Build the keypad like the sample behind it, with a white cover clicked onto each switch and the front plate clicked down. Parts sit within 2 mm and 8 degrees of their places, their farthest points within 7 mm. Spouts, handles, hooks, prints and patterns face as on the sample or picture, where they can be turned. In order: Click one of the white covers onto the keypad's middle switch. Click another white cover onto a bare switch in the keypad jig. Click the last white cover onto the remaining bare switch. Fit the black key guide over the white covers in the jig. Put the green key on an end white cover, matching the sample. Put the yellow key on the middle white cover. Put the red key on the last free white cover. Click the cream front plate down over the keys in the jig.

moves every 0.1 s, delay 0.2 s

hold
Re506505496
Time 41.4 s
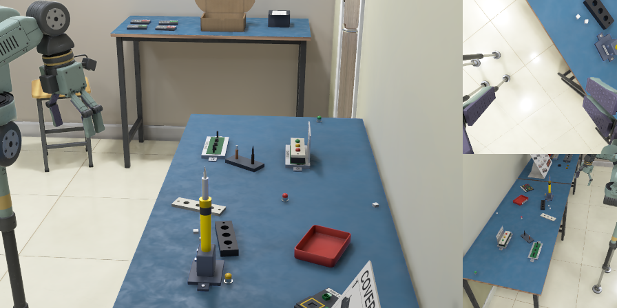C523 R415625587514599501574490434120e342602535

Re515513491
Re521517489
Re516513492
hold
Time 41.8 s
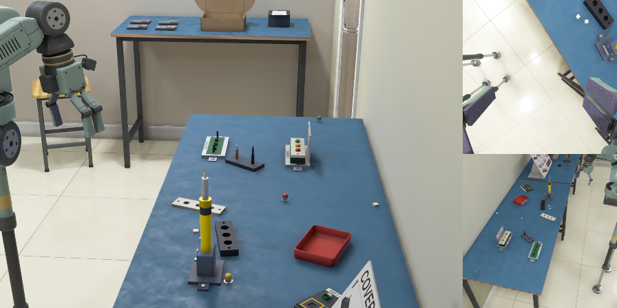C523 R415625587515599501574490434120e347606532

hold
hold
B501503500
B503508500
B506513500
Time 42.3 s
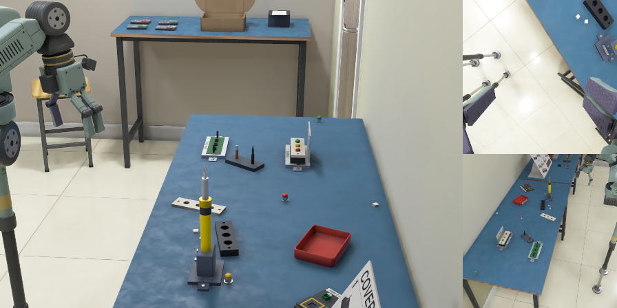C523 R415625587515599501574490434120e349608531

B508517500
B509521500
B511525500
B512528499
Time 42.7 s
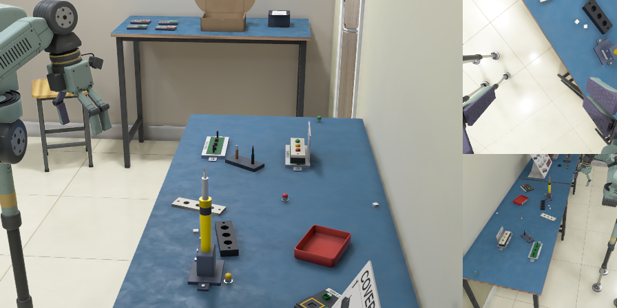C523 R420625591515599501574490434120e355608537

B514532499
B515535500
B516537500
B517539500
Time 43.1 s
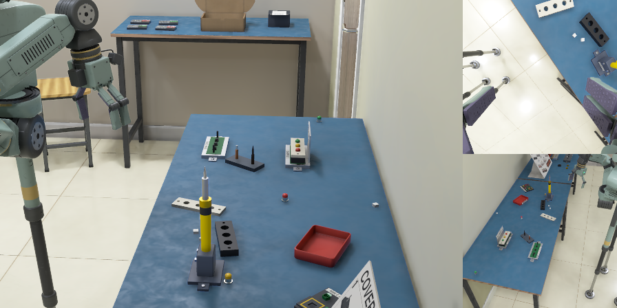C523 R431625601515599501574490434120e366608547

B518541499
B518542499
B518543500
B518542500
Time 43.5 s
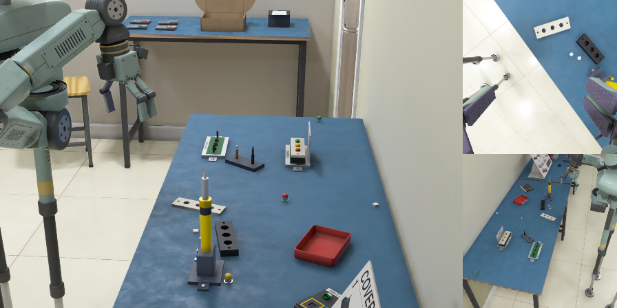C523 R445625614515599501574490434120e380608560

B519543499
B518541499
B517540500
B516537500
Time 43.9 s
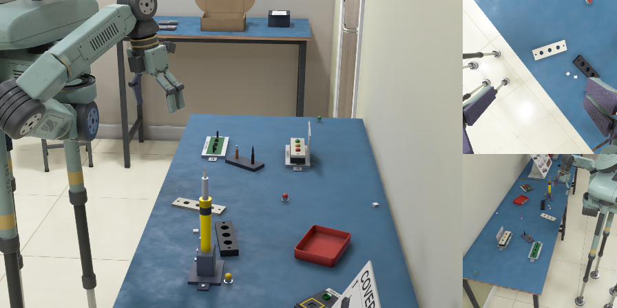C523 R460625628514599501574490434120e395608574

B515535500
B514532500
B513529500
B511526499
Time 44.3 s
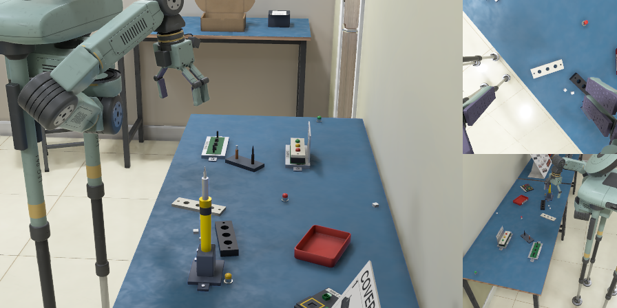C523 R473625640514599501574490434120e407607586

B509522499
B508518500
B506513500
B504509500
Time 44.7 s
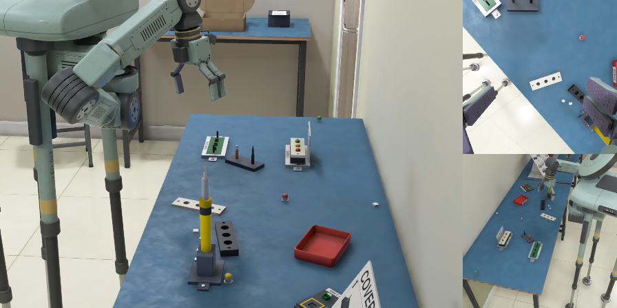C523 R481625648514599501574490434120e415607593

hold
hold
hold
hold
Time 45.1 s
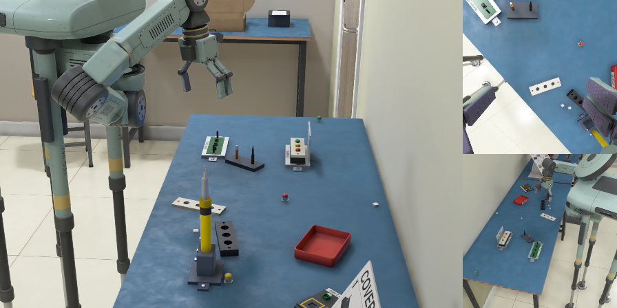C523 R484625650514599501574490434120e417607595

hold
R498501489500503500460e485499502
R497504476499506499460e470499505
R496513466497509498460e458501508
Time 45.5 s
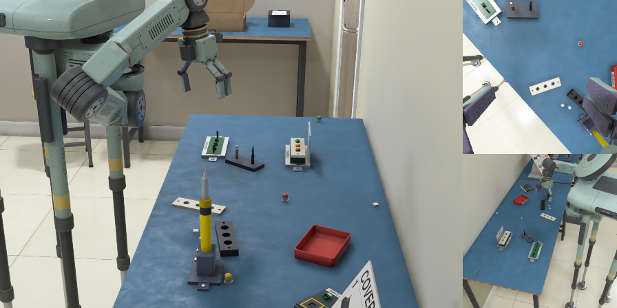C523 R484625649514599501574490433120e415607595

R495523462495511497460e455505509
R494531461493514496460e460512507
R495537463492516495460
R496541466493517496460
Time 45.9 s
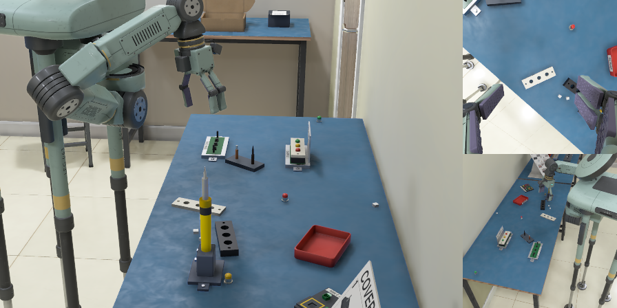C523 R482633634517598494563484424093e397610598

R496543467495517497460
R495543468496516497460
R495542468498516498465
R495539465499516498500
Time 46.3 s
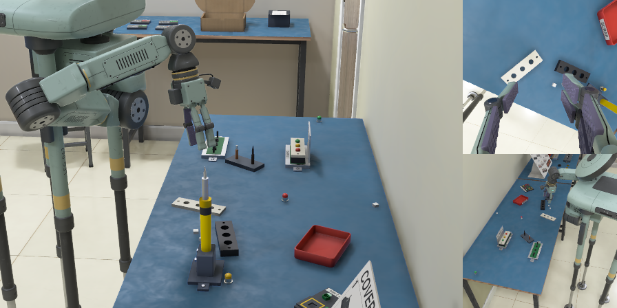C523 R480651619519596480541474412056e386619600

R495536463499515497500
R495532467499512497500
R497529473499510497500
R498525482499508498500
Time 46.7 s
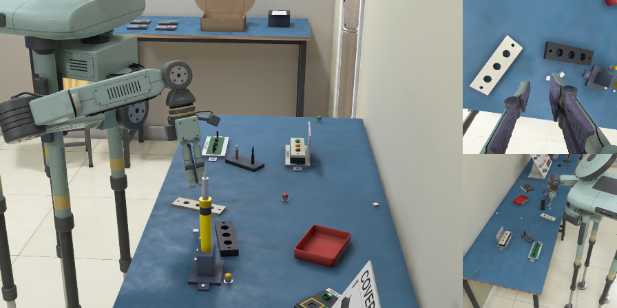C523 R477668604517595475520472406026e379628601

R499520489500506499500
R500511495
hold
hold
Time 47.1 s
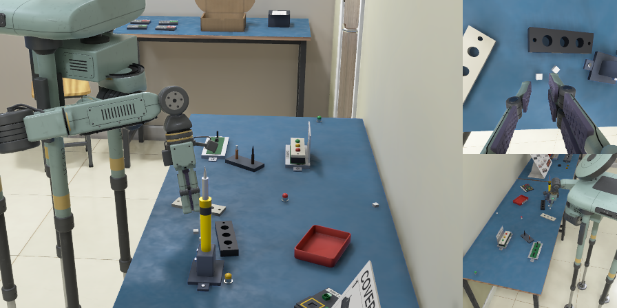C523 R476678597516595474509472404026e377633602

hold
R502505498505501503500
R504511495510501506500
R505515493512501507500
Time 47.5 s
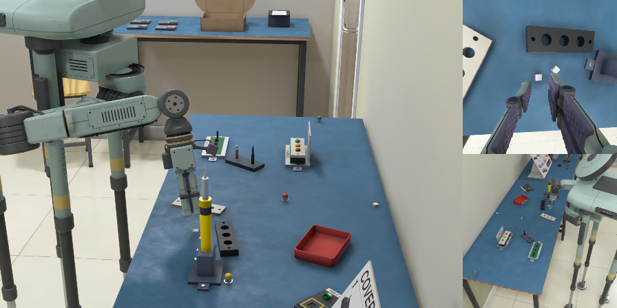C523 R476679597515596476509474404026e378633601

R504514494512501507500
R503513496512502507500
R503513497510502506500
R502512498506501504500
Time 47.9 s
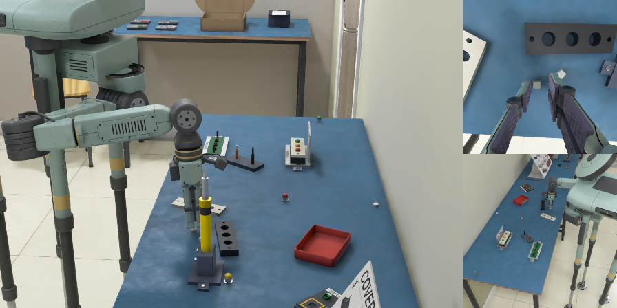C523 R478685594504600494509494401026e386635597

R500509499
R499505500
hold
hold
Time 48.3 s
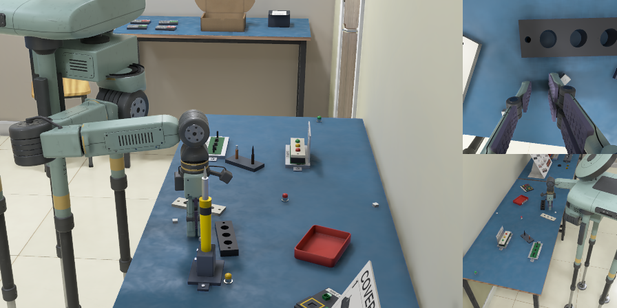C523 R478689593500600500508500400026e388636595

hold
R500489500
R498478503
R488476512497499498500
R478479522494498496500
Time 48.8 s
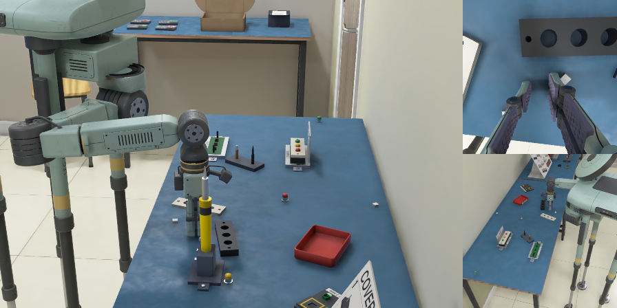C523 R478686594500600500508500400026e388634596

R475485526493498496500
R476491526493498497500
R481497521495499498500
R486500515498499499500
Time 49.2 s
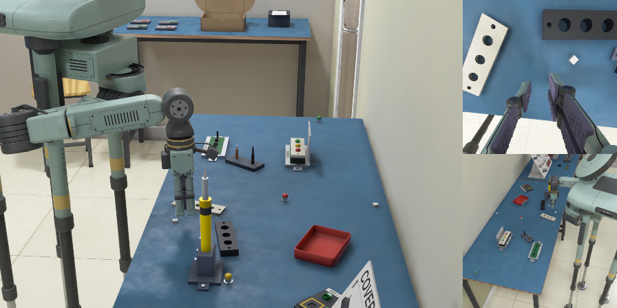C523 R469678603506599490510490401026e375631603

R492501507
R497500502500500500500
hold
hold
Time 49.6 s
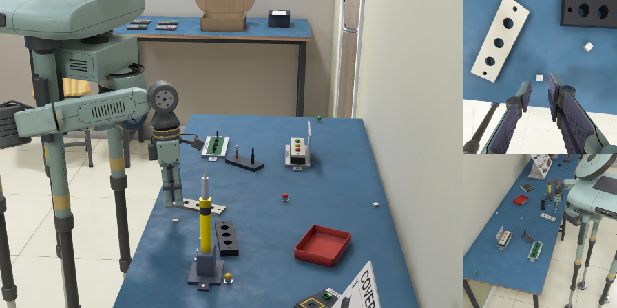C523 R464677609508599487511486402026e371632607

R502510497504500502500
R503519495508500504500
R503523495509500505500
R502521497508501505500
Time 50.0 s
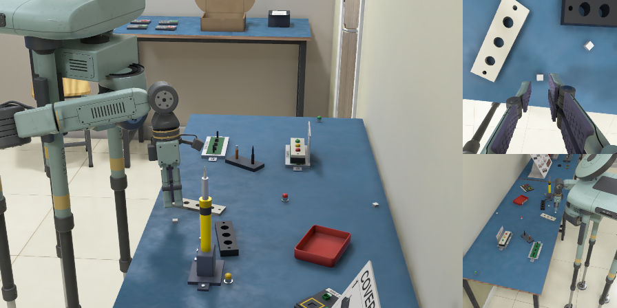C523 R465680608506599491511490401026e373633605

R501516498
R501511499501500501500
R500506500
hold
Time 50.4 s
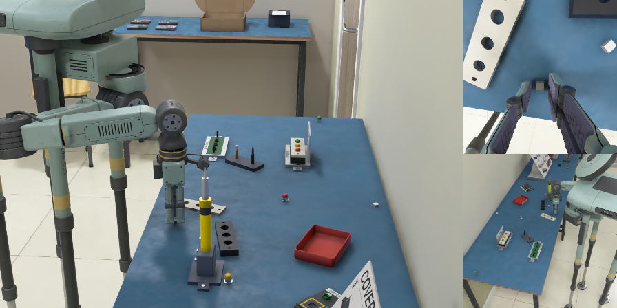C523 R466688606500600500511500401026e376636602

hold
R500500500500500500481
hold
hold
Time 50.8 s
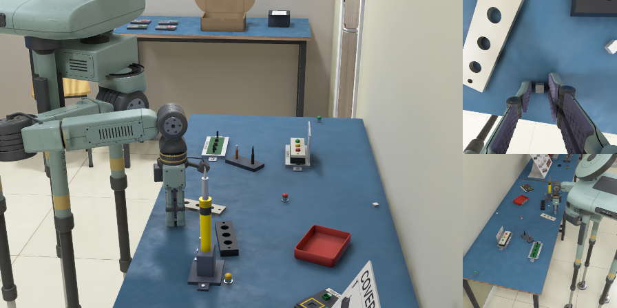C523 R466689606500600500511500401025e376637602

hold
hold
hold
hold
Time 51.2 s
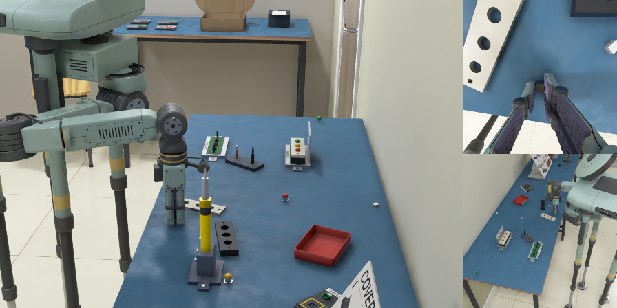C523 R466689606500600500511500401012e376637602

hold
R500498500
R500489500500499500500
R500477501499497499500
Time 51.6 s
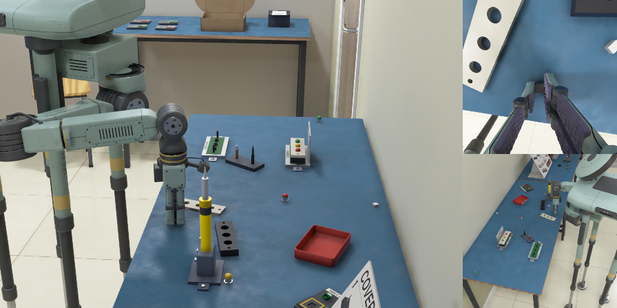C523 R466689606500600500511500401012e376637602

R502465503496494498500
R506458505493492496500
R514458513490490494500
R520465521489489493500
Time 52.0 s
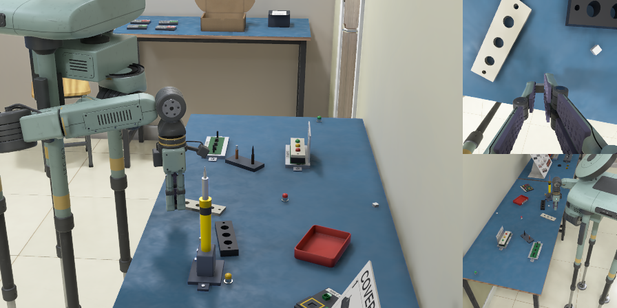C523 R467674608504600494519493402012e376630603

R527473528490489492500
R533479533492488491500
R535485535496487493500
R537488538499486496500
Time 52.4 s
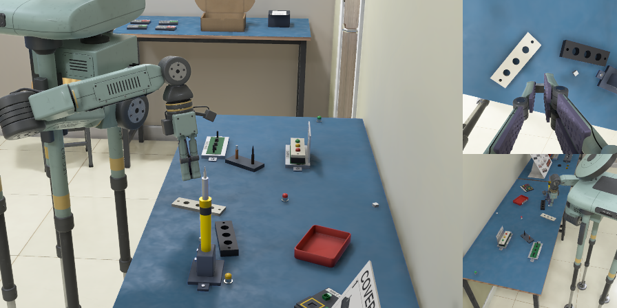C523 R478662619517596480533475409012e384621600

R537491538501486498500
R538493539502485498500
R537496540502485498500
R536497541501485499500
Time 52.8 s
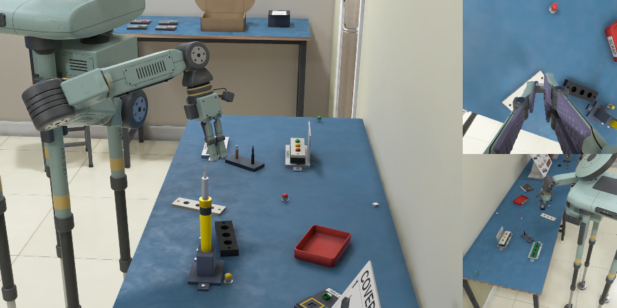C523 R494657635525596484551473418012e405613595

R531498543501485499500
R524499546502485499500e555502499
R514500550502485499500e556512498
R505501552502485499500e548505504
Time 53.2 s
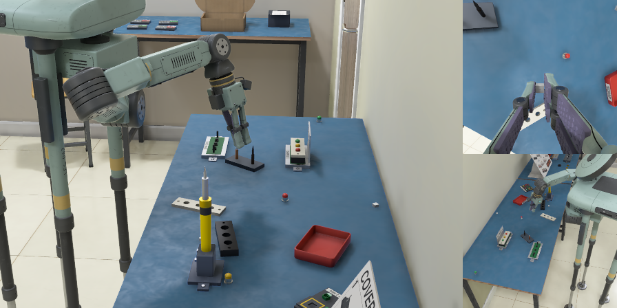C523 R507656652528595490566473429012e423608594

R496501552501485500500
R489500553501485500500e543499511
R485501551502486500500e546507512
R482502550502486501500e543501516
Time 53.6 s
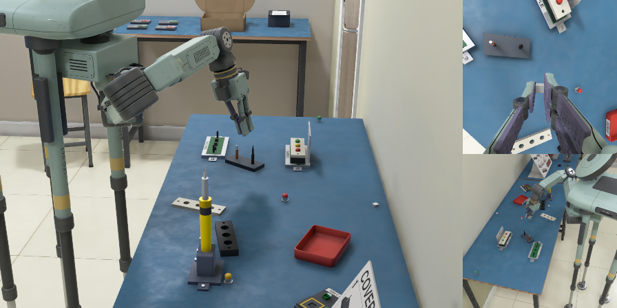C523 R507656677530595499581474448012e450609597

R480503549502486503500e540494521
R478504549501486506500e550502527
R479506548499487510500e555501535
R480509546497488512500e557503543
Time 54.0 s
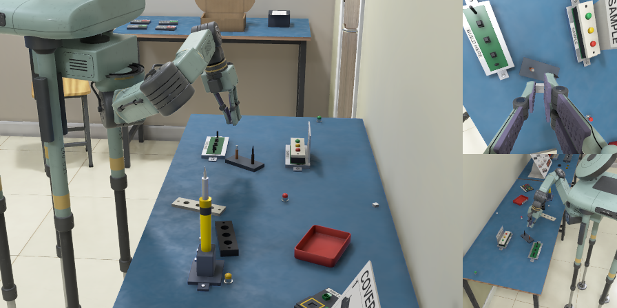C523 R499657699526596507591478466012e470608606

R482513542496489513500e553507548
R483519539495490512500e545506548
R487526529495491509500
R492530518497492506500
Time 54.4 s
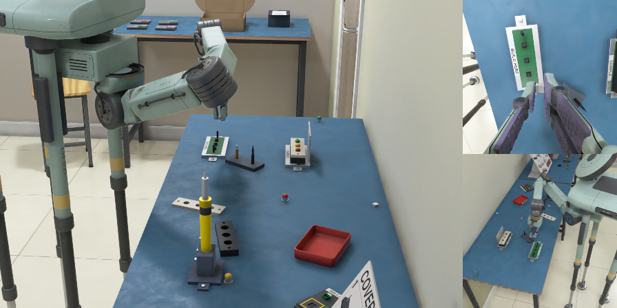C523 R491663718506600503598495483012e493610627

R497528508499495503500
R499522502500498501500
R500511500500499500500
hold
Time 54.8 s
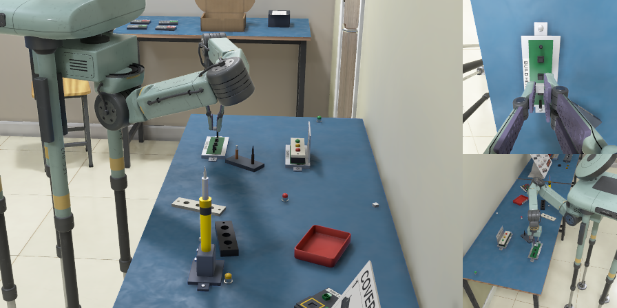C523 R488675723500600500600500491012e500613634

hold
hold
R501506500
R501511499
R501513500
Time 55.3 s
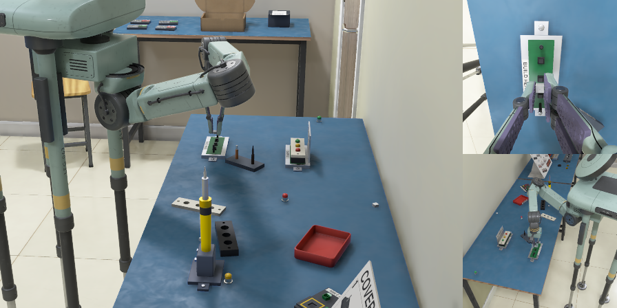C523 R489676723500600500600500492012e500614634

R500512500
R500511500
R500509500
R501508500
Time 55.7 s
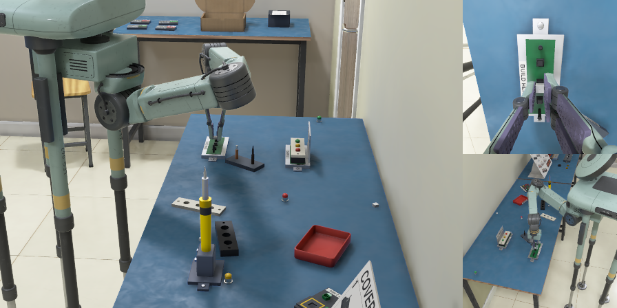C523 R489682723500600500600500492012e501616634

R500508500
R500507500
R500506500
hold
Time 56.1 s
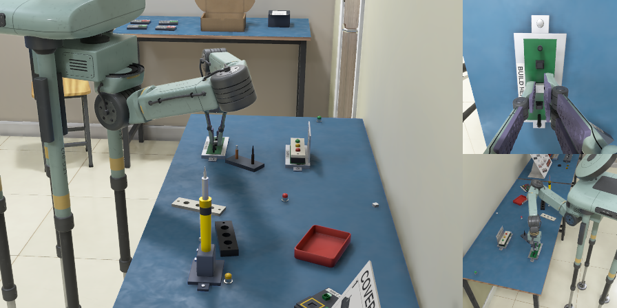C523 R489685723500600500600500491012e501617634

hold
R500502500
R500499500
R500498500
hold
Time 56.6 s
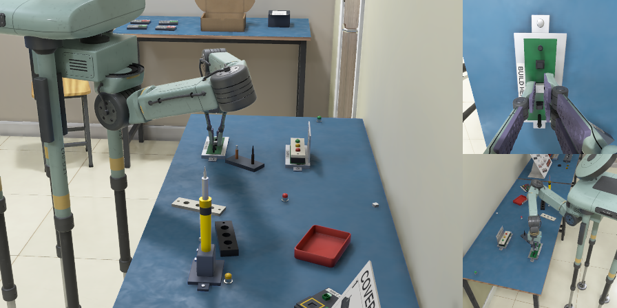C523 R489685723500600500600500492012e501617634

hold
R500499500500501500513
hold
R500500500
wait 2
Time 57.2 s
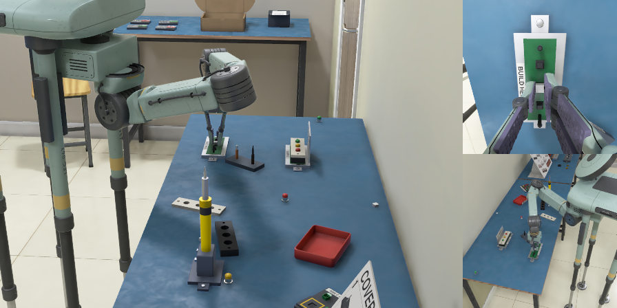C523 R489684723500600500600500491015e501617634

R500500500
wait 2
R500488500
R500474499501502499500
R502463495502507497500
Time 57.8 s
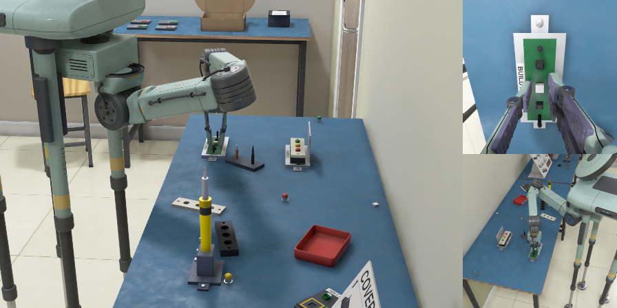C523 R489684723500600500600500491025e501616634

R504459489504512495500
R508462479506514492500
R510471470506515490500e466497459
R512480465506515490500
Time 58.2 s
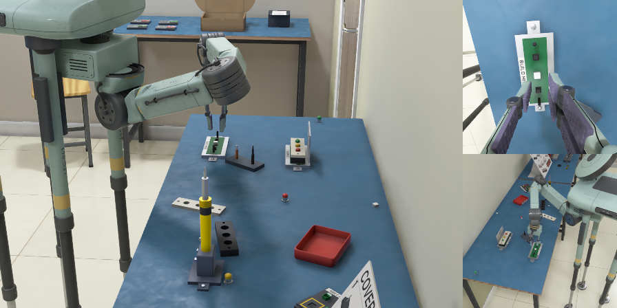C523 R490668720507600504597495478025e491609624

R514486463505515490500
R515490459503516491500
R515493456502517494500
R516495454501519497500
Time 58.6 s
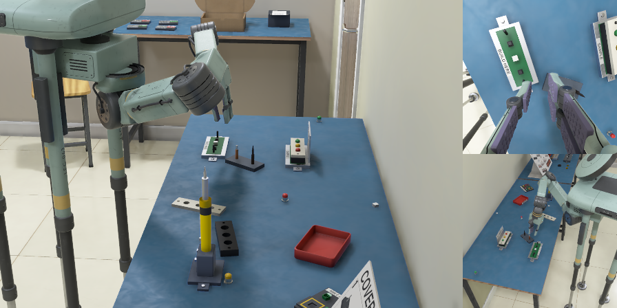C523 R496659704524597509588483456025e474612607

R516496453500519499500
R515497454499519500500
R513498454499519500500
R511499454500520500500e468509487
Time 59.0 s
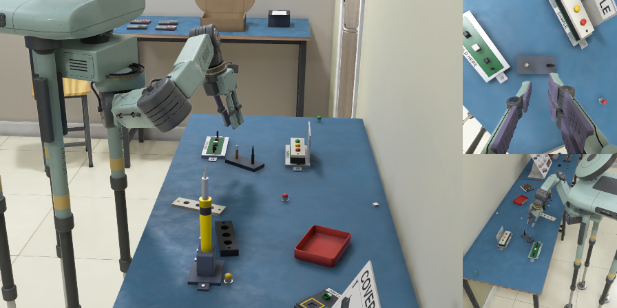C523 R502657684529596504572481433025e456617596

R508499455500519499500
R506500454500519499500
R501500455500519500500
R497500454501520500500
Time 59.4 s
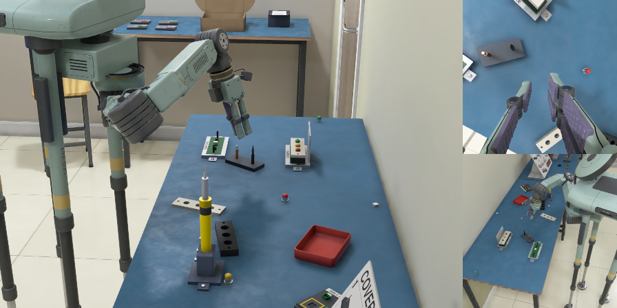C523 R506656666530595496552481417025e445621592

R493500455501519499500e453493499
R489500454500519499500e450490502
R486500455500519499500
R484501455500520499500
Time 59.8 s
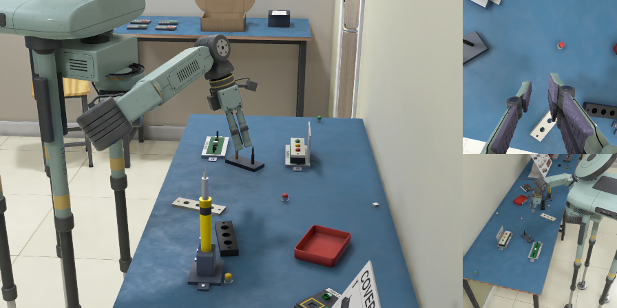C523 R504656643528595489522482404025e422621590

R482501456500519500500
R479502457500519500500
R478504457500519499500e456494513
R477506455500519499500e456491516
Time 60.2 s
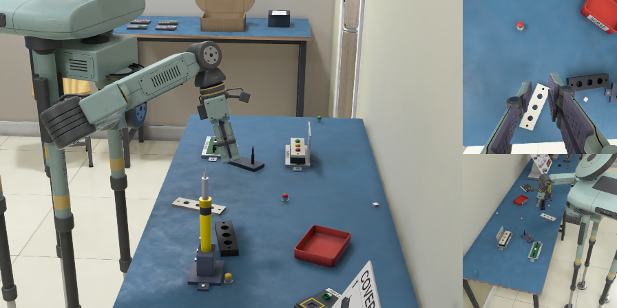C523 R496657623524595482493483402025e404624592

R476508456499519500500
R477516457499518499500
R479524459500517498500
R485530467500516498500
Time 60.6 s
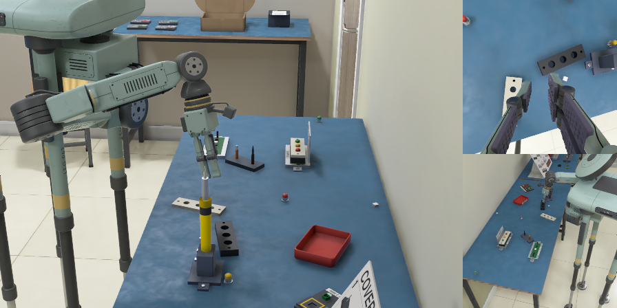C523 R486660604519595475464483408025e387624598

R492533477500513497500
R498528486501509497500
R500521491501507498500
R500512496
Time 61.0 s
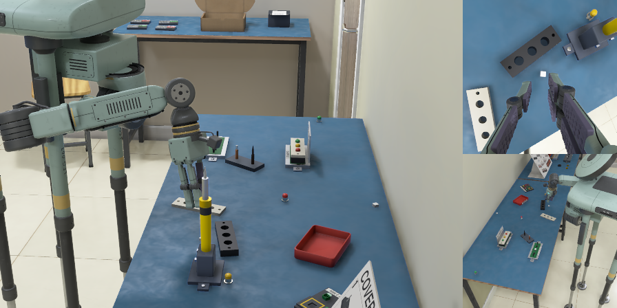C523 R480673591517595473445486418025e381633600

hold
hold
hold
R502506496505500503500
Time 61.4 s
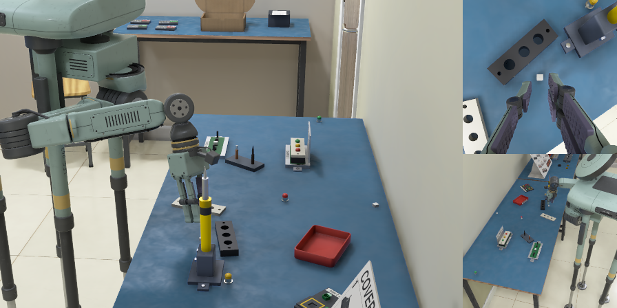C523 R480678589517595472441488420025e381634600

R504512493510500506500
R505514492512500508500
R505514493512500508500
R504514495512500508500
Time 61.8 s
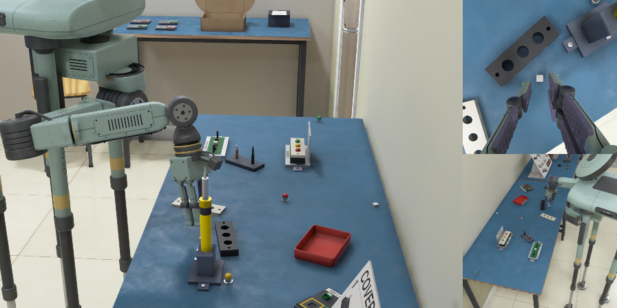C523 R481680587513597480441491420025e384634598

R503513496511500507500
R502512498507500504500
R500510499
R499506500
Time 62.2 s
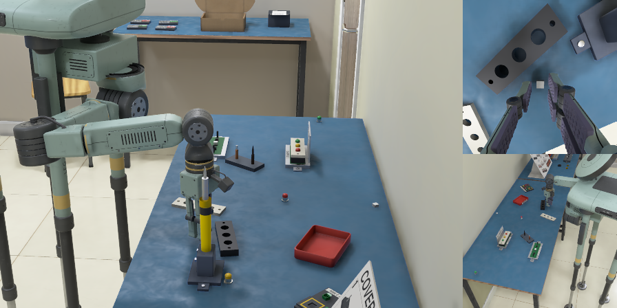C523 R483687585501600499442500419025e393637593

hold
hold
R500500500500500500482
hold
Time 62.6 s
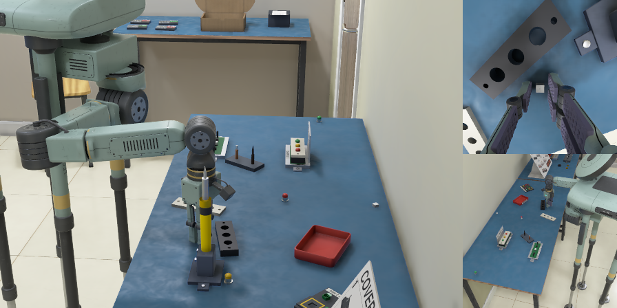C523 R483689585500600500442500419025e393637593

hold
hold
hold
hold
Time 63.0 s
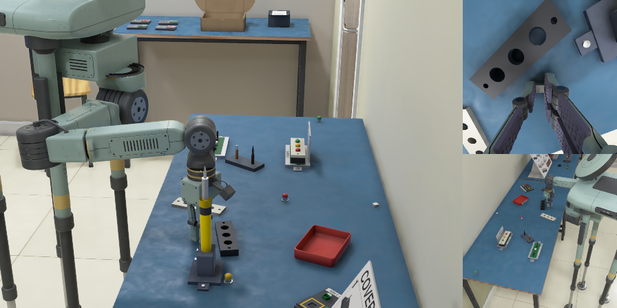C523 R483689585500600500442500419012e393637593

hold
hold
R500494500
R501482501499497500500
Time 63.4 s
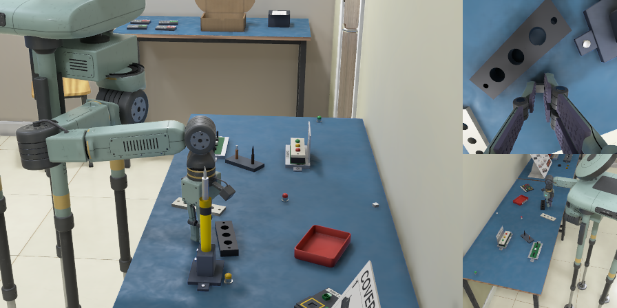C523 R483689585500600500442500419011e393637593

R502470507498493499500
R504463515495488497500
R506467522492485496500e498489502
R508476530491485495500e500494501
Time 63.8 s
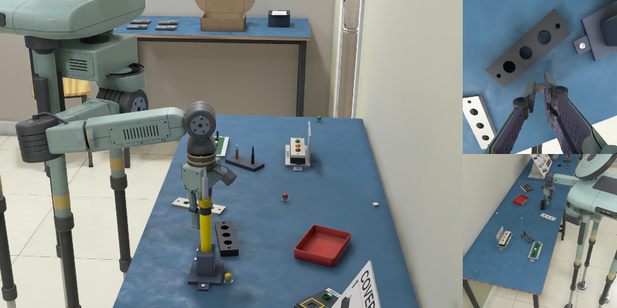C523 R484677588503600496451498413011e393631594

R511485535491485494500e501493501
R512490538492484494500e503494500
R512492540493483495500
R513492540495482497500
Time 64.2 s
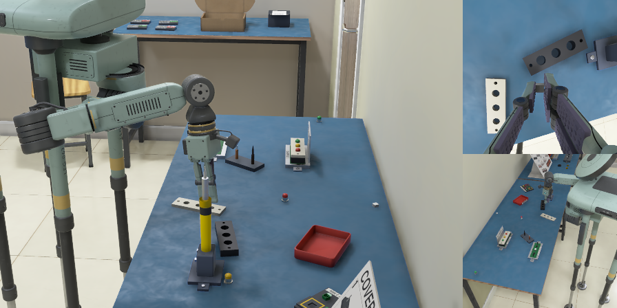C523 R488669603513598483472488405011e393628594

R513492542497481499500
R514493543499481501500
R514493542500481501500
R513493540500481501500
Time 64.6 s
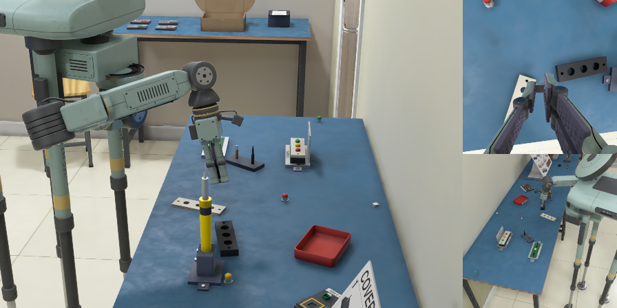C523 R494666621520596482499482402011e402624592

R513493541500480501500
R514494541500480501500
R514496540500481501500
R513497541499481500500
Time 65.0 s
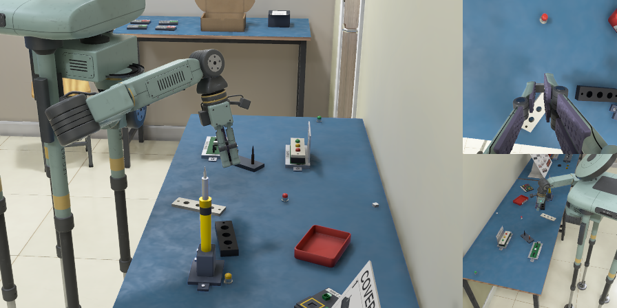C523 R499663637523596487524481405011e413621590

R511498541499481500500
R509499541499481500500
R507501542500480500500e540498506
R503503543500480500500e539499507
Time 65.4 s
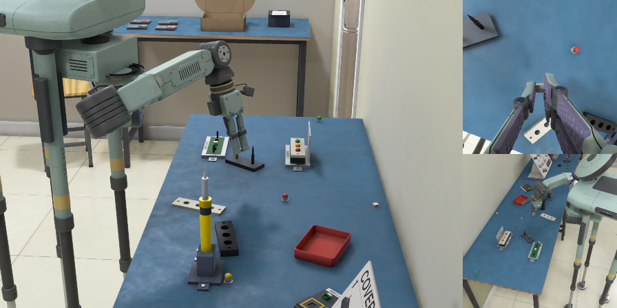C523 R505662655525596492551480416011e430617591

R498504543500481501500e538498509
R494505543500481501500e536496512
R491507544499481502500e538494514
R489507542499482503500
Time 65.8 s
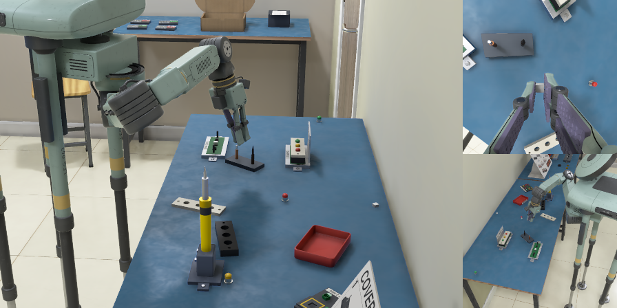C523 R505663674526597499574480435011e447615594

R487508541499482506500
R486509538499483509500
R484510538499484511500
R482511538498484511500
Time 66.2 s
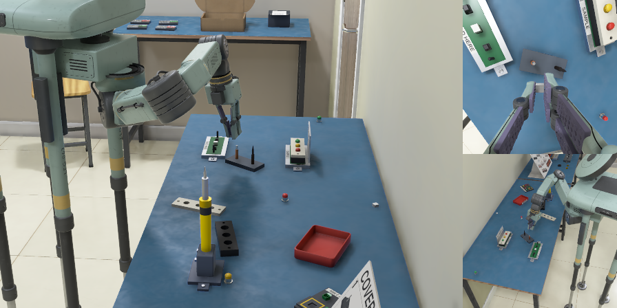C523 R500667694517599503591486462011e470611604

R481513536497485509500
R480516533497485507500e538503535
R483518525498488505500e535518528
R488520515499493502500e526523518
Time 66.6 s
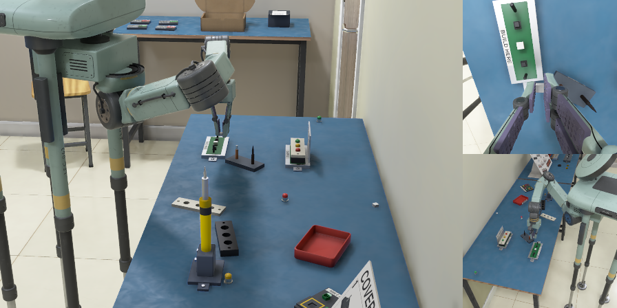C523 R492673710502600501599498484011e487610619

R494515506
R498506502501499500500
hold
hold
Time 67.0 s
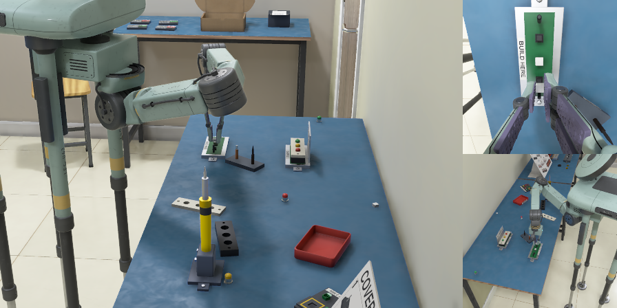C523 R488679714500600500600500491011e495616624

R499505500
R499510500
R500511500
R500509500
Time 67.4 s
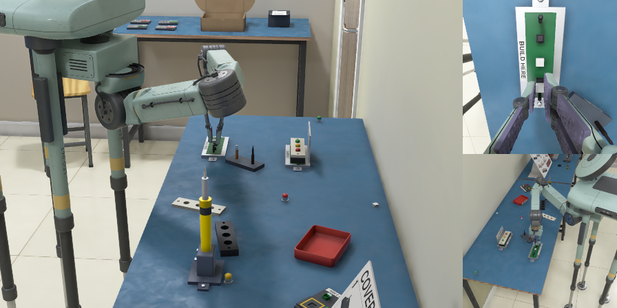C523 R488680714500600500600500491011e495617624

R500508500
R500508500
R500507500
R500506500
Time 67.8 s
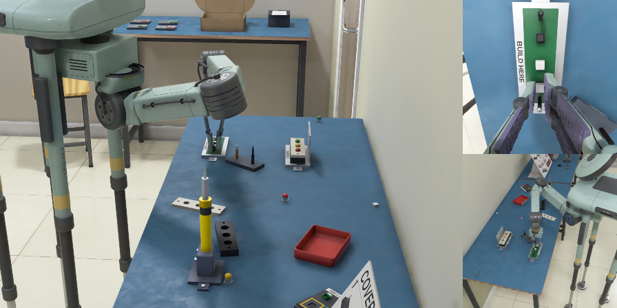C523 R488685714500600500600500491011e495619624

hold
hold
R500502500
R500499500
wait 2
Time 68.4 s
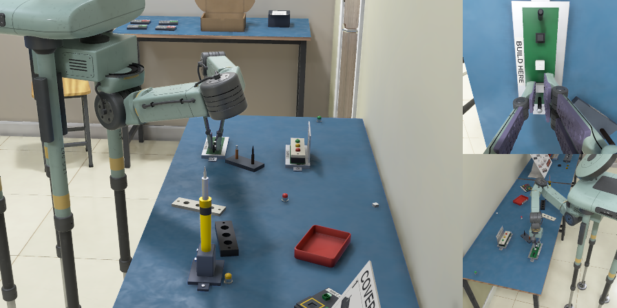C523 R488685714500600500600500491011e495619624

R500499500500500500514
R500500500
hold
hold
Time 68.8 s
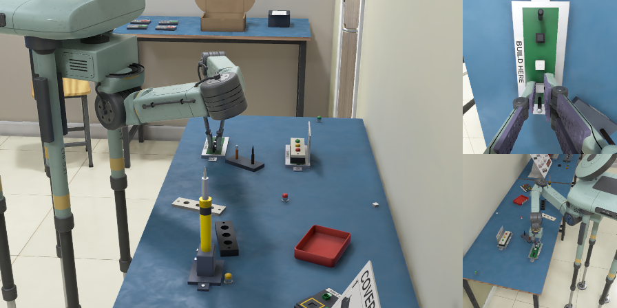C523 R488685714500600500600500491013e495619624

hold
hold
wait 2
R501488498
R505476495500500499500
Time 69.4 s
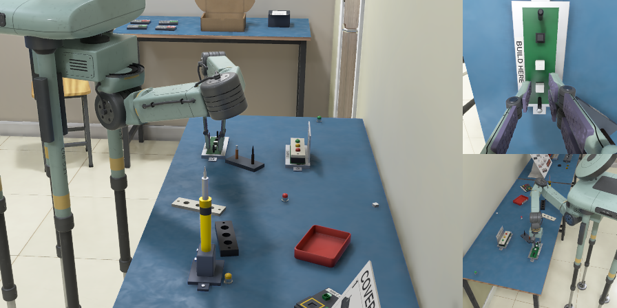C523 R488685714500600500600500491026e495619624

R515468488501499496500
R526467481502497493500
R534470474503496489500
R540474471503496485500
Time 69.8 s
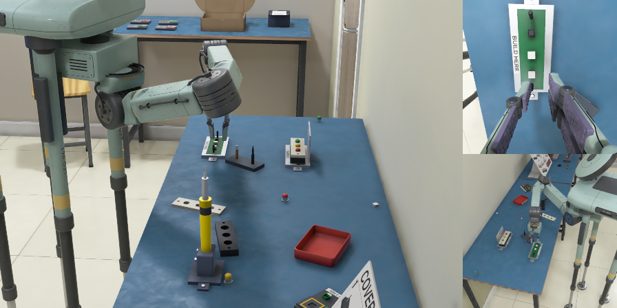C523 R494672709506600502600495493026e489616618

R544480468502495484500e472514471
R544487467499495486500
R544492466497496490500
R545495465495496494500
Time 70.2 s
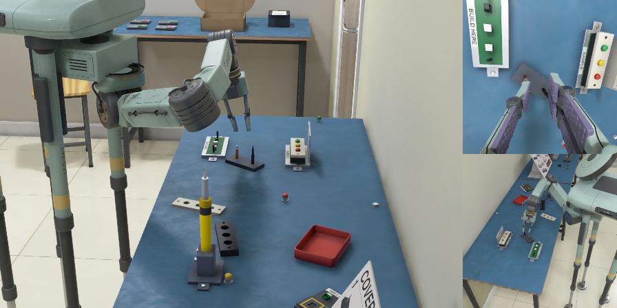C523 R512663696526596506596474500026e476621605

R544498464494496497500
R543502464494496498500
R543505465495496498500
R544507464495495498500
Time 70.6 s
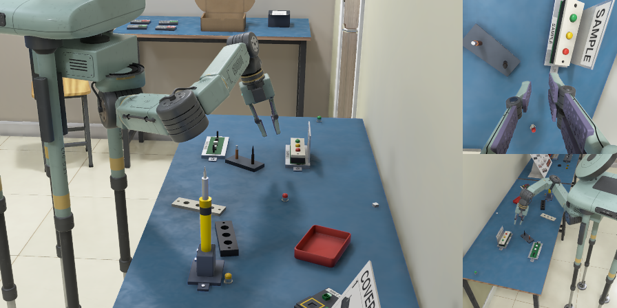C523 R531662680531595501595469508026e471624601

R543508465495495498500
R543510465495496498500e502510499
R543511464495496498500e505511501
R543512464495495498500
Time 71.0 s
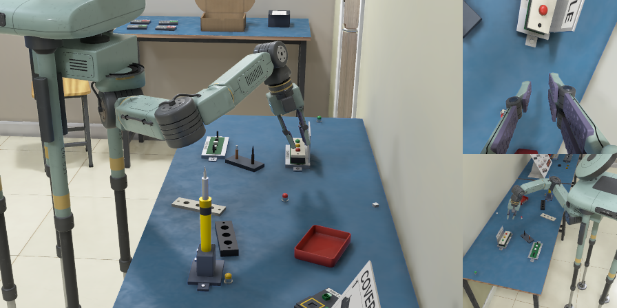C523 R550665664533594497593468517026e471628600

R542512464494496498500
R541512463494496498500
R540510462495496498500
R538509462495496498500
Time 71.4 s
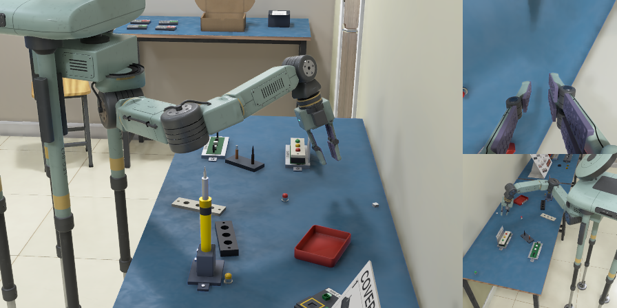C523 R566669650535593492591468525026e473630601

R533508465496497498500
R528509469497497499500
R520513478
R513515489499499499500
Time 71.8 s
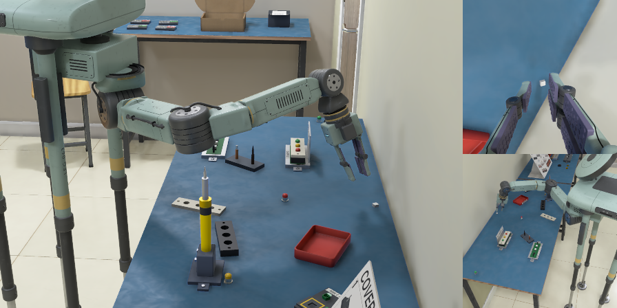C523 R583674632536592489589469532026e478632604

R506510496
hold
hold
R500500501
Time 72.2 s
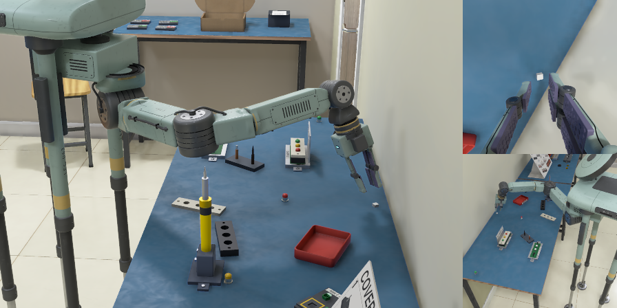C523 R586678628537592489589468533026e479634604

R501501500500499501500
R505506498501498505500
R509511497503497510500
R511514497504497512500
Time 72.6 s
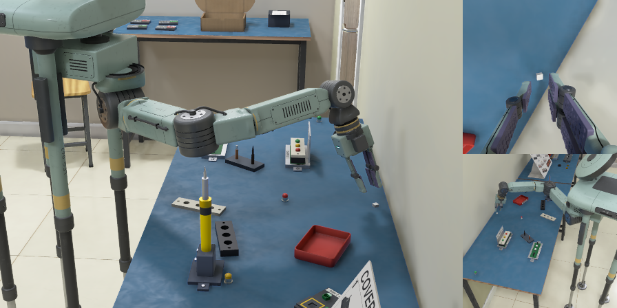C523 R587679628534593490589471534026e481634606

R509514497503497512500
R507514498503497512500
R505513498503497511500
R503512499502498507500
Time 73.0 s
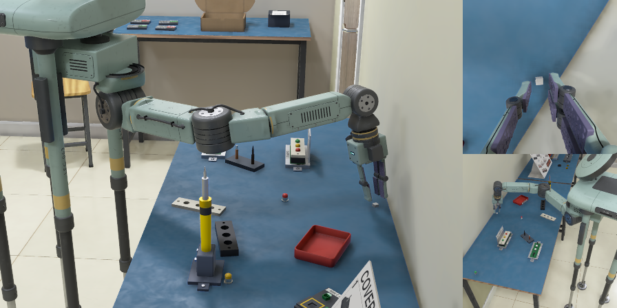C523 R591684627519598496592484537026e489635613

R501509500
R500505500
hold
hold
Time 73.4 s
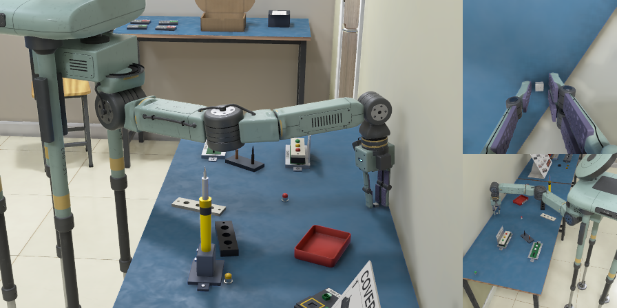C523 R592689627510599499592491539026e496637620

R500502500
R499503500
hold
hold
hold
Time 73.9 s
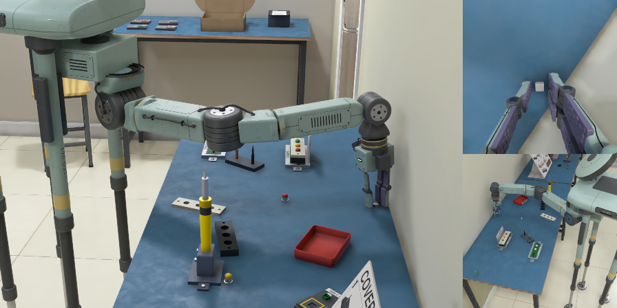C523 R591689626511599499592491539025e495637619

R501502500500500500481
hold
hold
R500502501
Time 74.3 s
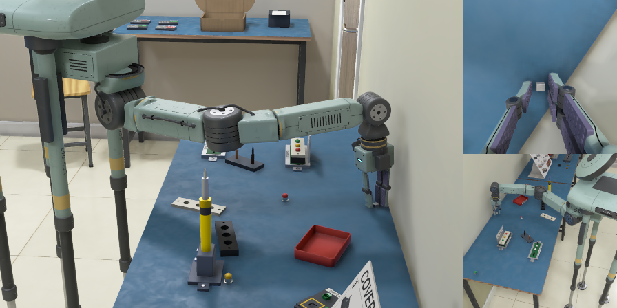C523 R591689626510599499592491539021e496637619

hold
hold
hold
hold
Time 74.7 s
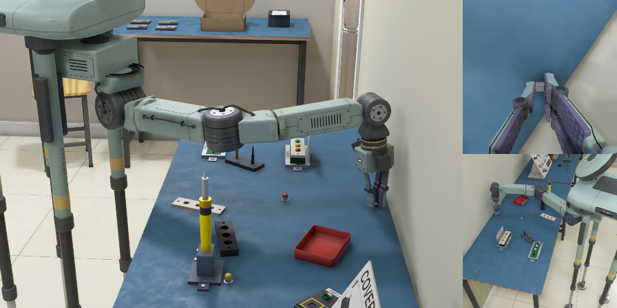C523 R591689626510599499592491539012e495637619

R496496500
R490487501
R479479504499501497500
R465477506498503493500
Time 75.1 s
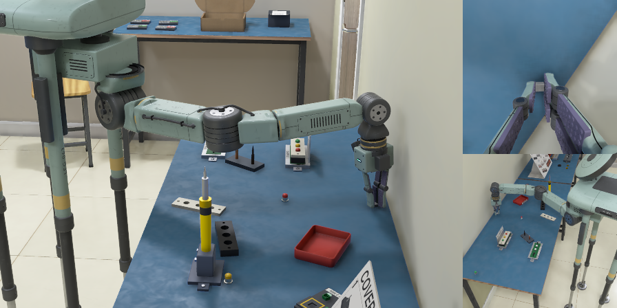C523 R591689627510599499592491539012e495637618

R456477508497504490500e452494459
R452479511497504489500e449496463
R452480515498504489500e454496471
R451479518498505491500e459493478
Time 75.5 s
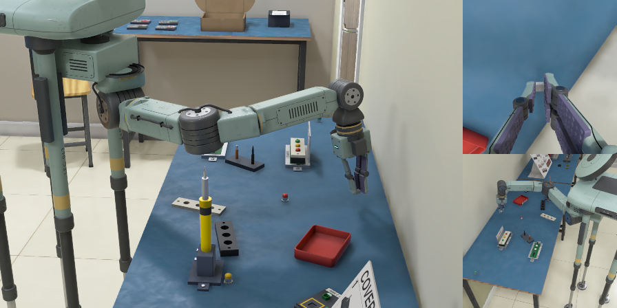C523 R574678630523597493592481535012e474633601

R454478521500505495500
R457478526502505499500
R460478531504505501500
R462481535505505501500
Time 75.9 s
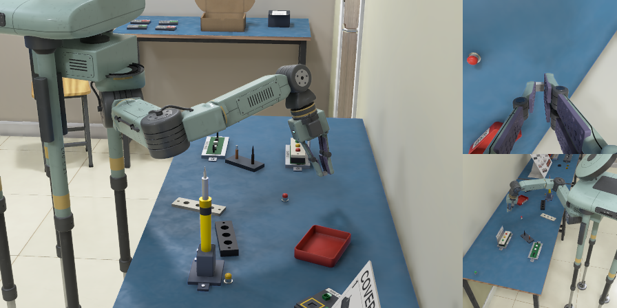C523 R554668639534593489591470529012e459629594

R464484540505504501500
R466489544505504501500
R467492546506505501500
R468493546506505502500e513493507
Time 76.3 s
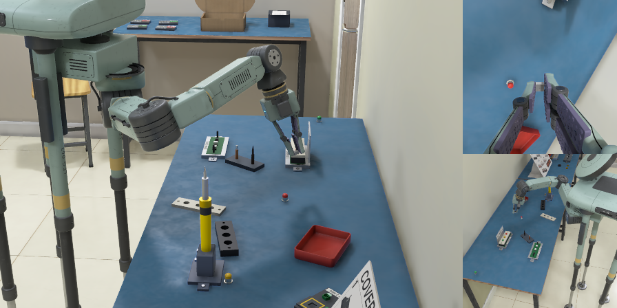C523 R537661655533594493593469521012e458624595

R469494547506504502500
R470497548506504502500
R470500548507504502500
R470504549508504502500
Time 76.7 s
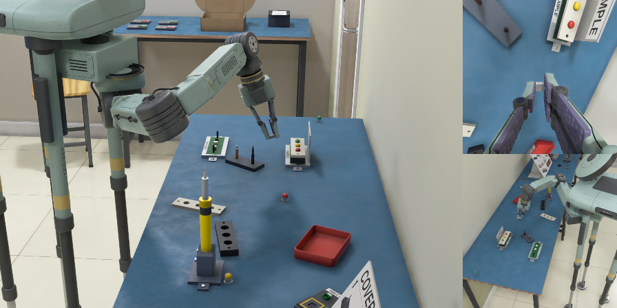C523 R524658675532595498594468512012e464619599

R472507549507504502500
R473511549506504503500
R473514550505504507500
R473516549502505512500
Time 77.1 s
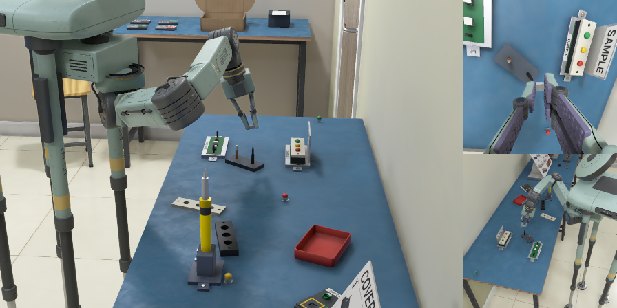C523 R511661696530595505595470503012e475614607

R474517547497505515500e550496551
R474518546494504516500e553506559
R476519541493504513500e541503557
R477519535494504509500e528498551
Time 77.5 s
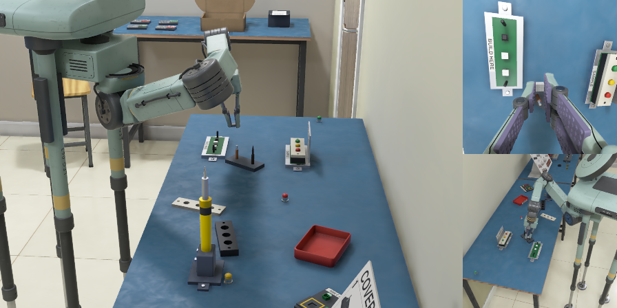C523 R499668717512599503599488496012e495611628

R482517525497503505500
R488518515499501502500
R494514507
R497506502
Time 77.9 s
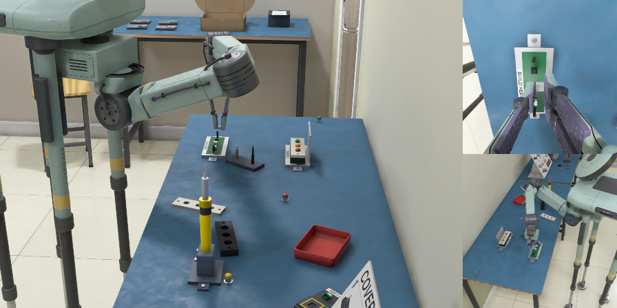C523 R491676731500600494600499491012e505611645

hold
hold
hold
R501505500500500501500
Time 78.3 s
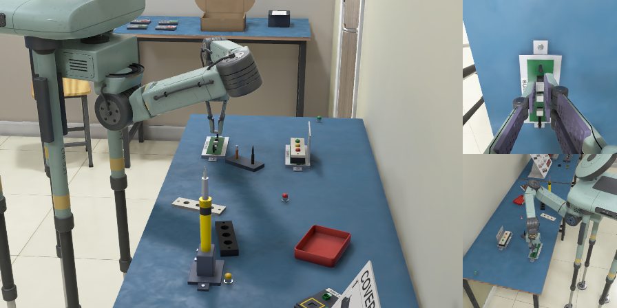C523 R490679732500600495600499491012e505611646

R501509500
R500510500
R499509500
R500509500
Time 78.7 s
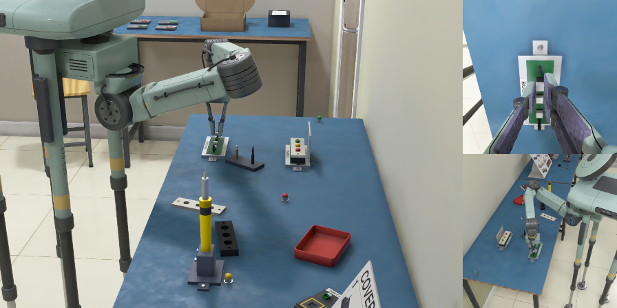C523 R490681732499600495600501491012e506613646

R501508500500501500500
R500508500
R500506500500500500500
R500507500
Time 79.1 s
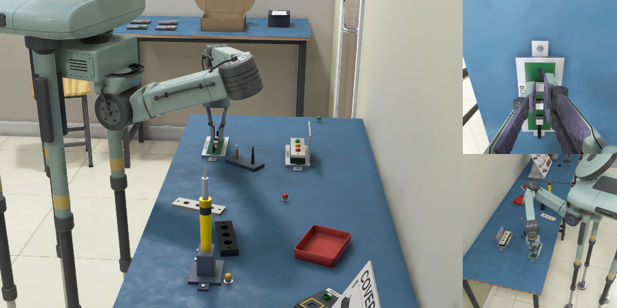C523 R490684732499600495600500491012e506614646

hold
hold
R500503500
R500500500
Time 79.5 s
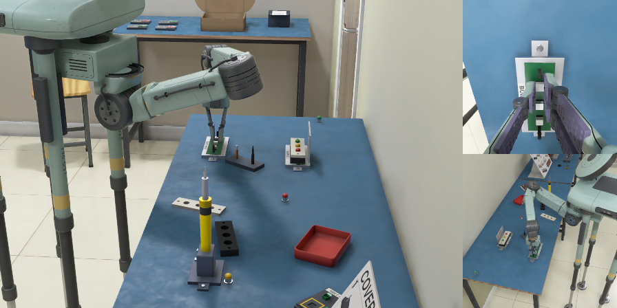C523 R490685732500600495600499491012e506614646

R500499500
hold
hold
R500500500500500500513
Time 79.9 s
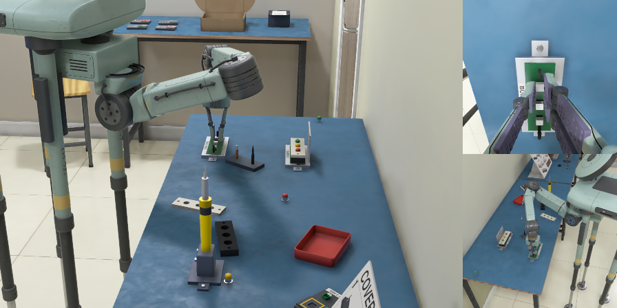C523 R490685732499600495600500491012e506614646

hold
hold
hold
hold
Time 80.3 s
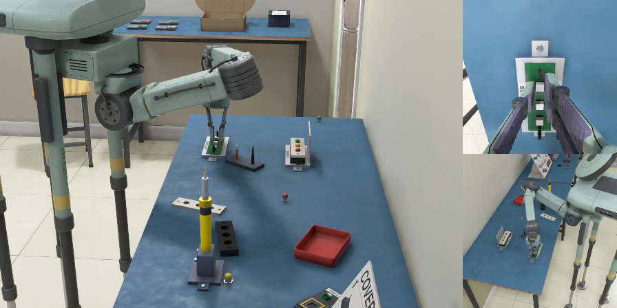C523 R490685732499600495600500491021e506614646

hold
hold
R500488500
R501475498
R504467490503499497500e492500481
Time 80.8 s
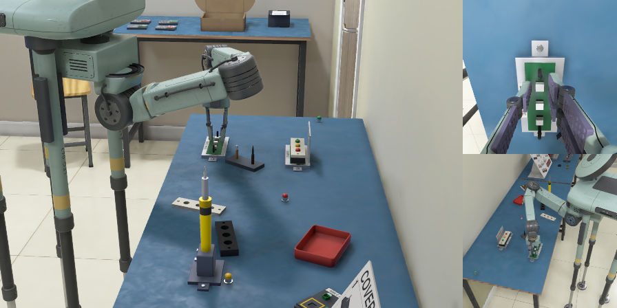C523 R490682732499600495600500491025e506613646

R509464479506498494529e489512466
R516470465508498490500e478514449
R521481456508498487500e466515438
R522490451506498485500e460521438
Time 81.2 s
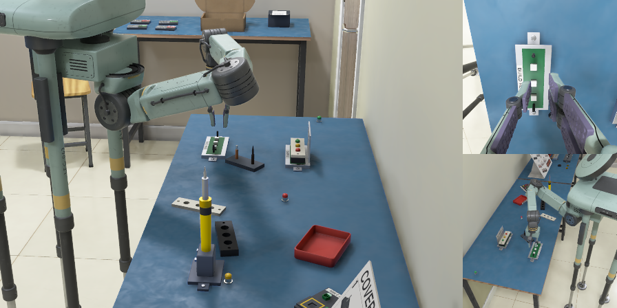C523 R493669725506600501600494493028e502614638

R523494449503499486500e457523444
R523496449499499491500
R523497448495499495500
R521498448494499497500
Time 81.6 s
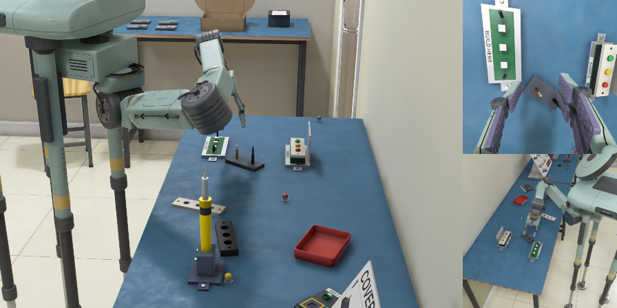C523 R503665701527596509596473494054e480625607

R518500448493499498500e455498474
R515500446493499499500e453494478
R512499445493499500500
R508500446493499500500e456500484
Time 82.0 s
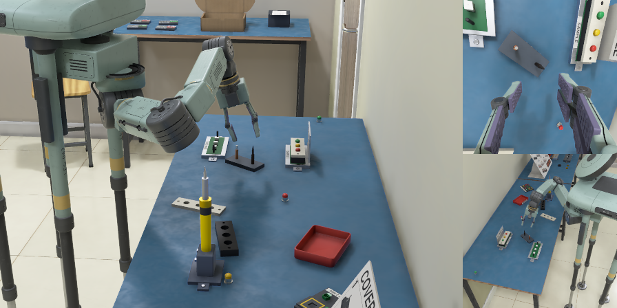C523 R511664677530595500595470499054e461627595

R504501444493499500500e450495486
R499499445494499501500e453500489
R495500445494499501500
R492501446494499502500e454500495
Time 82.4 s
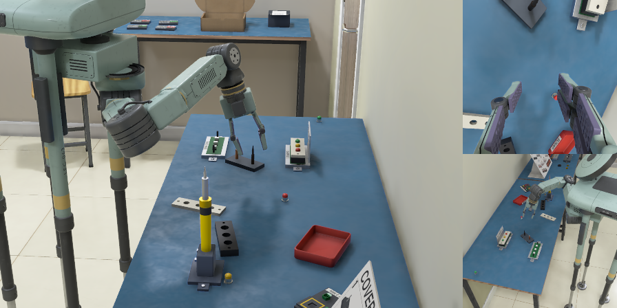C523 R513664653529595492596471503054e440628589

R488500445493499502500e450492499
R485499447493499502500e455497501
R484500447494499503500
R483501448494499504500
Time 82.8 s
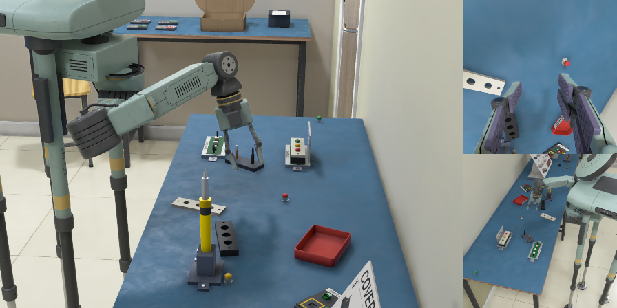C523 R508664629527595484596474508054e419628588

R481501447493499504500
R480502448494499504500e464495508
R480504451495499503500e464489511
R482508456496500502500e469498509
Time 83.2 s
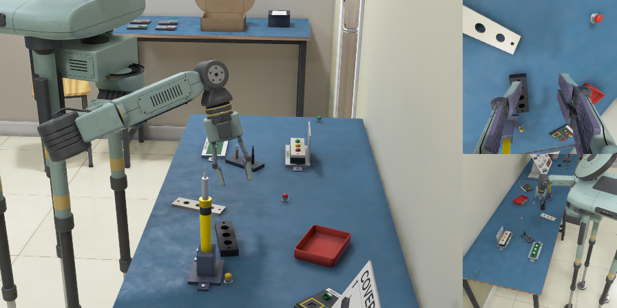C523 R499665606522595477597481511054e404630591

R486513465498500501500
R493516476499499500500
R497516487499499500500
R499511495
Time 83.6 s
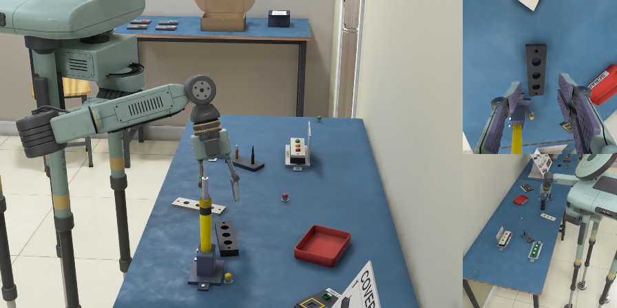C523 R493669591520594474598483512054e395630593

hold
hold
hold
R503507496505500504500
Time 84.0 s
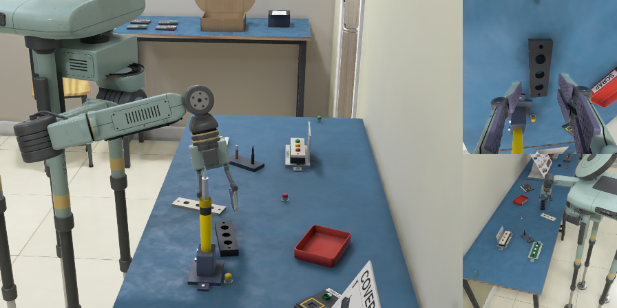C523 R493673588520594473598483513054e393633594

R506515492510500508500
R508519491511500509500
R506519492512500509500
R505518494512501509500
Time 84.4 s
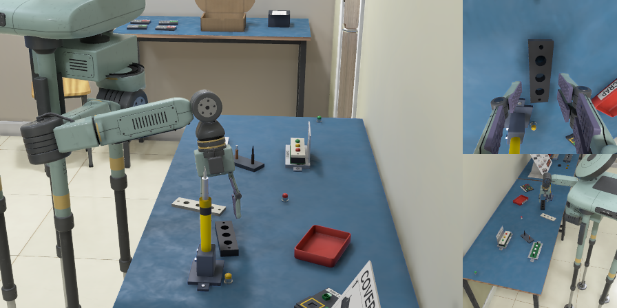C523 R495678586511598485599491512054e399634591

R504518495510501508500
R502518497506500505500
R500517499
R500511500
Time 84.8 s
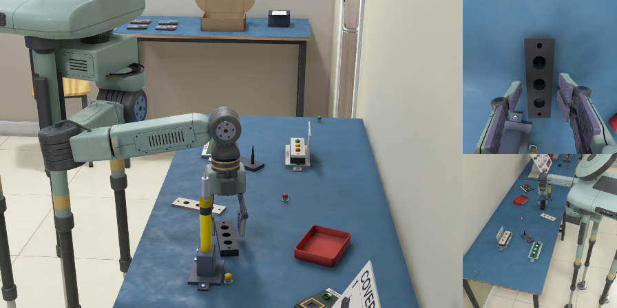C523 R497686583500600500599500510054e407637589

hold
hold
hold
hold
R500500500500500500478
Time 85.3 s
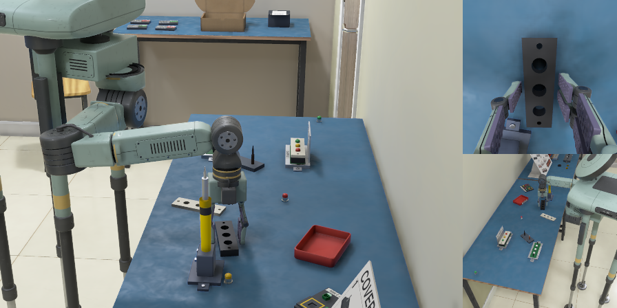C523 R497689584500600500599500510054e407639589

hold
hold
hold
hold
hold
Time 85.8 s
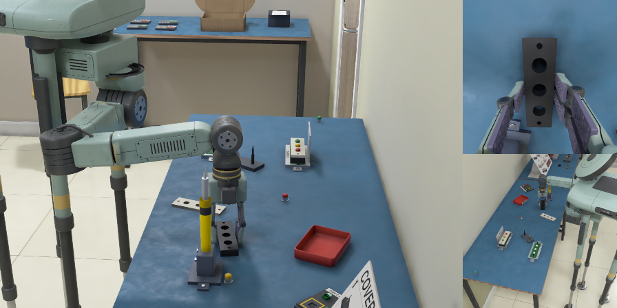C523 R497689584500600500599500510040e407639589

hold
hold
R500498500
R500487500
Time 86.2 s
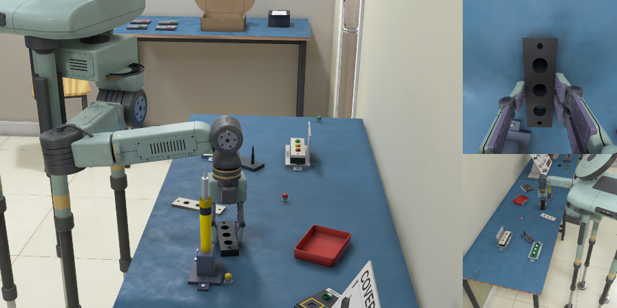C523 R497689584500600500599500510040e407639589

R500474501
R501462504497501498500e499474503
R504455509494501495500e493461507
R507456522491501491500
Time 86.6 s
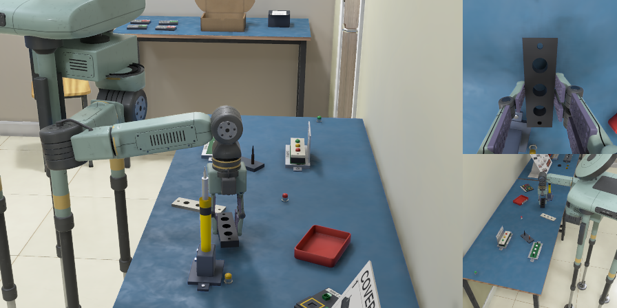C523 R497679584501600498600499510040e407632589

R511462534489501489500
R515473542490502488500
R517481547493502488500
R518487551498501490500
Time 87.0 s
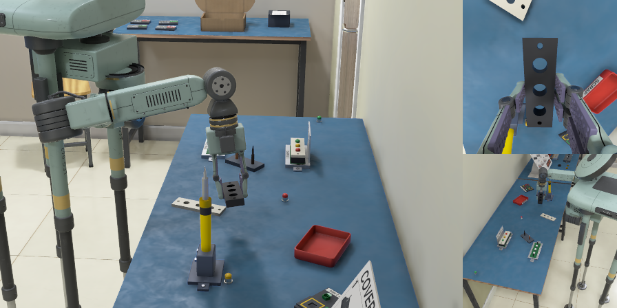C523 R502662597516597482599485509040e404620593

R518491552502501494500e526498495
R518494552505501496500
R518496553506500497500
R516497553505500498500
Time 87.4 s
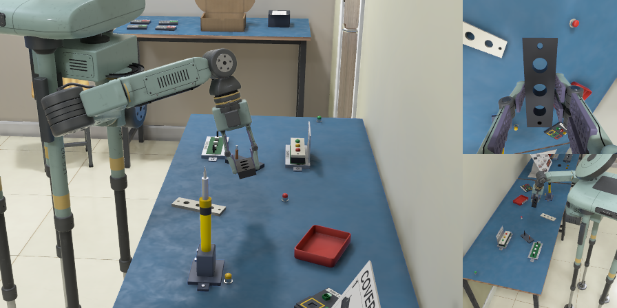C523 R510657620526595481596475507040e414617592

R514498555506501498500
R510499554506501498500
R505499555506501498500
R499500555506501499500e533495505
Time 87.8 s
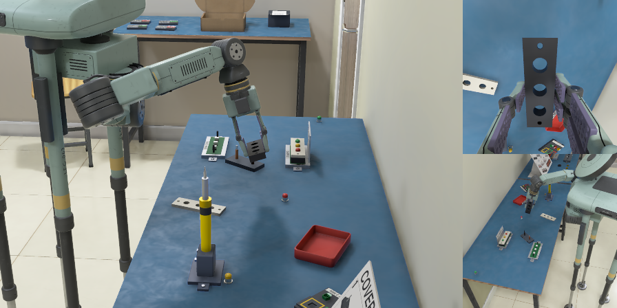C523 R516656644529595488596471503040e430611593

R493500554507501499500e534502505
R488501553507501500500e538508505
R484501553506501500500e538504508
R481501553506501501500e535496512
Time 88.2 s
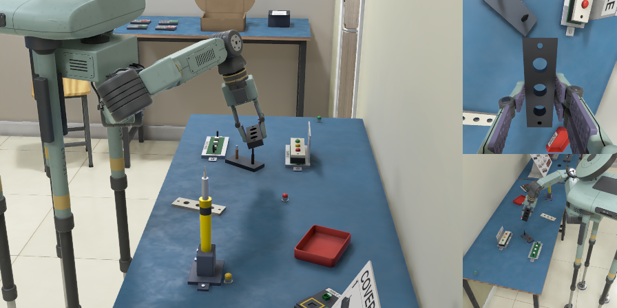C523 R513656668530595496595470499040e446610595

R478501551507501502500e539502514
R477502550507501502500e539500517
R477504549506501504500e542498523
R476506550504501508500e551500532
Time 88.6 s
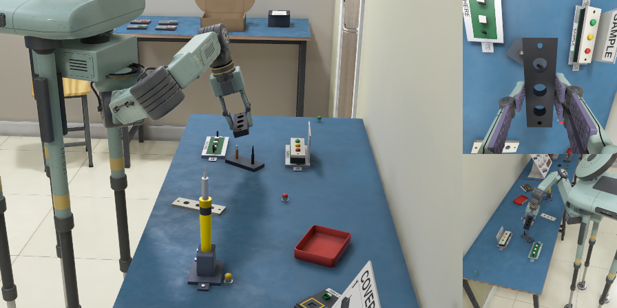C523 R505657689529596504596471495040e459609600

R475509550501501513500e560505542
R477515546498501515500e556504548
R478522543496501515500e554512553
R484529530495501511500e541517543
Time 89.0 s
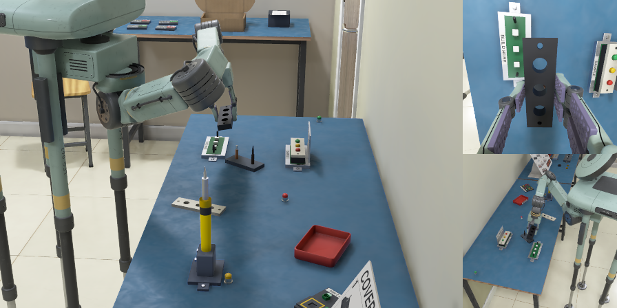C523 R494661713512599506599488492040e487609620

R491533518496501507500e524513527
R497529508498501504500
R499522502
R500513500
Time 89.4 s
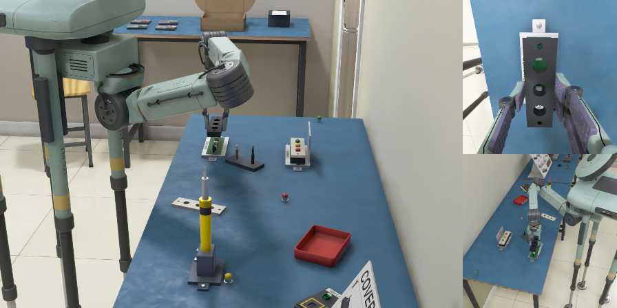C523 R489673722500600499600500491040e499614632

hold
hold
hold
R500503499
R499507499
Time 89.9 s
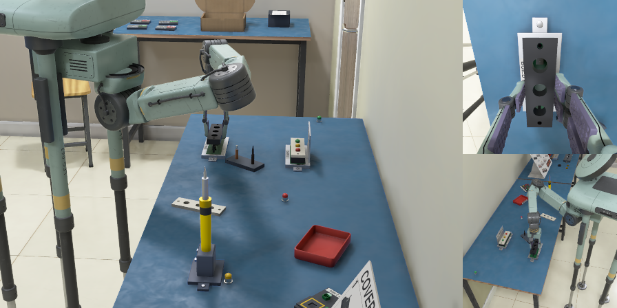C523 R489678723500600499600500491040e500616633

R499510500
R500511500
R500511500500500500500
R500509500
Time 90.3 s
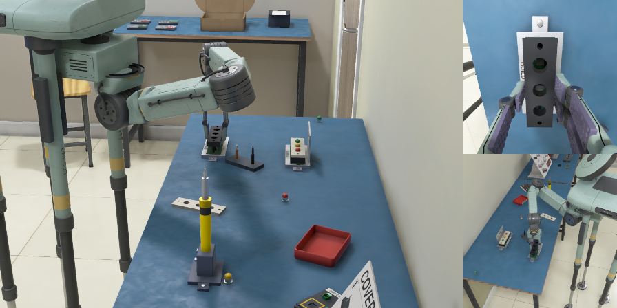C523 R489680723500600499600500491040e501617633

R500508499
R500506499
R500504499
hold
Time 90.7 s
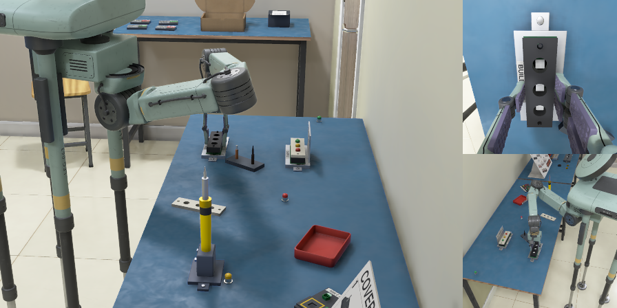C523 R489685723500600500600500491040e501619633

hold
R500486500
R500474500
R500479499
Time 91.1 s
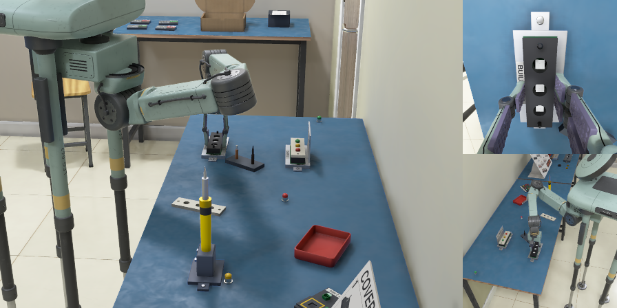C523 R489685723500600500600500491040e501618633

R500493499
R500499500
hold
R500500501
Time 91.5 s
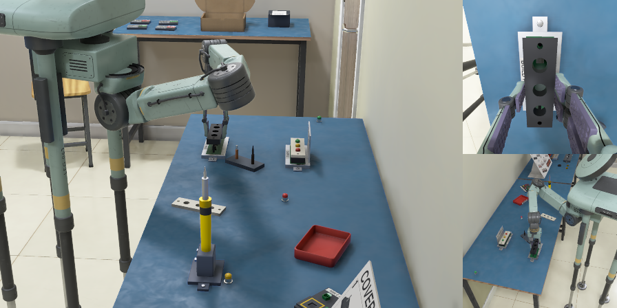C523 R489678722500600499600500491040e500615633

R500504501
R500507501501500500500
R500509500
R500511500
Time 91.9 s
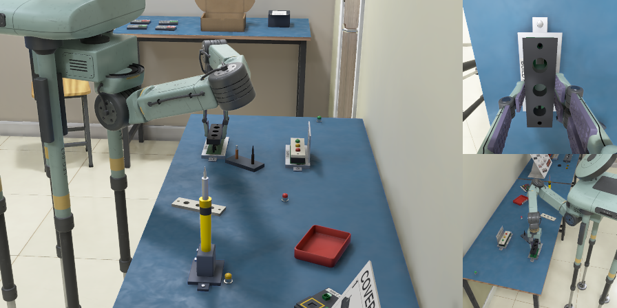C523 R489679723500600499600500491040e500616633

R500511500
R500509500
R500507500
R500506500
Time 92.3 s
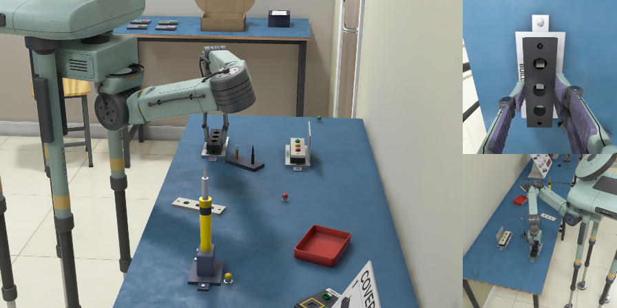C523 R489684723500600500600500491040e501618633

R500504500
hold
hold
R500500500
hold
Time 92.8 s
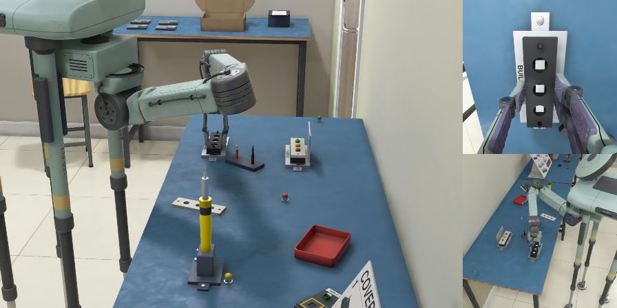C523 R489685723500600500600500491040e501619633

hold
hold
R500500500500500500514
hold
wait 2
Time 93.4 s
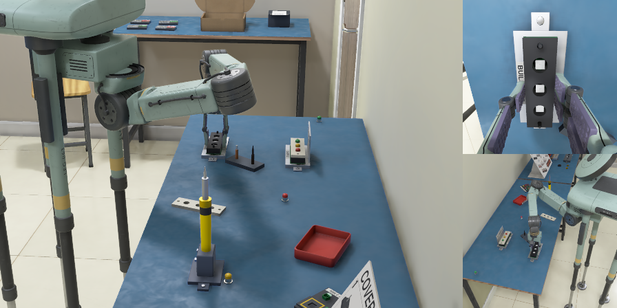C523 R489685723500600500600500491042e501619633

hold
hold
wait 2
R500490500
R501478501500501499500
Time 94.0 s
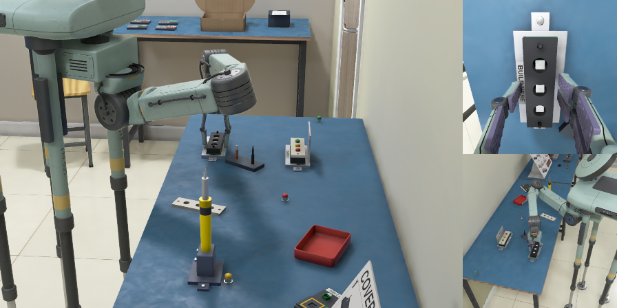C523 R489685723500600500600500491054e501619633

R506468504502504497500
R513464509504507496472
R524468517506509493500
R533477524508509490500e505500508
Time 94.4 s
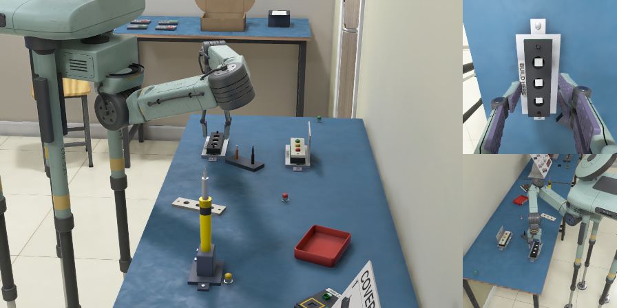C523 R491675724503600502599497487054e499613633

R537485527510509489500e511513509
R538491527511510490500e508509508
R540495528509511492500e507501513
R541497529508512494500e508499518
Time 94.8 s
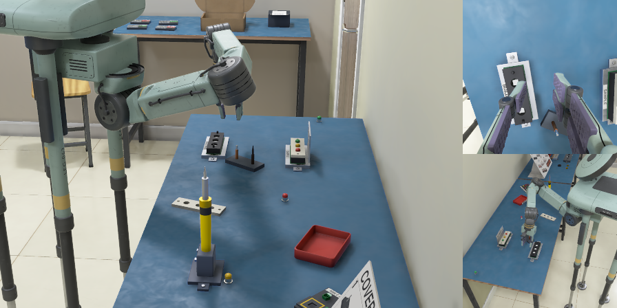C523 R505665734518597513595486472031e502614637

R543498531507512497500e511502523
R543499530505512500500
R544500531505513501500
R543501531505513500500
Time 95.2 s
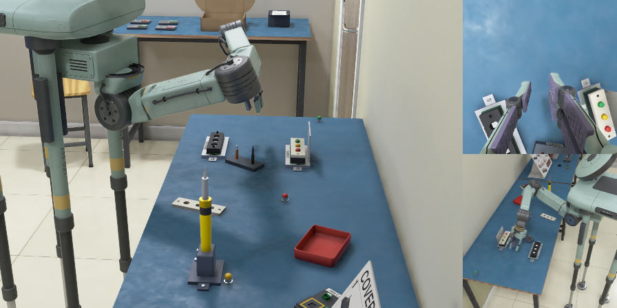C523 R523664746527594519588485454026e506614646

R542501530505512500500
R543501531505512500500
R543501530505511500500
R543502531505511501500
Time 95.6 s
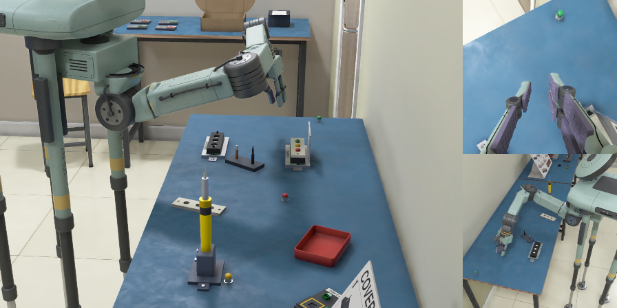C523 R542664760528594520578490438026e511616660

R542505530505511501500
R541508529504511501500
R534515524503509501500
R525520518502507500500
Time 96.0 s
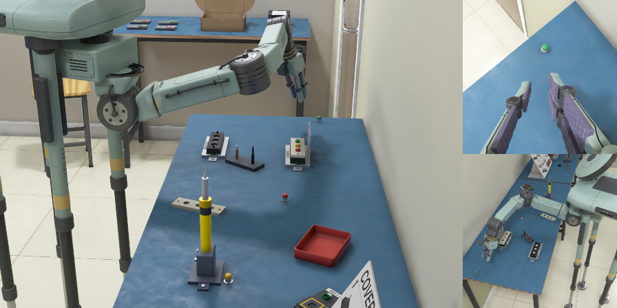C523 R561665773530593522566496425026e514620677

R516522511502505500500
R509519507502504500500
R504512502
hold
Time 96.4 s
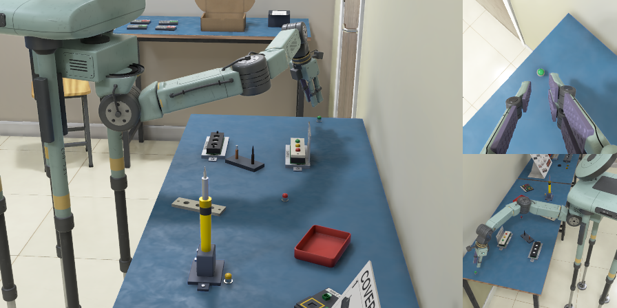C523 R571673779530593522559500419026e514625685

R500500500
hold
R501502501
R506509504498500503500
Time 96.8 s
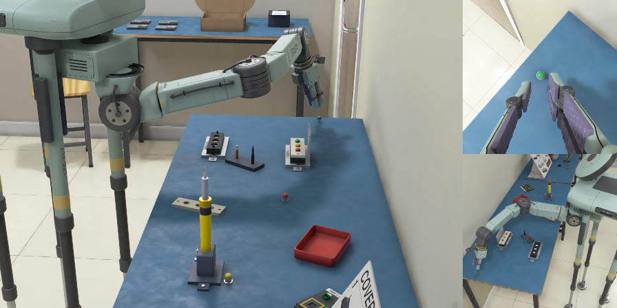C523 R571674780531593522558500418026e515625685

R512517507495500506500
R512521508494500508500
R508522506495500507500
R503519502
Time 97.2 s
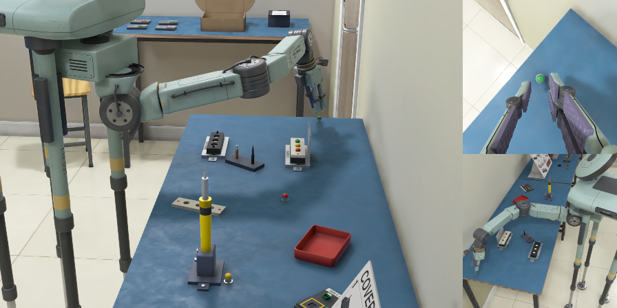C523 R575680782525595517558500418026e514629696

R501517500499500501500
R501510500
hold
hold
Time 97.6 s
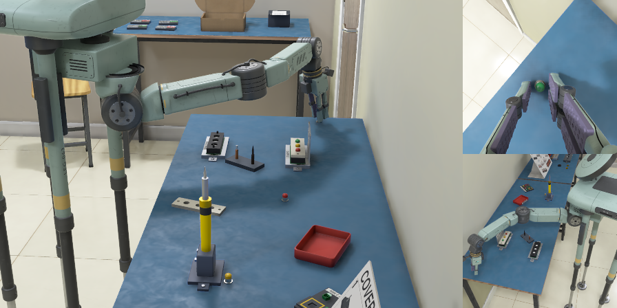C523 R576687783520597514558500418026e513632699

R500500499
hold
R500500500500500500483
hold
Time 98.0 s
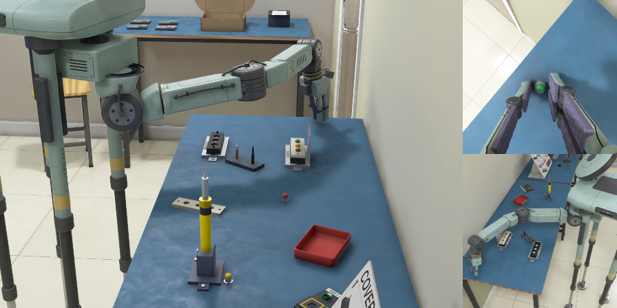C523 R576688783520597514558500418026e513633699

hold
hold
hold
hold
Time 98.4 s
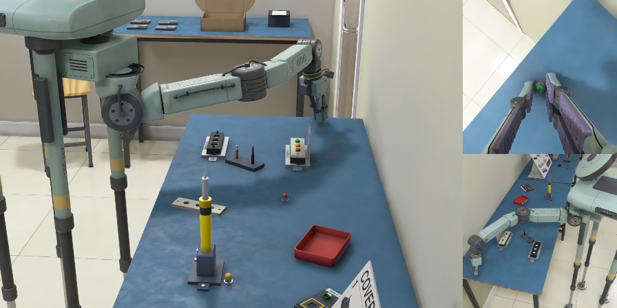C523 R576688783520597514558500418013e513633700

R500498500500500500496
R500489500500499500504
R498478499500498499500
R490470494500495497500
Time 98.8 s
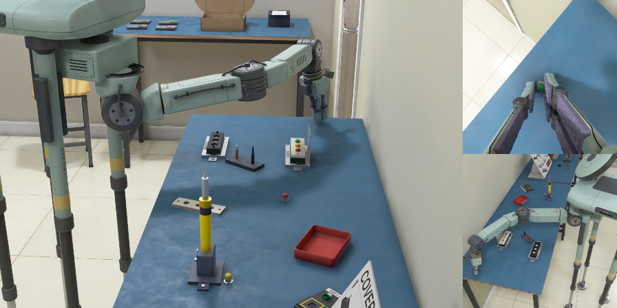C523 R576687783520597514558500419012e513632700

R482467489500492496500
R472474482501491494500
R462484477502490493500
R457492474501489494500e500491446
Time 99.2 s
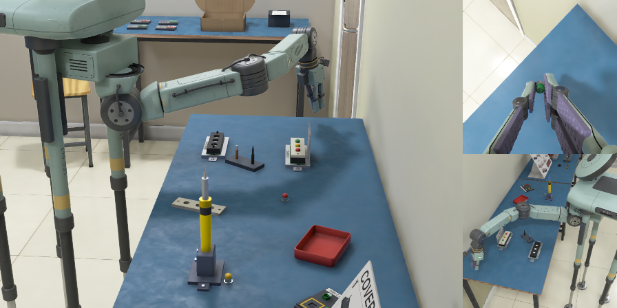C523 R570674779524596516565497424012e514624686

R456496473499488496500e498495455
R456498473497488497500
R455499473496488498500
R456500474496488500500
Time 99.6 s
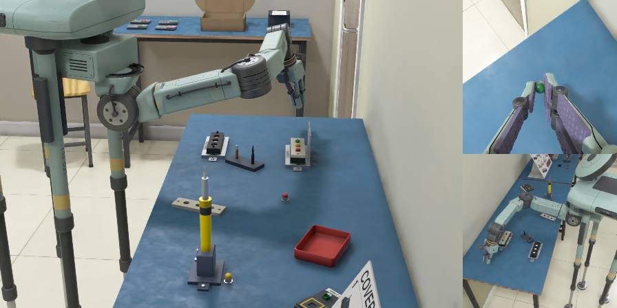C523 R552670768530593521576490436012e513620665

R455500473495487500500
R456500473495487500500
R456501474495488501500
R457501474493488503500
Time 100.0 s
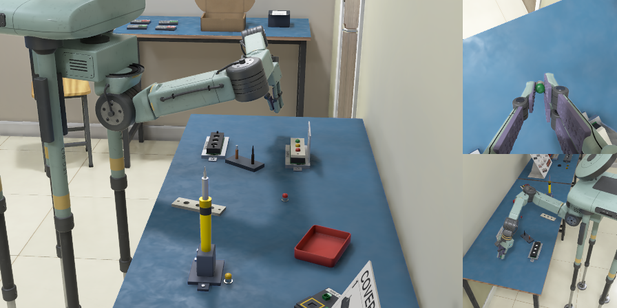C523 R532670757529593521586484452012e509617652

R457501474491488506500
R459501475490489509500
R461502476489490511500
R461503477489490511500
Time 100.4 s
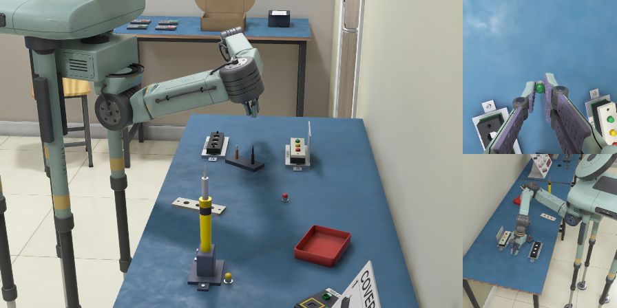C523 R513670745521597516594485470012e506615645

R461504477490491511500
R465507479492492509500e501507497
R471511483495493506500
R483515490497495504500
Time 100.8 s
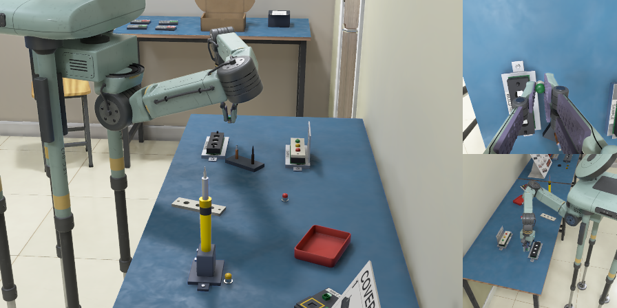C523 R496672735505600503599496485012e505616643

R494517497
R499511500
R500503500
hold
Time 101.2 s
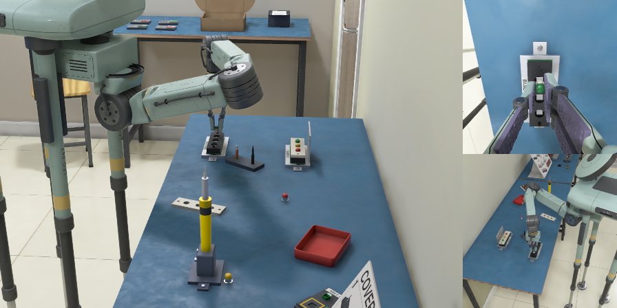C523 R490678732500600500600500491012e506619643

hold
R499502499507500499500
R499503499514500499500
R500503499511500499500
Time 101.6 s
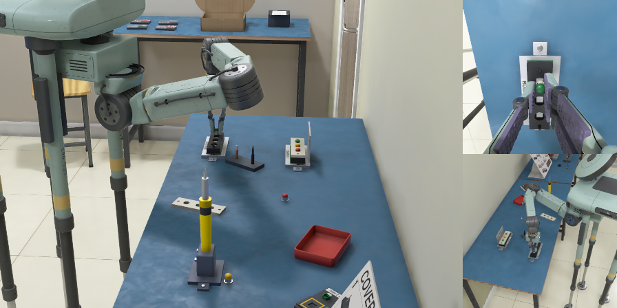C523 R490679732500600503600500491012e505620640

R500504500504500500500
R500505501501500500500
R500505500
hold
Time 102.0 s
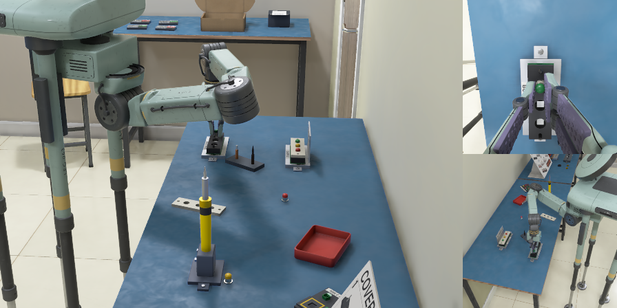C523 R489681731501599514600500491012e503625634

hold
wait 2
R500501500500500500514
hold
hold
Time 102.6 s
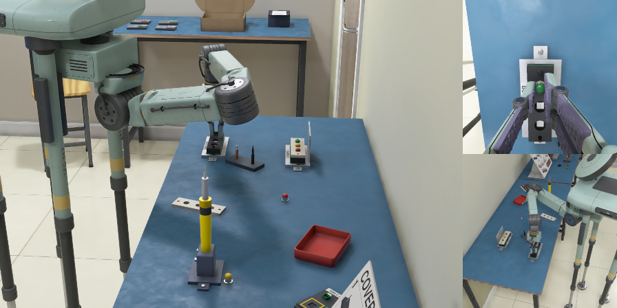C523 R489681731502599514600500491012e503625634

hold
hold
hold
hold
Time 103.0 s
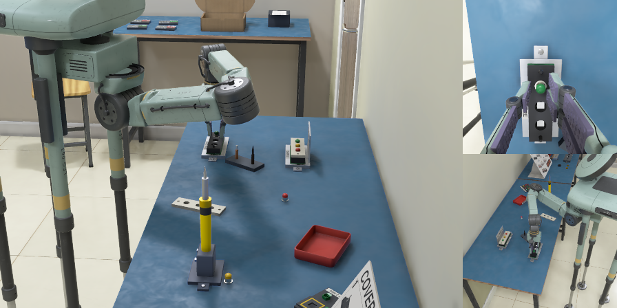C523 R489681731502599514600500491025e503625634

hold
R500489500
R501476498
R503464493501502498500
R505459485501505495500
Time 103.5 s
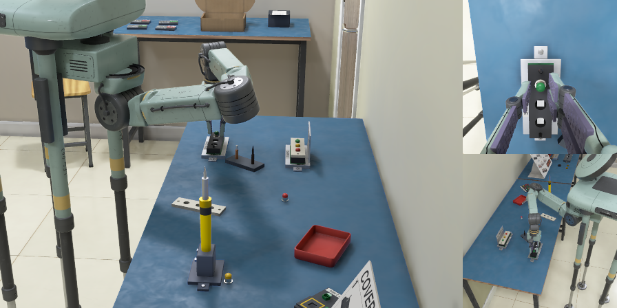C523 R489676731502599514600500491026e503623633

R509464471501507492500
R513473458501508489500e469497459
R516483450499508488500
R516491448497508489500
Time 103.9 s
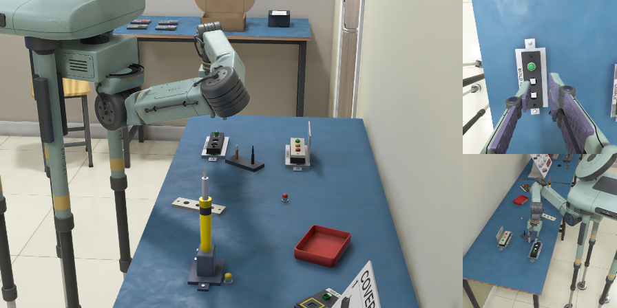C523 R493660719515598515598488481026e492617621

R517494447496509492500
R517496446496509495500
R516498446495509498500e452501468
R515499447495509499500e451498473
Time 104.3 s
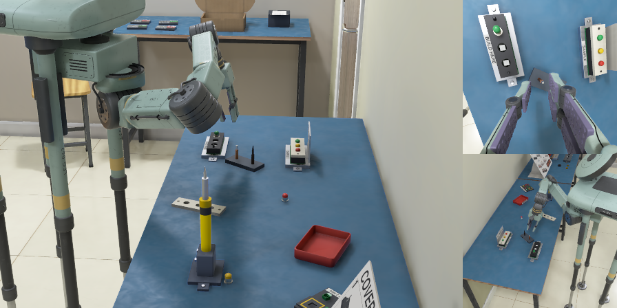C523 R500657696528596508592475470026e475622604

R515498447496509499500e449497477
R514499447496509499500e450496482
R513500446496509500500e456502485
R512500445497509500500e460507488
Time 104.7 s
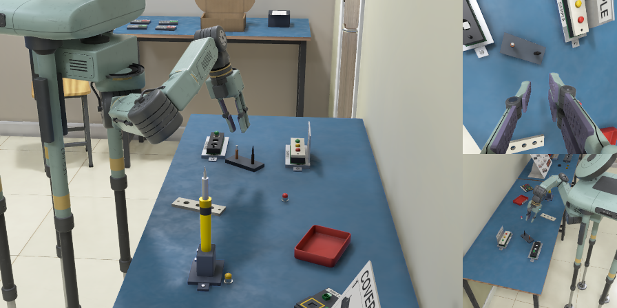C523 R506657672530595499587472460026e452621593

R511500445497510500500e456496492
R508500447497509500500e460494496
R507499445497509499500
R506500446497509499500
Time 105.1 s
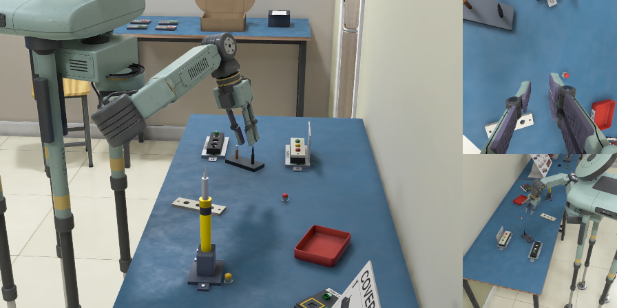C523 R510657651529595492582471450026e438622590

R504500444497510500500
R502500445497510500500
R501500445498509500500
R500500445498509500500
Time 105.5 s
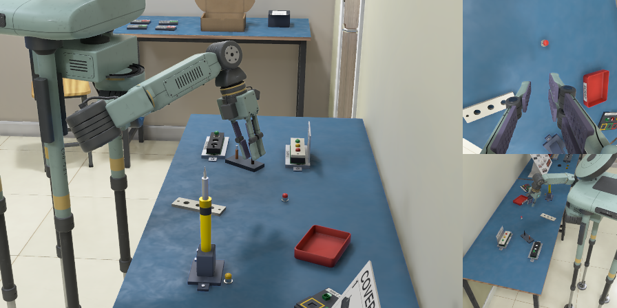C523 R512656624527595484573469439026e422625589

R498500445498509499500
R497501447498509499500
R496501446498509500500
R496501446498508500500
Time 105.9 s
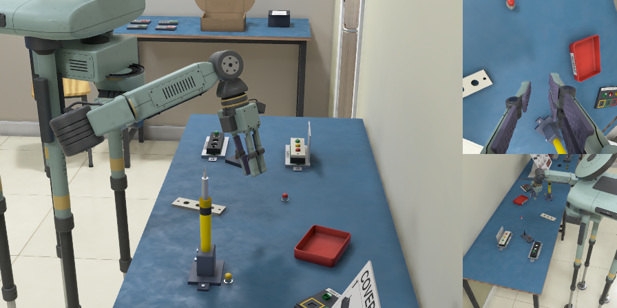C523 R511657600525594479564467430026e414627589

R495501447498508500500
R494502446498508501500
R494503450500508507500
R494504455501508513500e519477502
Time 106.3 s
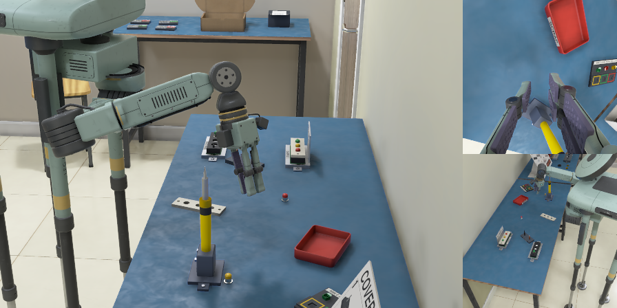C523 R508657575521594474555467423026e410628590

R494505461502507516500e526473503
R494506467502507517500e534484501
R496510470503507517500e538487502
R497516473503506517500e540486504
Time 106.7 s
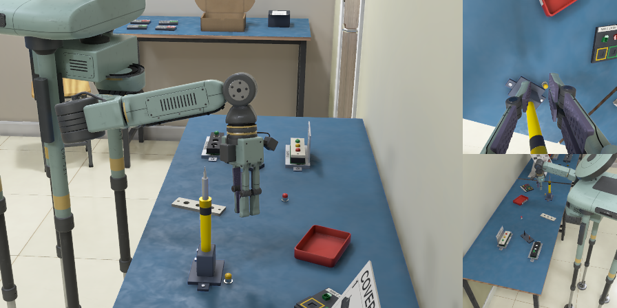C523 R505660557496597477552482416026e421620590

R497522476503506516500e539496503
R499526480502506513500
R501526486501504508500
R502521492500502504500e514506501
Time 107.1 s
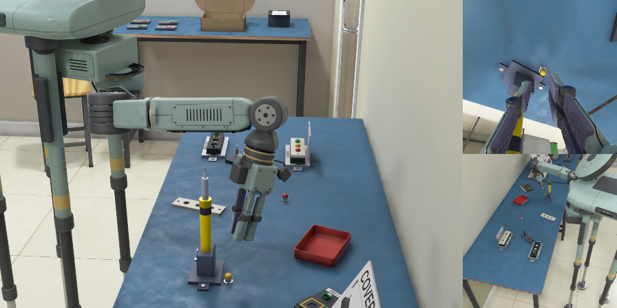C523 R503669546472595484545499411026e437619591

R502512497499501502500
hold
hold
R500500500
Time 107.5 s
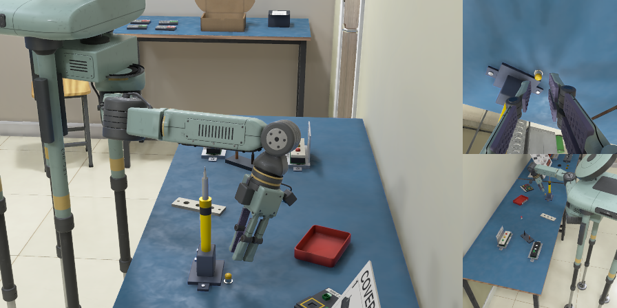C523 R504675544467593485543500410026e441621591

R499502499
R494509498500500499500
R488517496501500498500
R487521496501500497500
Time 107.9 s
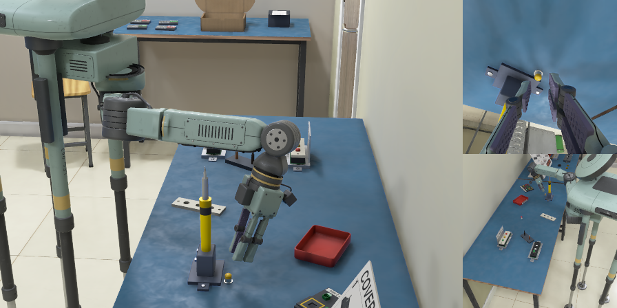C523 R503676544468593484544500410026e440621591

R492521497501500498500
R496519499
R499517500
R500511500
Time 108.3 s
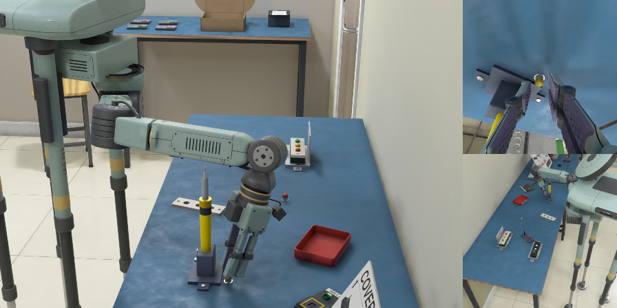C523 R498685542470594486543500410026e435625589

hold
hold
R500501500500500499483
hold
hold
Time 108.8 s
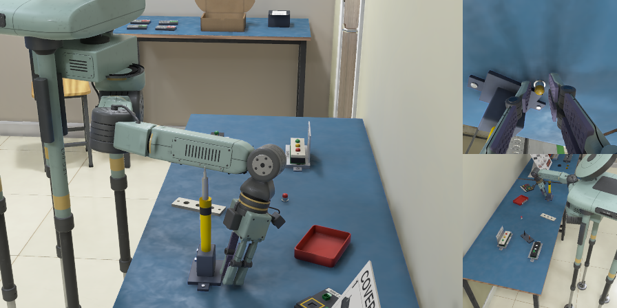C523 R498688542471595486543500410026e434627589

hold
hold
hold
R500500500500500501495
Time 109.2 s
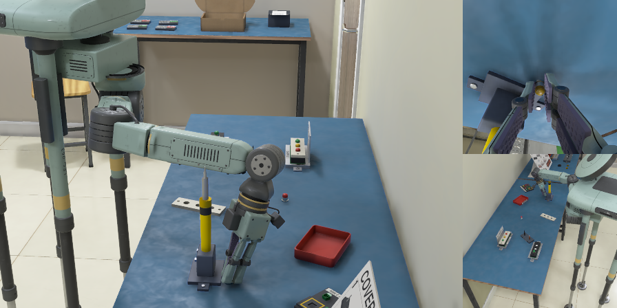C523 R498688542471595486543499410013e434627589

hold
R502494502500500500500
R506484505500499499500
R512476513500497496500
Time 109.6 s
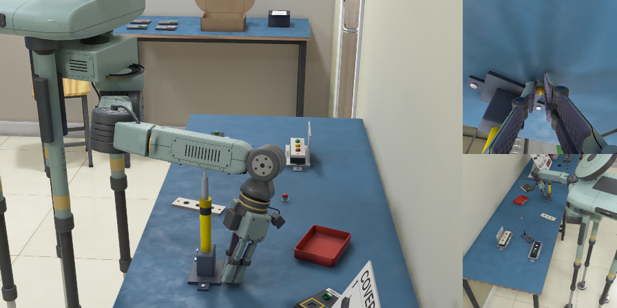C523 R498688542471595486543500410013e434626589

R518475523499495491500
R518478530497493486500
R512485534497493484500
R505491536497493482500
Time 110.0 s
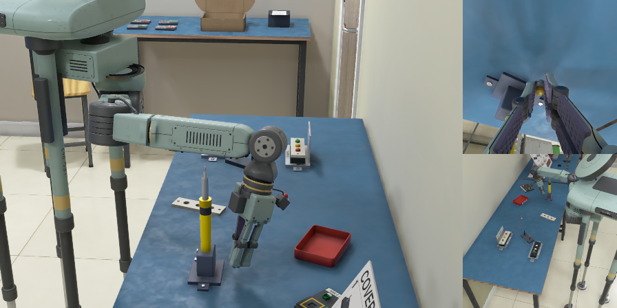C523 R505678550481597482548493413013e429621590

R502494538497493482500
R500495543498492484500
R501496550499491487500
R504495554500491492500
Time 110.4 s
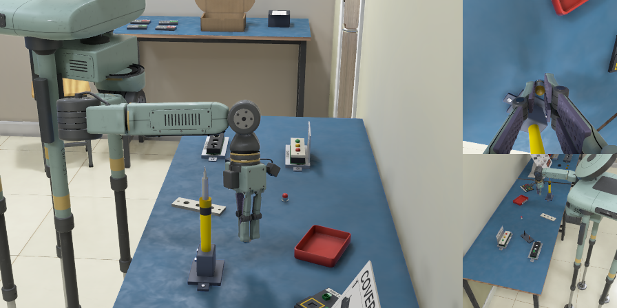C523 R507674566508597475554475419013e410621591

R508495555502491497500
R511496554502491500500e511500497
R512496555502491500500e518498497
R512495554502491500500
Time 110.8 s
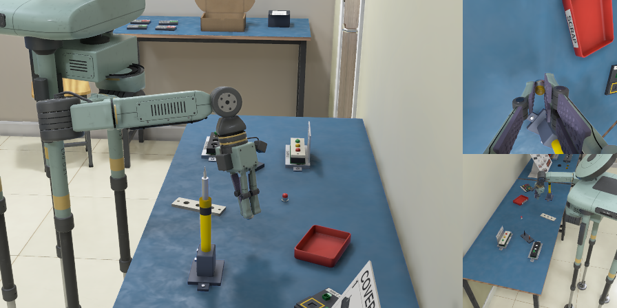C523 R509672586521595477560469426013e406621592

R511494555502490500500
R508493556502490500500
R504493555502491500500
R500493555502491500500
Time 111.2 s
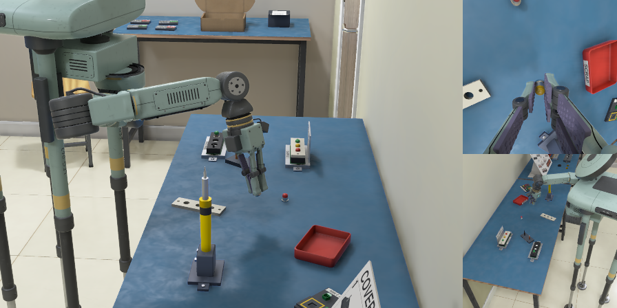C523 R515669614524595482571470436013e418618591

R497492556502490500500
R494492554502490501500
R492493554502490501500
R490493554503490500500
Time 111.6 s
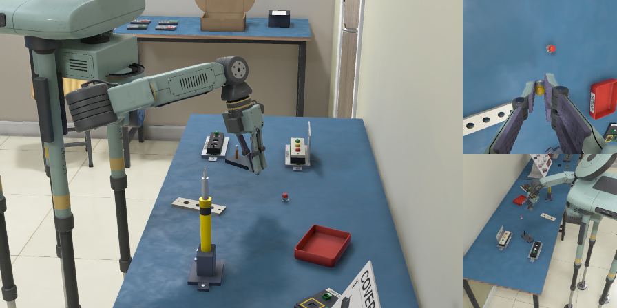C523 R515666635526596487579471445013e425614591

R488494555503490500500
R487494554503490501500e535500505
R486495553503491501500e542508505
R485497554504491501500
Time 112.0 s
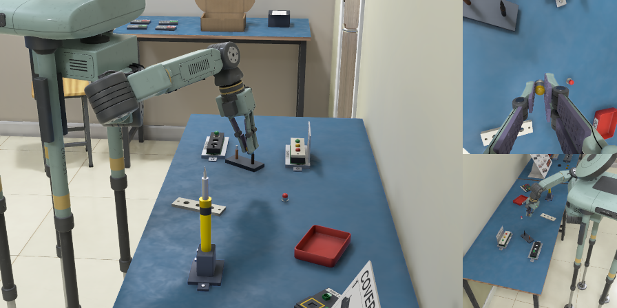C523 R510662662527596494587473459013e440609594

R484498554503491501500e545499514
R484500554502491502500e553499521
R484504553499491505500e562498532
R484507550495493509500e567495545
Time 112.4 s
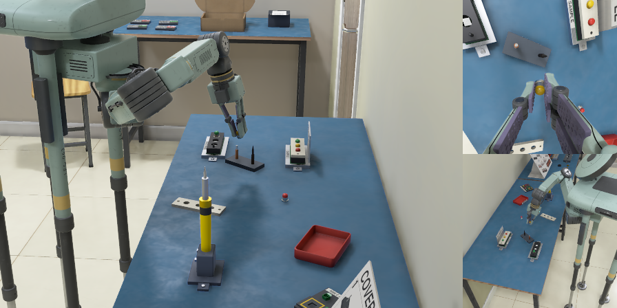C523 R503661686527596502592475470013e461609601

R485510544490494511500e568499555
R486512539487495512500e559494562
R486515537486496512500e548492566
R486518534487496511500e543505563
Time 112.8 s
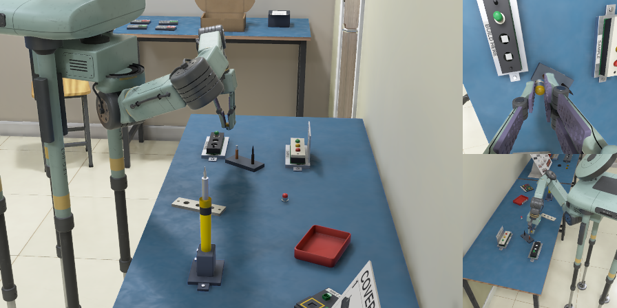C523 R496665707513599494597486482013e490607624

R486522532489495509500e537514558
R488523524493496505500e523511542
R491522514497498502500
R496515505
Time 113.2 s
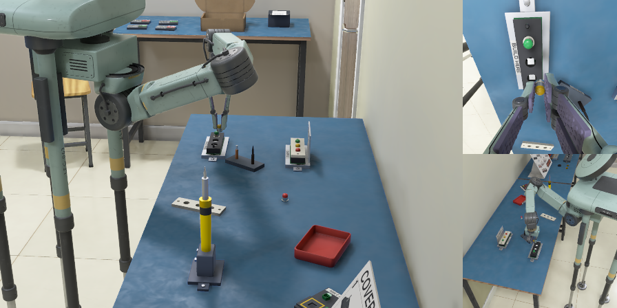C523 R491673722498597475599499490013e506610649

hold
R500501501
hold
hold
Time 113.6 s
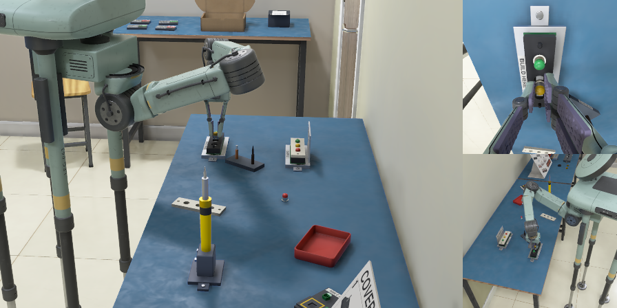C523 R489679724498597474600500490013e507611651

R500501500500499500500
R500503500
R499504500501500500500
R499504500502500500500
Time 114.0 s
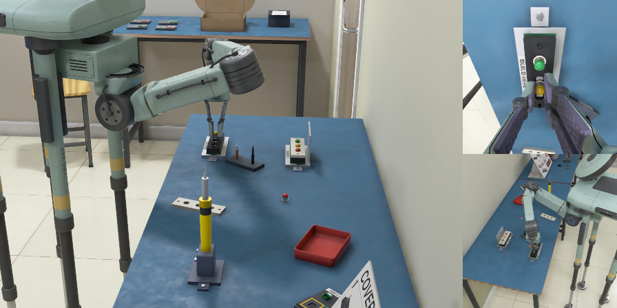C523 R489679724498597474600500491013e507612651

R500504499505500500500
R500503499508500500500
R500501499506500500500
hold
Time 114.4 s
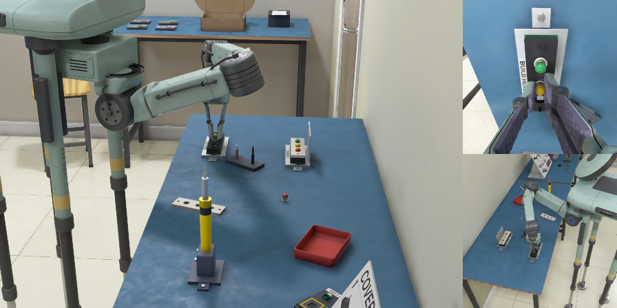C523 R489681724498598479600500491013e506614646

hold
R500500500500500500513
hold
hold
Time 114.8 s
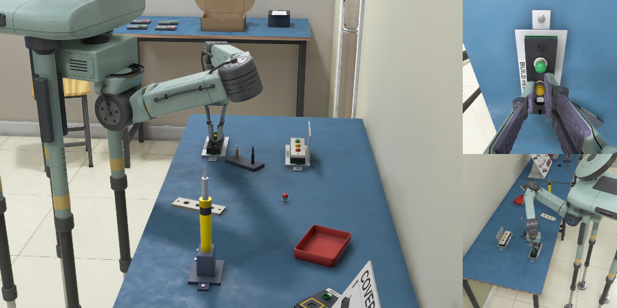C523 R489681724498598483600500491013e506615645

R501501500
hold
hold
R500489499
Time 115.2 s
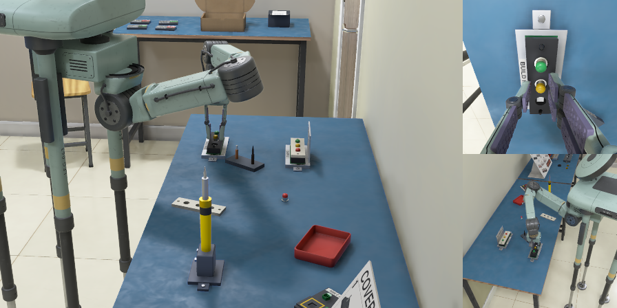C523 R489681724498599483600500491026e506615645

R501477497500500499500
R506470488503501497500
R512468477507502494500
R516477469511503491500
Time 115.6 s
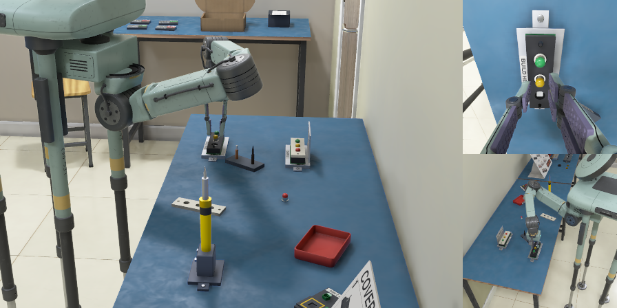C523 R489674723500599484600499491026e503611641

R519486463512503488500
R520493459511503486500
R522496456509503486500e455532443
R523498453505504489500
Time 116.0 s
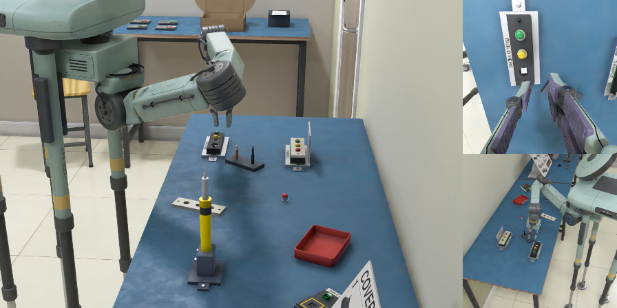C523 R497665708515599500598485486026e487617615

R523499452500505493500
R524499451497505496500
R523500451496505498500e458498479
R524501450496506499500e459493483
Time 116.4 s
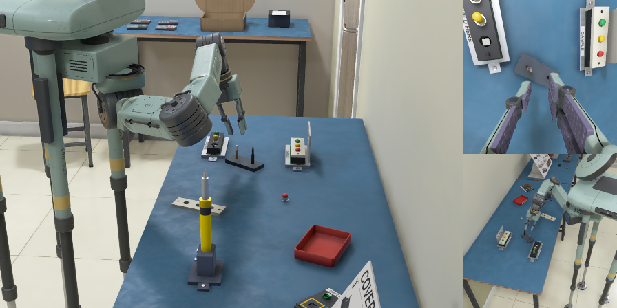C523 R506664687529596504594472479026e468629598

R523500451496505499500
R523501451495505500500
R524501449494506500500
R523502452495505499500
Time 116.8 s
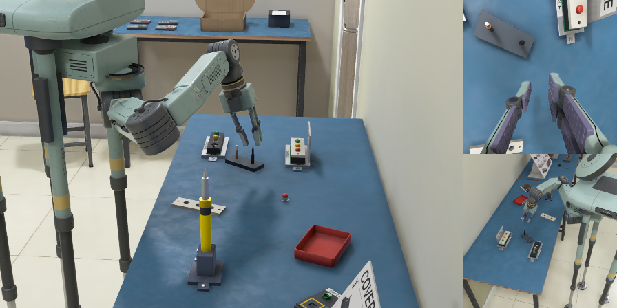C523 R516664665531595497591470473026e452629592

R522505454497504499500
R518513461498504499500
R515519470499503499500
R510521481499502499500
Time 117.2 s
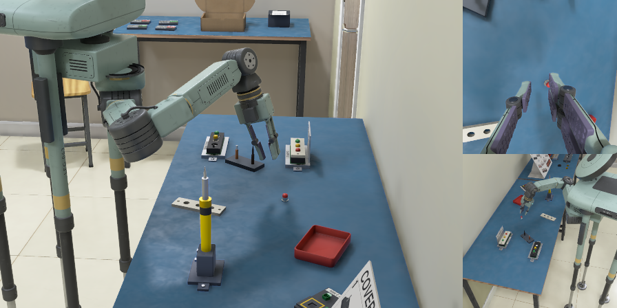C523 R526666644530595489589468468026e444632589

R505518490500502499500
R502511496
hold
hold
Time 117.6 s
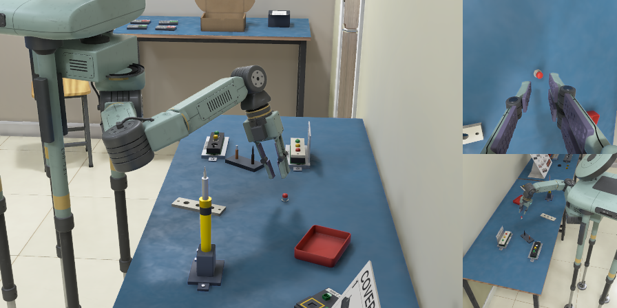C523 R530674636531594488588467465026e442637588

R500500501
R501501500500500501500
R505506499502500506500
R508511498504500511500
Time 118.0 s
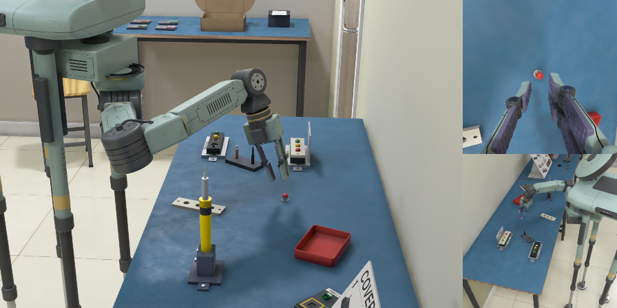C523 R530674636531594488588467465026e442637588

R510514497505500513500
R509514497505500514500
R507514498505500514500
R505514499504500513500e518497506
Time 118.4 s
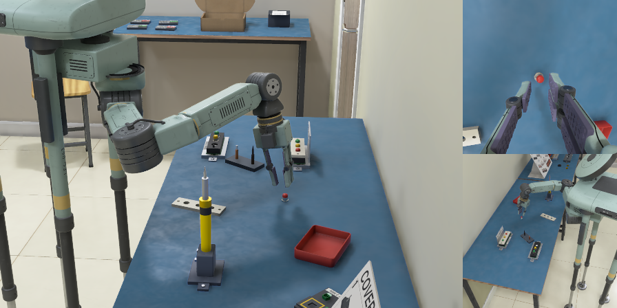C523 R533679635515599494592484464026e451637591

R503515499503500508500e510493504
R501515499e502497501
R500510500e497499499
Re497499499
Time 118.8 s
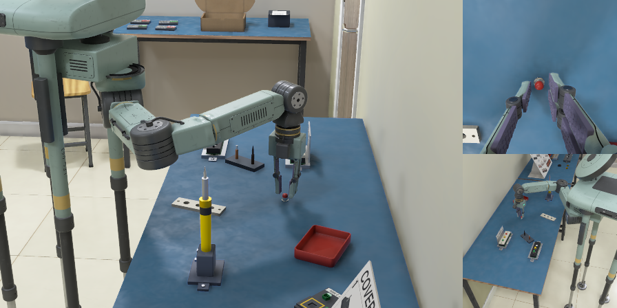C523 R535686635499600500593501464026e456636592

hold
hold
R500500500500500500483
hold
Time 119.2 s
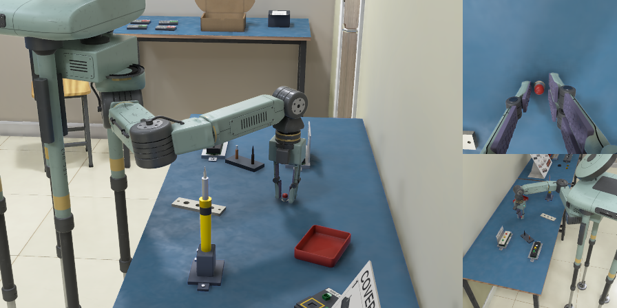C523 R535688635500600500593500463026e456636592

hold
hold
hold
hold
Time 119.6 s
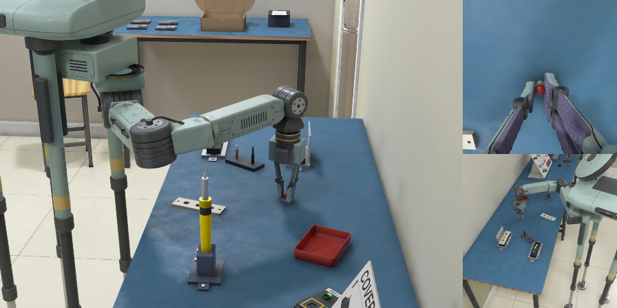C523 R535688635500600500593500463013e456636592

R500498500500500500496
R500488500
R499476501499499498500
R496465507498498494500
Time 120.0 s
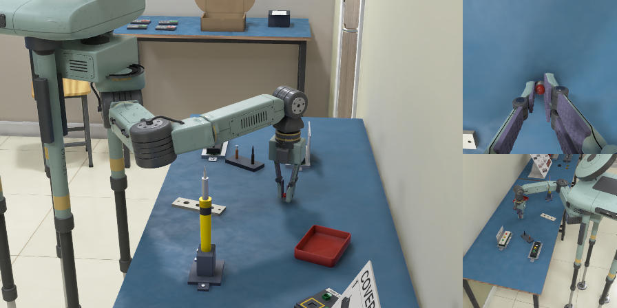C523 R535685635500600500593500463012e456635592

R492460514496497491500
R485466526496496487500
R479475537496496485500e486491497
R475484543497496486500
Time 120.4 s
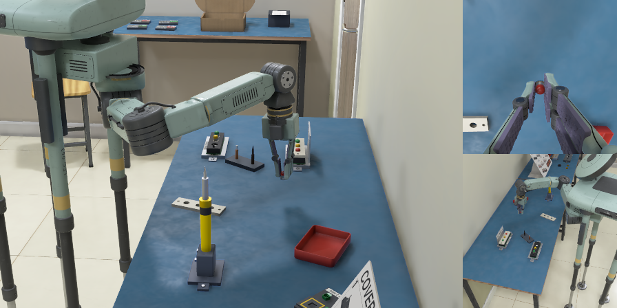C523 R532671639511599496594488467012e453628592

R473490546499496489500
R473494547502495494500
R472497548503495499500
R472500548504495502500
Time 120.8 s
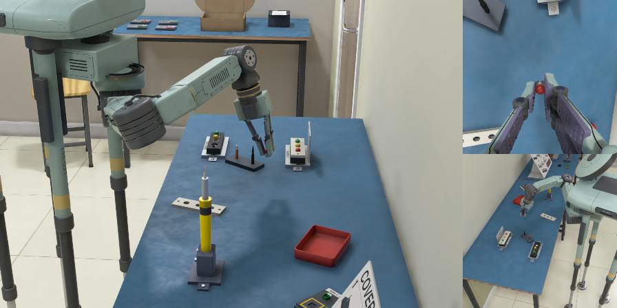C523 R520664661531595494591468475012e450623592

R471501549504494502500
R472500548504494502500
R472501548504495504500
R471502547503495509500
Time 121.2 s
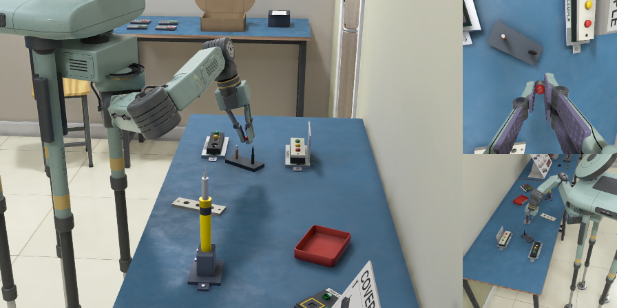C523 R508664682530595501594471481012e460618597

R471504547502495514500
R471507547500496516500
R473511544497497516500e552496545
R478519536496497512500e550512541
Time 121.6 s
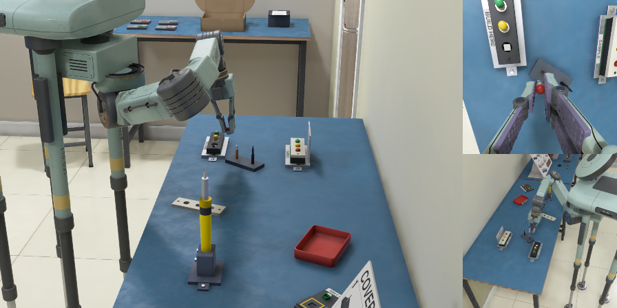C523 R495666703513599504598487487012e477610610

R485526525497497508500e535514529
R492525512499498504500e517510514
R497520504
R499512501
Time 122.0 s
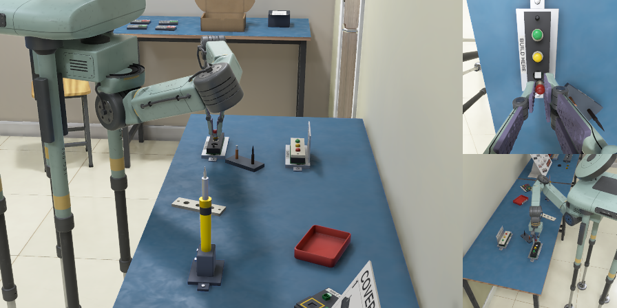C523 R488676714500600499600500491012e493614624

hold
hold
hold
R501503500
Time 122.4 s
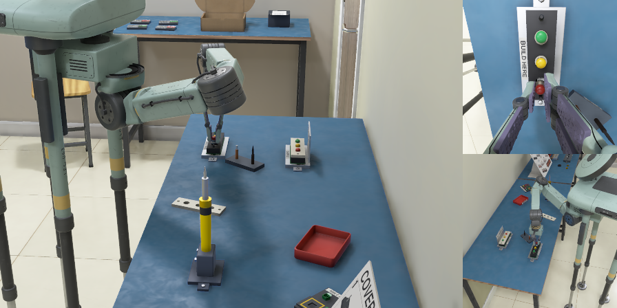C523 R488679714500600500600500491012e494615624

R501506500
R500507501
R500506500
hold
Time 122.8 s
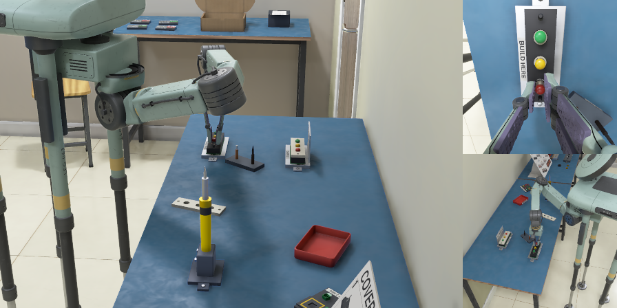C523 R488681715500600500600500491012e495616625

hold
R500501500
hold
R500501500500500500514
hold
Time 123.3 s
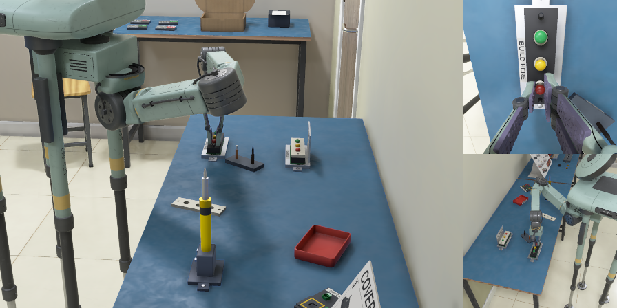C523 R488681714500600500600500491012e495616625

hold
hold
hold
hold
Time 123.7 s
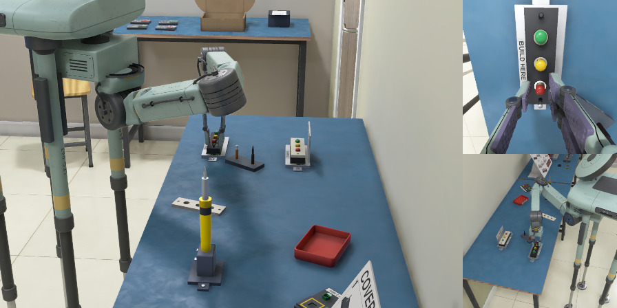C523 R488681714500600500600500491026e495616624

R500488500500499500500
R501475499500498500500
R504465493502495497500
R507461487503490494528
R513466477503488491500
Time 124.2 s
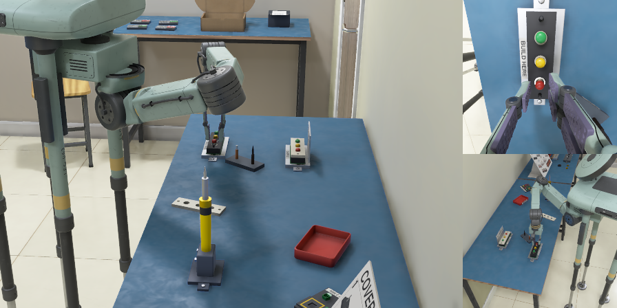C523 R488676714500600500600500492026e493614624

R518475468502487488500
R520483463500487487500
R521488462498487487500
R523491460495487489500e462510469
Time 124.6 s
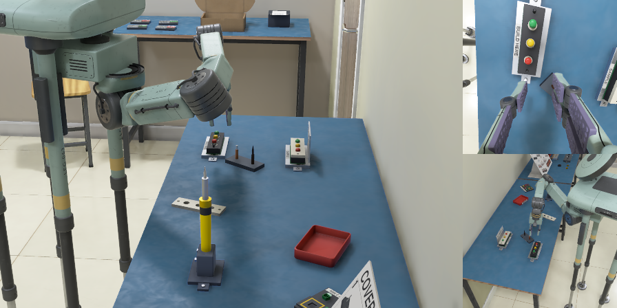C523 R494661703516599506598484511046e480618609

R524494456492486491500e459505473
R523496455491485495500e458500478
R521497453490484498500e461501482
R512498451489484499500e457498484
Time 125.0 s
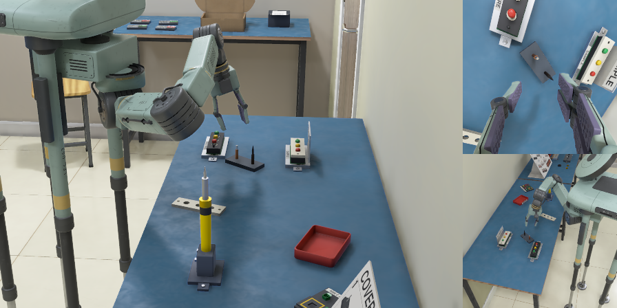C523 R504657684529596503590472533054e462622597

R502499450489485500500e453500484
R489500452489485501500e447497488
R479501453489484503500e440494491
R472501457490485505500e440493496
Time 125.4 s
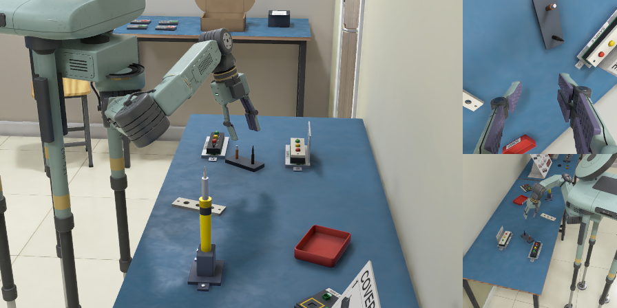C523 R507656663529595496579478557054e441622590

R469502460492485507500e439494500
R469505465495486510500e446494504
R469507467498486513500e451495506
R471511470502487513500e457496509
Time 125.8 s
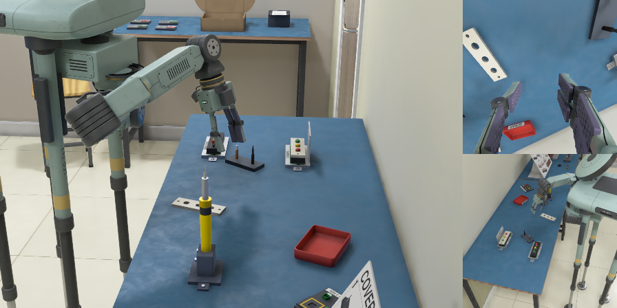C523 R495657645523597490565493576054e415620590

R473517471504488513500e466503508
R480523475504489511500e474504506
R487528478504490508500e482508504
R493525485502492505500e491511500
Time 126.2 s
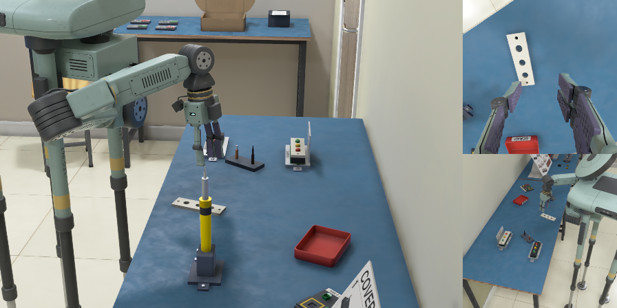C523 R482663631506600496550500587054e399621594

R497520491501494502500e498512499
R499511496
R500503499
hold
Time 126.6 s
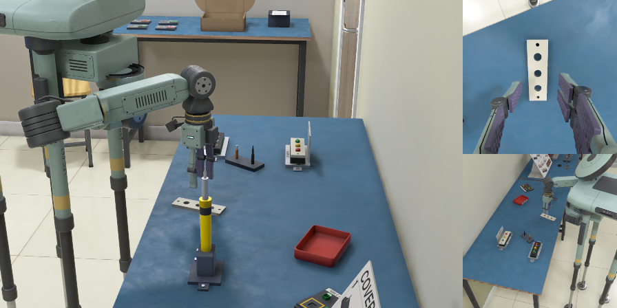C523 R480673626500600500540500592054e396626594

hold
R500513499
R499525499
R499530499
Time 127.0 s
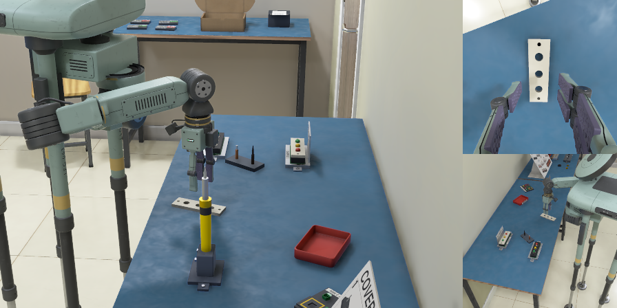C523 R480674625500600500540500592054e396626594

R499528499
R500520500500501500500
R500513500
R500506500
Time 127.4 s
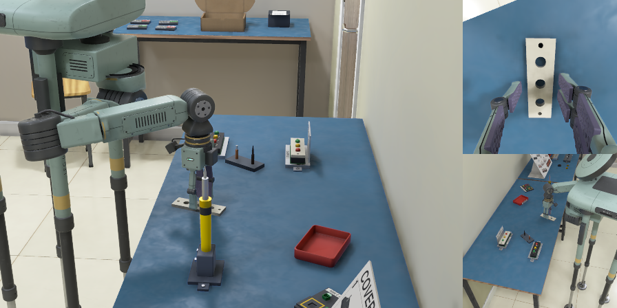C523 R479688625500600500541500591054e395633593

hold
hold
R500500500500500500478
hold
hold
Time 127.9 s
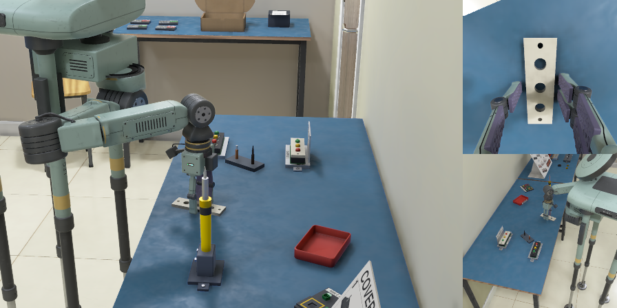C523 R479689625500600500541500591054e395634593

hold
hold
hold
hold
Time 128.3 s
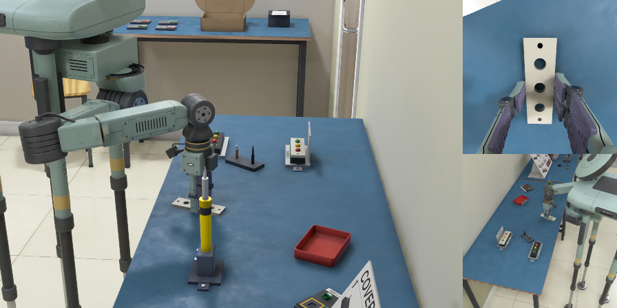C523 R479689625500600500541500591040e395634593

hold
R500498500500500500490
R500488501
R500476501
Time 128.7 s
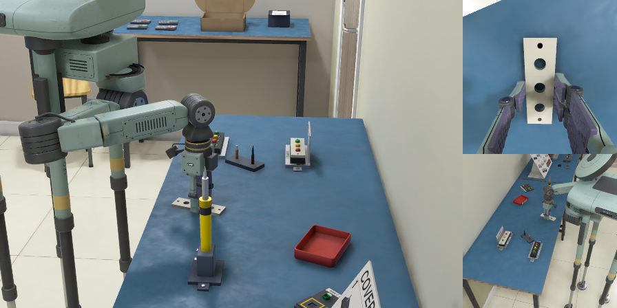C523 R479689625500600500541500591040e395634593

R502464503498504498500
R506456506496508496500
R512457514494511492500
R518465522494512489500e512469504
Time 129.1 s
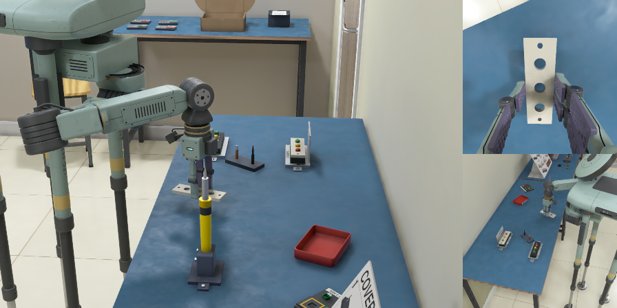C523 R480677626503600498545501589040e395629593

R524472530495512486500e518469504
R528479534498512486500e523472502
R530486536503512488500e532478501
R532489540506513491500e547489495
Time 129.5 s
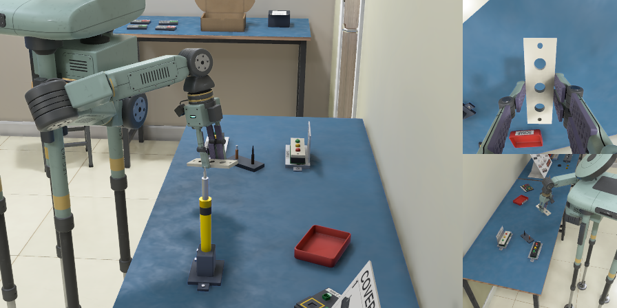C523 R490661639520597487562498579040e404612595

R534491543508514493500e561498494
R533494542509514495500e562502497
R530496545510514496500e563504501
R525497548511514497500e563508505
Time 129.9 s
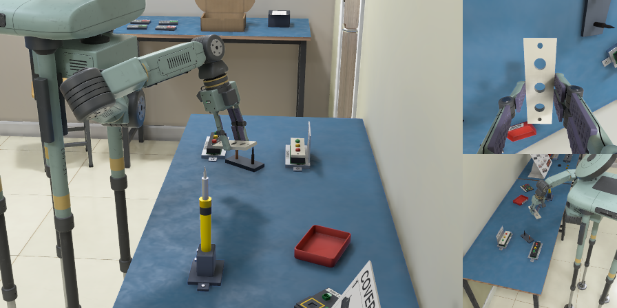C523 R505657656528596491576483563040e428608594

R512499551511514498500e554505509
R499501553511515500500e549503513
R487501552511515501500e542500515
R480501550510514501500e540502516
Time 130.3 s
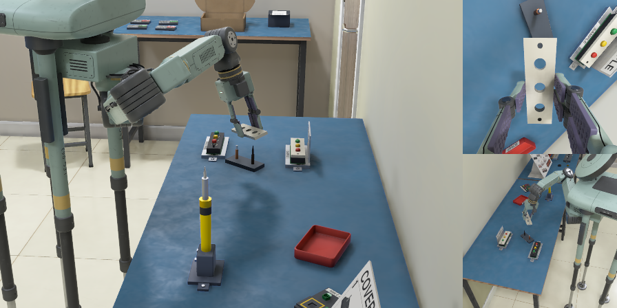C523 R511656679530596500587473541040e454609598

R476503548509514504500e540500520
R474504547509514507500e542500525
R475506544506513510500e545500531
R477509540502512513500e550505538
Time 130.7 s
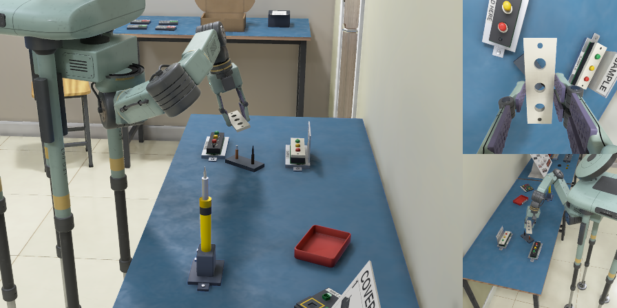C523 R501657700525597507595474518040e472608607

R479514538499511515500e546503543
R481519536497511514500e543507545
R485525527496510510500e534511537
R490531517497509506500
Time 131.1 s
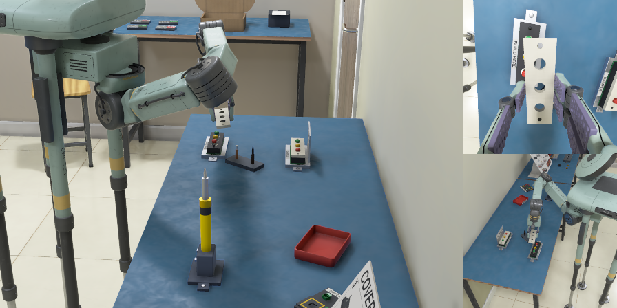C523 R492664718506600503600494500040e493610626

R495528508499506503500
R498521502500503501500
R500511500
hold
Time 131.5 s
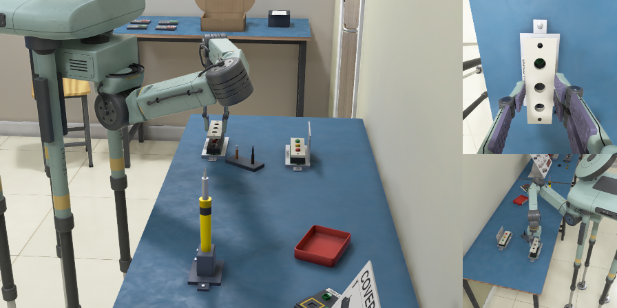C523 R489675723500600499600500491040e499612633

hold
hold
R500504499
R499509499499500500500
R500510500
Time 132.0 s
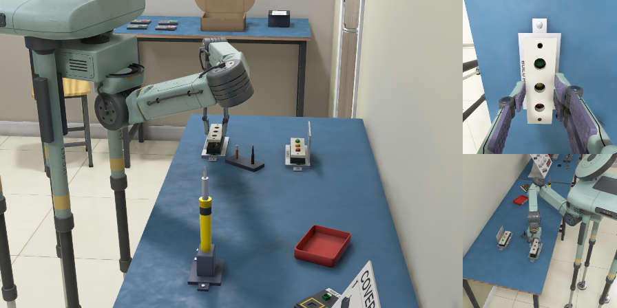C523 R489677722500600500600500491040e499614633

R500509500
R500508500
R500508500
R500509500
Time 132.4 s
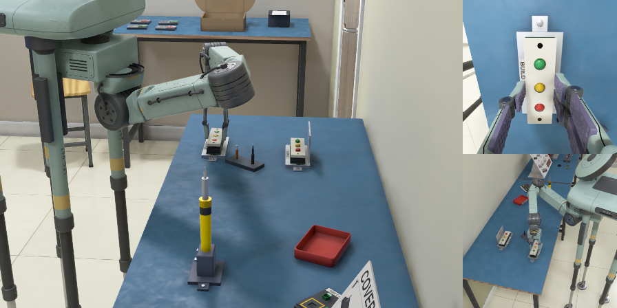C523 R489681722500600499600500491040e500615633

R500512499
R500512499
hold
hold
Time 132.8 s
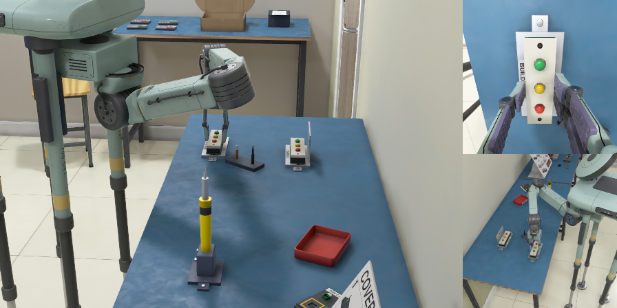C523 R489681723500600500600500491040e500615633

R500507499
R500503499
R500500499
R500499499
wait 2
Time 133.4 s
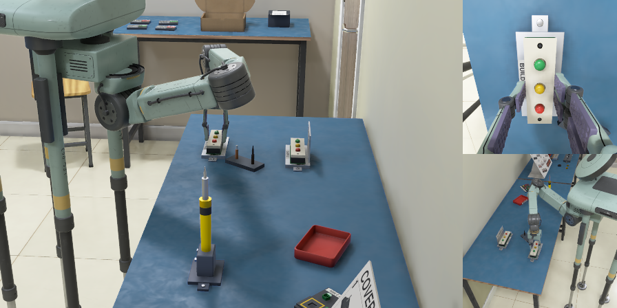C523 R489681723500600500600500491040e500615633

R500499499499500500514
R500500499
hold
hold
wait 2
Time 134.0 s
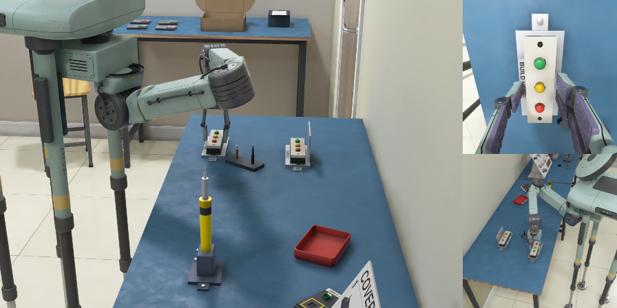C523 R489681722500600499600500491053e500615633

hold
hold
R500490500
R500478500
R499467499502500498500
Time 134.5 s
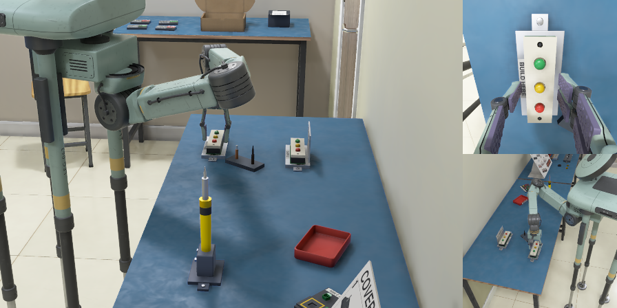C523 R489680722500600499600500491054e500614633

R498462499504500495500
R496462497505500494500
R494468496505499494500
R493476494504500495500
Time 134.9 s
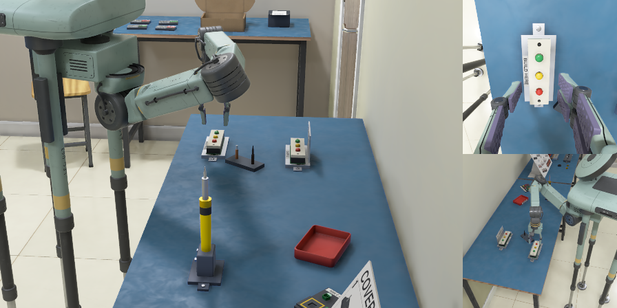C523 R488664722506600504599494491054e495608630

R493485494503500496500
R496493497
hold
hold
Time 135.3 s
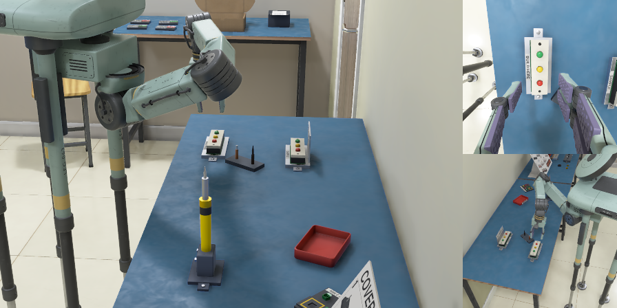C523 R485656720513599509599488491054e491606626

hold
hold
hold
hold
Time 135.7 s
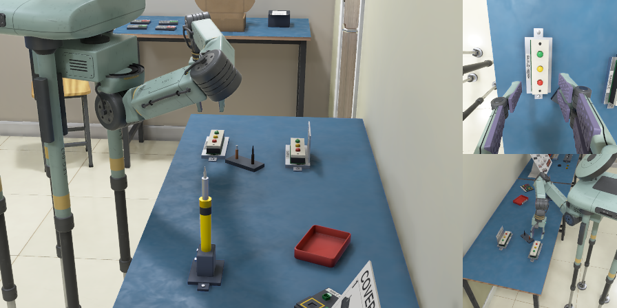C523 R485656720512599509599489491054e491606626

hold
hold
hold
hold
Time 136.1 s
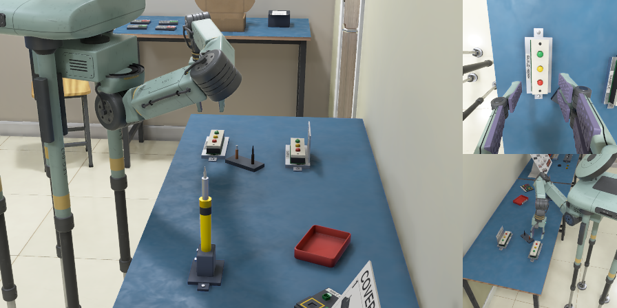C523 R485656720512599509599489491054e491606626

done
